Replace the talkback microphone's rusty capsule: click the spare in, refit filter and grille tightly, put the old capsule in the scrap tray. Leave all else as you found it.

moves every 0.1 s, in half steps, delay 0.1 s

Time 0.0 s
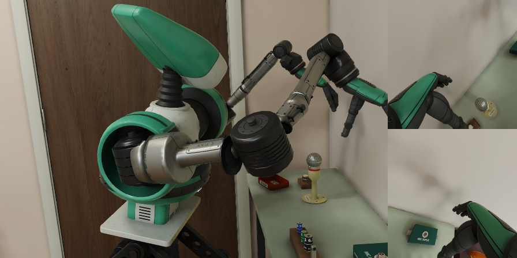C515 R600577513501600500596499471096t515488623i521606624m504606625r487607622l472604602e529564457 L597589631499600500404499529096t515512623i521394624m504394625r487393622l472396602e519596668

hold
B500500503
B500500511
B500500523
B500501535
B500501546
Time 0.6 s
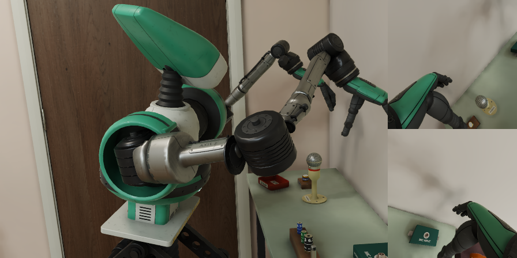C515 R601577517501600500597499474096t515488623i521606624m504606625r487607622l472604602e532564459 L595588634499600500404499527096t515512623i521394624m504394625r487393622l472396602e516596669

B500501556
B500501566
B500501573
B500501578
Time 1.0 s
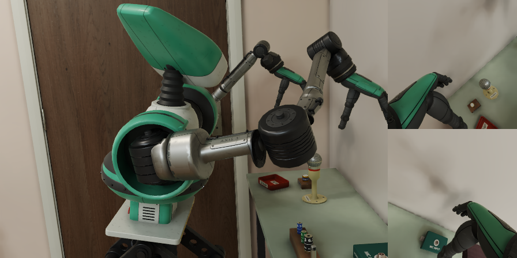C515 R605577537501600500599499489096t515488623i521606624m504606625r487607622l472604602e545564469 L581589652499600500401499512096t515512623i521394624m504394625r487393622l472396602e498596675

B500501582
B500502585
B500502586
B500502585
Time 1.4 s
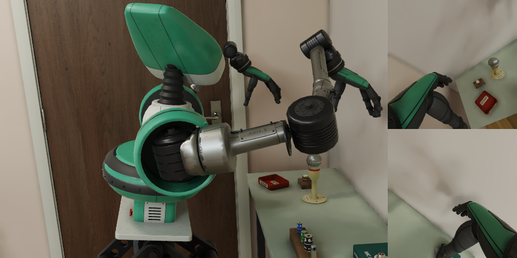C515 R605577568501600500599499511096t515488623i521606624m504606625r487607622l472604602e561564488 L555589675499600499401499489096t515512623i521394624m504394625r487393622l472396602e469596678

B500501581
B500501576
B500501570
B500501562
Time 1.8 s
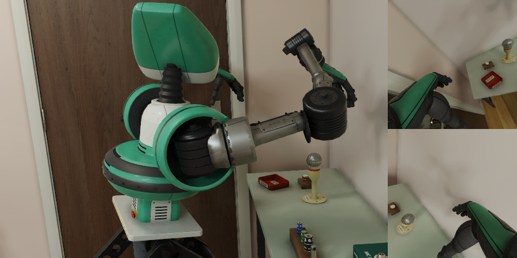C515 R597577598501600500594499533096t515488623i521606624m504606625r487607622l472604602e573564511 L525589691500600499406499467096t515512623i521394624m504394625r487393622l472396602e440596675

B500501553
B500501542
B500501531
B500500519
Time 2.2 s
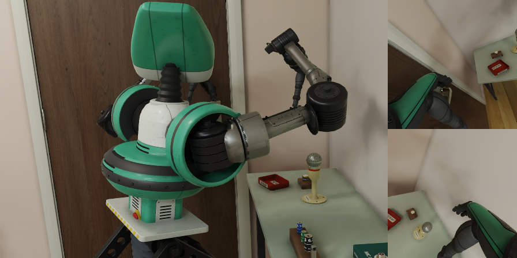C515 R588577618501600500588499548096t515488623i521606624m504606625r487607622l472604602e578564527 L502589698500600499412499453096t515512623i521394624m504394625r487393622l472396602e422596669

hold
hold
hold
hold
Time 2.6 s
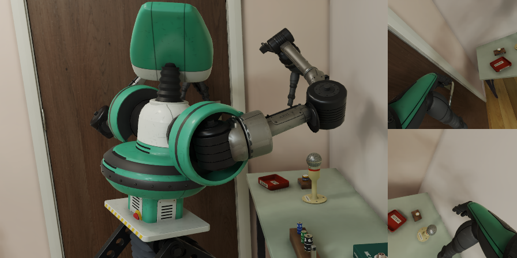C515 R586577621501600501586499550096t515488623i521606624m504606625r487607622l472604602e579564531 L498589699500600499413499450096t515512623i521394624m504394625r487393622l472396602e418596667

hold
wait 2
Ri501500500r500487501l500497502
Ri502500500m501500500r500460494l502476507
Ri502500500m502500500r502440468l506444494
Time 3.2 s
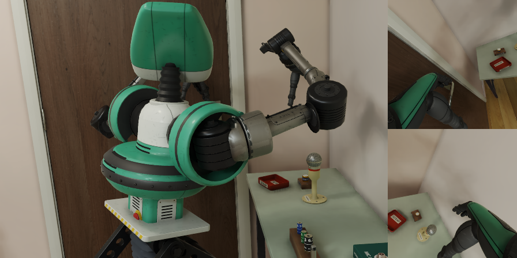C515 R586577621501600501586499550096t515488623i521606624m504606625r487603622l472604603e579564531 L498589699500600499413499450096t515512623i521394624m504394625r487393622l472396602e418596667

Rm502500500r503450451l507440465
Rr503477455l504464454
Rl501492468
Rl500501486
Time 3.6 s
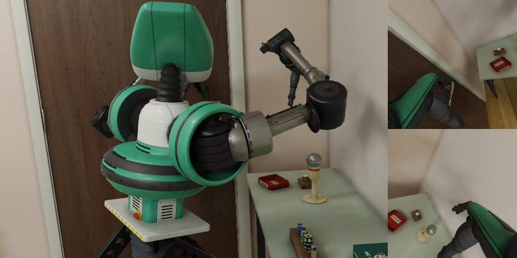C515 R586577621501600501586499550096t515488623i523606624m506606625r490540576l479538574e579564531 L498589699500600499413499450096t515512623i521394624m504394625r487393622l472396602e418596667

Rr500500497l501501494
Rr500500498
Li501500500r500513502l500503502
Li502500500m501500500r500540494l502524507
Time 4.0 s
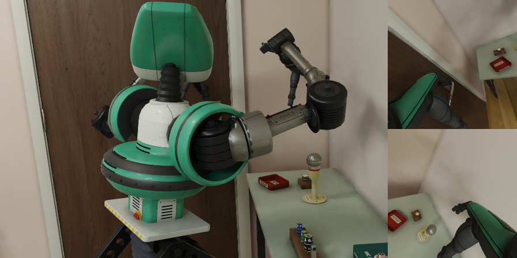C515 R586577621501600501586499550096t515488623i523606624m506606625r490540567l479539560e579564531 L498589699500600499413499450096t515512623i521394624m504394625r487393622l472396602e418596667

Li502500500m502500500r502561468l506556494
Lm502500500r503550450l507560465
Lr502523457l504536454
Ll501509465
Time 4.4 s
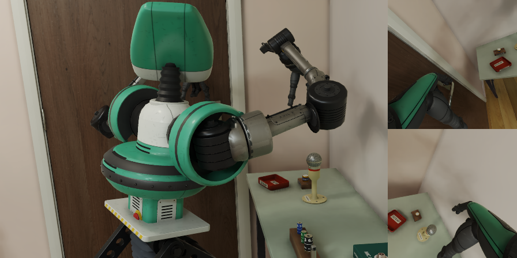C515 R586577621501600501586499550096t515488623i523606624m506606625r490540566l479539559e579564531 L498589699500600499413499450096t515512623i523394624m506394625r489456591l477453595e418596667

Lr500500494l500499486
Rt500501500i500497501m500499500 Lt500499500i500503501m500501500r500500495l501499495
R504514502498516504500t500506501i500490501m500493500 L503512498t500494501i500510501m500507500
R510534503496538511500t500512501i500486501m500488500e490484520 L508532494t500489501i500514501m500512500
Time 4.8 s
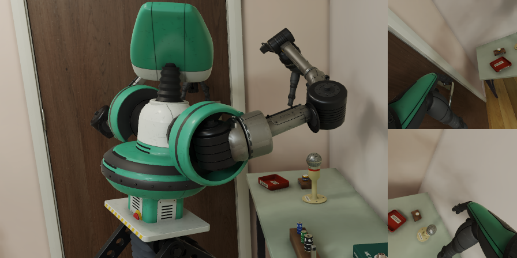C515 R586577621501600501586499550096t515488623i523605624m506606625r490540566l479539559e579564531 L498589699500600499413499450096t515512623i523395624m506394625r490460569l479461560e418596667

R516558508493564520500t500514501i501488500m500488500e482468529 L516558491t500485501i501512500m500512500
R523574508492584526500t500511500i501496500m500489500e474454539 L522578486t500487500i501511500m500512500
R528588507497598530500t500502500i500496500m500495500e473466548 L528594481t500488500i500511500m500512500
R529586506503602530500t500501500i499500500m500499500e479500546 L534598479500502500500t500487500i500511500m500512500
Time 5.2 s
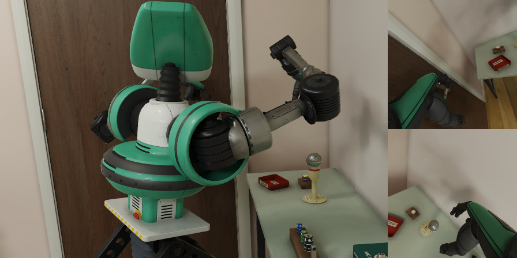C515 R588588622488599499598513514073t515503624i524590626m506592625r490540566l479539559e575559537 L500599697499600499413499450072t515496624i524412626m506408625r490460567l479461559e416601665

R527584502509602528500t500510500i500494500m500496500r500500499l500500499e490528540 L541598472t500494500i500504500m500510500
R523588500510602527500t500503500i500499500m500498500r500501500l500500501 L545600466500504500500t500496500i500504500m500505500
R517568500512604519500t500509500i500495500m500495500r500500499l500500499e496530518 L557584462502506499500t500501500i500501500m500501500
R509548498511606512500t500497500i500501500m501500500r500500501l500500501e496518515 L568572457502506499500t500490499i499507499m500504499r500499498l500500499
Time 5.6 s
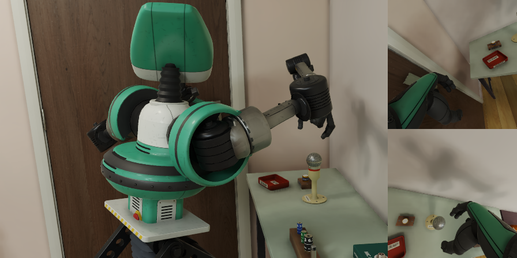C515 R593605624472594518579533449063t515509624i524586626m506588625r490540566l479539559e573562544 L508619692499600499413499451050t515486624i524421626m506421625r490460567l479461559e415607661

R500526497508606504500m500501500 L579542448500508497500t500498500i500501500m500501500r500500499l500500501
R496516498503606500500 L586512441499512498500t500492499i500504499m500505499r500500499l500500499
R494504499500600500500i500501500 L584480445500512497500t500503500i500498500m500499500r500500501l500500501
R496502501499592498500 L571464452502510499500i500498500
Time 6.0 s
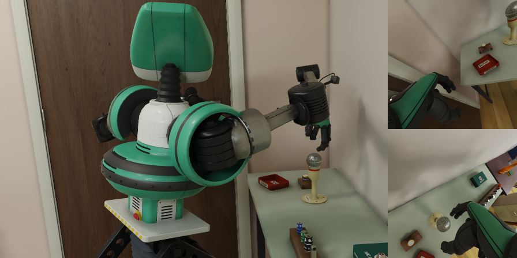C515 R595612625489591539524541412066t515507625i524587626m506588625r490540567l479539560e572566548 L523629682499600499410499457042t515481624i523425625m506424625r490460566l479461559e419598667

R494502499499588498500r500500499 L565454456500510500500e553318528
R493502500500594500500 L571450452499510498500e574324509
R494502502500602500500 L582452443499512498500e593356498
R495504504499606498500 L592458439499512498500
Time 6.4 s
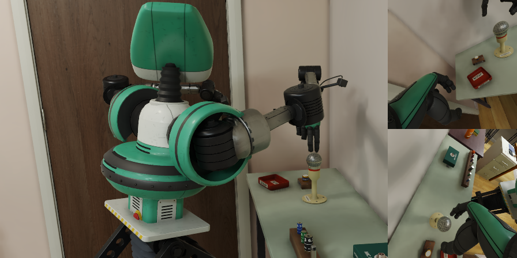C515 R594613625515591538466540415066t515506625i524587626m506588625r490540566l479539560e570567551 L537621673499600500407499463046t515484624i523423625m506423625r490460566l478461560e430564674

R496504505499606498500 L593464438499514498500
R496504505500606500500 L590474437499512498500
R498502507502608499500 L581482442500510497500
R499502506499608498500 L564490455500508497500
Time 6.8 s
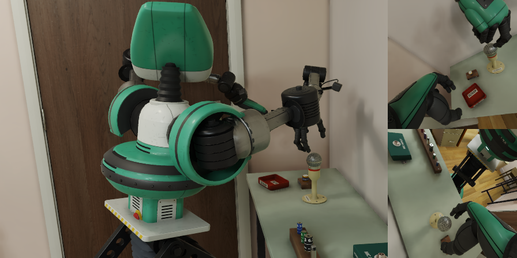C515 R594614625536592518418540460066t515506625i524587626m506588625r490540566l479539560e568569554 L554615662499600500404499471046t515484624i523423625m506423625r490460566l478461560e451545671

R499502506499608498500 L543494470499506498500
R499502506500608500500 L522496486
R500502507502608499500 L506498495
R504502505499608498500
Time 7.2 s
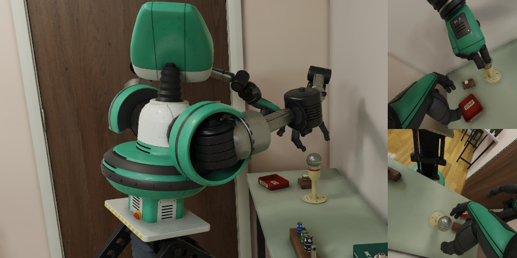C515 R595614625539591488412541526066t515506625i524587626m506588625r490540566l479539560e570570552 L564614655499600500403499475046t515484624i523423625m506423625r490460566l478461560e461541668

R504502505499608498500
R505502504500608500500 L500498500
R505502504502604499500
R506502501500592500500
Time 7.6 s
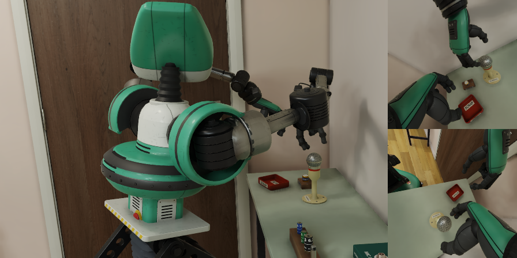C515 R595615625520591465454541579066t515506625i524587626m506588625r490540566l479539560e573569547 L564614655499600500403499475046t515484624i523423625m506423625r490460566l478461560e461541668

R503502500500574500500
R502502499500544500500
R500500500
hold
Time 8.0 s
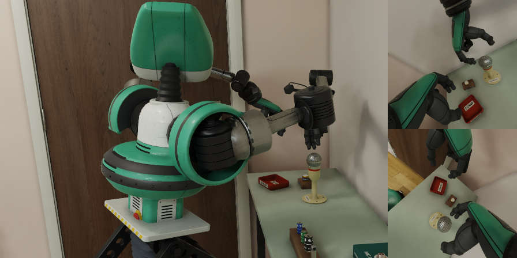C515 R595616625500591459498541591066t515506625i524587626m506588625r490540566l479539560e575567543 L564614655500600500403499475046t515484624i523423625m506423625r490460566l478461560e461541668

hold
R498502501500500500500m500499500
R497514500t500502500
R497530500499502498500t500511500i500496500m500495500r500500498l500500498
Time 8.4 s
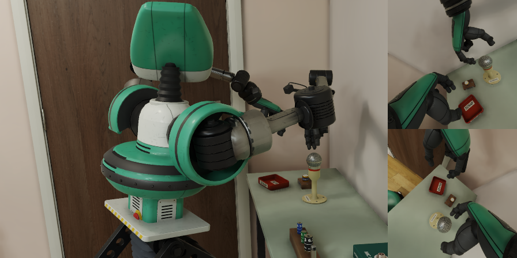C515 R595616626500591459500541591066t515506625i524587626m506588625r490540566l479539560e575567543 L564614655499600500403499475046t515484624i523423625m506423625r490460566l478461560e461541668

R499544498t500502500i500499500m500499500r499500500l500500499
R500550500500502500500t500511499i500494500m500494499r500500499l500500499
R500546500500502500500t500501500i500499500m500498500r500500501l500500501
R500536500t500503500i500496500m500495500
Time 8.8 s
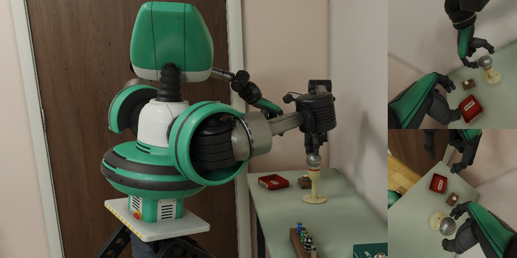C515 R595625626500591459501541591053t515515624i524583626m506583625r490540565l478539559e575571542 L564614655499600500403499475046t515484624i523423625m506423625r490460566l478461560e461541668

R497522500t500503500i500496499m500495500
R497510500i500495500
Rt500499500i500495500m500495500
Ri500495500m500496500
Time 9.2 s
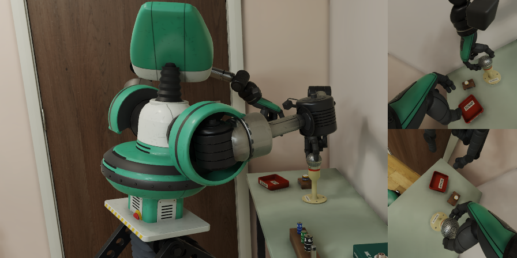C515 R594629626500591459501541591047t515516624i524579625m506578625r490540566l478539560e575573542 L564614655500600500403500475046t515484624i523423625m506423625r490460566l478461560e461541668

Ri500495500m501500500
Ri500498500
Rt501519497i499493499m500492498r500500499l501500499
Rt503536491i499485497m499484496r500500497l501500497
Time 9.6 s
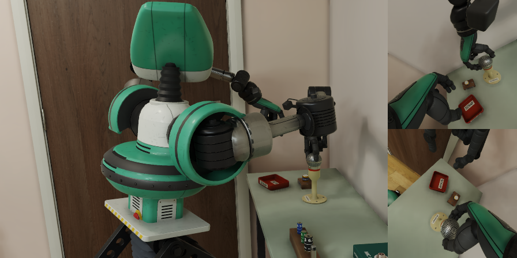C515 R594629626500591459501541591047t515514624i524575626m507577625r490540566l478539560e575573542 L564614655499600500403499475046t515484624i523423625m506423625r490460566l478461560e461541668

Rt505545484i498478494m499479493
R500498500r500500497l501500497
R500498500t504544483i497476493m499477492r500500497l500500498
Rl500500498
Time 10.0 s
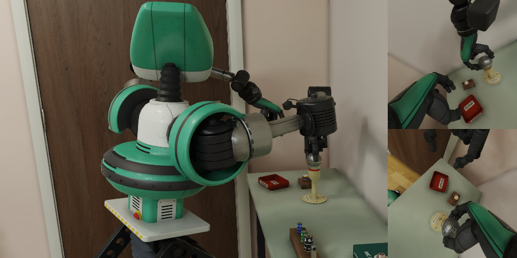C515 R594629625500591459501541591041t516518624i524574625m506575625r490540562l479539556e576573542 L564614655499600500403499475046t515484624i523423625m506423625r490460566l478461560e461541668

Rr500500497l500500498
hold
Rr500501497l500501498
R500498500500498500500t503542484m500478492l500501498
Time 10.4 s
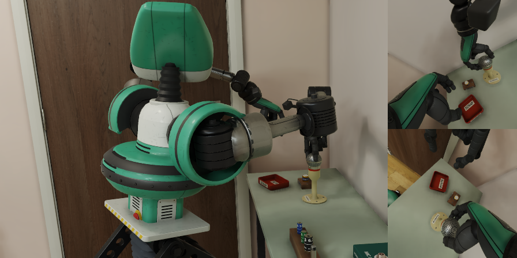C515 R594629625500591459501541591041t515518624i523574625m506575625r490540559l479540554e576573542 L564614655500600500403499475046t515484624i523423625m506423625r490460566l478461560e461541668

R500498500500492500500t503541485i498477494l500501498
R500498500500482500500i498478494m500479493r499501499
R497498500500468500500
R496498498500450500500t500540486r500501499l500501499
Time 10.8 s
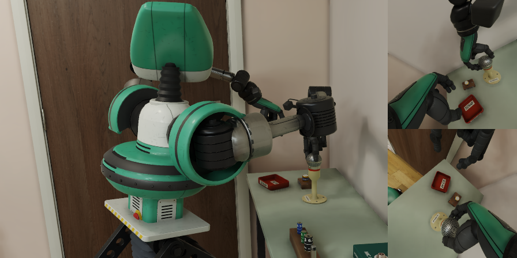C515 R594629625503591459494541591042t518518624i523575625m506574625r490541557l478541552e576573542 L564614655499600500403499475046t515484624i523423625m506423625r490460566l478461560e461541668

R493498498501430502500m500480493r500502499
R490498497501410502500t497539486
R491498494501392502500m500481493
R491498492501380502500
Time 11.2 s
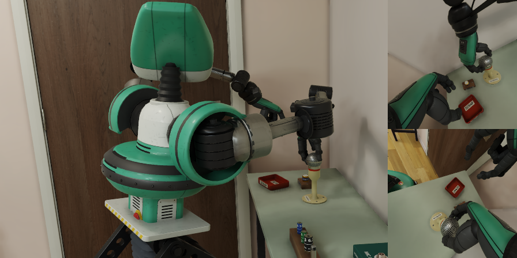C515 R594629625523591466451541577042t517518624i523575625m506574625r490543556l478542551e574575545 L564614655499600500403499475046t515484624i523423625m506423625r490460566l478461560e461541668

R494498492501376502500t499536489i499480495m500482494
R497498492500376500500t501539487i498479495m500480493
R500498493500376500500
R501498492500376500500
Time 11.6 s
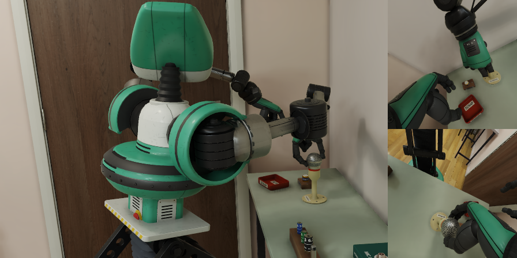C515 R594629625541591495410541514042t513518624i524574625m506575625r490543556l478542551e572576549 L564614655499600500403499475046t515484624i523423625m506423625r490460566l478461560e461541668

R502498493500376503500
R502498493498376501500
R505498494500376500500
R506498495500376500500
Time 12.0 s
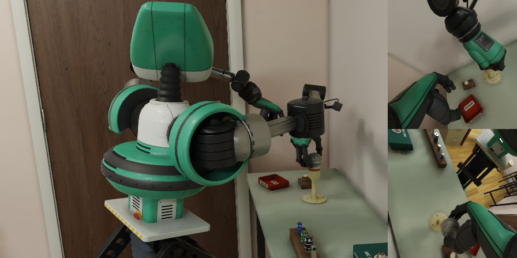C515 R594629624531591527430541441042t513518624i524574626m506575625r490543556l478542551e571576551 L564614655499600500403499475046t515484624i523423625m506423625r490460566l478461560e461541668

R508498497500376500500
R507498500500376500500
R506498501500376500500t504539487
R507498502500378500500
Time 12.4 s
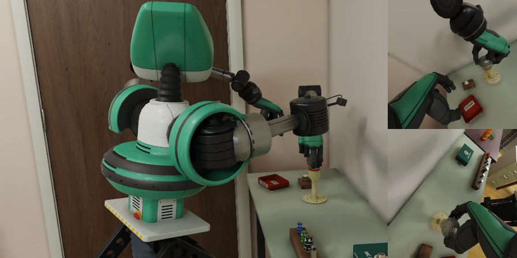C515 R595629624500591541498541409042t513518624i524574626m506575625r490543556l478542551e572574548 L564614655499600500403499475046t515484624i523423625m506423625r490460566l478461560e461541668

R505498504500376500500
R506498505500376500500
R505498506502376499500
R503498508502376499500
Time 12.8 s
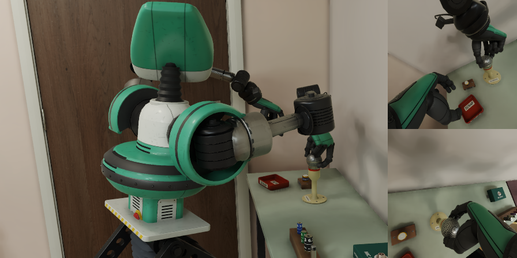C515 R595629625469591527567541438042t514518624i524574626m506575625r490543556l478542551e574572544 L564614655499600500403499475046t515484624i523423625m506423625r490460566l478461560e461541668

R500498507502376499500
R499498508502376499500
R498498507503376500500
R496498508501376502500
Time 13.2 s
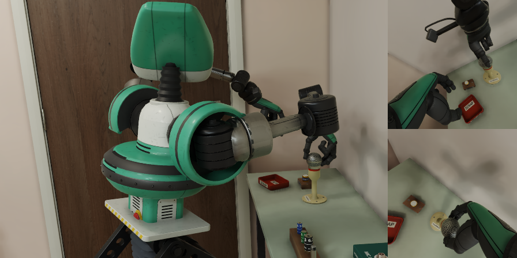C515 R595629625460591495591541510042t514518624i524574626m506575625r490543556l478542551e576572541 L564614655499600500403499475046t515484624i523423625m506423625r490460566l478461560e461541668

R495498506501376502500
R494498505503388500500
R494498502503406500500
R496498501501434502500
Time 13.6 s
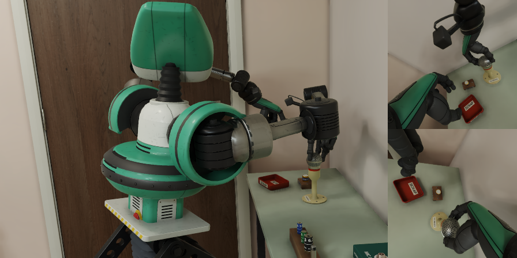C515 R594629625476591467556541572042t514518624i524574626m506575625r490543556l478542551e577574540 L564614655499600500403499475046t515484624i523423625m506423625r490460566l478461560e461541668

R497498500501460502500
R499498498500480500500t501521496i499489498m500489497
R502498499500490500500t500501500i500500501m500499500
Rt500499500i500501500m500501500
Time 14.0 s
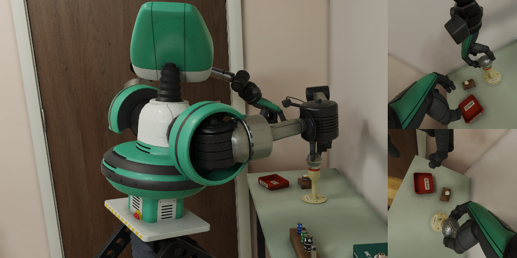C515 R594629626485591462535541584043t514517624i524575626m506575625r490543556l478542551e577576540 L564614655499600500403499475046t515484624i523423625m506423625r490460566l478461560e461541668

R499500498500498500500t500499500i500501500m500501500
R499500498t500499500i500502500m500502500
Rt500498500i500502500m500502500
Rt500492499i500508499m500508499r500500503l500499503
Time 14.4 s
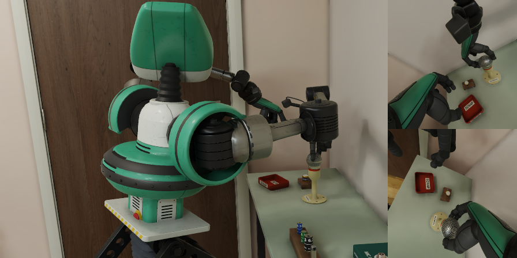C515 R594629625486591462534541585048t515515625i524577626m506578626r490543556l478542551e577576540 L564614655499600500403499475046t515484624i523423625m506423625r490460566l478461560e461541668

Rt500493500i500508500m500509500r500499504
Rt500496500i500505500m500505500r500496505l501498506
R500498500500504500500r500498505l500499503
R502498499500512500500t501501500m500499500r500500504l500500503
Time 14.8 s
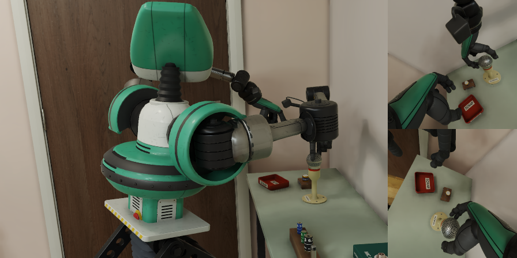C515 R594629625485591462534541585062t514508624i524585626m506586625r490540561l478540556e577576540 L564614655499600500403499475046t515484624i523423625m506423625r490460566l478461560e461541668

R503498498500530500500m500499500r500501503l500500502
R503500498500556500500r500500502
R504500495500584500500r500500502
R504500495499606498500l501500501e499478496
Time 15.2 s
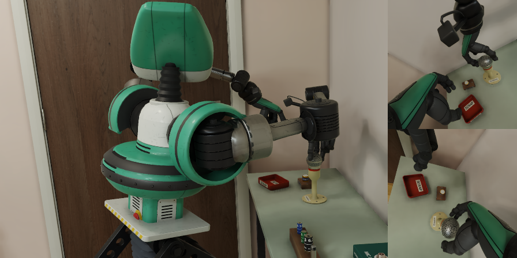C515 R595629625475591467555541573061t515509624i524585626m506585625r490540565l478540558e577575540 L564614655499600500403499475046t515484624i523423625m506423625r490460566l478461560e461541668

R504498492499620498500r500500501
R502498493499626498500
R501498492499628498500l500499501
R498500491499628498500
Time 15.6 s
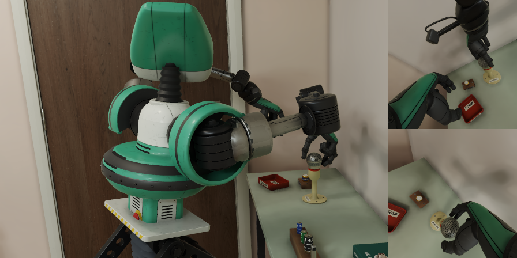C515 R595629625459591496591541509061t515509624i524585626m506585625r490540566l479540559e577572539 L564614655499600500403499475046t515484624i523423625m506423625r490460566l478461560e461541668

R498500491500628500500
R495500494500628500500
R494498495499628498500
R492498496497628500500
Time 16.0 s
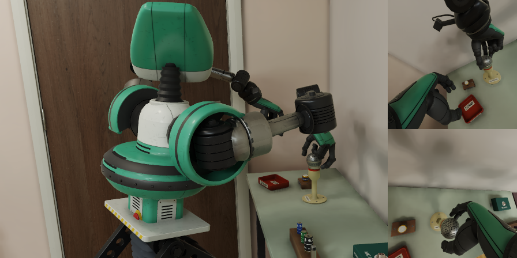C515 R595628625471591529564541435061t515509624i524585626m506585625r490540566l479539560e575571543 L564614655499600500403499475046t515484624i523423625m506423625r490460566l478461560e461541668

R492500496497628500500
R490500497500628500500
R492500499499628498500
R491498502499628498500
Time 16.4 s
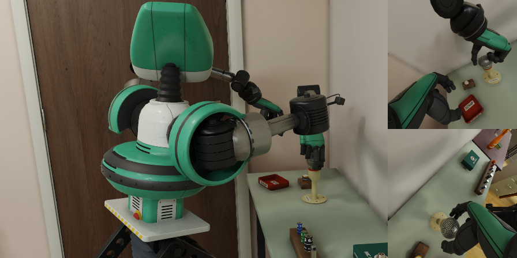C515 R594628625504591541491541409061t515509624i524585626m506585625r490540566l479539560e572573548 L564614655499600500403499475046t515484624i523423625m506423625r490460566l478461560e461541668

R492500503499628498500
R492500506500628500500
R495500506500628500500
R496498508499626498500
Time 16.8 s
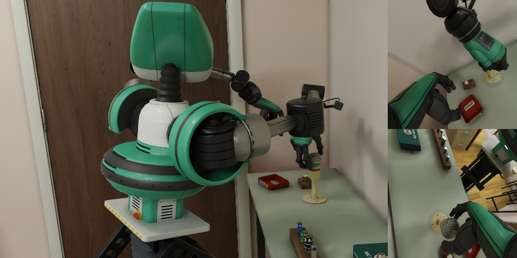C515 R594629625534591523424540450061t515509624i524585626m506585625r490540566l479539560e571575551 L564614655499600500403499475046t515484624i523423625m506423625r490460566l478461560e461541668

R499498508499626498500
R500498507500628497500
R503500508500628497500
R505500506500628500500
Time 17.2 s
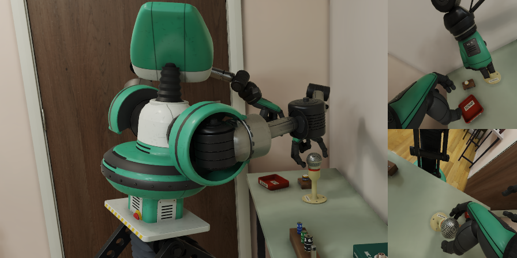C515 R594628625539591488413541527061t515509624i524585626m506585625r490540566l479539560e571576550 L564614655500600500403499475046t515484624i523423625m506423625r490460566l478461560e461541668

R505500506500628500500
R506498505500628497500
R507498502500616497500t500505500i500496500m500495500
R506498501500596500500
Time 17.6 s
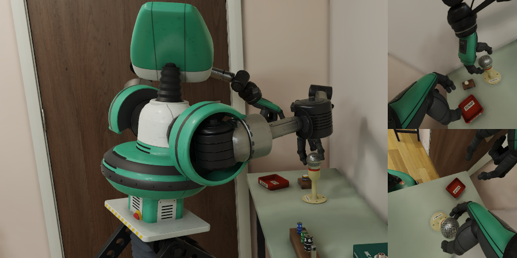C515 R594628625517591462465541584061t515509624i524585626m506585625r490540566l479539560e574575545 L564614655499600500403499475046t515484624i523423625m506423625r490460566l478461560e461541668

R503500500500566500500t500505500i500496500m500495500
R501500502500536500500t500504500i500495500m500495500e501488492
R500500500500510500500t500504500i500495500m500495500
R499498498500494500500t500504500i500494500m500495500
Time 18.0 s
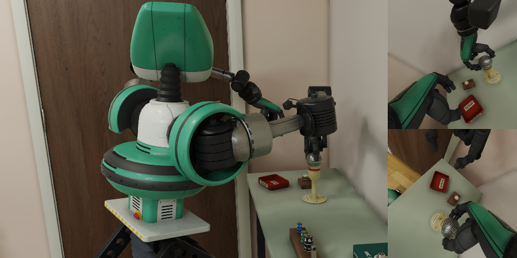C515 R594629625500591459501541591048t515515624i524579626m506578625r490540566l479539560e576573542 L564614655499600500403499475046t515484624i523423625m506423625r490460566l478461560e461541668

R497498500500470500500t500499500i500494500m500499500
R496498498500444500500t500501500i500498500m500499500
R493498498501416502500t500511498i499494498m500493498r500500499l500501499
R491498494501394502500t501523495i498489497m500489496r500500497l501500497
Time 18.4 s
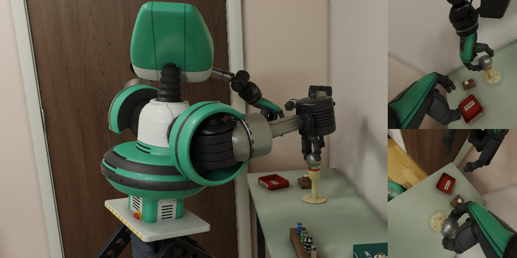C515 R594628625511591460477541588046t516515624i524576626m506577626r490540566l479539560e575573543 L564614655499600500403499475046t515484624i523423625m506423625r490460566l478461560e461541668

R492498493501380502500t502529493i498484496m499485495l501500497
R492498493501374502500r500500497l501501497
R494498492500372500500i499483497m500485496r500500497l501500497
R496496491500372500500t501527493r500500497l500500498
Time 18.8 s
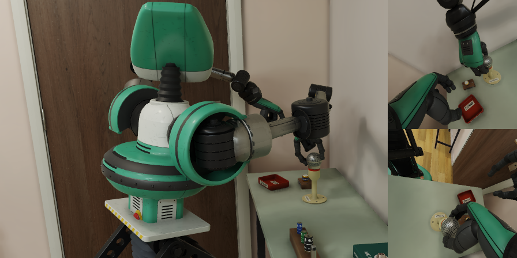C515 R594629625536591481420541544042t516518624i523575625m505575625r490540562l479540556e573576548 L564614655499600500403499475046t515484624i523423625m506423625r490460566l478461560e461541668

R498496491501372502500i499484497r500500497l500500498
R500498490501374502500
R503498490501374502500r500501497l500501498
R506498491500372500500
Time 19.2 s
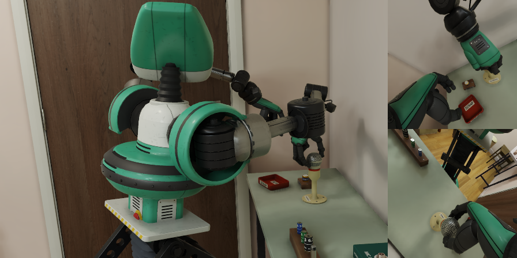C515 R594629625538591516415541466042t515518624i524575625m506575625r490540559l479540554e571576551 L564614655499600500403499475046t515484624i523423625m506423625r490460566l478461560e461541668

R507498492500372500500
R508498494500374500500t502528493r499501498l500501499
R509498496498374501500
R509498498498374501500
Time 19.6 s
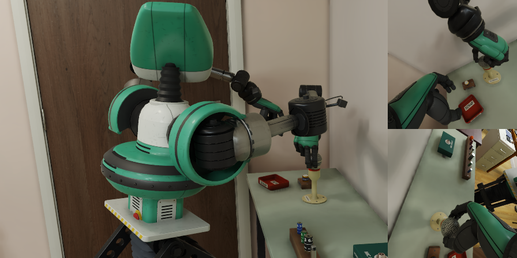C515 R594629625512591540472541413042t515518624i524575625m506575625r490541557l478541552e572575549 L564614655500600500403499475046t515484624i523423625m506423625r490460566l478461560e461541668

R510498500500372500500r500502499l500501499
R508498501501372502500
R508498504501374502500
R506498505500374500500
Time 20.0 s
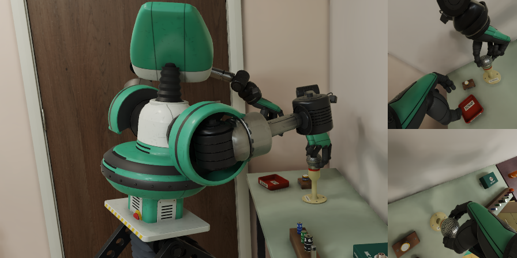C515 R595629625477591534549541423042t515518624i524575625m506575625r490543556l478542551e574573545 L564614655500600500403499475046t515484624i523423625m506423625r490460566l478461560e461541668

R505498506500372500500
R503498508500372500500
R502498509501374502500
R499498508501374502500
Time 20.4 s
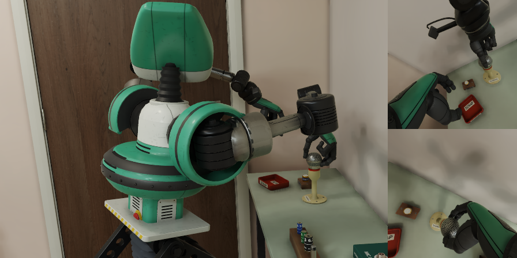C515 R595629625460591504591541488042t516518624i524574625m506575625r490543556l478542551e576572541 L564614655500600500403499475046t515484624i523423625m506423625r490460566l478461560e461541668

R496498508501372502500
R493498508501372502500
R493498508501384502500
R494498505501406502500
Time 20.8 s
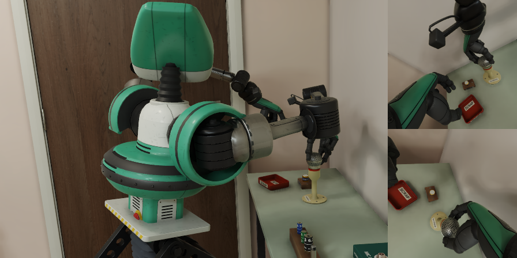C515 R595628625470591471567541561042t516518624i524575625m506575625r490543556l478542551e577574539 L564614655499600500403499475046t515484624i523423625m506423625r490460566l478461560e461541668

R494498502501432502500
R496498501501460502500
R497498500501480502500t501515498i499492499m500492498
R497498500500490500500t501500500i500500501m500499500
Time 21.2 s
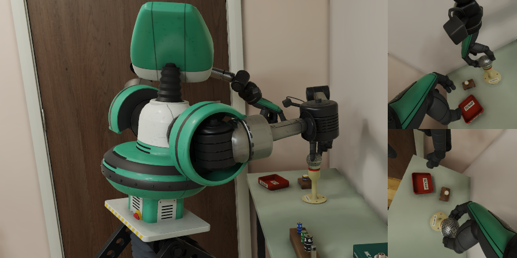C515 R595628625484591462537541584042t516518624i524575625m506575625r490543556l478542551e577575540 L564614655499600500403499475046t515484624i523423625m506423625r490460566l478461560e461541668

Rt500499500i500501500m500501500
Rt500499500i500501500m500502500
Rt500499500i500502500m500502500
Rt500498500i500502500m500502500
Rt500493500i500508500m500507500r500498504l500498503
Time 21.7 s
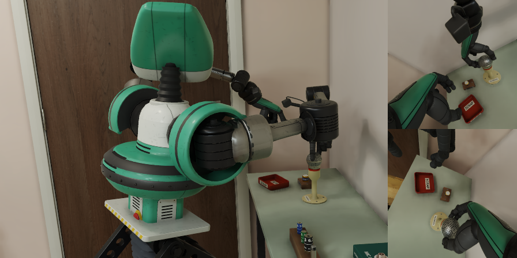C515 R594628625485591462534541585048t516515624i524577626m506578626r490543556l478542551e577576540 L564614655499600500403499475046t515484624i523423625m506423625r490460566l478461560e461541668

Rt499494500l500499503
Rr500498507l500499503
Ri499501500r500500504l501498504
R502498499500504500500r500500504
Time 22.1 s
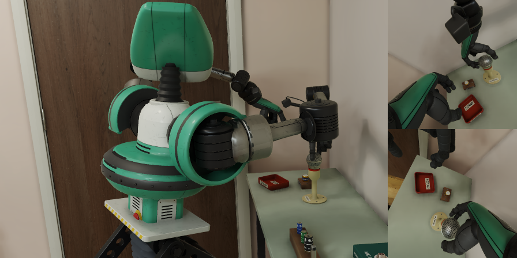C515 R594628625485591462534541585060t515509625i524585626m506584626r490541561l478541554e577576540 L564614655499600500403499475046t515484624i523423625m506423625r490460566l478461560e461541668

R502498499500510500500r500500502l501499503
R503500498500530500500t500501500r500500502
R503500498500554500500r500500502l500500502
R505500496500582500500
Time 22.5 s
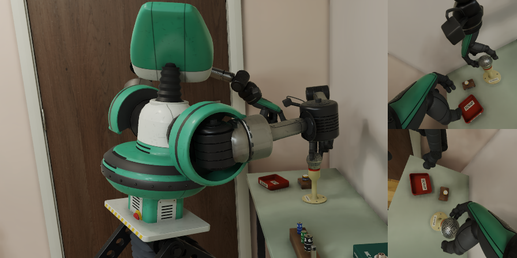C515 R595628625480591464545541579060t515509624i523585626m506585626r490541565l479539558e577575540 L564614655499600500403499475046t515484624i523423625m506423625r490460566l478461560e461541668

R504498495499606498500r500499501
R504498492499622498500e498480501
R502498493499628498500l501500501e495480506
R501500492499628498500
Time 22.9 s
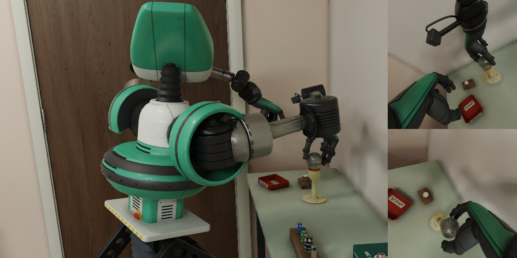C515 R595628625461591487587541528060t515509624i523585626m506585626r490540566l478539559e577573539 L564614655499600500403499475046t515484624i523423625m506423625r490460566l478461560e461541668

R498500491499628498500
R498498491499628498500
R494498492500628500500
R492498493500628500500
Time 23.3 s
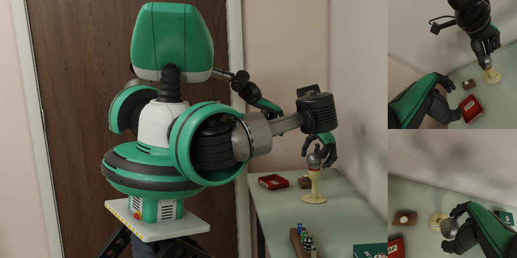C515 R595628625466591522577541451060t515509624i523585626m506585626r490540566l479539560e576571542 L564614655499600500403499475046t515484624i523423625m506423625r490460566l478461560e461541668

R492500496500628500500
R493500498497628500500
R492500499497628500500
R492500499499628498500
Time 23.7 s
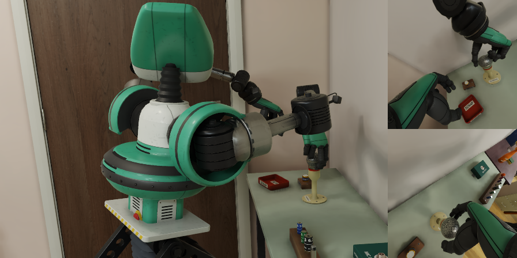C515 R594628624495591540511541409060t515509624i523585626m506585626r490540566l479539560e573573547 L564614655499600500403499475046t515484624i523423625m506423625r490460566l478461560e461541668

R491500502500628500500
R492500503500628500500
R492498506500626500500
R495498506499626498500
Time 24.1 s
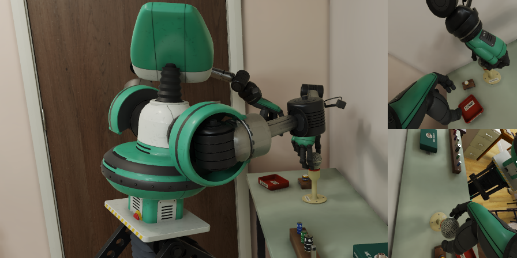C515 R594628625528591530436541434060t515509624i523585626m506585626r490540566l479539560e571575551 L564614655499600500403499475046t515484624i523423625m506423625r490460566l478461560e461541668

R496500508499628498500
R498500507499628498500
R500500507499628498500
R503498508502628499500
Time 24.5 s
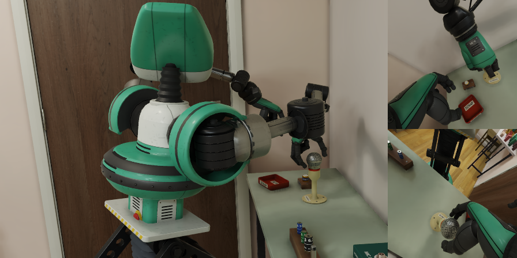C515 R594628625541591497409541507060t515509624i523585626m506585626r490540566l479539560e571576551 L564614655499600500403499475046t515484624i523423625m506423625r490460566l478461560e461541668

R505498506502628499500
R506498505500628500500
R506500505499628498500
R505500504499616498500t500505500i500498500m500495500
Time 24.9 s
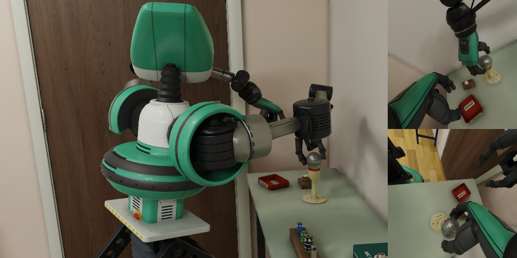C515 R594628625523591466448541575060t515509624i523585626m506585626r490540566l479539560e574576546 L564614655499600500403499475046t515484624i523423625m506423625r490460566l478461560e461541668

R504500502502594499500e510480477
R504498499502566499500m500495500
R502498499500536500500t500504500i500497500m500494500
R500500500500512500500t500504500m500494500
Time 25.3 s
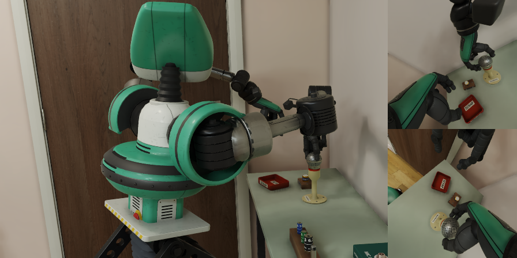C515 R594628625501591459499541591052t515514625i523583626m506579626r490540566l479539560e576572542 L564614655500600500403500475046t515484624i523423625m506423625r490460566l478461560e461541668

R498498501500494500500t500504500i500496499m500499499
R497498500500470500500t500499500i500495499m500500499
R496498498500444500500i500495500
R493498498501416502500i500495500
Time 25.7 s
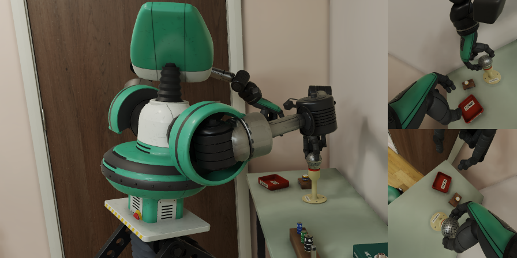C515 R594628625505591459489541591047t515515625i523578625m506578625r490540566l479539560e576572542 L564614655499600500403499475046t515484624i523423625m506423625r490460566l478461560e461541668

R492500496501394502500t500505500i500498500m500497500
R491500494501380502500t501517497i500493498m500492498r500500498l500500498
R494498492500374500500t502527494i499488498m500488497r500500497
R494498492500372500500t502528493i499486497m500487496r500500497l501500497
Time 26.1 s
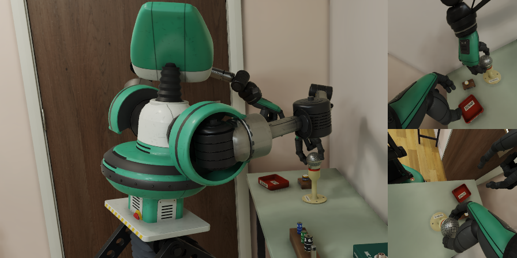C515 R594628625531591474431541560044t516517624i523576625m506576625r490540565l479539559e574575546 L564614655499600500403499475046t515484624i523423625m506423625r490460566l478461560e461541668

R496498491500370500500t502528492i499484497m499485496r500500497
R497498490501372502500r500500497l501501497
R500498490500372500500r500500497
R503498490500372500500t502529492m500486496r500500497l500500498
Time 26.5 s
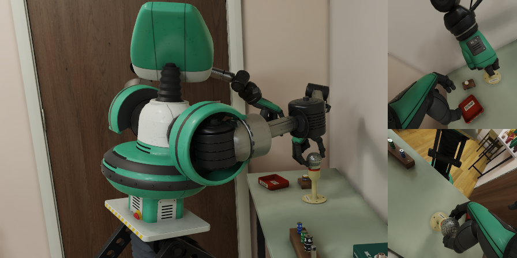C515 R594628625540591508410541485042t516518624i524576625m506575625r490540561l479539555e571576550 L564614655499600500403499475046t515484624i523423625m506423625r490460566l478461560e461541668

R504498492500372500500r500501497l500500498
R507498492498374501500
R508498494498374501500
R509498496500372500500r500501498l500501498
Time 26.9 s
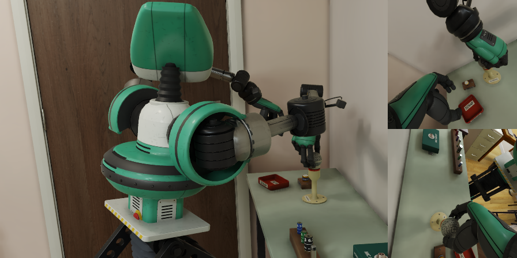C515 R594628625520591536454541421042t516518624i524576625m506575625r490541558l479540553e571575550 L564614655499600500403499475046t515484624i523423625m506423625r490460566l478461560e461541668

R509498498501372502500
R509498498501372502500
R508498501500374500500r499501499l500501499
R508498504500374500500
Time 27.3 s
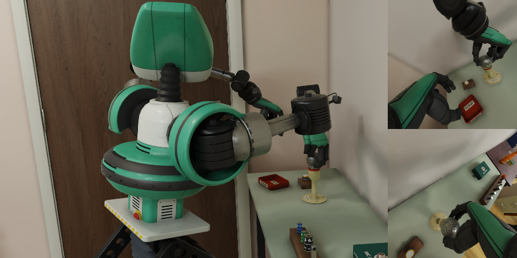C515 R594628625485591538532541415042t516518624i524575625m506575625r490542557l479541551e573573547 L564614655500600500403499475046t515484624i523423625m506423625r490460566l478461560e461541668

R506498505500372500500
R505496506501372502500
R503496508501372502500
R502494509501372502500
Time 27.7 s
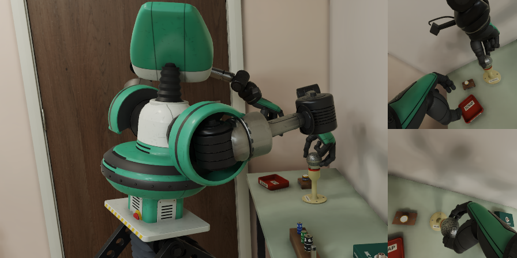C515 R595628625461591513586541470042t516518624i524576625m506575625r490542556l478541551e575572542 L564614655500600500403499475046t515484624i523423625m506423625r490460566l478461560e461541668

R499492508503372500500
R496490508503372500500
R496490508501372502500
R495488506501384502500t500528493r500501500
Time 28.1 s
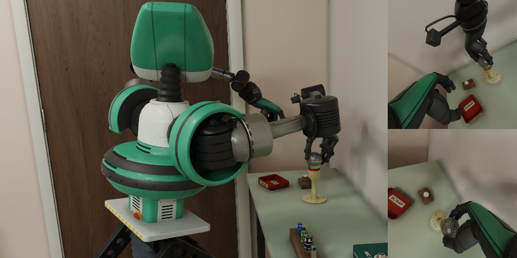C515 R595628625466591478578541547042t516518624i524576625m506575625r490542556l478541551e577573539 L564614655499600500403499475046t515484624i523423625m506423625r490460566l478461560e461541668

R494488505501406502500
R494488502501434502500
R497488502501460502500
R498488501501480502500
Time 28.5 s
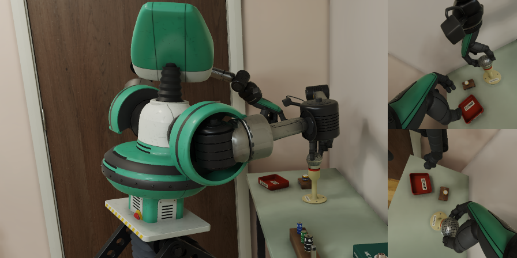C515 R595628625484591462538541583042t516519624i524576625m506576625r490543556l478541551e577575540 L564614655499600500403499475046t515484624i523423625m506423625r490460566l478461560e461541668

hold
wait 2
R498496501t499515497i499492499m500492498
R498500501t500501500i500500501m500499500
R497500500t500499500i500501500m500501500
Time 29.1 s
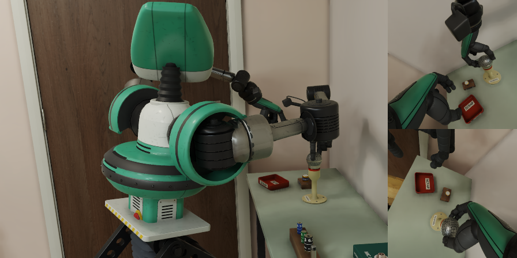C515 R595628625485591462534541585043t516518625i524576625m506576625r490543556l478541551e577575540 L564614655499600500403499475046t515484624i523423625m506423625r490460566l478461560e461541668

R499500498500502500500t500499500i500502500m500502500
R499502498500508500500t500499500i500502500m500502500
R502502499500518500500t500498500i500503500m500502500
R502500499497542500500t500491500i500508500m500508500r500498503l500500502
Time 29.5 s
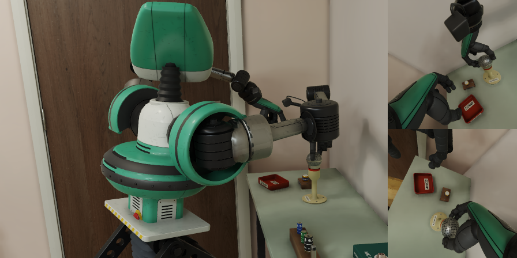C515 R595628625484592463537540584048t516515625i524579626m506579626r490543556l478541551e577575540 L564614655499600500403499475046t515484624i523423625m506423625r490460566l478461560e461541668

R503500498497568500500t500491499i500506499m500506499r500497504l500499503
R504500495499594498500t500495499i500502499r500500505l501498506
R504500492500610500500t499500500r500499504l500499503
R504498492500620500500r500500502
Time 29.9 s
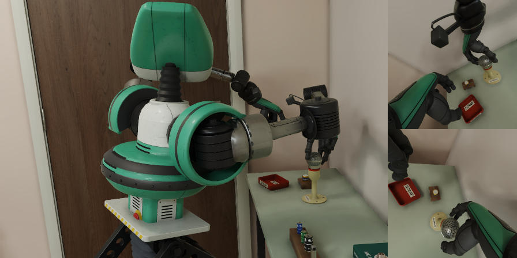C515 R595628625468591475573541555062t516508624i524584625m506585625r490541561l478540555e577574539 L564614655499600500403499475046t515484624i523423625m506423625r490460566l478461560e461541668

R502498493499622498500r500500502l500500502e493484508
R500500493499622498500t500501500r500500502
R497498492499620498500r500500502
R497500492500622500500r500500502l501500502
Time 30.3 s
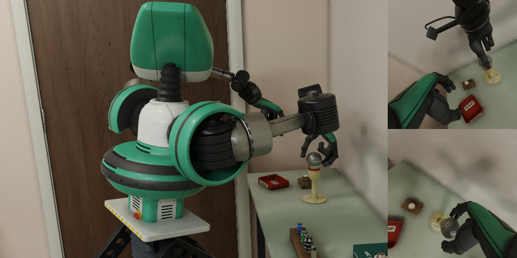C515 R595628625460591507590541483060t515509625i524584625m506585625r490541564l478540557e576571540 L564614655500600500403499475046t515484624i523423625m506423625r490460566l478461560e461541668

R497498492500622500500r500500502
R495500494498622501500
R494498495497620500500
R490500497497620500500
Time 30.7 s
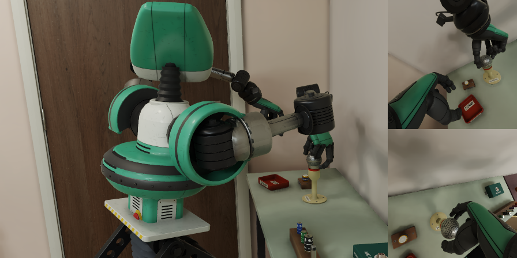C515 R595628624478591535547541422060t515509625i524584625m506585625r490541566l479540559e575572544 L564614655499600500403499475046t515484624i523423625m506423625r490460566l478461560e461541668

R492498499499618498500t500502500i500496501m500498501
R492500499500602500500t500504500i500494501m500495501
R494500499500580500500t500504500m500495500
R497500500500550500500t500504500i500495500m500495500
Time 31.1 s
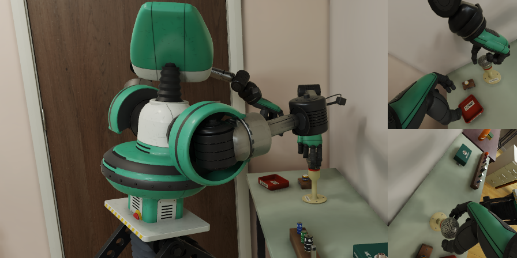C515 R594628624508591540481541411054t515512625i524580626m506582626r490541566l479540559e572574549 L564614655499600500403499475046t515484624i523423625m506423625r490460566l478461560e461541668

R500498500500524500500t500504500i500494500m500495500
R498498501500500500500t500504500i500494500m500495500
R500498500500482500500t500504500i500499500m500495500
R502498499500456500500t500501500i499497500m500499500
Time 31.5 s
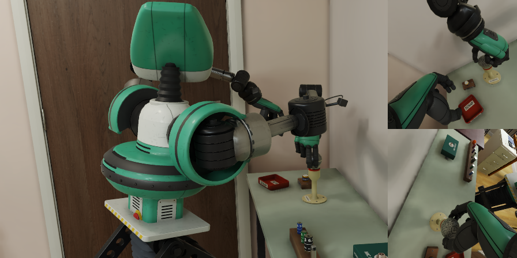C515 R594628624513591538469541414046t515515625i524576626m506576626r490541566l479540559e572575550 L564614655499600500403499475046t515484624i523423625m506423625r490460566l478461560e461541668

R504498499500432500500t500511498i499491498m500495498r500500499l500500499
R507498500502408499500t500522496i499486497m500490497r500500497l500500497
R508498501503390500500t501529493i498483496m500487496
R507498502501382502500i498483496m500487496r500500497
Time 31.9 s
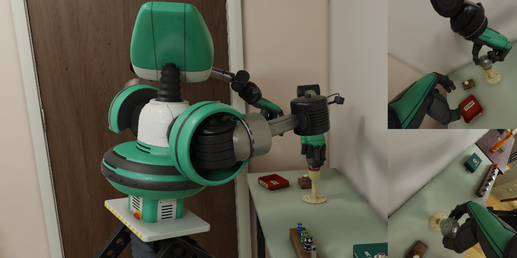C515 R594628624493591540514541410043t515517624i524575626m506575625r490541564l479540557e573574548 L564614655499600500403499475046t515484624i523423625m506423625r490460566l478461560e461541668

R506498505500380500500t502529493i498482496m500486496r500500497l501501498
R505498506500380500500l501501498
R505496506501378502500r500500497l501501498
R503496508501378502500l500500498
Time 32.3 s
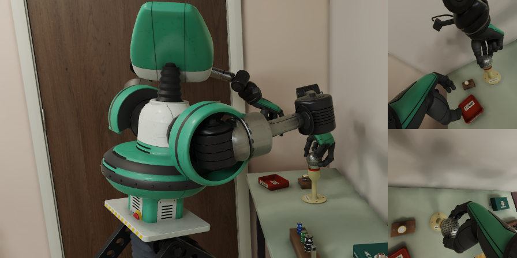C515 R595628625466591522576541450042t515517624i524575626m506574625r490541561l479541555e575572543 L564614655499600500403499475046t515484624i523423625m506423625r490460566l478461560e461541668

R500494507503380500500t502529492r500501497l500500498
R498492507503380500500
R496494508501380502500r500501498l500501498
R496496508501380502500
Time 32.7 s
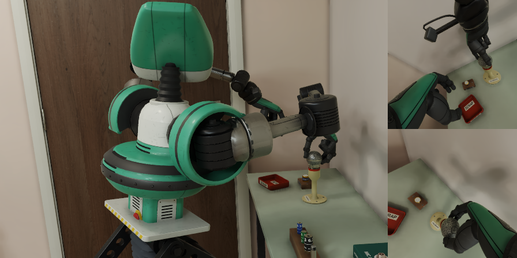C515 R595627625460591489588541523042t515517624i524574626m506574625r490541558l479541552e577572540 L564614655500600500403499475046t515484624i523423625m506423625r490460566l478461560e461541668

R495496506500382500500
R495496504502398499500r499501499
R494496502503420500500
R497498500501448502500
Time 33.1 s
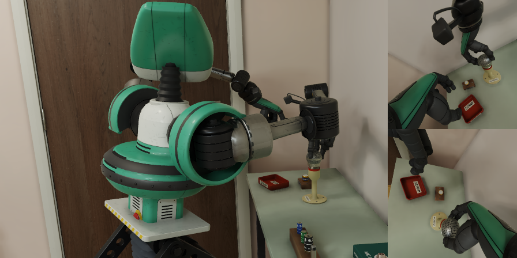C515 R595627625479591465549541577042t515517624i524574626m506574625r490542556l478542551e577574540 L564614655499600500403499475046t515484624i523423625m506423625r490460566l478461560e461541668

R497498500500472500500
R498500501500488500500
hold
hold
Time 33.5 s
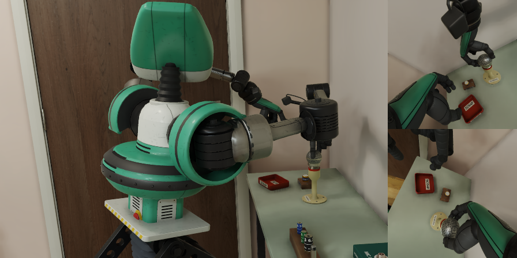C515 R595626625485591462534541585042t515517624i524574626m506574625r490542556l478542551e577575540 L564614655499600500403499475046t515484624i523423625m506423625r490460566l478461560e461541668

hold
R499486498
R499474498
R500464500
R500462500
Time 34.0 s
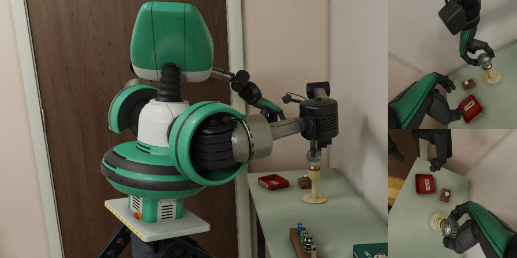C515 R594624625485591462534541585042t515517624i524574626m506574625r490542556l478542551e577574540 L564614655499600500403499475046t515484624i523423625m506423625r490460566l478461560e461541668

R500464500
R499470498
R499482498
hold
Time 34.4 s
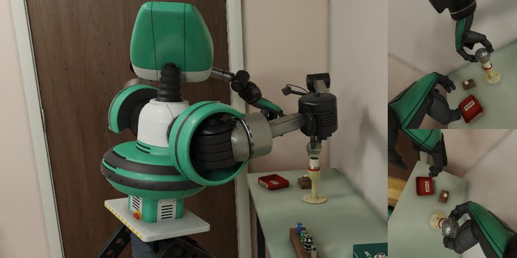C515 R594618625485591462534541585042t515517624i524574626m506574625r490542556l478542551e576571541 L564614655499600500403499475046t515484624i523423625m506423625r490460566l478461560e461541668

hold
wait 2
Rt504529493r500501499
L498498504502500499500
L492494513502498499500
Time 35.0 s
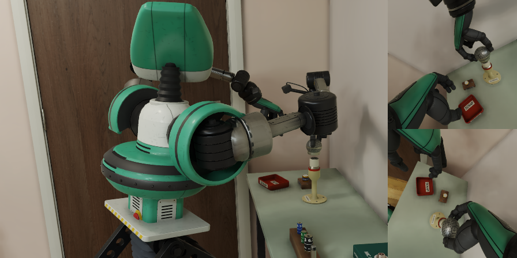C515 R594617625485591462534541585042t515517624i524574626m506574625r490543556l478542551e576571541 L564614655499600500403499475046t515484624i523423625m506423625r490460566l478461560e461541668

L483490528504494499500
L472484543504488499500
L463480558507486500500e456500501
L453476568507482500500e446502501
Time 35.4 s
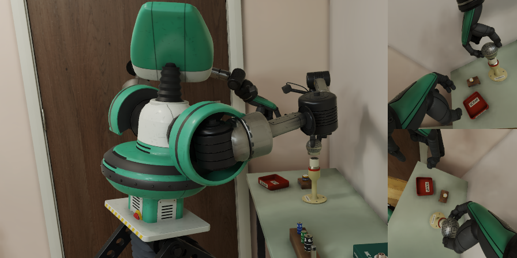C515 R594617625485591462534541585042t516517624i524574626m506574625r490543556l478542551e576571541 L560612662500600502405501470046t515484624i523423625m506423625r490460566l478461560e457541669

R500498500 L444476572507480500500e437506500
L435476574504478499500e431514502
L428480571503478500500e428524501
L426484565500478500500e426532501
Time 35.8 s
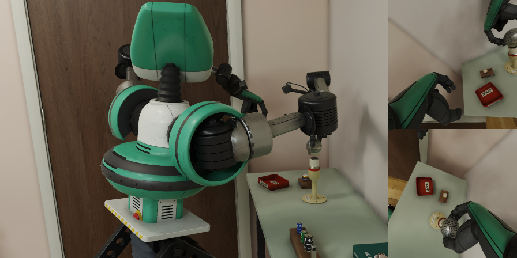C515 R595617625485591462534541585042t516517624i524574626m506574625r490543556l478542551e576571541 L549607676501600506410503457046t515484624i523423625m506423625r490460566l478461560e445543669

L426494555498480501500e428542501
L431500542496482501500e434552502
L438508527494484499500e442562503
L448516511492488499500e449574506
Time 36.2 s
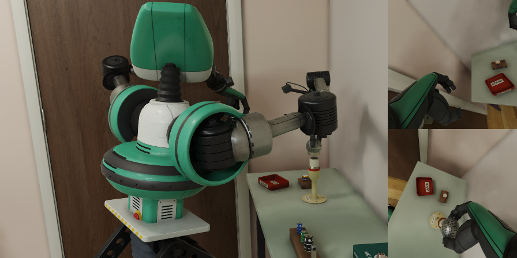C515 R594617625485591462534541585042t516517624i524574626m506574625r490543556l478542551e576571541 L535606686500600504416503446046t515484624i523423625m506423625r490460566l478461560e430551670

L462520493490494500500e466578508
L478522477487498500500e482576509
L494522462490504500500e496576511
Rt502529492 L508518451492510499500e511576514
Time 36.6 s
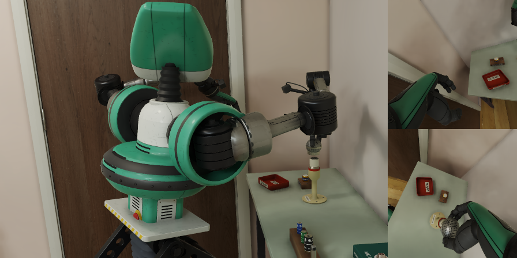C515 R594617625485591462534541585042t516517624i524574626m506574625r490543556l478542551e576571541 L529610683502600496418500443046t515484624i523423625m506423625r490460566l478461560e422567671

Re500492500 L518514441493514500500e525576514
L526506435494518499500e539570516
L530498430497520500500e549558516
L532498429500522500500e551548514
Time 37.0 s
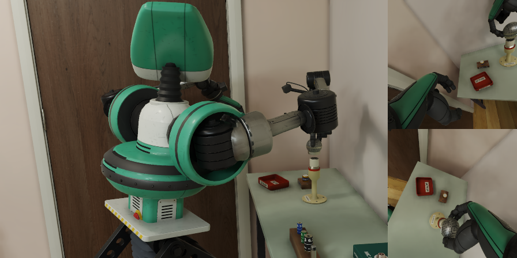C515 R595616625485591462534541585042t515517624i524574626m506574625r490543556l478542551e576570541 L533612671502600492412498452046t515484624i523423625m506423625r490460566l478461560e426581674

L531492432504522499500e557536512
L529488436506520501500e554524512
L523488440506518501500e552516509
L519486448507518500500e545510506
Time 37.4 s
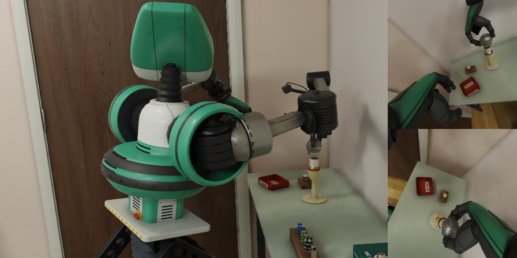C515 R595617625485591462534541585042t515517624i524574626m506574625r490543556l478542551e576570541 L539611658500600495406498465046t515484624i523423625m506423625r490460566l478461560e437589677

L516488458507516500500e536506505
L510490467506512501500e532502503
L508494477504506499500e520500503
L503496488502504499500
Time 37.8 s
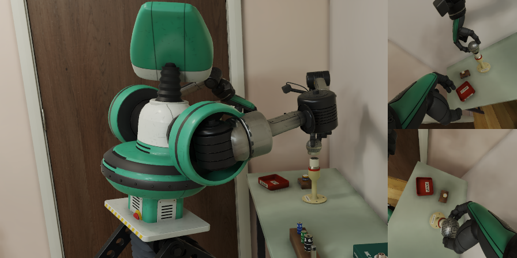C515 R595617625485591462534541585042t515517624i524574626m506574625r490543556l478542551e576570541 L542609650500600499403500474046t515484624i523423625m506423625r490460566l478461560e445591678

hold
hold
hold
R504492482500512500500 L514504492
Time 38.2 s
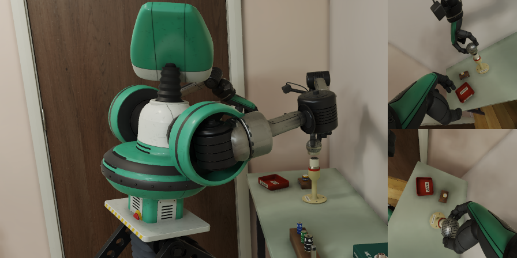C515 R594617625485591462534541585042t515517624i524574626m506574625r490543556l478542551e576570541 L542608649500600500403500476046t515484624i523423625m506423625r490460566l478461560e446591678

R508482461500526500500 L532508483
R516470431500546500500 L558514471
R518462411500560500500 L575518464
R522456396500568500500 L588522457
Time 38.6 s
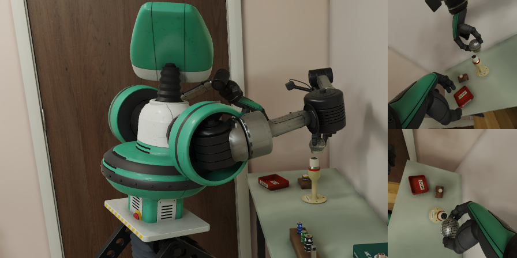C515 R596613616477591466552540576042t515517624i524574626m506574625r490543556l478542551e579568533 L550611646500600500403500475046t515484624i523423625m506423625r490460566l478461560e454594678

R522454393497572500500 L591524454
R521454394497570500500 L594524455500498500500
R517458402498566501500 L594524455
R512466423498552501500 L594522455
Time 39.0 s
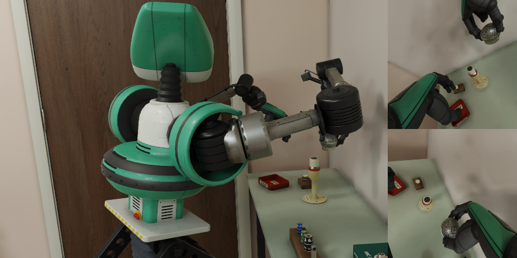C515 R600604596465592481581540543042t515517624i524574626m506574625r490543556l478542551e581563513 L568615637499600500403499475046t515484624i523423625m506423625r490460566l478461560e475600673

R510478447498536501500 L594522455
R505488474498518501500 L589522458
L581520464e564494459
L561516472
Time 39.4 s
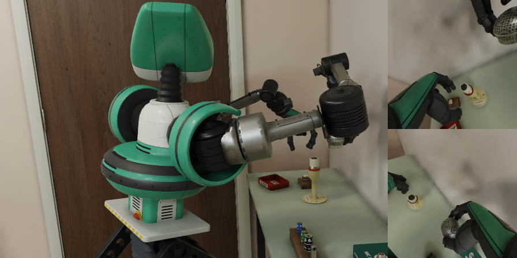C515 R601600587461591489588541524042t515517624i524574626m506574625r490543556l478542551e581562504 L587620628499600500403499475046t515484624i523423625m506423625r490460566l478461560e493602664

L543510480
L520506490
L508500497
hold
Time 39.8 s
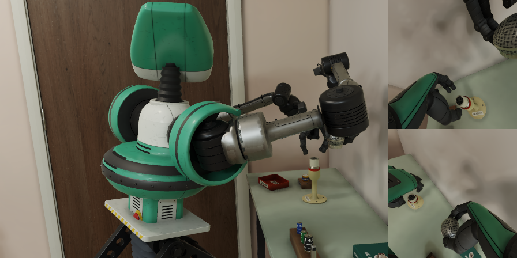C515 R601600587460591489588541524042t515517624i524574626m506574625r490543556l478542551e581562504 L594622624499600500403499475046t515484624i523423625m506422625r490460566l478461560e500601659

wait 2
L499510498t500499500
L499520498t500494500i500502500m500502500r500500499l501500499
Rt501529492 L499528498t500498500l501500500
L499528498t500497500m500501500
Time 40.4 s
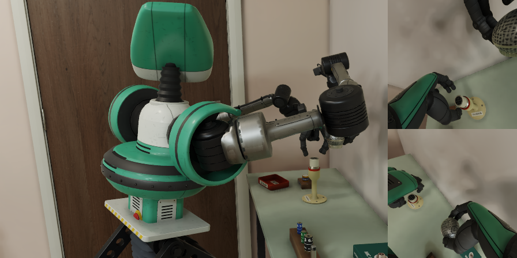C515 R601600587460591489588541524042t515517624i524574626m506574625r490543556l478542551e581562504 L594624624500600500403500475044t515482624i523423625m506423625r490460566l479461560e500602659

L497526500t500493500i500504500m500503500r500500498l500500498
L497522500t500496500i500504500m500504500r500500501l499500500
L500514500t500497500i500504500r500500501l500500501
L500506500t500497500i500504500m500504500
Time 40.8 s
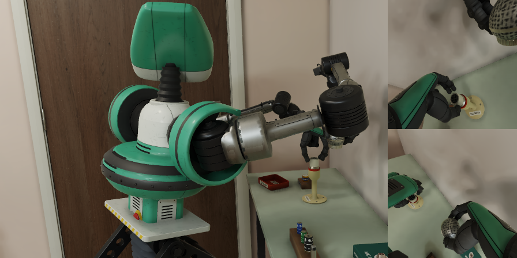C515 R601600587460591489588541524042t514517624i524574626m506574625r490543556l478542551e581562504 L594629624500600500403500475034t515476624i523428625m506426625r490460565l478461559e498604659

L500500500i500504500m500504500l501500500
Lt500497500i500504500m500504500
Lt500502500i500504500m500504500
Rt504529493 Li500504500m500504500
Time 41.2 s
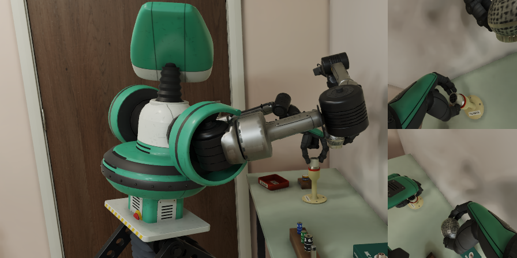C515 R601600587460591489588541524042t514517624i524574626m506574625r490543556l478542551e581562504 L594630624500600500403500475028t515474624i523432625m506431625r490460566l479461560e498604659

Li500504500m500504500
Li500499500m500504500
Lm500504500
Lt500496499i500503499m500501499r500500499
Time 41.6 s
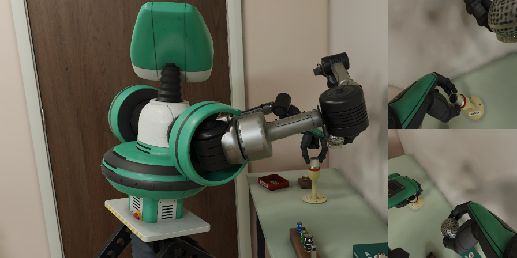C515 R601600587460591489588541524042t515517624i524574626m506574625r490543556l478542551e581562504 L594630624500600500403500475027t515477624i524434625m506436625r490460566l479461560e498604659

Lt501490498i499506498m500503498r500500497l500500498
L499490498t501485497i499509498m500505497
L499480498t501492499i499505499m500504499r500500497l501500497
L500470500t501492499i499506499r500500497
L500464500t501490497m500505498r500500497l501499497
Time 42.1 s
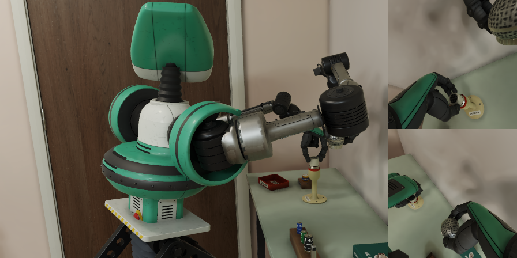C515 R602600587460591489588541524042t515517624i524574626m506574625r490543556l478542551e581562504 L594629624499600500403499475023t515474624i524435625m506436625r490460563l479461557e499604659

L497462500t501488497i499507498r500500497
L499466498m500505498r500500497l500500498
L499478498r500499497l500500498
Li499507498l500500498
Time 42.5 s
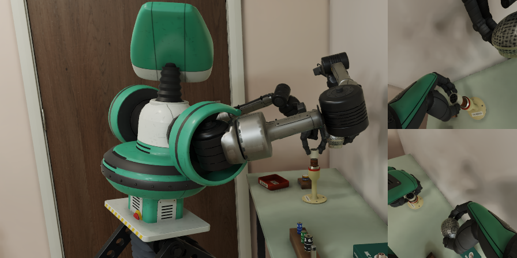C515 R601600587461591489588541524042t515517624i524574626m506574625r490543556l478542551e581562504 L594622624500600500403500475022t515473624i524436625m506436625r490460559l479460554e500601659

Lr500499498l500499498
hold
hold
L491484502500498500500t500488497r499499499l500499499
L478472507500494500500
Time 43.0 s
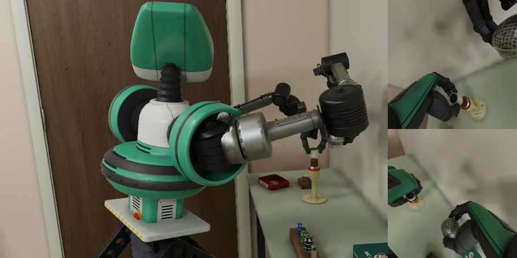C515 R601600587460591489588541524042t515517624i524574626m506574625r490543556l478542551e581562504 L594622624500600500403500475022t515473624i524436625m506436625r490459557l478459552e500601659

L452478516500484500500
L426500525500474500500t501488497r500498499e452506533
L420532530500472500500e439520536
L428562527500476500500e436530528
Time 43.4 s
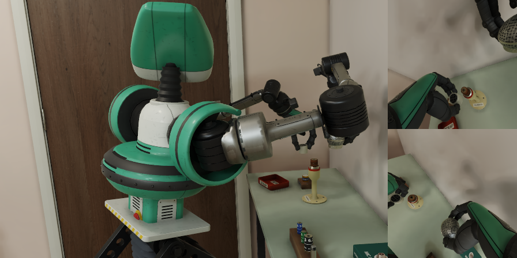C515 R601600587460591489588541524042t515517624i524574626m506574625r490543556l478542551e581562504 L584619628501600500407500463022t515473624i524436625m506436625r490457556l478458551e495601663

L448590517500482503500e443538518
L466600511501488502500
L479606506501494502500
L486606505500496500500
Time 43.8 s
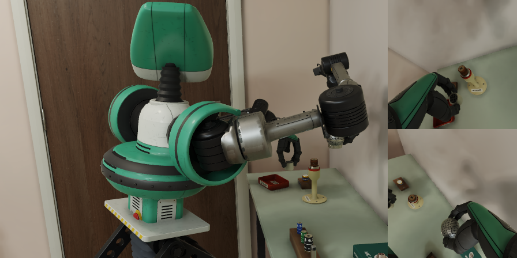C515 R601600587460591489588541524042t515517624i524574626m506574625r490543556l478542551e581562504 L574637631500600500412500452022t515473624i524436625m506436625r490457556l478458551e484608667

L492594503
L496580501
L497556500
L500540500e495508496
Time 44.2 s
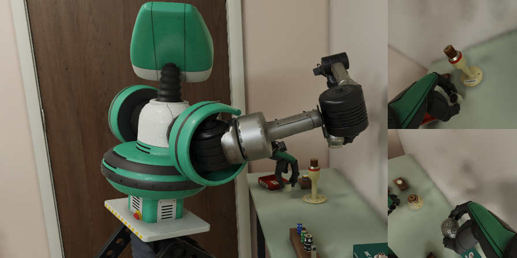C515 R601600587460591489588541524042t515517624i524574626m506574625r490543556l478542551e581562504 L572655631500600500413500451022t515473624i524436625m506436625r490457556l478458551e478615665

L500526500e499502498
L500522500t501491498i499505499m500504499
L498514501t500497500i500502500m500501500
Lt500501500i500499500m500499500
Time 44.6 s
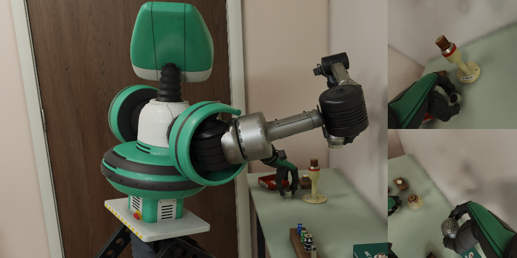C515 R601600587460591489588541524042t515517624i524574626m506574625r490543556l478542551e581562504 L573661631500600500413500451023t515473624i524436625m506436625r490457556l478458551e477616665

L499502498t500501500i500499500m500499500
Lt500502500i500498500m500498500
Lt500502500i500497500m500497500
Rt504530492 Lt500506500i500493500m500493500r500501501l500501501
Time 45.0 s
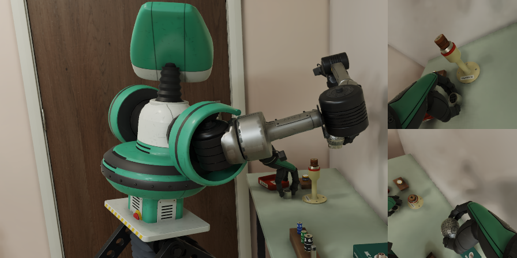C515 R601600587460591489588541524042t515517624i524574626m506574625r490543556l478542551e581562504 L572661631500600500413500451027t515476624i524434626m506434625r490457556l478458551e477616665

Lt500507500i500491500m500491500r500501502
Lr500502506l501502505
Lm500496500r500501504l501501504
Lm500498500r500501507
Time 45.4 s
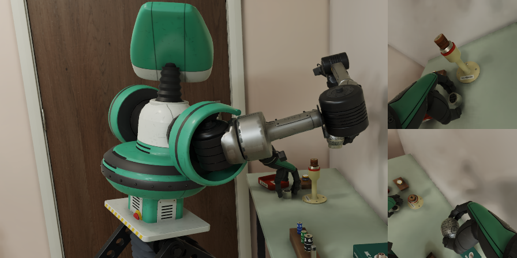C515 R601600587460591489588541524042t516517624i524574626m506574625r490543556l478542551e581562504 L572661631500600500413500451043t514482624i524425626m506425625r490459560l478460554e477616665

Lr500501505l500500502
Lr500501503
Lr500500502l500500502
Lr500500501
Ll501500502
hold
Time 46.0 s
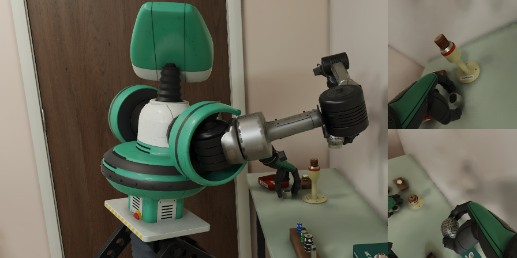C515 R601600587460591489588541524042t516517624i524574626m506574625r490543556l478542551e581562504 L572661631500600500413500451044t514483624i524424626m506424625r490460566l479461558e477616665

hold
L500484500l500500501
L500468500
L500454500
L500446500
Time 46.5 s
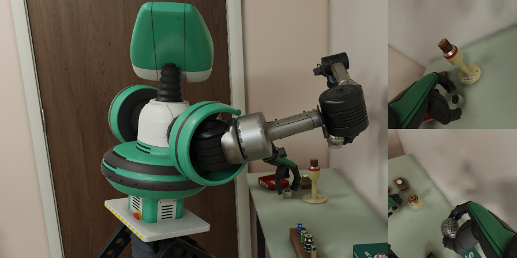C515 R601600587460591489588541524042t516517624i524574626m506574625r490543556l478542551e581562504 L572657631500600500413500451044t514483624i524424626m506424625r490460566l479461559e477616665

L502426499
L503406498t501497500i500504500m500503500
L509390496500504500500t501498500i500502500m500501500e533458508
L518384494501506502500t501493499i500504499m500503499r500500499l500500499
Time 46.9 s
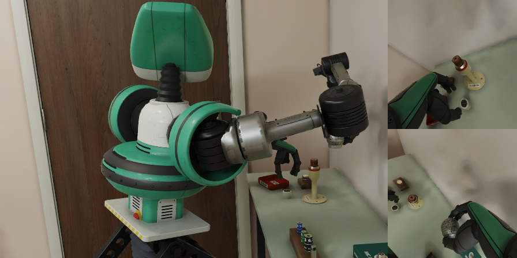C515 R601600587460591489588541524042t516517624i524574626m506574625r490543556l478542551e581562504 L573641631501600500413500451041t515482624i524426626m506425625r490460566l479461559e480612666

L534388489501512502500t500497500i500501500m500503500r500500501l501500500
L551404482500518500500t500496500i500503500m500502500r500500499
L574444475500526500500t500501501i500500501r500500501l500500501
L587484470500530500500t500497500i500502500m500501500r500500499
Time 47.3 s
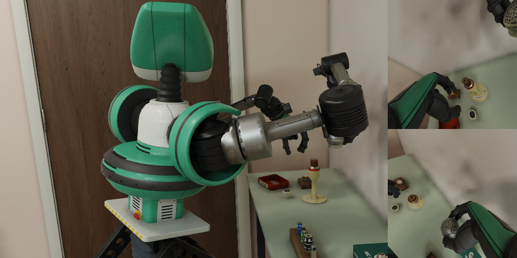C515 R601600587461591489588541524042t516517624i524574626m506574625r490543556l478542551e581562504 L581621629500600500408500460034t515477624i524429625m506428625r490460566l479461559e490603665

L572514473500526500500t500501500i500499500r500500501
L547522482499516498500
L520518493
L506508498
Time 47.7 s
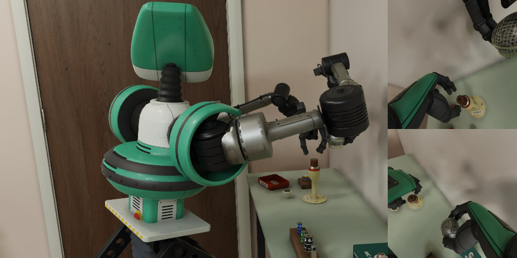C515 R602600587460591489588541524042t516517624i524574626m506574625r490543556l478542551e581562504 L594623624499600500403499475035t515478624i524428626m506429625r490460567l478461560e500601659

Lr500500499
Rt502529492 L500500500
L500500500500502500500
hold
hold
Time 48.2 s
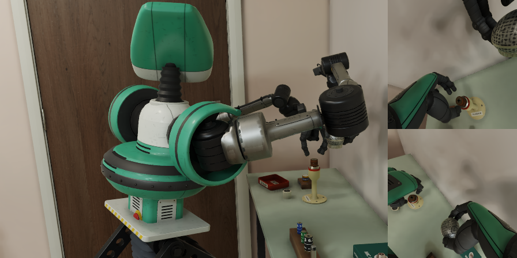C515 R601600587460591489588541524042t515517624i524574626m506574625r490543556l478542551e581562504 L594623624500600500403500475035t515478624i524428626m506429625r490460566l478461560e500602659

hold
L499510498t500499500i500501500
L499522498
L499530498
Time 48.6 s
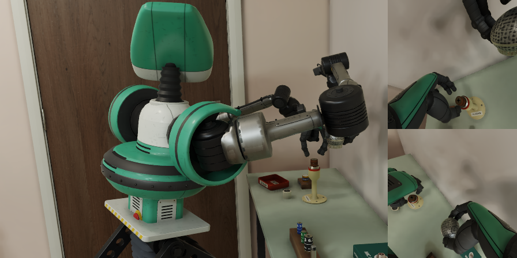C515 R601600587460591489588541524042t515517624i524574626m506574625r490543556l478542551e581562504 L594625624500600500403500476034t515478624i524429626m506429625r490460566l478461560e500602659

L500528500t500498500i500503500m500502500
L500526500t500496500i500506500m500504500e494504502
L500522500t500496500i500506500m500504500
L500514500t500496500i500506499m500504500
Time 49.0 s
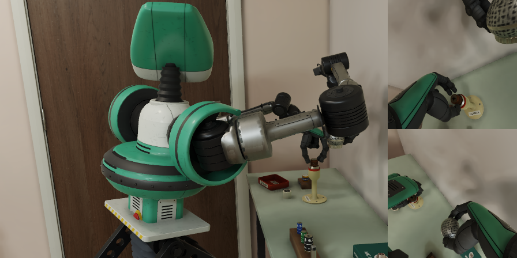C515 R601600587460591489588541524042t515517624i524574626m506574625r490543556l478542551e581562504 L594630624500600500403500476028t515475624i524433626m506431625r490460566l478461560e498604659

L498508501t500496500i500506499m500504500
Lt500496500i500505500m500504500
Lt500496500i500501500m500504500
Lt499501500i500498500m500504500
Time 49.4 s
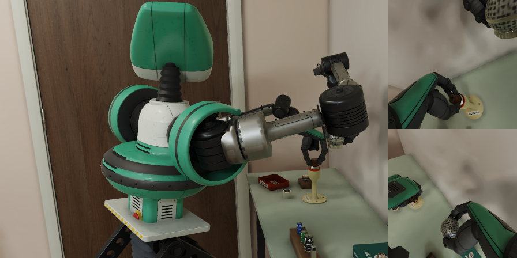C515 R601600587460591489588541524042t515517624i524574626m506574625r490543556l478542551e581562504 L594632624500600500403500476019t516471624i524438626m506436625r490460566l478461560e498605659

Lm500504500
Lt500493498i499504499m500502499
Lt501481494i498510497m500507496r500500498l501500498
Lr500500497
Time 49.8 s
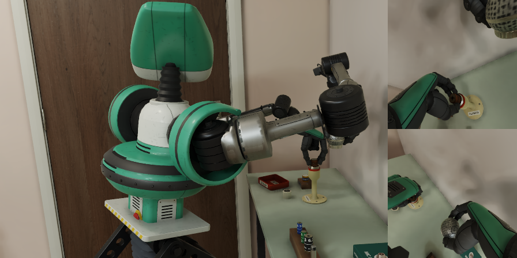C515 R601600587460591489588541524042t515517624i524574626m506574625r490543556l478542551e581562504 L594632624500600500403500476018t515471624i524438625m506438625r490460566l478461560e498605659

L500494500t502478493i498511497m500509496r500500497l501500497
L500484500t503475491i498513496m499510496r500500497
L500476500r500500497l501500498
L500468500502500499500t503473489i498515494m499512494r500500497l500500498
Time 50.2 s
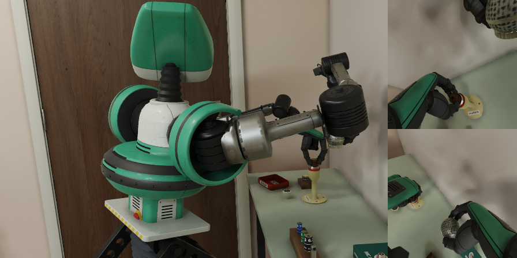C515 R602600587460591489588541524042t515517624i524574626m506574625r490543556l478542551e581562504 L594631624499600500403499476015t515469624i524438626m506439625r490460562l479461557e498605659

L499460498t503470487i497517493m500514493r500500497l500500498
L499456498t504466484i497519492m500515492l500500498
L498476497t504467485r500499497l500499498
L500480500l500499498
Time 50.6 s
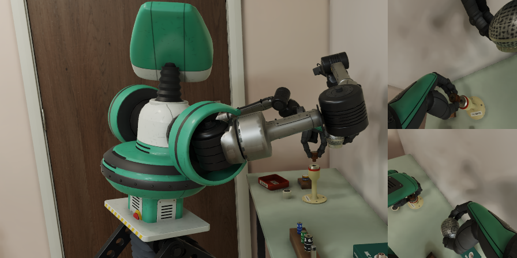C515 R601600587461591489588541524042t515517624i524574626m506574625r490543556l478542551e581562504 L594625624500600500403500476014t515468624i524439625m506439624r490460559l479460554e499602659

L500484500l500499498
hold
Lr499499499l500499499
hold
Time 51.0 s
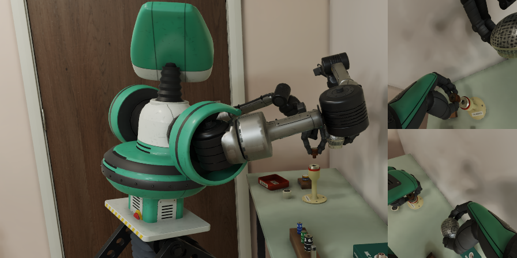C515 R601600587460591489588541524042t515517624i524574626m506574625r490543556l478542551e581562504 L594622624500600500403500476014t515468624i524439625m506439625r490459557l478459552e500601659

L500500500
L500500503r500498499
L489504516
L474510535
L456524558
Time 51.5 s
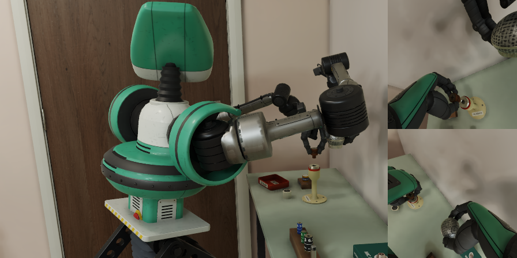C515 R602600587460591489588541524042t515517624i524574626m506574625r490543556l478542551e581562504 L594623625500600500403500476014t515468624i524439625m506439625r490457556l478458551e499601660

L444536575
L435548584e409514546
L435552586e404508542
L435554586500498500500e402506536
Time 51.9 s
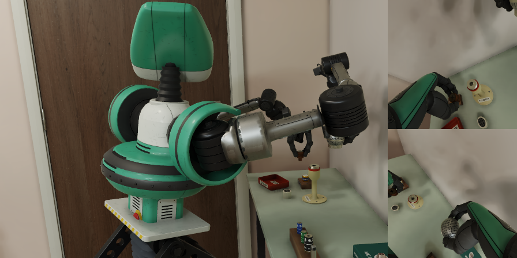C515 R601600587460591489588541524042t515517624i524574626m506574625r490543556l478542551e581562504 L583629638500600500403500476014t515468624i524439625m506439625r490457556l478458551e485605667

L436556585e404504529
L440558580e411500522
L446558571
L461552552
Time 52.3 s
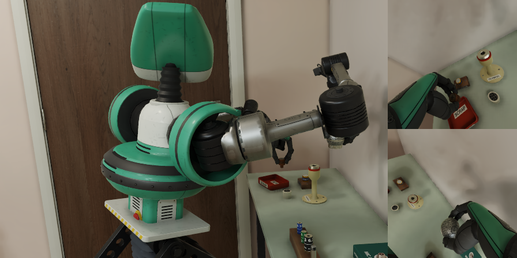C515 R601600587460591489588541524042t515517624i524574626m506574625r490543556l478542551e581562504 L571641655500600500403500475014t515468624i524439625m506439625r490457556l478458551e466605674

L476542531501500502500
L490524513
hold
Lt506467485i496519492m499515493
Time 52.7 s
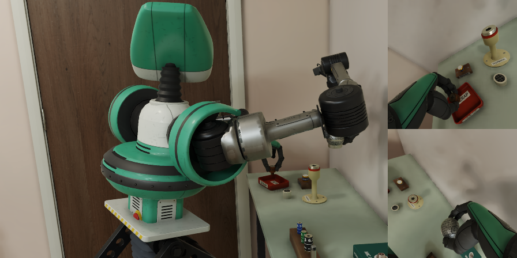C515 R601600587460591489588541524042t515517624i524574626m506574625r490543556l478542551e581562504 L565649663500600500403500475014t515468624i524439625m506439625r490457556l478458551e458605674

L500498500
hold
L502506499500500497500
L508520497499500496500
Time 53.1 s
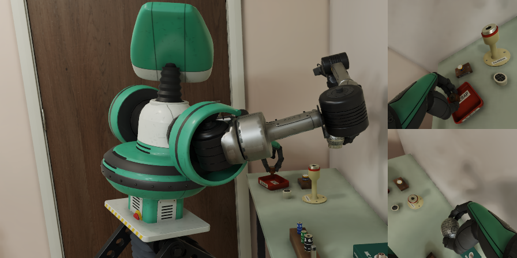C515 R601600587460591489588541524042t515517624i524574626m506574625r490543556l478542551e581562504 L565650663500600500403500475014t515468624i524439625m505439624r490457556l478458551e458605674

L509532496498500494500
L511536494498500494500
L506530495
L503522498500500497500
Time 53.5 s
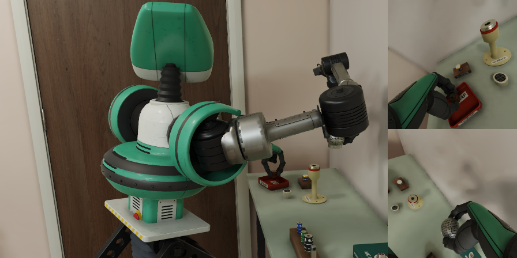C515 R601600587460591489588541524042t515517624i524574626m506574625r490543556l478542551e581562504 L567655662503600500403503475014t515468624i524439625m505440624r490457556l478458551e458608673

L500514500t502483494i498510496m500507497
Lt499500500i500501500m500501500
Lt500501500i500499500m500499500
Lt500501500i500498500m500498500
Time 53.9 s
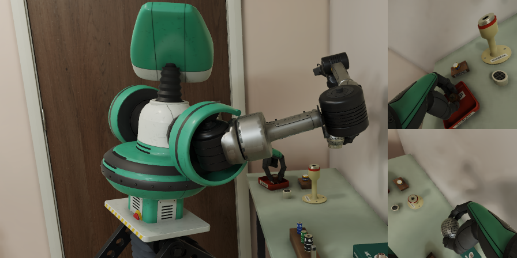C515 R601600587460591489588541524042t515517624i524574626m506574625r490543556l478542551e581562504 L567658662504600500403504475016t515469624i523438625m505439625r490457556l478458551e458609673

Lt500501500i500498500m500498500
Lt500502500i500498500m500497500
Lt500508500i500492500m500491500r500502504l501502502
Lm501491500l501502503
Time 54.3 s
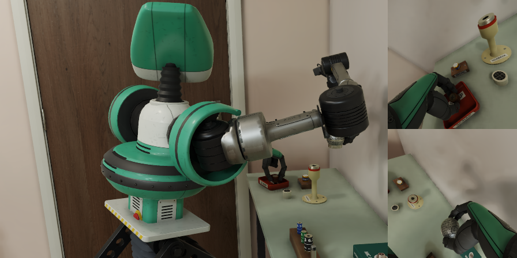C515 R601600587460591489588541524042t515517624i524574626m506574625r490543556l478542551e581562504 L567658662504600500403504475021t515471624i524435626m505436625r490457556l478458551e458609673

Lr500502507l501502504
Ll500501505
Lr500500504
Lr500500502l500500503
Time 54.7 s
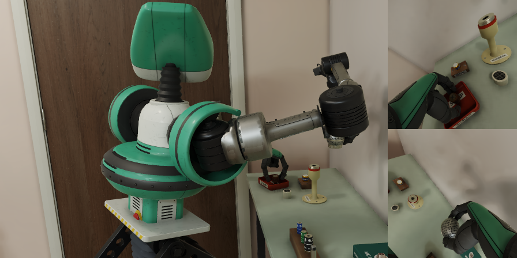C515 R601600587460591489588541524042t515517624i524574626m506574625r490543556l478542551e581562504 L567658662504600500403504475036t515479624i524428626m506428625r490460562l479461556e458609673

Lr500500502
Lr500500502
hold
Ll500500501
hold
L500498500
L500486500
L500474500
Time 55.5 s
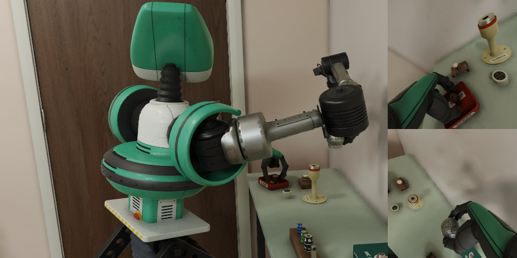C515 R601600587460591489588541524042t515517624i524574626m506574625r490543556l478542551e581562504 L567658662504600500403504475036t515479624i524428626m506428625r490459566l478461560e458609673

L500462500
L503460498
L521458494498494501500
L547458490500488503500
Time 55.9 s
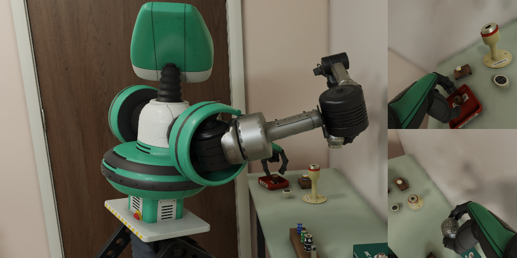C515 R601600587460591489588541524042t515517624i524574626m506574625r490543556l478542551e581562504 L567652662504600500403504474036t515479624i524428626m506427625r490459566l478461560e458607674

L575468486500480503500
L591482482501476504500e607508470
L594498479500474503500e608504464
L587504482500476503500
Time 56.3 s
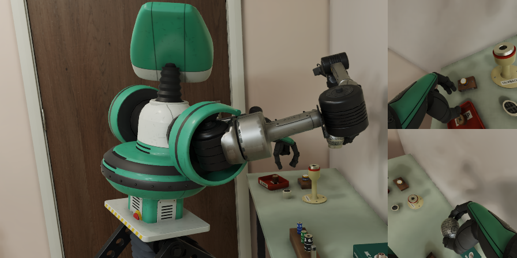C515 R601600587461591489588541524042t515517624i524574626m506574625r490543556l478542551e581562504 L580646659502600499407502463036t515479624i524428626m506427625r490459566l478461560e473609670

L563514488501482502500
L540514493501488502500
L516512495
L504504499
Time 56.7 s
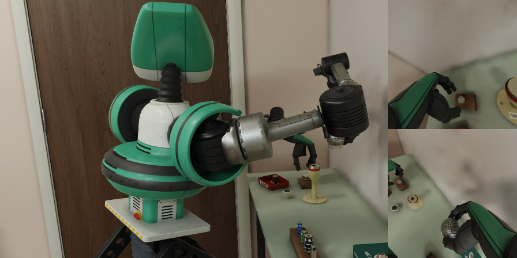C515 R602600587460591489588541524042t515517624i524574626m506574625r490543556l478542551e581562504 L594648657500600500412500452036t515479624i524428626m506427625r490459566l478461560e489609663

hold
hold
L499512498t500498500i500502500
Rt501529492 L498526497500500497500t501493499i500504499m500502499r500500499l501500499
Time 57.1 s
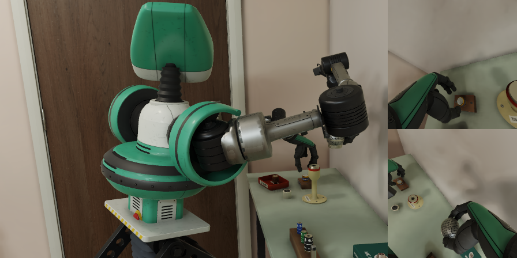C515 R601600587461591489588541524042t515517624i524574626m506574625r490543556l478542551e581562504 L594648657500600500413500451036t515479624i524428626m506427625r490459566l478461560e489609663

L498532497t500498500i500502500m500501500r500501500l501500500
L499530498t500494499i500503499m500503500r500500499l500500499
L500526500t500498501i500504501m500503501r500500501l500500501
L499524498m500504501
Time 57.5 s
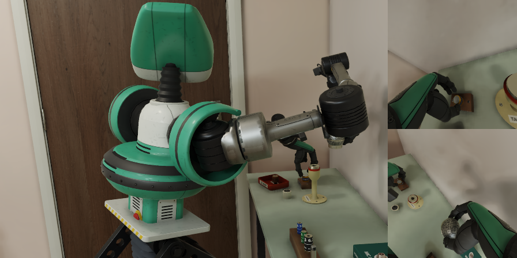C515 R601600587460591489588541524042t514517624i524574626m506574625r490543556l478542551e581562504 L594654656501600500413501451030t515475624i524431625m506429625r490460566l479461559e488612662

L500514500t500498500i500504500m500504500
Rt504529493 L500508500t500496500i500507500m500505500
Lt500495500m500505500l500500499
Lt500499500i500503500m500505500
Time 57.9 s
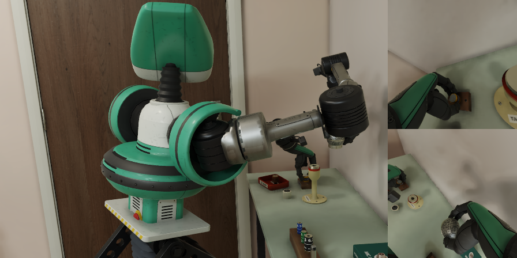C515 R601600587460591489588541524042t514517624i524574626m506574625r490543556l478542551e581562504 L594657656501600500413501451021t515471624i524437626m506434625r490460566l479461560e488613662

Lt500502500i500500499m500505500
Lt500493498i499506498m500503499r500500499
Lt502480494i498511497m500506497r500500497l501499498
L500492500t502475491i498513496m500508495
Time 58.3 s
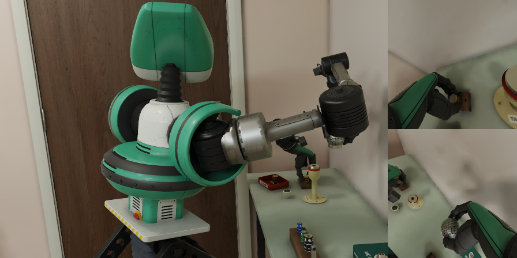C515 R601600587460591489588541524042t515517624i524574626m506574625r490543556l478542551e581562504 L594657656501600500413501451018t515472624i524439625m506439626r490460566l478461559e488613662

L500480500t502477492r500500497l501500497
L500468500m500509496r500500497l500500498
L498462501r500500497l500500498
L500462500r500500497l500500498
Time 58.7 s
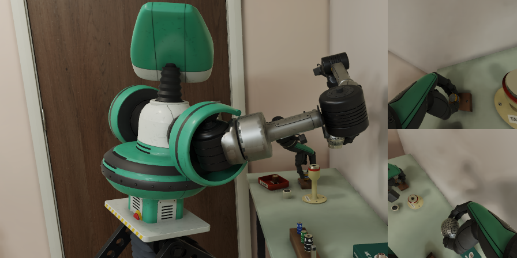C515 R601600587460591489588541524042t515517624i524574626m506574625r490543556l478542551e581562504 L594654656501600500413501451015t515469624i524440626m506438625r490460562l479460556e488612662

L499464498
L499474498t503479493r500500497l500499498
hold
Lr500499498l500499498
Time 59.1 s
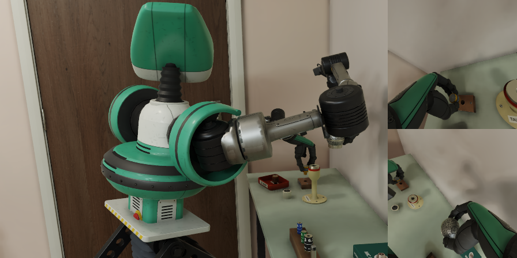C515 R601600587460591489588541524042t515517624i524574626m506574625r490543556l478542551e581562504 L594648656501600500413501451015t515469624i524440626m507438625r490460559l479460554e489610663

hold
hold
L500482497r499499499l500499499
L500464493500502500500
L500442477500506500500e511476504
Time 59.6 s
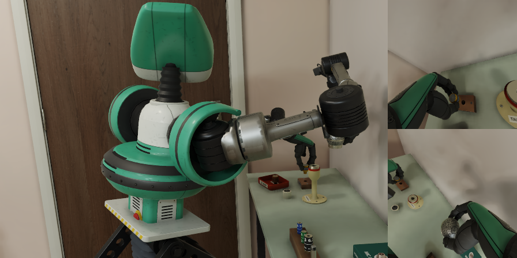C515 R601600587460591489588541524042t515517624i524574626m506574625r490543556l478542551e581562504 L594647656501600500413501451015t515469624i525440626m507438625r490459557l478459552e489610663

L498434461500508500500t504478493r500499499e515472504
L500428443500514500500
L499436426500518500500
L499442416500520500500
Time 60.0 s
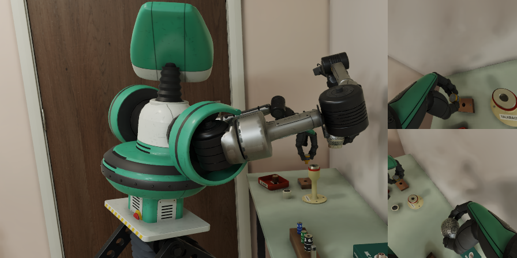C515 R601600587460591489588541524042t515517624i524574626m506574625r490543556l478542551e581562504 L594634649501600500410501456015t516469624i525440626m507438625r490458556l478458551e491605664

L498450411500520500500
L500464413498520501500
L500476420498518501500
L500496443500514500500
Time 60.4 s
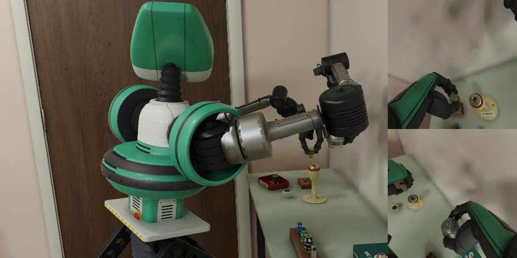C515 R601600587460591489588541524042t515517624i524574626m506574625r490543556l478542551e581562504 L594624632501600500405501469015t516469624i525440626m507438625r490458556l478458551e497603661

L499512466500508500500
hold
L499506496
Rt504530492m499487496
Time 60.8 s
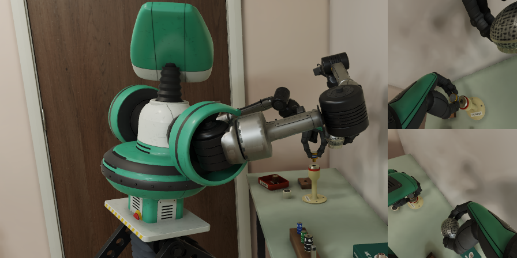C515 R601600587460591489588541524042t515517624i524574626m506574625r490543556l478542551e581562504 L594625624501600500403501475015t516469624i525440626m507438625r490458556l478458551e499604658

hold
hold
L498508501496500498500
L497516502492500496500
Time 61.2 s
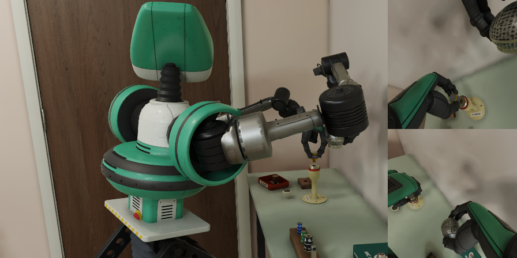C515 R601600587460591489588541524042t515517624i524574626m505574625r490543556l478542551e581562504 L594625624501600500403501475015t516469624i525440626m507438625r490458556l478458551e499604658

L497518502493500498500
L498516501
L500514500
L500514500
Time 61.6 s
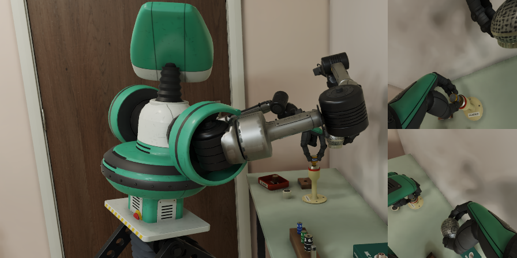C515 R601600587460591489588541524042t515517624i524574626m505574625r490543556l478542551e581562504 L594629624502600496403501475015t516469624i525440626m507438625r490458556l478458551e497606659

L500512500t503477491i497513495m499510495
Lt503474490i497515495m499512495
Lt504471488i497516494m499513494
Lt504470487i497517493
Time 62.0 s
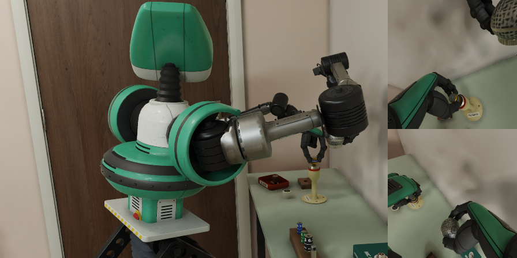C515 R601600587461591489588541524042t515517624i524574626m505574625r490543556l478542551e581562504 L594629624503600496403502475015t516469624i524440626m506438624r490458556l478458551e497607659

hold
L498512501
L498518501
Rt502529493 L500524500
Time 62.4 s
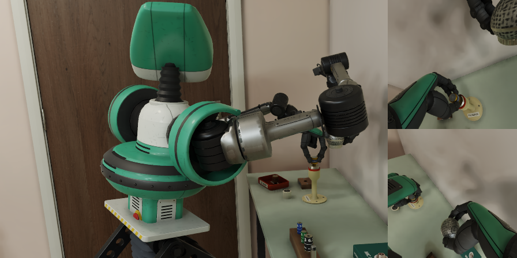C515 R601600587461591489588541524042t515517624i524574626m505574625r490543556l478542551e581562504 L594630624503600496403502475014t516468624i526440625m506438624r490458556l478458551e497607659

L501526502
L500530503
L500534503
L500540503500500503500e492508503
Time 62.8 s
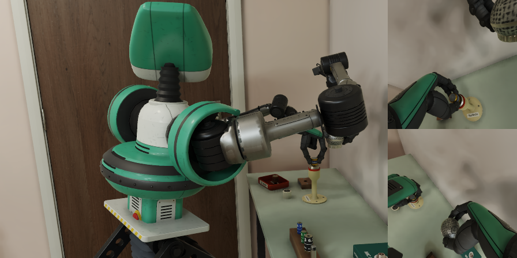C515 R601600587461591489588541524042t515517624i524574626m505574625r490543556l478542551e581562504 L594631624504600496403503475014t516468624i526441625m506439624r490458556l478458551e496608659

L501544502
L501540502
hold
L501534502
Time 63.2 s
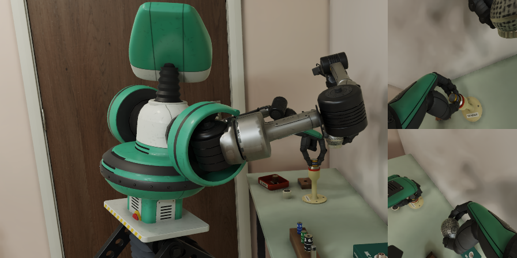C515 R601600587461591489588541524042t515517624i524574626m505574625r490543556l478542551e581562504 L594632624505600496403503475014t516468624i526441625m506439624r490458556l478458551e496608659

L501526502
L501518502
L501510502
L500504500
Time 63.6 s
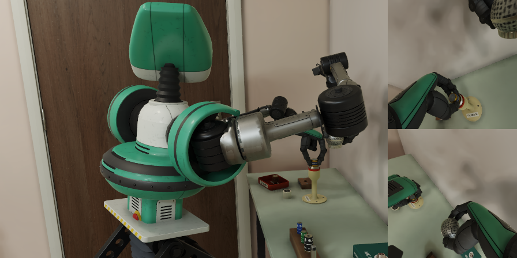C515 R601600587461591489588541524042t515517624i524574626m505574625r490543556l478542551e581562504 L594632624504600495403502475014t516468624i526441625m506439624r490458556l478458551e496608659

L500498500
L500494500
hold
Lt502477492i496512496m500509496r500499499l500500499
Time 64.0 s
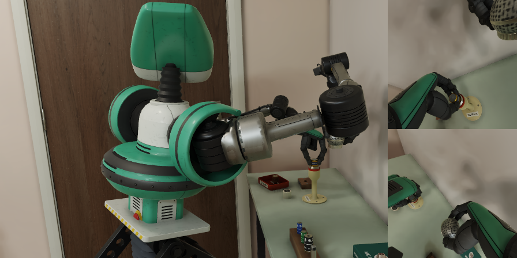C515 R601600587460591489588541524042t515517624i524574626m505574625r490543556l478542551e581562504 L594632624502600496403501475014t516469624i526441625m506439624r490458556l478458551e496607659

Lt502476491i496513496m500510496
Lt503473489i496515494m499512495
Lt502478492i497512496m499509496
Lt501492498i499504499m500503499
Lt500501500i500499500m501499500
L498498501t500501500i500499500m501498500
Lt500501500i500498500
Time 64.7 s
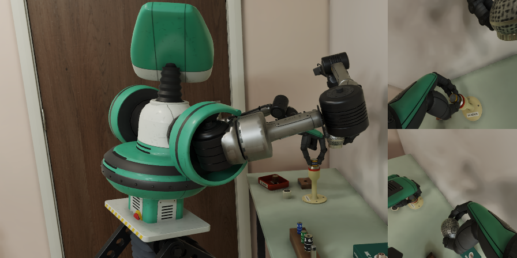C515 R601600587460591489588541524042t515517624i524574626m505574625r490543556l478542551e581562504 L594631624503600496403502475017t515470624i525439626m506438625r490457555l478458550e496607659

Lt500501500i500498500m500498500
Lt500505500i500493499m500495500r500501502l500500501
Lt500507500i499490499m500492500r500502504l501502505
Lt500505500i499492499m500494500r500503505l501501504
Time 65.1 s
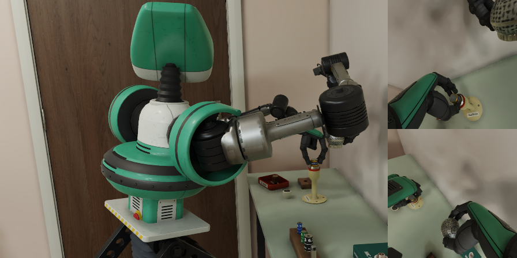C515 R601600587460591489588541524042t515517624i524574626m505574625r490543556l478542551e581562504 L594631624503600496403502475026t515474624i525434625m507433625r490458556l478458551e496607659

Li499497500r500501506l501502506
hold
Lr500500502l500501504
Lr500500502
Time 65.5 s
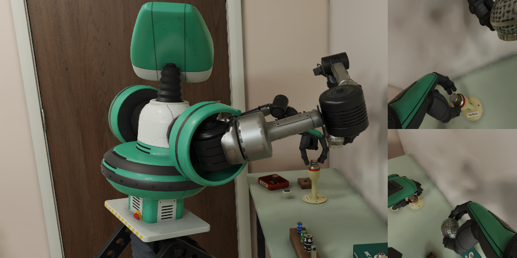C515 R601600587460591489588541524042t515517624i524574626m505574625r490543556l478542551e581562504 L594631624503600496403501475034t515478624i524429625m507429625r490459563l479461558e496607659

Lr500500502
Rt501529493 Lr500500502
Lr500500502
L500492500t500505500i500495500m500495500
L500478500
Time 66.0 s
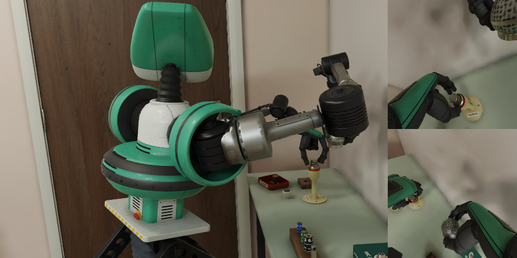C515 R601600587460591489588541524042t514517624i524574626m505574625r490543556l478542551e581562504 L594631624503600496403501475035t515478624i524429625m507428625r490459566l478461559e496607659

L500466500
L499460498
L490452503500496500500
Rt504530493 L473444508501492502500
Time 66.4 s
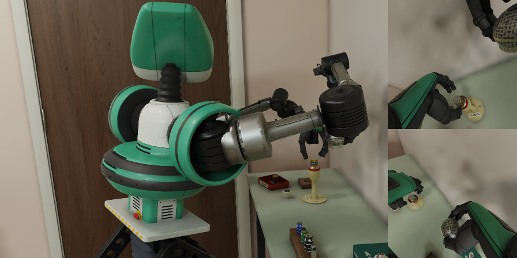C515 R601600587460591489588541524042t513517624i524574626m505574625r490543556l478542551e581562504 L594625624503600496403501475044t515483624i524424625m507424625r490459566l478461559e497605659

L449456518502482503500
L425484526505474504500
L419524528505472504500e448510531
L430562523504476505500e444522525
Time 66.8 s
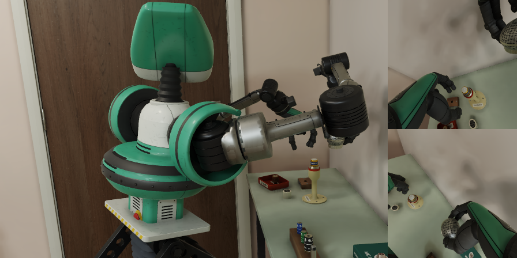C515 R601600587460591489588541524042t514517624i524574626m505574625r490543556l478542551e581562504 L583618628502600498407501462044t515483624i524424625m507424625r490459566l478461559e494603663

L450590517502482503500e448532514
L470602510502488503500e456538505
L482602506501494502500
L490598503
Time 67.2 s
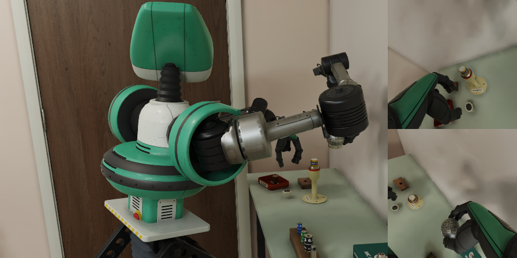C515 R601600587460591489588541524042t514517624i524574626m505574625r490543556l478542551e581562504 L574636631500600500412500452044t515483624i524424625m507424625r490459566l478461559e484609666

L493582500
L497560500
L500536500
L500516500500498500500
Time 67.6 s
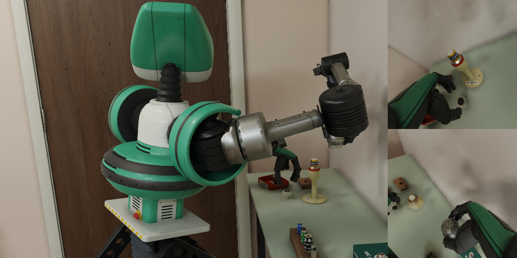C515 R601600587460591489588541524042t514517624i524574626m505574625r490543556l478542551e581562504 L573651631500600500413500452044t515483624i524424625m507424625r490459566l478461559e479615665

hold
hold
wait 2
L500496500
hold
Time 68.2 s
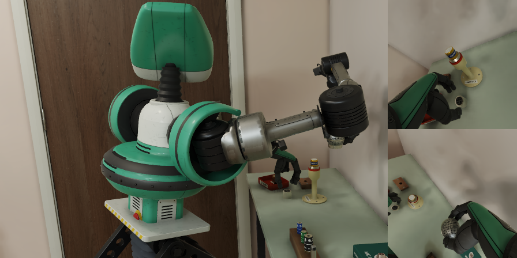C515 R601600587460591489588541524042t514517624i524574626m505574625r490543556l478542551e581562504 L572652631500600500413500451044t515483624i524424625m507424625r490459566l478461559e478615665

hold
hold
L500512500t500498500i500501500m500501500
L500524500t500494500i500502500m500502500r500500499l501500500
L497532500t500499500i500501500m500501500r500501500
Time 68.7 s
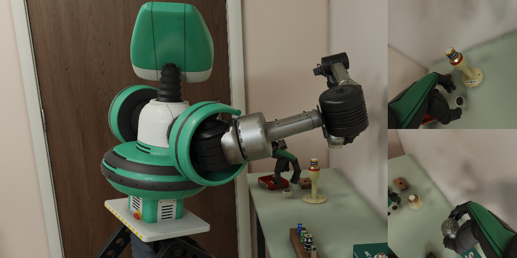C515 R601600587460591489588541524042t514517624i524574626m505574625r490543556l478542551e581562504 L573652631500600500413500451044t515482624i524424625m507424625r490459566l478461559e478616665

L497530500t500496500i500502500m500502500r500500499
Rt505530493m501488497 L497528500t500499500i500502500r500500501
L500522500t500496500i500505500m500504500e497500500
L500514500t500496500i500505500m500504500
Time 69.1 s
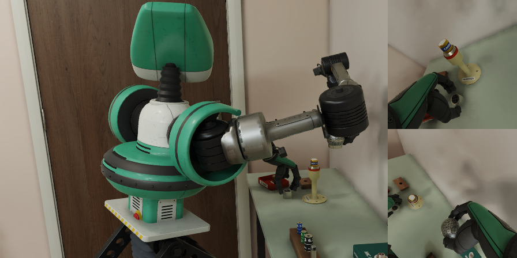C515 R601600587460591489588541524042t515517624i524574626m506574625r490543556l478542551e581562504 L572658631500600500413500451037t515478624i524426625m507426625r490460566l479461559e477618664

L500506500t500496500i500505500m500504500
Lt500496500i500505500m500504500
L500500500t500496500i500505500m500504500
Lt500496500i500505500m500504500
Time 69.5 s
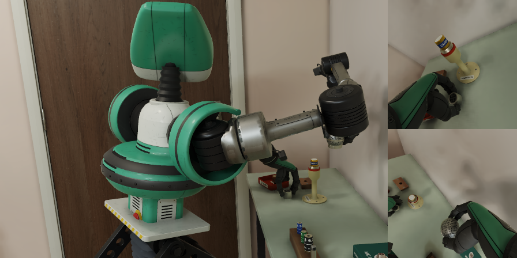C515 R601600587460591489588541524042t516517624i524574626m506574625r490543556l478542551e581562504 L572660631500600500413500451027t515474624i524433625m507431625r490460567l479461559e477617664

Lt500501500i499500500m500504500
Lt500497499i499502499m500501500r500500499
L500490500t501491498i499504499m499502499r500500498l500500499
L500470500t501485496i500506498m499504498r500500497l500500497
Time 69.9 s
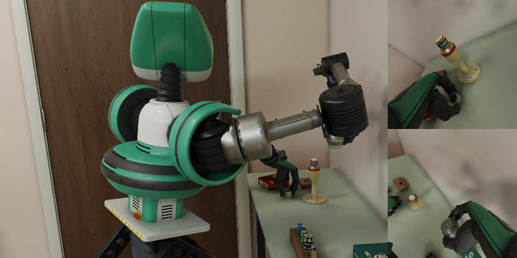C515 R601600587460591489588541524042t516517624i524574626m506574625r490543556l478542551e581562504 L572660631500600500413500451025t515474624i523435625m507434625r490460566l479461559e477617664

L500452500t501487497r500500497
L499448498i499507498m500505498r500500497l501500497
Rt502530492 L499460498t501488497r500500497
Lr500500497l501499498
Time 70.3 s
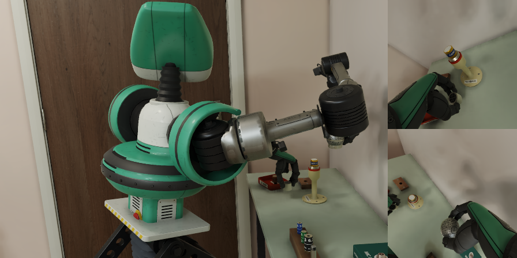C515 R601600587460591489588541524042t516517624i524574626m506574625r490543556l478542551e581562504 L572652631500600500413500451023t515472624i524435625m506434625r490460562l479461556e478615665

L500494500r500500497l500500498
Lt500487496i499508498m500505498r500500497l500500498
Ll500500498
L500496500t501486496m500506498r499499498l500499498
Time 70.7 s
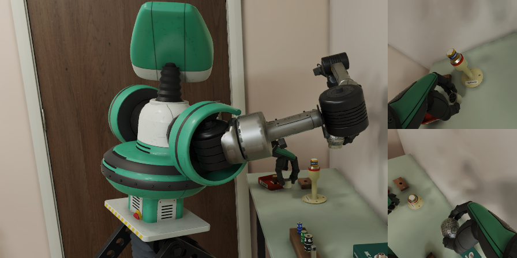C515 R601600587460591489588541524042t515517624i524574626m506574625r490543556l478542551e581562504 L572651631500600500413500451022t515472624i524435625m506434625r491460559l479460553e479615665

L500480500
L500460500
L502434499500502500500r500499499l500499499
L506414498e526468508
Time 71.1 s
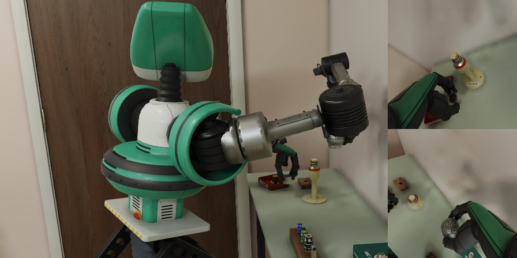C515 R601600587460591489588541524042t515517624i524574626m506574625r490543556l478542551e581562504 L572646631500600500413500451022t515472624i524435625m506434625r490459557l479459552e479614665

L514400495500504500500e536460505
L521398492500508500500r500499499
L541406484500516500500
L562426479500522500500
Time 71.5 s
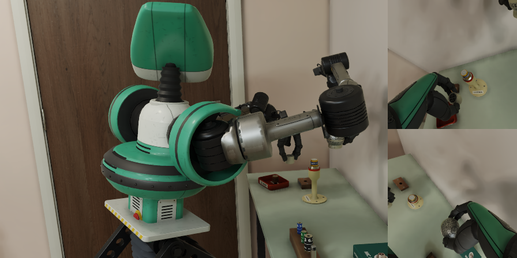C515 R601600587460591489588541524042t515517624i524574626m506574625r490543556l478542551e581562504 L576626630500600500411500455022t515472624i524435625m506434625r490458556l478459551e486607666

L577460472500526500500
L580492473500528500500
L563514478502522499500
L540520487502514499500
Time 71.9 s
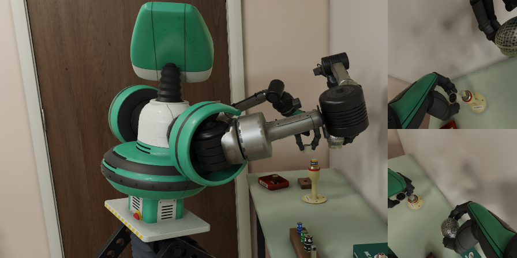C515 R601600587460591489588541524042t515517624i524574626m506574625r490543556l478542551e581562504 L591619625499600500404499471022t515472624i524435625m506434625r490458556l478459551e498602661

L518516494
L504506499499502498500
hold
hold
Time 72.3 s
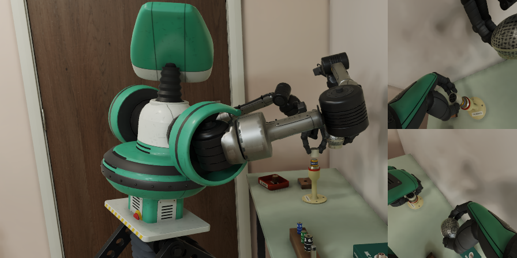C515 R601600587461591489588541524042t515517624i524574626m506574625r490543556l478542551e581562504 L594622624500600500403500475022t515472624i524435625m506434625r490458556l478459551e501602658

hold
L499508498499500498500
L497516500496500495500
L497522500
L497522500
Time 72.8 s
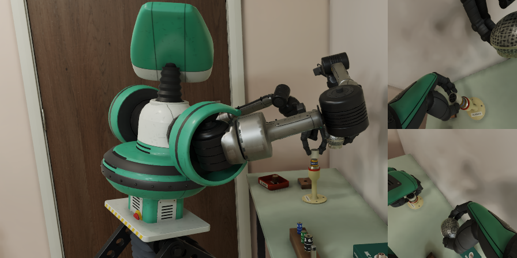C515 R601600587460591489588541524042t515517624i524574626m506574625r490543556l478542551e581562504 L594623623501600499403501476022t515472624i524435625m506434625r490458556l478459551e499603659

L499524498
L500526500
L498528501
L498530501
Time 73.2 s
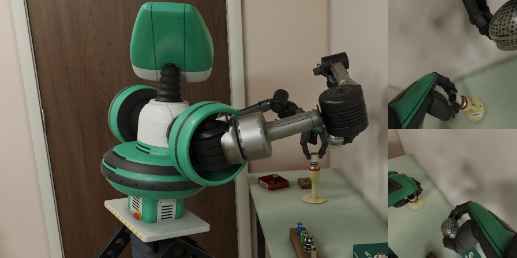C515 R601600587461591489588541524042t515517624i524574626m506574625r490543556l478542551e581562504 L594627623503600499403502476022t515472624i524435625m506434624r490458556l478459551e498605659

Rt504530492m499487496 L498534501
L498534501
L500530503
hold
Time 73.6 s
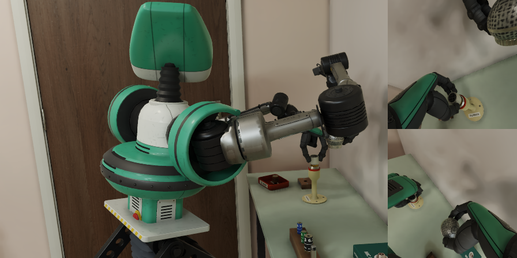C515 R601600587461591489588541524042t516517624i524574626m506574625r490543556l478542551e581562504 L594629623503600499403503476022t515472624i524435625m506435624r490458556l478459551e497607659

L498516501
L498508501t501490498i499506499m500504499r500499500
Lt500497500i500502500m500501500
L498508501t500501500i500499500m500499500r500501500
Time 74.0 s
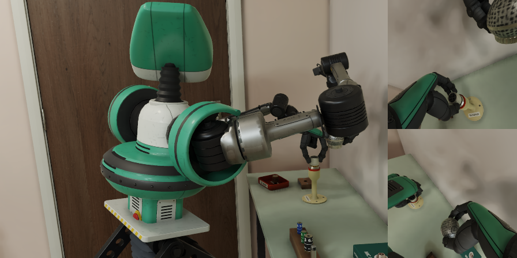C515 R601600587461591489588541524042t516517624i524574626m506574625r490543556l478542551e581562504 L594630623503600499403503476022t515472624i524435625m506434624r490458556l478459551e497607659

L498508501t500501500r500501500e500494503
Lt500502500i500498500m500498500
Lt500502500i500498500m500498500
Lt500506500i500493500m500494500r500500501l500501501
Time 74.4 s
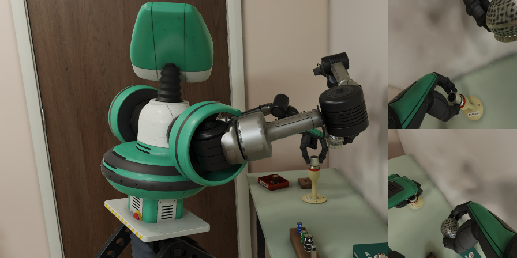C515 R601600587460591489588541524042t516517624i524574626m506574625r490543556l478542551e581562504 L594630624502600499403502475026t515474624i524433625m506433624r490458556l478459551e497606659

Lt500508500i500491500m500493501r500502503l501502503
Rt502529492 Lm500494501r500501506l500502505
Lr500501504
Lm500498500r500500503l500500502
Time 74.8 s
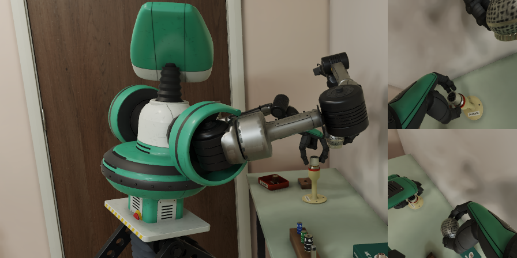C515 R601600587460591489588541524042t516517624i524574626m506574625r490543556l478542551e581562504 L594631624502600498403502475041t515481624i524425625m506426625r490460560l479461554e497606659

Lr500500502l500499503
Lr500500502
Lr500500502l500500502
Lr500500502l501500501
Lr500500502l501500501
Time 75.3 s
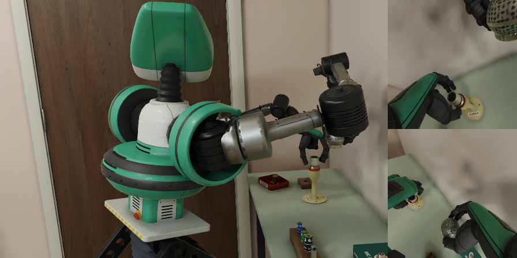C515 R601600587460591489588541524042t515517624i524574626m506574625r490543556l478542551e581562504 L594631624502600499403502475044t515483624i524424625m506424625r490460564l478460558e497606659

hold
Ll500501501
L500496497t500495500i500505500m500505500
L500490497
L500488497i500505500m500505500
Lt500496500i500505500m500505500
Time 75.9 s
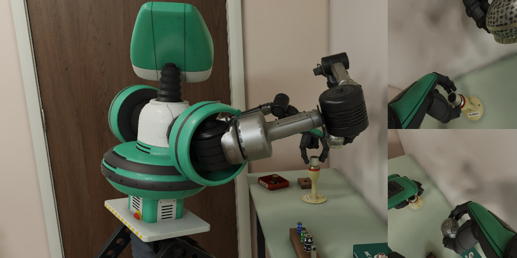C515 R601600587460591489588541524042t515517624i524574626m506574625r490543556l478542551e581562504 L594630623502600499403502475036t515479624i524428625m506428625r490460566l479461560e497606659

L500498500i500505500m500504500
Lt500497500i500505500m500505500
Lt500496500i500505500m500505500
Lt500496500i500505500m500505500
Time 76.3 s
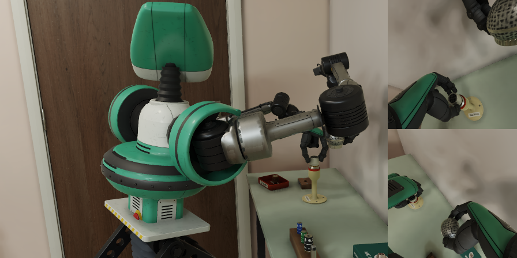C515 R601600587460591489588541524042t515517624i524574626m506574625r490543556l478542551e581562504 L594629623502600499403502476027t515475624i524434625m506433625r490460566l479461560e498606659

Lt500499500i500505500m500499500
L499500498t501493499i499504499m500504499l500500499
Lt502484496i498507498m500508497r500500497l501500497
Li498507497
L498502497r500500497l501499497
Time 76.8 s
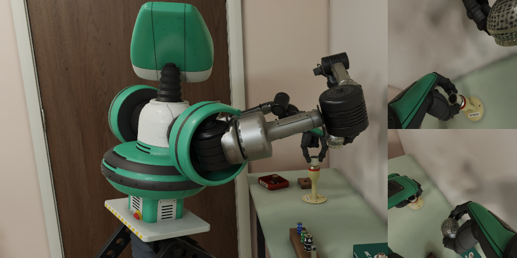C515 R601600587460591489588541524042t515517624i524574626m506574625r490543556l478542551e581562504 L594629623502600499403502475022t515473624i524436626m506435625r490460564l479461558e498606659

Rt501529493 Lt502484496i499509498m499510497r500500497l501500497
Li499509498l500500498
Lt502482495i499510497m500511496r500500497l500500498
Lt502480493i498511496m500512495r500500497l500500498
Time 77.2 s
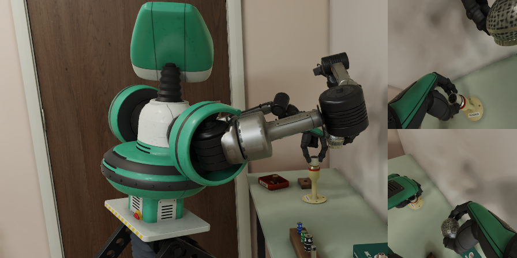C515 R601600587460591489588541524042t514517624i524574626m506574625r490543556l478542551e581562504 L594629623502600499403502475022t515472624i524436626m506435626r491460561l479461555e498606659

Lt503477493i498512496m500513495l500499498
L499506498r499499498l500499498
L499512498
L499516498l500499499
L499520498r500499499
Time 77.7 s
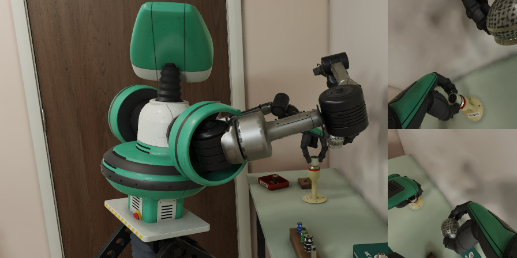C515 R601600587461591489588541524042t514517624i524574626m506574625r490543556l478542551e581562504 L594629623503600499403502475021t515472624i524437625m506435625r490459557l479460552e498606659

Rt504530492 L499526498
L499528498
L499528498m499512496r500499499l500499499
L499524498
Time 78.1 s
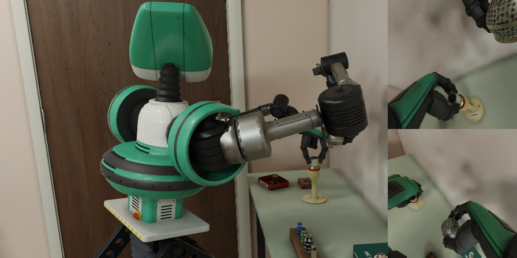C515 R601600587461591489588541524042t514517624i524574626m506574625r490543556l478542551e581562504 L594630623503600499403503475021t514472624i524437625m506436625r490459557l478459551e497606659

L499512498
L499504498t502483495i498509498m500509497r500499500
L499502498t501494499i499503499m500503499r499500500
L499502498t500501500i500499500m501500500r500501500
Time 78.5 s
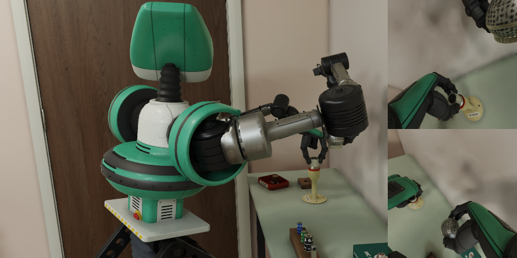C515 R601600587460591489588541524042t515517624i524574626m506574625r490543556l478542551e581562504 L594630623502600499403502475021t514472624i524437626m505435625r490458556l478458551e497606659

Lt500501500m500499500r500501500
Lt500502500i500499500m500499500
Lt500502500i500498500m500498500
Lt501506500i500493500m500495500r500500502l500501501
Lt501509500i500488500m500489500r500501504l500502504
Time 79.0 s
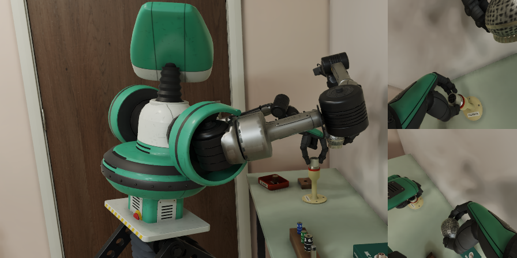C515 R601600587460591489588541524042t515517624i524574626m506574625r490543556l478542551e581562504 L594631623502600499403502475026t514475624i524434626m506433626r490459556l478458551e497606659

Lt501506500i500491500m500491500r500499505l501503504
Lm501496500r500501506l501501505
hold
Lr500502503l500500502
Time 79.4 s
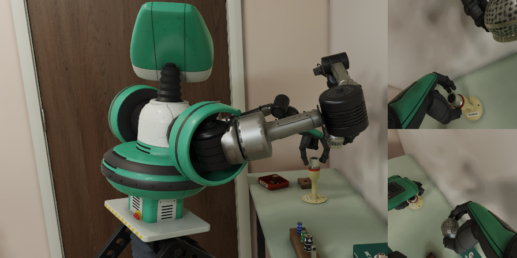C515 R601600587460591489588541524042t515517624i524574626m506574625r490543556l478542551e581562504 L594631623502600498403502476044t515482624i524424626m506423626r490459561l479461555e497606659

Lr500500502l500500502
Lr500500502
Ll500500502
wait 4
L500498500l501500500
hold
hold
Lt500495500i500506500m500506500
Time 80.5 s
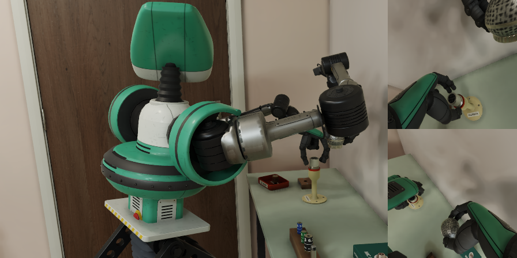C515 R601600587460591489588541524042t515517624i524574626m506574625r490543556l478542551e581562504 L594631623502600498403502475044t515483624i524424626m507424626r490460566l479461559e497606659

hold
L498500501t500495500i500506500m500506500
Lt500496500i500506500m500506500
Lt500496500i500506500m500506500
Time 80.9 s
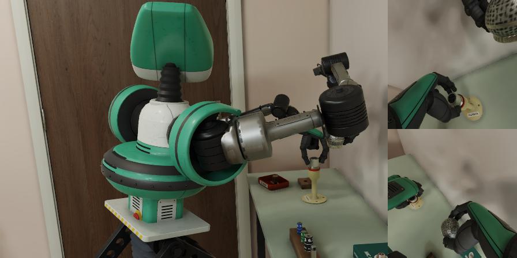C515 R601600587460591489588541524042t515517624i524574626m506574625r490543556l478542551e581562504 L594631623502600499403502475032t515478624i524430626m507430626r490460566l479461559e497606659

Lt500496500i500506500m500506500
Lt500496500i500506500m500501499
Lt500496500i500502500
Lt500494499i499504499m499506498
Lt501488496i498507497m499509497r500500497l500500497
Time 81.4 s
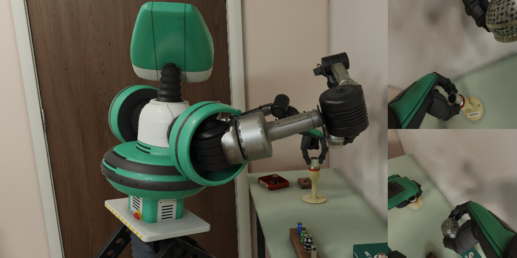C515 R601600587460591489588541524042t515517624i524574626m506574625r490543556l478542551e581562504 L594631623502600498403502475024t515473625i524436626m506434625r490460566l479461559e497606659

Lt501487496i498508497m500510497
Lt501486496i499508497m500509497r500500497
Lt501487497i499507498r500500497l501499498
Lm500508497r500500497l501499498
L500500500497500500500t501486496r500500497l500499498
L500504503493500500500t501484496i499509498m499509497r500500497l500500498
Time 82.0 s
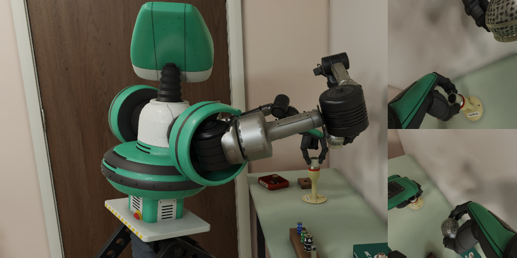C515 R601600587460591489588541524042t515517624i524574626m506574625r490543556l478542551e581562504 L594631623502600499403502476022t515473624i524437625m506435625r490460561l479460555e497606659

L500508503491500502500t501486496i499507498m499508497l500500498
L498514501t501487497r500499498l500499498
L498518501t501485496i498507498l500499498
Lt501483495i498508497m500509497r499499499
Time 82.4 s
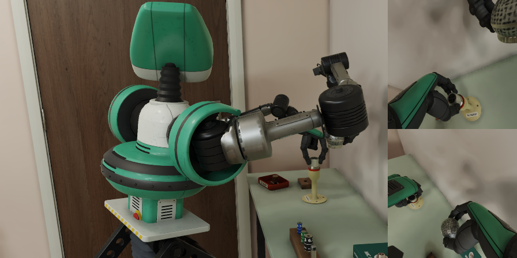C515 R601600587461591489588541524042t515517624i524574626m506574625r490543556l478542551e581562504 L594631623502600494403501476022t515473624i524437625m506435625r491460558l479459553e497607659

L498512501t501481494i498509497r499499499l500499499
Rt504529493 L498504501
L498500501t501490498i499505499m500505499
L498500501t500501500i500501500m500501500r501501501l500501500
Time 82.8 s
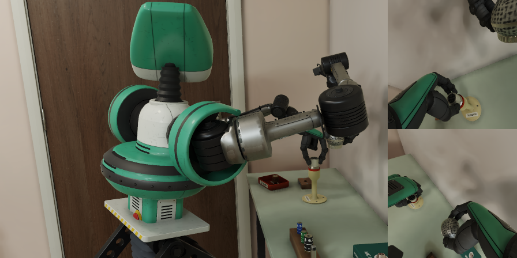C515 R601600587461591489588541524042t515517624i524574626m506574625r490543556l478542551e581562504 L594631623502600494403500476022t515473624i523437625m506435625r490459557l478458551e497607659

Lt500501500i500499500m500499500
Lt500501500i500499500m500499500
Lt500502500i500498500m500498500
Lt500503500i500497500m500497500
Lt500508500i500489499m500490499r499500503l500500501
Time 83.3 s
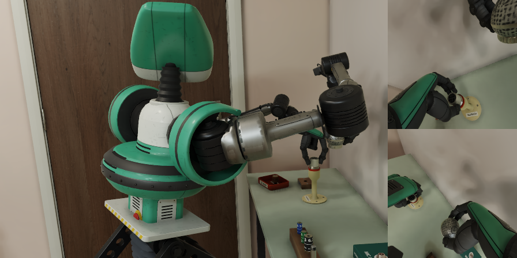C515 R601600587460591489588541524042t516517624i524574626m506574625r490543556l478542551e581562504 L594631623501600494403500476026t515475624i524435626m506433625r491460558l478459551e497607659

Li500489500m500491500r499500504l501501505
Li500493500m500494500r500501504l501502505
Lr500499504l501502504
Lr500499504l501501503
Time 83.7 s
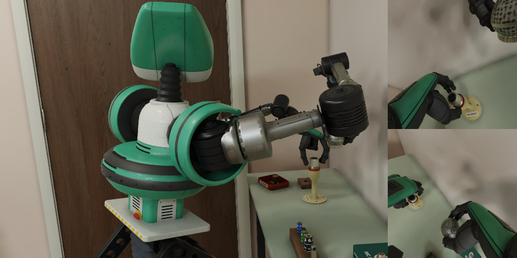C515 R601600587460591489588541524042t516517624i524574626m506574625r490543556l478542551e581562504 L594631623501600494403500475044t515482624i524424625m506424625r490460561l479460555e497607659

Ll500500502
Lr500500502l500500502
hold
Ll500500501
L500496500i500499500m500499500
L500484500
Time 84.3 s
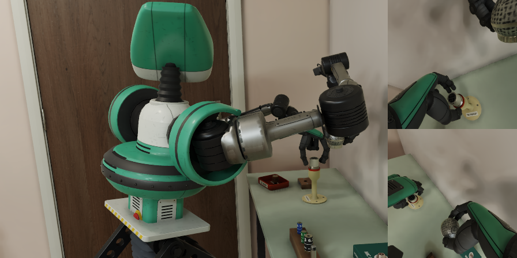C515 R601600587460591489588541524042t516517624i524574626m506574625r490543556l478542551e581562504 L594631623501600494403500475044t515483624i524424625m506424625r490460566l479461559e497607659

L500472500
L497460500
R500500503500498500500 L494456505
R494506519500486500500 L478452521501500502500
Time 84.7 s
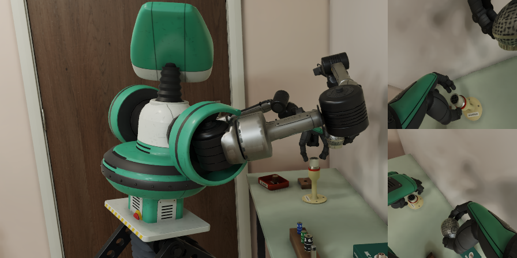C515 R601600587460591489588541524042t516517624i524574626m506574625r490543556l478542551e581562504 L594627624501600494403500475045t515483624i524423625m506423625r490460566l479461559e498605659

R491516542500472500500 L460452543
R486526571500454500500t502530493 L440458563503500500500e448482544
R483534590500442500500 L429470576503500500500e432484549
R478540604502432499500 L426480581504500502500
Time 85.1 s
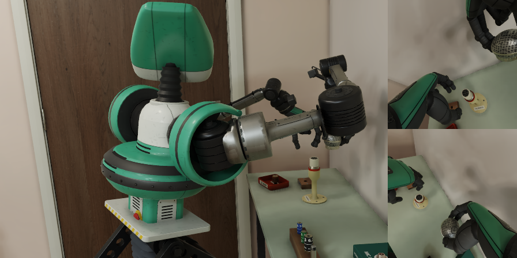C515 R600603594463591482582541539042t515517624i524574626m506574625r490543556l478542551e581563510 L587618631501600495403500475045t515483624i524423625m506423625r490460566l479461559e492602664

R478544607502428499500 L424484579504500502500
R478544604502430499500 L428490574504500502500
R479540596502436499500 L433492568504500502500
R484534572503450500500 L448496554
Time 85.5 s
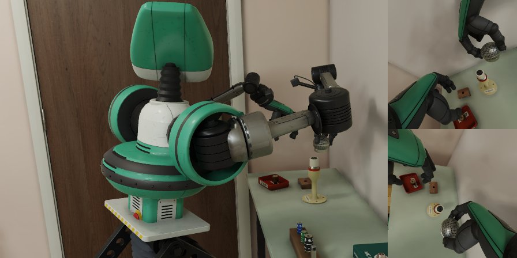C515 R597612614475591467555542573042t515517624i524574626m506574625r490543556l478542551e580567529 L572614647501600498403500475045t515483624i524423625m506423625r490460566l479461559e476600673

R489526548503466500500 L465496536503500500500
R496514521502482499500 L482498516
R498506507 L495498504
R502500499
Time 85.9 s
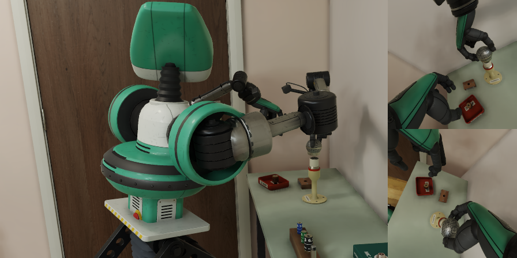C515 R594617625485591462534541585042t515517624i524574626m506574625r490543556l478542551e576571541 L564614655500600500403500475045t515483624i524423625m506423625r490460566l479461559e466599675

hold
hold
hold
R500508500
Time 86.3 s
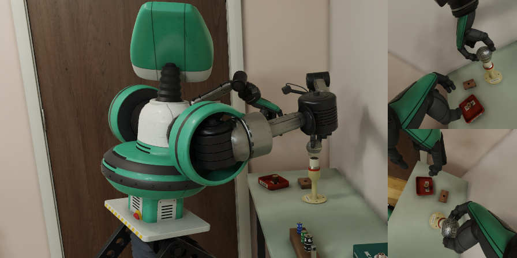C515 R595617625486591462534541585042t515517624i524574626m506574625r490543556l478542551e576571541 L564614655500600500403500475045t515483624i524423625m506423625r490460566l479461559e466599675

R501516502501500502500
R500526503
R500526503
R498530501
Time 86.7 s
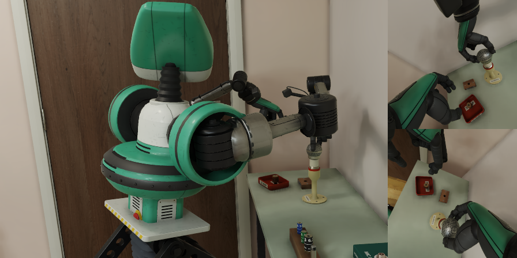C515 R595621626485591462533541585042t515517624i524574626m506574625r490543556l478542551e576572541 L564614655500600500403500475045t515483624i524423625m506423625r490460566l479461559e466599675

R500528500
R499524498
R499518498
R499516498
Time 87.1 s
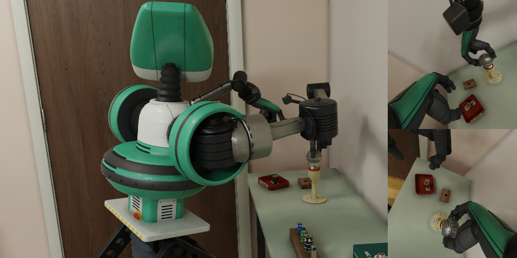C515 R595626626485591462533541585042t515517624i524574626m506574625r490543556l478542551e576575541 L564614655500600500403500475045t515483624i524423625m506423625r490460566l479461559e466599675

R500514500
R500510500
hold
hold
hold
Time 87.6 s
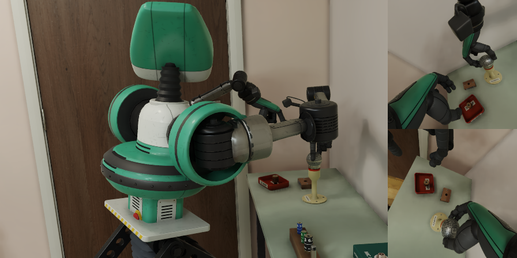C515 R595628626485592463534540585042t515516625i524573626m505573625r490543556l478542551e577576540 L564614655500600500403500475045t515483624i524423625m506423625r490460566l479461559e466599675

Rt501516498i499492499m500494499
Rt500501500i500501500m500500501
Rt500499500m500501500
Rt500499500i500502500m500502500
Rt500499500i500502500m500502500
Rt500499500i500503500m500503500
Rt501495500i500507500m500507500r500498504l500499503
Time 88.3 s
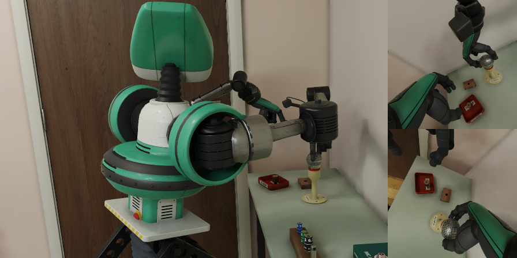C515 R594629626485591462533541585047t514513625i524575626m505575625r490543556l478542551e577576541 L564614655500600500403500475045t515483624i524423625m506423625r490460566l479461559e466599675

Rt501497500r500499504
Rt501499500m501504500r500498507l501498506
Rt500501500l501499504
Rr500500503l500500503
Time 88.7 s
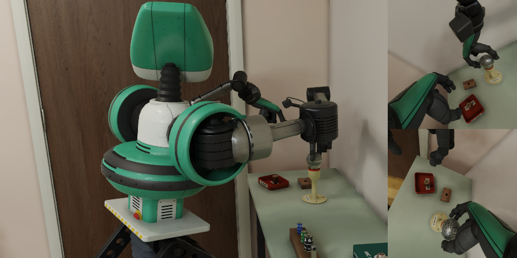C515 R595629626485591462533541585057t515510625i524582626m506582625r490541560l478540555e577576541 L564614655500600500403500475045t515483624i524423625m506423625r490460566l479461559e466599675

R500496497t500501500r500500502l500500502
Rt500505500i500495500m500495500r500500503l500499502
hold
Ri500495500m500495500
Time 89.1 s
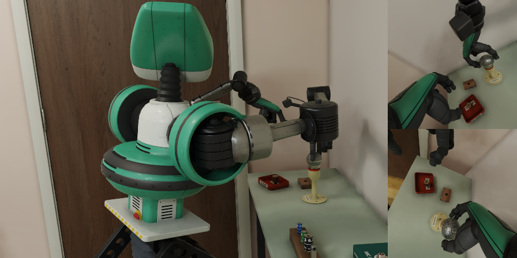C515 R595629625485591462533541585054t515512625i524581626m506581625r490541565l478539559e577576540 L564614655500600500403500475045t515483624i524423625m506423625r490460566l479461559e466599675

Rt500504500i500494500m500495500
Rt500499500i500494500m500495500
Rt500499500i500497500m500495500
Rt500511499i499495499m500496499r500500499
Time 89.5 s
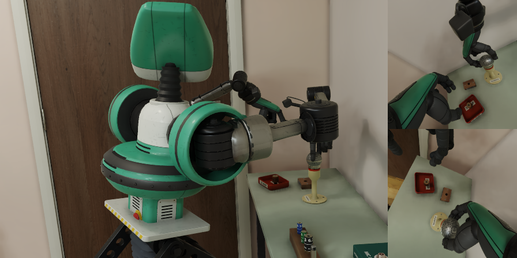C515 R595629626485591462533541585045t515514625i524575626m506575626r490541566l478539559e577576540 L564614655500600500403500475045t515483624i524423625m506423625r490460566l479461559e466599675

Rt501523496i499491498m500492497r500500497l501501498
Rt502531492i498486496m499488495l501501497
Rr500500497
Rt503530492i498483496m500485495r500500497l501501498
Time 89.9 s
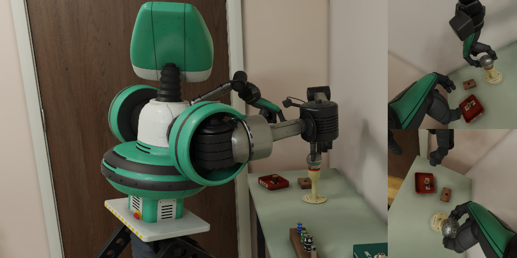C515 R595629625485591462533541585042t515517624i524574625m506574625r490541564l479539557e577576540 L564614655500600500403500475045t515483624i524423625m506423625r490460566l479461559e466599675

R500500500m500485496r500500497l501501498
Rr500500497l500500498
Ri498484497r500500497l500500498
hold
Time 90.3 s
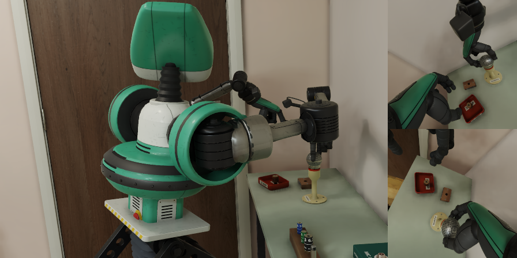C515 R595629625485591462533540585041t515517624i524574625m506573625r490541560l479540555e577576540 L564614655500600500403500475045t515483624i524423625m506423625r490460566l479461559e466599675

Rr500501497l500501498
hold
Rt502523495i499488497m500489497
Rt501508499i500496499m500496499r500500501l500500501
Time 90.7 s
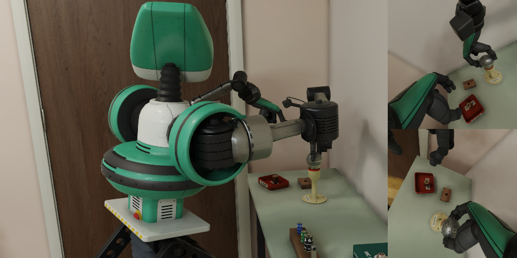C515 R595629625485592463533540585042t515517624i524574626m506573625r490541557l478541552e577576540 L564614655500600500403500475045t515483624i524423625m506423625r490460566l479461559e466599675

Rt500499500i500501500m500501500
Rt500499500i500501500r500499501
Rt500499500i500502500m500502500l500499500
R500500500t500499500i500502500m500502500
Rt500496500i500506500m500506500r500500501l501500501
Rt500495500i500506500m500506500r500500504l501499504
Rt500497500r500499504
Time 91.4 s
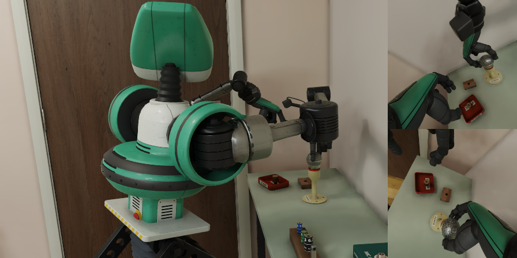C515 R595629625485591462533541585050t515513624i524578625m506578625r490540558l478540553e577576540 L564614655500600500403500475045t515483624i524423625m506423625r490460566l479461559e466599675

Rt500499500l500499504
Rt500501500r500500502l500500502
Rr500500502l500500502
R500498500t500503500i500497500m500497500r500501503l500500502
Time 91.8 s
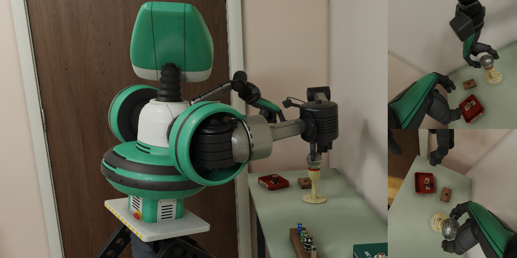C515 R595629626485591462533541585056t515510624i524582625m506582625r490540563l478539558e577576540 L564614655500600500403500475045t515483624i524423625m506423625r490460566l479461559e466599675

Rt500505500i500495500m500495500
Ri500495500m500495500
Rt500505500i500495500m500495500
Rt500499500i500495500m500495500
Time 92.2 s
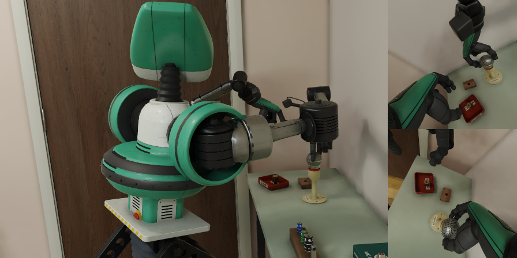C515 R595629626485591462533541585048t515514625i524577625m506577625r490540566l478539560e577576540 L564614655500600500403500475045t515483624i524423625m506423625r490460566l479461559e466599675

R500498500i500495500m500495500
Rt500501500i500499500m500499500
Rt501513498i499495499m500495498r500500499l501500499
Rt502524496i499490498m500491497r500500497l501500497
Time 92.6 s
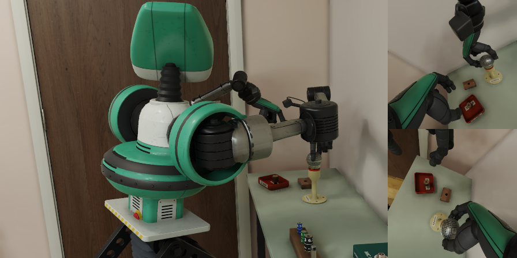C515 R595629626485591462533541585046t515513625i524574626m506574626r490541566l478539560e577576540 L564614655500600500403500475045t515483624i524423625m506423625r490460566l479461559e466599675

R499498498t502530493i498486497m500487496
Rm500487496r500500497l501500497
Rt502529493i498483496m499484495r500500497l501500498
R498500501l500500498
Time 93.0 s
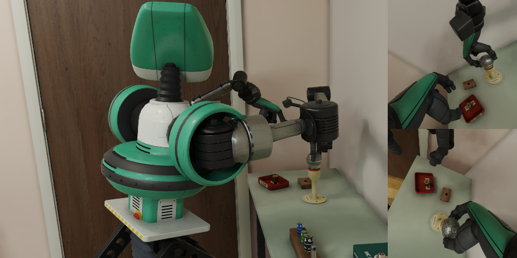C515 R595629625485591462533540585042t515517624i524574625m506573625r490540562l479539556e577576540 L564614655500600500403500475045t515483624i524423625m506423625r490460566l479461559e466599675

Rt503529493r500500497l500500498
hold
Ri498485496m500486495r500501497l500501498
hold
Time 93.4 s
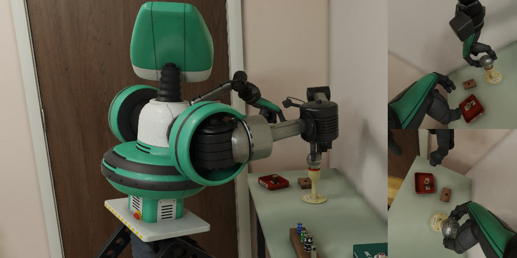C515 R595629626485591462533540585041t514516624i524573625m505573625r491540559l479540554e577576540 L564614655500600500403500475045t515483624i524423625m506423625r490460566l479461559e466599675

hold
Rr499501499l500501498
R500500500500502500500
R500500500500508500500
R502500499500520500500t503528493i499486497m500487496r500501499l500501499
R503500498500544500500
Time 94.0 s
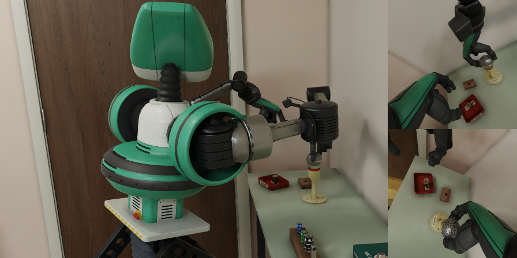C515 R595629626484591463536540584041t514516624i523573625m505573625r490542557l478541551e577576540 L564614655500600500403500475045t515483624i524423625m506423625r490460566l479461559e466599675

R505500496499568498500
R504500495499596498500
R502500493499614498500e499480496
R502500493500624500500
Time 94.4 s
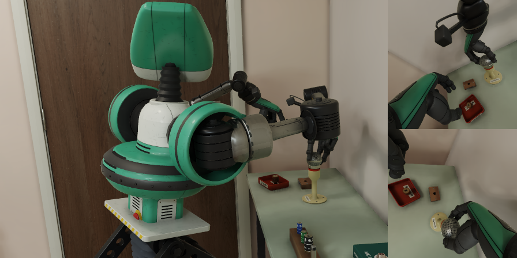C515 R595629625468592476573540555041t514516624i524573625m506573625r490543556l478542551e577575539 L564614655500600500403500475045t515483624i524423625m506423625r490460566l479461559e466599675

R501500492498626501500
R498500491498628501500
R497500492497628500500
R495500494499628498500
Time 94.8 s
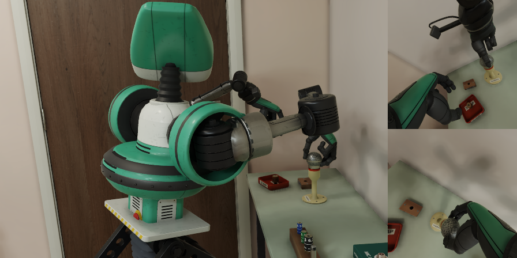C515 R595629625460591510589541479041t514516624i524573625m506573625r490543556l478542551e576572540 L564614655500600500403500475045t515483624i524423625m506423625r490460566l479461559e466599675

R494500495499628498500
R492500496500628500500t504527494
R490500497500626500500
R490500500500626500500
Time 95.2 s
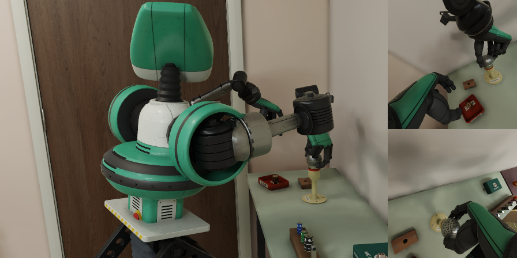C515 R595629624483591537541541418041t513517624i524573625m506573625r490543556l478542551e574572545 L564614655500600500403500475045t515483624i524423625m506423625r490460566l479461559e466599675

R491500502498628501500
R491500504498628501500
R492500506500628500500
R493500508500626500500
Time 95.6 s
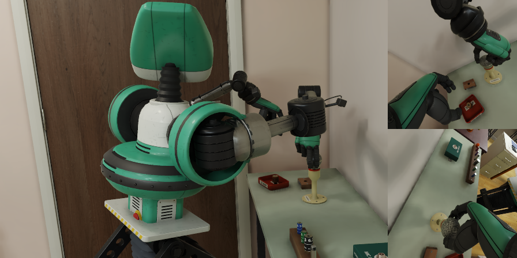C515 R594629624517592536463540416041t514517624i524573625m506573625r490543556l478542551e571575550 L564614655500600500403500475045t515483624i524423625m506423625r490460566l479461559e466599675

R493500508500628500500
R496500508500628500500
R497500510502628499500
R500500510502626499500
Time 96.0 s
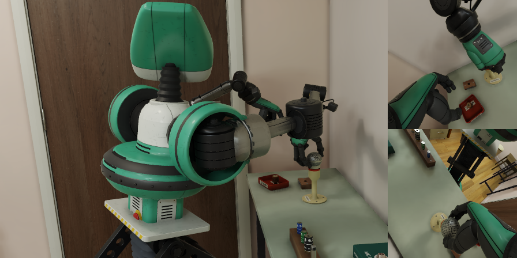C515 R594629625539591510412541475041t515517624i524574625m506573625r490543556l478542551e570577552 L564614655500600500403500475045t515483624i524423625m506423625r490460566l479461559e466599675

R502500509500626500500
R504500509500628500500
R506500508500628500500e517488472
R506500505500628497500e519484468
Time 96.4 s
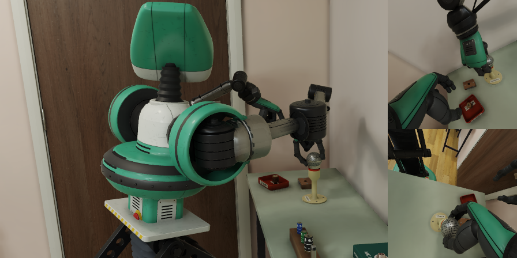C515 R594629625533591476425541551041t515516624i524573625m506573625r490543556l478542551e572577549 L564614655500600500403500475045t515483624i524423625m506423625r490460566l479461559e466599675

R508500504499624498500
R507500502500606500500
R506500501500582500500
R503500500500552500500
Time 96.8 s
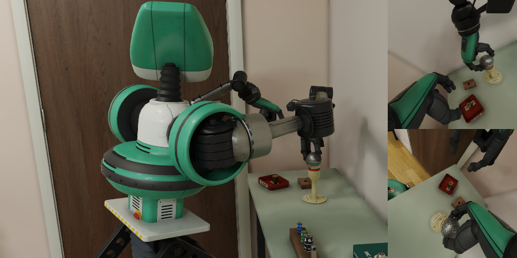C515 R594629626507591460483540590041t515516624i524573625m506573625r490543556l478542551e575574544 L564614655500600500403500475045t515483624i524423625m506423625r490460566l479461559e466599675

R500500500499528498500t501520496i499489497m500490497
R500500500499514498500t500507499i500496499m500497499
Rt501500500i500501500m500501500
R500498500500504500500t501499500i500502500
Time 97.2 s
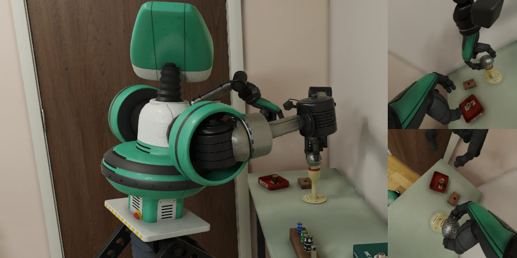C515 R594629626499591459501541591043t514515624i524574625m506573625r490543556l478542551e576573542 L564614655500600500403500475045t515483624i524423625m506423625r490460566l479461559e466599675

Rt501499500i500502500m500502500
R499500498t501499500i500502500m500502500
Rt501496500i500506500m500506500r500499501l500499501
Rt501493500i499509500m500509500r500497503l501497503
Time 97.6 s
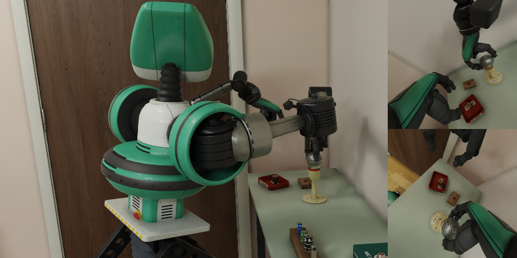C515 R594629626499591459502541591048t515513624i524576625m506576625r490543556l478542551e576573542 L564614655500600500403500475045t515483624i524423625m506423625r490460566l479461559e466599675

Rt500496500r500498506l500499504
R500498500500494500500l500499503
R500494500500488500500t500501500i500501500r500500503l501499505
R497492500500470500500r500500502l501499504
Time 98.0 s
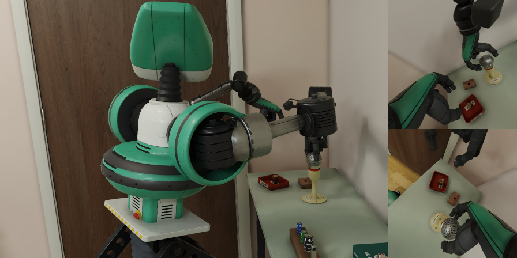C515 R594629626500591459500541591061t515508624i523585625m506584625r490540562l478540555e576573542 L564614655500600500403500475045t515483624i524423625m506423625r490460566l479461559e466599675

R494494499500446500500r500500502l501500504
R493498498500418500500r500500502l500500502
R493500498501394502500r500500502
R494500495501378502500r500500502
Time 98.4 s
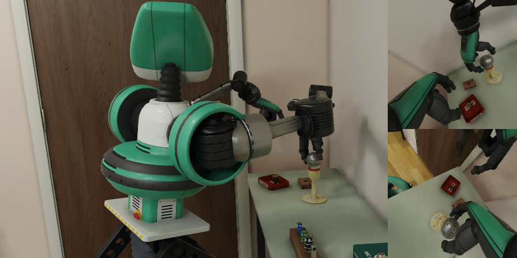C515 R594628625517591463462541583060t515509624i524585625m506584625r490540564l479539559e575574544 L564614655500600500403500475045t515483624i524423625m506423625r490460566l479461559e466599675

R492500493501372502500
R494498492500372500500
R497498492500374500500
R501500492501374502500
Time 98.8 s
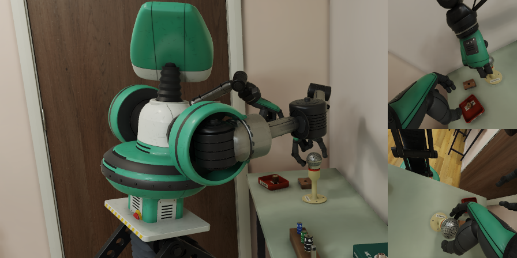C515 R594628625539591489412541525060t515509624i524585625m506584625r490540566l479539559e572576549 L564614655500600500403500475045t515483624i524423625m506423625r490460566l479461559e466599675

R501500492501374502500
R503500490500374500500
R504498492500372500500
R505498494500372500500
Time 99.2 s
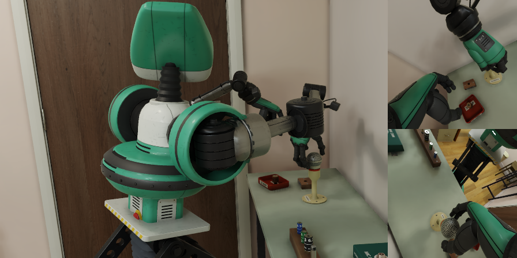C515 R594628625534591523425541449060t515509624i524585625m506584625r490540566l479539559e570576551 L564614655500600500403500475045t515483624i524423625m506423625r490460566l479461559e466599675

R506498495500374500500
R508500497498374501500
R509500498498374501500
R508500501501374502500
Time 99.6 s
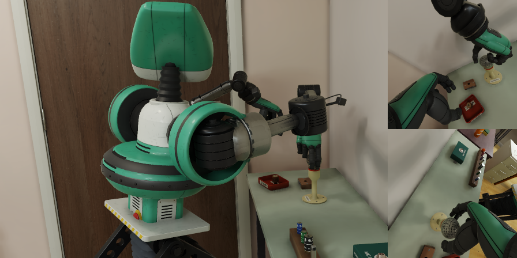C515 R594628625504591540491540409060t515509624i524585625m506584625r490540566l479539559e572574549 L564614655500600500403500475045t515483624i524423625m506423625r490460566l479461559e466599675

R510500503501374502500
R508500504501372502500
R506498505500372500500
R503498508500374500500
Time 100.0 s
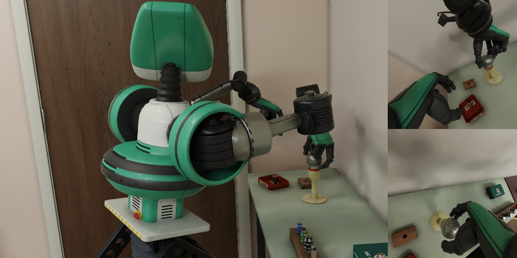C515 R595628625471591529564541435060t515509624i524585625m506584625r490540566l479539559e574572544 L564614655500600500403500475045t515483624i524423625m506423625r490460566l479461559e466599675

R502500509500374500500
R500500507501386502500t500505500i500495500m501495500
R501500504501406502500
R500498503502434499500t500505500i500495500m500495500
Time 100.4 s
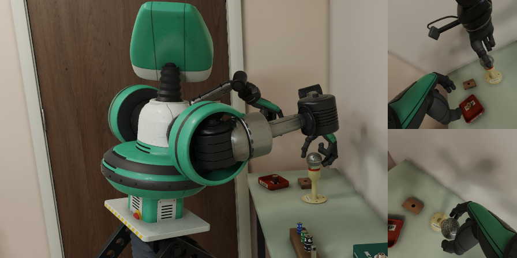C515 R595628625459591499591541503055t515511624i524582625m506582625r490540566l479539559e576572541 L564614655500600500403500475045t515483624i524423625m506423625r490460566l479461559e466599675

R498500501502462499500t500504500i500495500m500495500
R498498501500488500500t500504500i500495500m500495500
R500500500500508500500t499504500i500495500m500495500
R499500498500530500500t499499500i500495500m499500500
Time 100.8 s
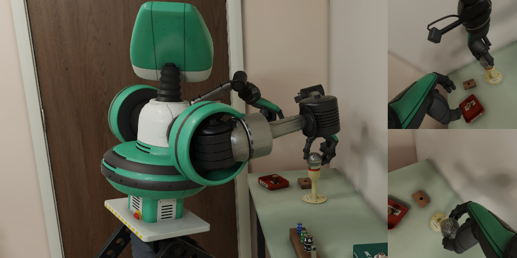C515 R595628625461591489588541523046t515515624i524576625m507577625r490540566l479539559e577573539 L564614655500600500403500475045t515483624i524423625m506423625r490460566l479461559e466599675

R499500496500556500500t501509499i500496500m500496499r500500499
R498498494500582500500t502519497i499493499m500491498r500500497l501500498
R497498492500606500500t503527494i498489497m500487496
R496498491499620498500i498488497r500500497l501501497
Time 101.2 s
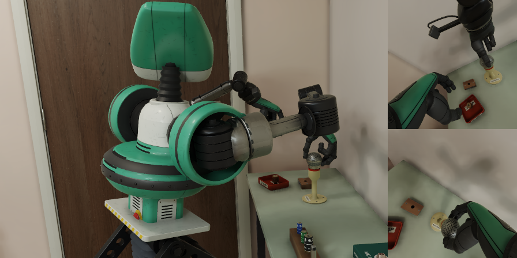C515 R595628625460591507590541485043t515517624i524575626m506576625r490540564l479539558e576572540 L564614655500600500403500475045t515483624i524423625m506423625r490460566l479461559e466599675

R494498492497626500500t503526494i499486497m499485496r500500497
R492498493497626500500r500500497l500500498
R492498496500626500500r500500497l500500498
R490498497500626500500e486502525
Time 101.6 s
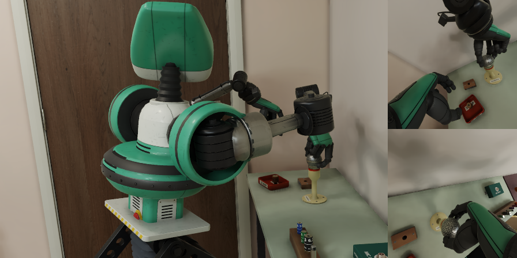C515 R595628625479591535547540422042t515518624i524575625m506576625r490540561l479539555e574573545 L564614655500600500403500475045t515483624i524423625m506423625r490460566l479461559e466599675

R492498499499626498500i498486497r500501497l500501498
R491498502499626498500
R490498503499626498500l500501498
R491498504500626500500
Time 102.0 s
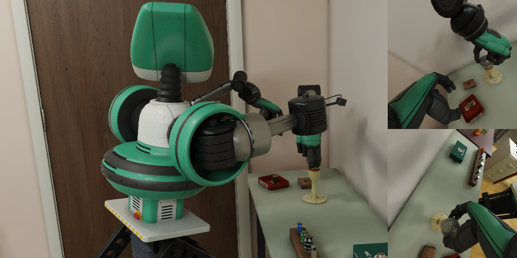C515 R594628625514591538470541414042t516518624i524575625m506576625r490541558l479540553e572574549 L564614655500600500403500475045t515483624i524423625m506423625r490460566l479461559e467599675

R493498508500624500500r499501499l500501498
R494498509500624500500
R496498508499626498500
R497498510500626500500t501525494r500502499
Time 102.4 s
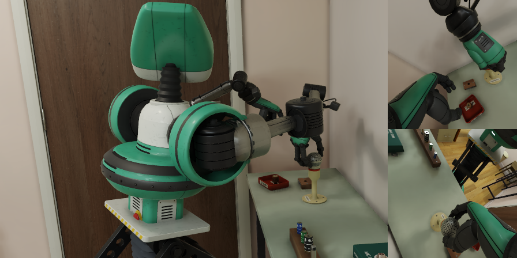C515 R594628625538591515415541466042t517518624i524575625m506576625r490542557l478541551e570576552 L564614655500600500403500475045t515483624i524423625m506423625r490460566l479461559e467599675

R500498510500626500500
R502498509500626500500
R503498508499626498500
R506498508499626498500
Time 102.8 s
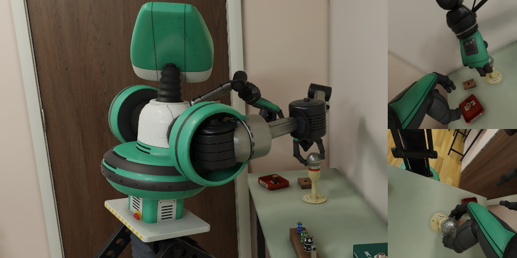C515 R594629625535591480419540543042t517518624i524575625m506575625r490543556l478542551e572576550 L564614655500600500403500475045t515483624i524423625m506423625r490460566l479461559e467599675

R508498507500626497500
R506498505502614499500
R507498502502594499500
R504498502500568500500
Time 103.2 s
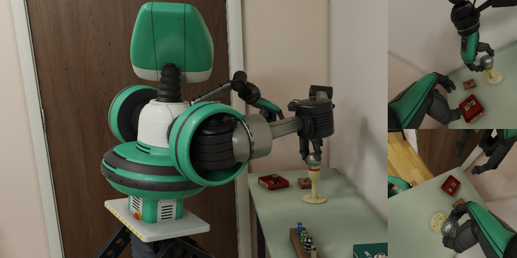C515 R594629625510591461476540588042t517518624i524575625m506575625r490543556l478542551e575575544 L564614655500600500403500475045t515483624i524423625m506423625r490460566l479461559e467599675

R503498500500540500500t499526494m501486496
R501498502500520500500t499513498i499493499m500493498
R500498500500510500500t501500500i500501500m499500500
R500498500t501499500m499501500
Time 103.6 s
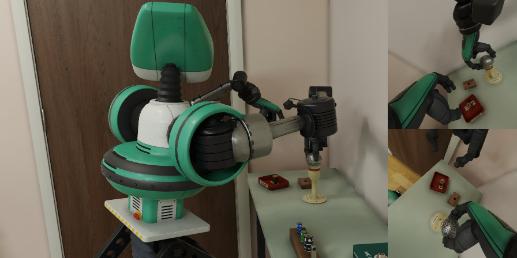C515 R594629626499592460500540592043t516517625i524575625m506575625r490543556l478542551e576574542 L564614655500600500403500475045t515483624i524423625m506423625r490460566l479461559e467599675

Rt501499500i500502500m500502500
Rt500499500i500502500m500502500
Rt500498500i500503500m500502500
Rt499493500i500508500m500507500r500498503l500499503
Rt499494500i499506500r500497504
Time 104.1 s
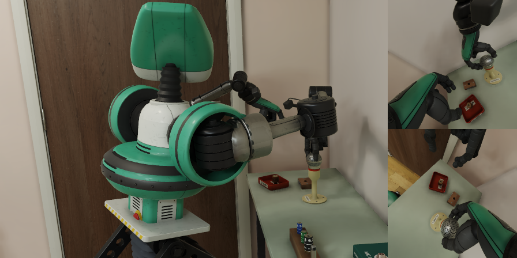C515 R594628626499592460501540592049t517514625i524578625m506578626r490543556l478542551e576573542 L564614655500600500403500475045t515483624i524423625m506423625r490460566l479461559e467599675

Rt499496500r500498507l501498506
R499500498500492500500t499499500m501501500l500499504
R497500500500480500500r500499503l500500503
R496500501500454500500r500500502l500500502
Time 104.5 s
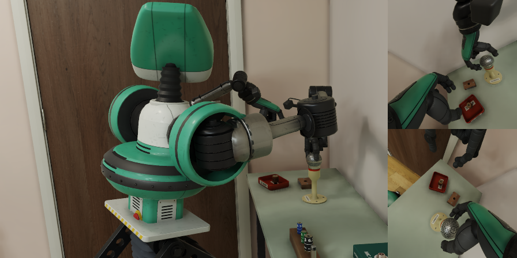C515 R594628626500592460500540592060t516509625i523584625m506584626r490540563l478539556e576574542 L564614655500600500403500475045t515483624i524423625m506423625r490460566l479461559e467599675

R494500499500430500500t500501500r500500502
R495498496500402500500r500500502
R492498496500384500500l501500501
R492500493500374500500r500500501
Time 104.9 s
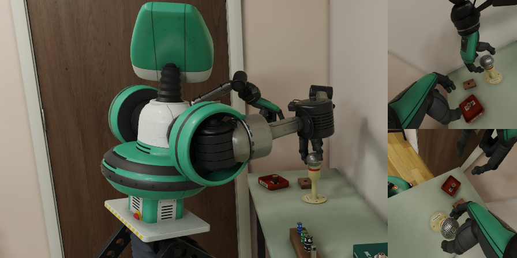C515 R594628626517591463460540582060t515509625i523584625m507584626r490540565l478539558e575575545 L564614655500600500403500475045t515483624i524423625m506423625r490460566l479461559e467599675

R494500492501374502500
R498498491501374502500l500500501
R498498491501372502500
R498498491500372500500
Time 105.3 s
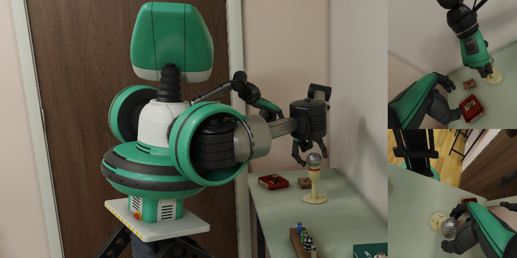C515 R594628625539591490412540524059t515509625i523584625m507584626r490540566l479539559e572577550 L564614655500600500403500475045t515483624i524423625m506423625r490460566l479461559e467599675

R503500490500374500500
R504500492500374500500
R505500494500374500500
R506498495500374500500
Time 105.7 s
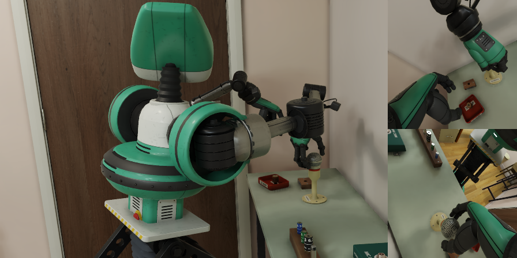C515 R594629625533591524426541447059t515509625i523584625m507584626r490540566l479539560e571576551 L564614655500600500403500475045t515483624i524423625m506423625r490460566l479461559e467599675

R508498497498372501500
R509500498498372501500
R510500500501374502500
R508500501501374502500
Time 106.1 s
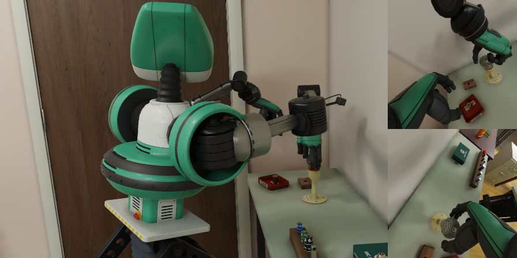C515 R594628625503591540494540409059t515509625i523584625m507584626r490540566l479539560e572574549 L564614655500600500403500475045t515483624i524423625m506423625r490460566l479461559e467599675

R507500502501374502500
R506500505500374500500
R505498506500374500500
R503498508500372500500
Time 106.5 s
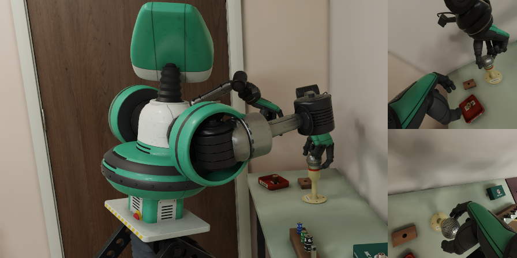C515 R595629625471591529565541436059t515509625i523584625m507584626r490540566l479539560e575573544 L564614655500600500403500475045t515483624i524423625m506423625r490460566l479461559e467599675

R500498507501378502500t500502500i500497500m500496500
R500500507501396502500t500504500i500495500m500495500
R498500504500422500500i500495500m500495500
R500500503502452499500t500504500i500495500m500494500
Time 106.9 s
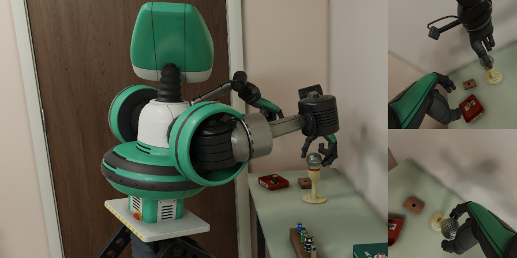C515 R595628625459591498591541504055t515511625i523581625m507581626r490540566l479539560e577573540 L564614655500600500403500475045t515483624i524423625m506423625r490460566l479461559e467599675

Rt500504500i500495500m500494500
R500498500500502500500t500504500i500495500m500494500
R499498498500518500500t500499500i500495500m500499500
R498500497500544500500t500506499i500498500m500496499
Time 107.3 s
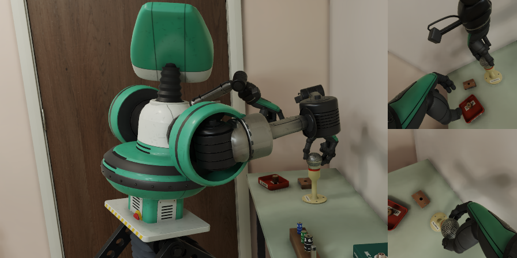C515 R595628625461591490589540523046t515514625i524576625m507576626r490540566l479539560e577573539 L564614655500600500403500475045t515483624i524423625m506423625r490460566l479461559e467599675

R498500494500572500500t501517497i499494499m499492497r500500497l500500498
R497498492500598500500t502526495i499489498m499487496l501500497
R496498491499616498500t503525494i499488497r500500497e490492520
R496498491497624500500t503526494i499486497m500484495r500500497l501501497e487494522
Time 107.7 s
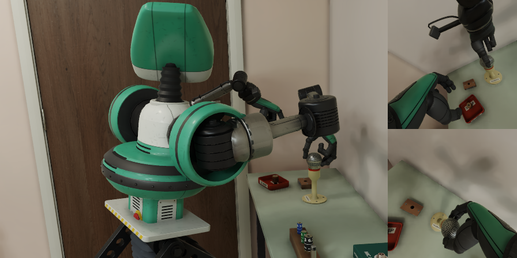C515 R595629625460591508590541483043t515517624i524575626m506575625r490540564l479539558e576573541 L564614655500600500403500475045t515483624i524423625m506423625r490460566l479461559e467599675

R492498493497626500500r500500497
R494498495500626500500t502525494i498485497r500500497l500500498
R490498497500626500500r500500497l500500498
R492498499499626498500
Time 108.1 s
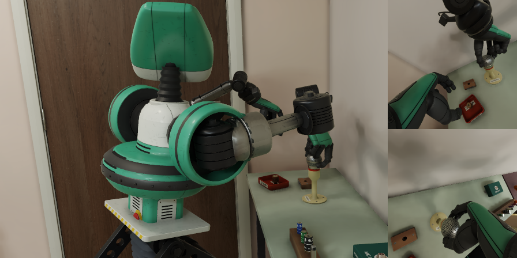C515 R595629625480591536545541421042t515517624i524575625m507575625r490540561l479540555e574572545 L564614655500600500403500475045t515483624i524423625m506423625r490460566l479461559e466599675

R490498500499626498500r500501497l500501498
R490498503499626498500
R491498504500626500500
R492498506500626500500r500501499l500501498
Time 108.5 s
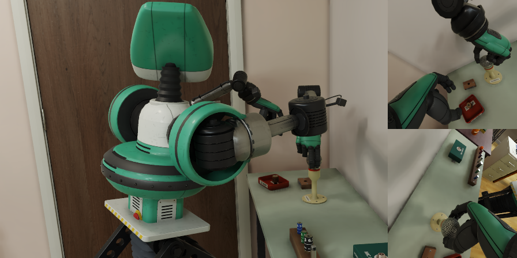C515 R594629624515591538469541414042t515517624i524575625m507575625r490541557l478541552e571575550 L564614655500600500403500475045t515483624i524423625m506423625r490460566l479461559e466599675

R493498508500626500500
R494498509500626500500
R497498510500624500500r499502499
R500498510500624500500
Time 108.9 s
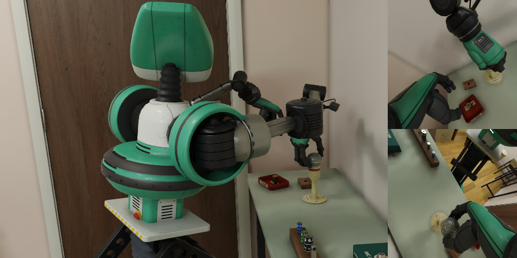C515 R594629625538591513414541469042t516517624i524575625m507575625r490542556l478542551e570577552 L564614655500600500403500475045t515483624i524423625m506423625r490460566l479461559e466599675

R502498509499626498500
R503498508499626498500
R506498508500626497500
R506498505502626499500
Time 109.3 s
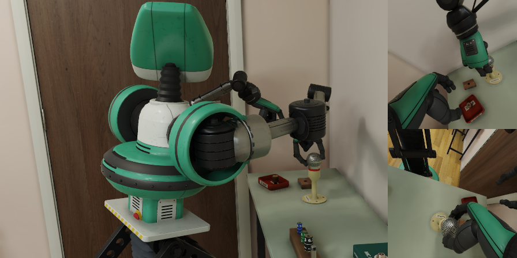C515 R594629625535591479421541545042t516517624i524575625m507575625r490543556l478542551e572577549 L564614655500600500403500475045t515483624i524423625m506423625r490460566l479461559e466599675

R508498504502622499500
R507498502500604500500
R506498501499580498500
R503498500500550500500
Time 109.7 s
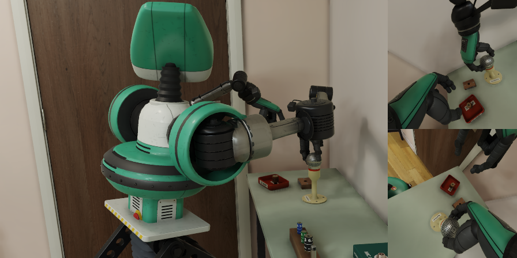C515 R594629626509591461478540589042t516517624i524575625m507574625r490543556l478542551e575575543 L564614655500600500403500475045t515483624i524423625m506423625r490460566l479461559e466599675

R501498502500526500500t500519496i499490498m499490497
R500498500500512500500t500506500i500497500m500497500
R500498500499506498500t500499500i500501500m500501500e498490501
Ri500502500m500501500
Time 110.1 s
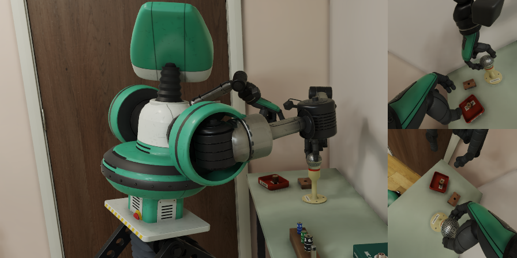C515 R594629626499592460501540592043t516516624i524575625m506574626r490543556l478542551e576575542 L564614655500600500403500475045t515483624i524423625m506423625r490460566l479461559e466599675

Rt501499500i500502500m500502500
Rt500498500i500502500m500502500
Rt500495500i500506500m500506500r500499502l500499501
Rt499494500i500507500m500507500r500498504l500499503
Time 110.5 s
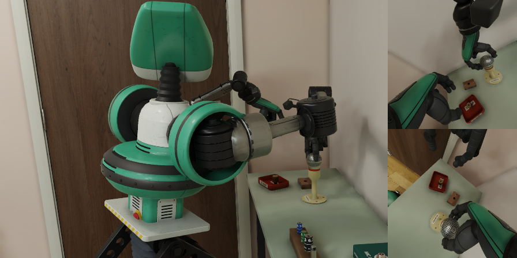C515 R595629626499591459502541591049t516513625i524578626m507578626r490543556l478542551e576573542 L564614655500600500403500475045t515483624i524423625m506423625r490460566l479461559e466599675

Rt499496500r501497505l501498506
R499498498500496500500r500499506l500499504
R497498500500488500500
R497498500501468502500t500501500r500500504l500500502
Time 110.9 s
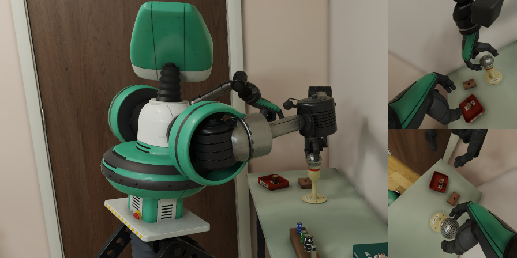C515 R594629626500591459500541591060t515509625i524584626m507584626r490540562l478540556e576573542 L564614655500600500403500475045t515483624i524423625m506423625r490460566l479461559e466599675

R494500499501442502500r500500502
R495500496500416500500r500500502
R493500498500396500500l501500502
R492500496500384500500
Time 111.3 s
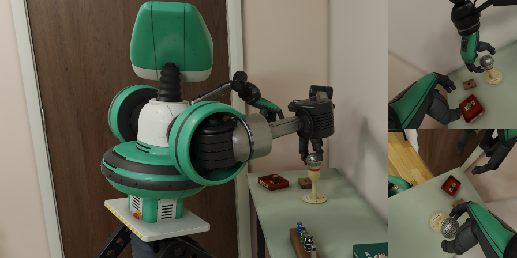C515 R594629625517591463461541583059t515509625i524584626m507584626r490540565l478540558e575575544 L564614655500600500403500475045t515483624i524423625m506423625r490460566l479461559e466599675

R494500495501380502500
R495498494501378502500l500499501
R498498491500378500500
R498498491500378500500
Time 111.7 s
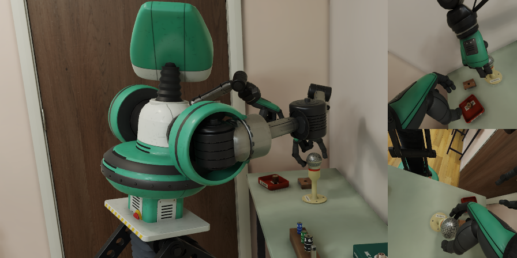C515 R594629625539591488413540527059t515509625i524584626m507584626r490541566l479539559e572577549 L564614655500600500403500475045t515483624i524423625m506423625r490460566l479461559e466599675

R500500490500380500500
R501500492500380500500
R504500492500380500500
R505498494498380501500
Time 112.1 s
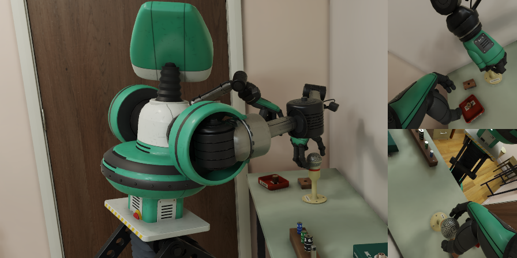C515 R594629625536591521422541454059t515509625i524584626m507584626r490541566l478539560e570576551 L564614655500600500403500475045t515483624i524423625m506423625r490460566l479461559e466599675

R506498495500380503500
R508498497500380503500
R509500498500380500500
R509500498500378500500
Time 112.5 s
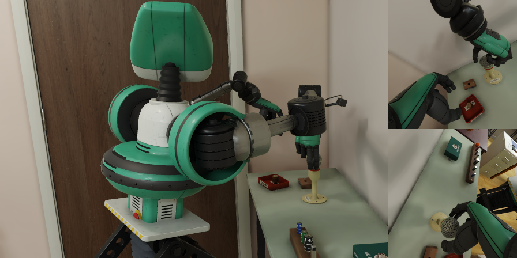C515 R594629625508591540481540411059t515509625i524584626m507584626r490541566l478539560e571575550 L564614655500600500403500475045t515483624i524423625m506423625r490460566l479461559e466599675

R508500501501378502500
R507500502501380502500
R506500505501380502500
R505498506500380500500
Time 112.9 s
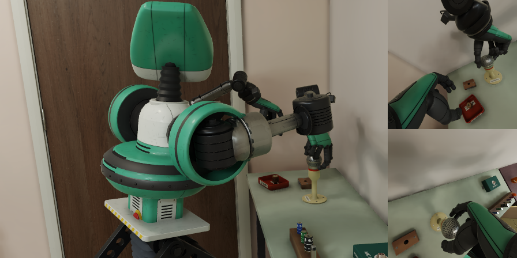C515 R595629625476591533554541426059t515509625i524584626m507584626r490541566l478539560e574573545 L564614655500600500403500475045t515483624i524423625m506423625r490460566l479461559e466599675

R505498506500380500500
R500500507500380500500
R500500507501380502500m500499500
R498500507501390502500t500505500i500495500m500494500
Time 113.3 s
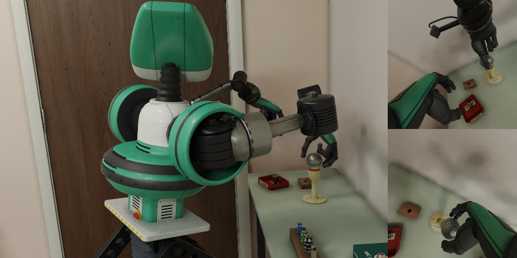C515 R595629625460591504591541490059t515509625i524584626m507584626r490541566l478539560e576572541 L564614655500600500403500475045t515483624i524423625m506423625r490460566l479461559e466599675

R499498506503410500500
R498500504502438499500i500495500m500494500
R498500501500466500500t500504500i500495500m500494500
R497500500500490500500t500504500i500495500m500494500
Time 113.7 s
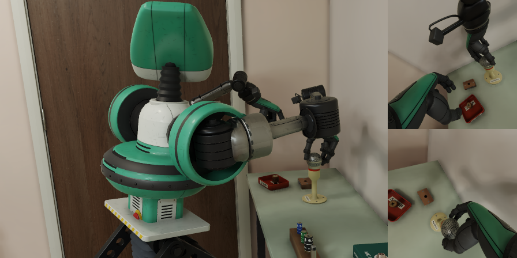C515 R595629625464591482582540540049t515514625i524579626m506577626r490541566l478539560e577573539 L564614655500600500403500475045t515483624i524423625m506423625r490460566l479461559e466599675

R499498498500508500500t499499500i500494500m500499500
R500498497500532500500i500498500m500499499
R501500494500558500500t500505499m500496498
R500500493500584500500t501510499i499496499m500493498r500500498l501501498
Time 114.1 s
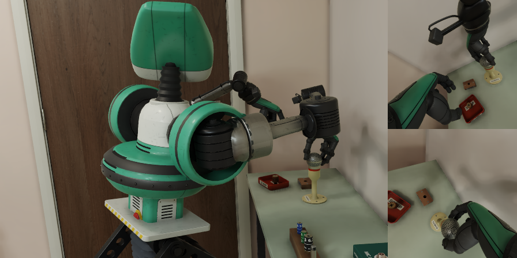C515 R595629625462591487586541530047t515514625i524575626m507576626r490541566l478539560e577573539 L564614655500600500403500475045t515483624i524423625m506423625r490460566l479461559e466599675

R498498491499602498500t501513498i499494498m499492498r500500497
R498498491499612498500i499494499l501500497
R497498492499616498500t500510499r500500497l501500497
R494498492500618500500m500492498r500500497
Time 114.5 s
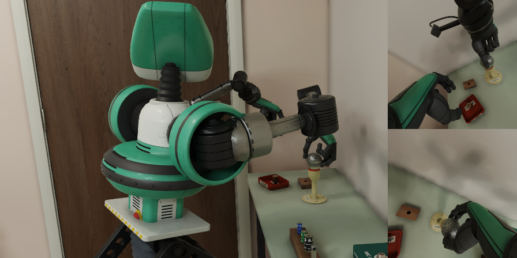C515 R595629625462591515585541468043t515516624i524575625m506575625r490540563l479539557e576572541 L564614655500600500403500475045t515483624i524423625m506423625r490460566l479461559e466599675

R492498493500618500500r500500497l500500498
R491498494498616501500r500500497l500500498
R490498497497616500500
R490498500499616498500r500501497l500501498
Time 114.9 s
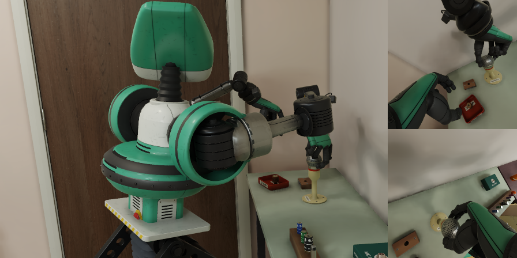C515 R595629625484591538535541416044t515516624i524575625m506575625r490540559l479540554e574573545 L565614655500600500403500475045t515483624i524423625m506423625r490460566l479461559e466599675

R490498500499616498500e487502522
R490498503500616500500
R491498504500618500500r500501499l500501499
R492498506500618500500
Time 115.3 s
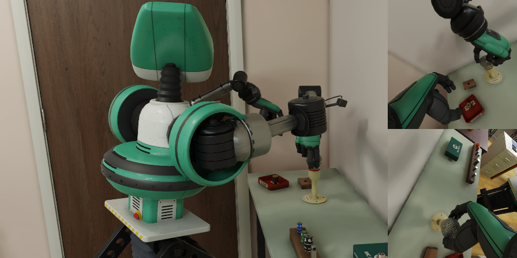C515 R594629624516591537464541416043t515516624i524575625m506575625r490541557l479541552e572575550 L564614655500600500403500475045t515483624i524423625m506423625r490460566l479461559e467599675

R493498508500616500500
R494498509499616498500r499501499l500501499
R496498511499616498500
R498498511502618499500
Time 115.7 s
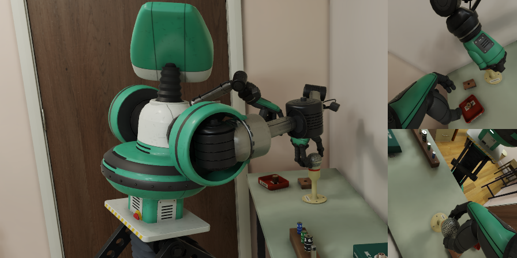C515 R594629624538591513414540467043t513517624i525574625m507576625r490542556l478542551e570576552 L564614655500600500403500475045t515483624i524423625m506423625r490460566l479461559e467599675

R500498513502618499500 L498500501
R503498510502618499500t507510499m499491498r500501500
R504498509502618499500
R506498505502608499500t513510499
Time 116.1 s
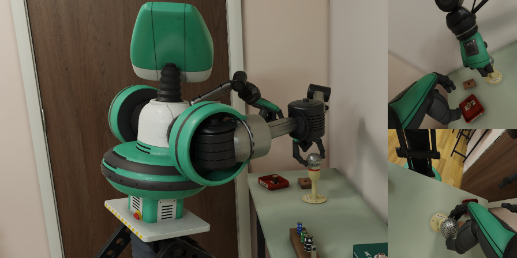C515 R594629626536591482417541538041t506517623i525574625m507574625r490543556l478542551e571577551 L564614655500600500403500475045t515483624i524423625m506423625r490460566l479461559e466599675

R504498499500592497500
R502498496500566497500t518509500i498495499m499496499
R500498493502544499500
R498498494502524499500
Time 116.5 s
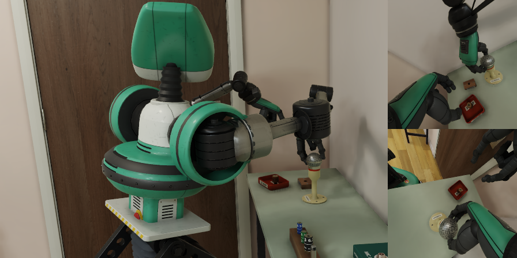C515 R595629627522591466450541577038t503519623i524574625m506571625r490543556l478542551e573576547 L565614655500600500403500475045t515483624i524423625m506423625r490460566l479461559e466599676

R497498492i498493499
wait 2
Rt514508500
R494498492499500498500t508503501i499497500m500498500
R494498492499498498500t501500500i501500500m500501500
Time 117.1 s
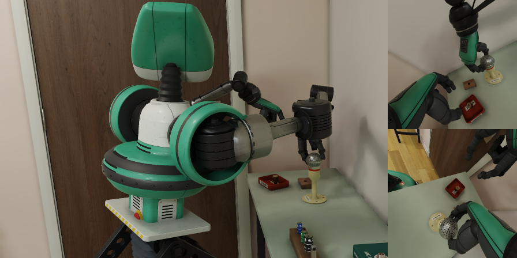C515 R595629626519592465455540580038t503520623i523574625m506572625r490543556l478542551e574576546 L565614655500600500403500475045t515483624i524423625m506423625r490460566l479461559e466599675

R497498492500494500500t501499500i500501500
R497494492500492500500t502498501i500502500m500501500
R498482494t503497501i500502500m500502500
R498470497t502496501i500503500m500503500
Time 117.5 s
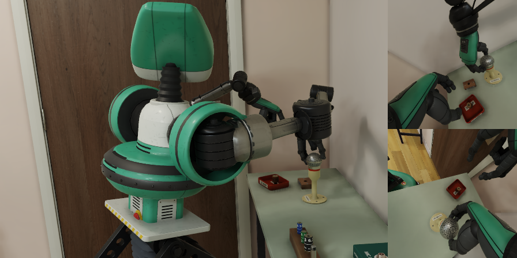C515 R594629626520592465452540578042t501518622i523576626m505574625r490543556l478542551e574576546 L564614655500600500403500475045t515483624i524423625m506423625r490460566l479461559e466599675

R499460498t506491500i500508499m501509499r500500503l500500502
R500454497t508487501i500513499m501515499r500498506l501498505
R498448494502498499500t509485501i500515499m501518499r500499504l501497506
R492442493502494499500i500509500m500511500r500498505l500499503
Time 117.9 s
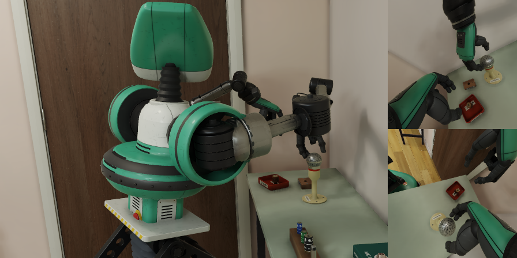C515 R594622626521591465452541578061t508509624i524586625m506585625r490542559l478542553e573573546 L564614655500600500403500475045t515483624i524423625m506423625r490460566l479461559e466599675

R477438482500484500500t504495500m500503500l500500502
R460436470498476501500r500498503l500500502
R447446460500468500500r500500502
R442462456500466500500r500500502
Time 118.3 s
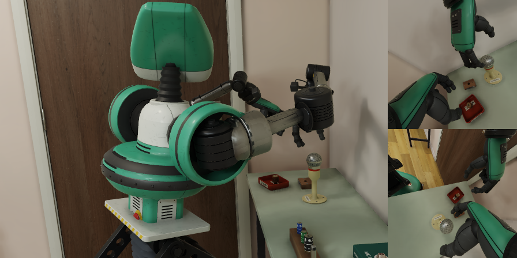C515 R590610622524591468445540573080t514500624i524595625m506595625r490540564l478540557e575568542 L564614655500600500403500475045t515483624i524423625m506423625r490460566l479461559e466599675

R441478454500464500500l501500501
R443484458498466501500
R452490466498470501500
R462496473498478501500l500499501
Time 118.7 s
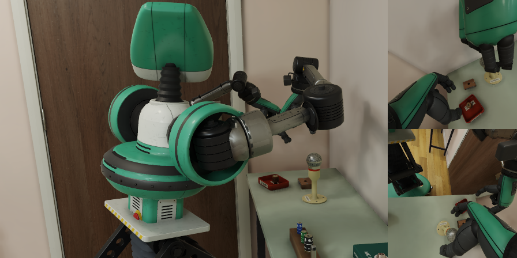C515 R579604614532591475429541558080t515499624i524595625m506595625r490540566l479540559e578565534 L564614655500600500403500475045t515483624i524423625m506423625r490460566l479461559e466599675

R479500486498488501500
R492500493
hold
hold
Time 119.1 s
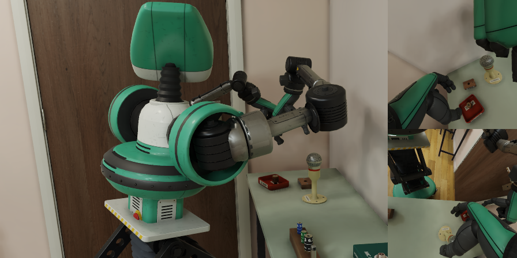C515 R574604611534591478423541550080t515499624i524595625m506595625r490540566l478539560e579565531 L564614655500600500403500475045t515483624i524423625m506423625r490460566l479461559e466599675

hold
hold
hold
hold
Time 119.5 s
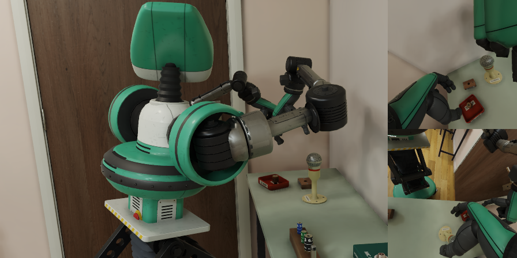C515 R574603611534591477424541550080t515499624i524595625m506595625r490540566l478539560e579565531 L564614655500600500403500475045t515483624i524423625m506423625r490460566l479461559e466599675

hold
hold
hold
hold
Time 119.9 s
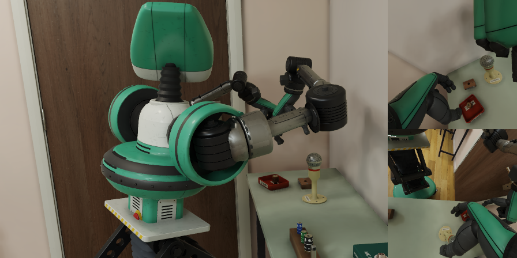C515 R574604611534591477424541550080t515499624i524595625m506595625r490540566l478539560e579566531 L564614655500600500403500475045t515483624i524423625m506423625r490460566l479461559e466599675

done
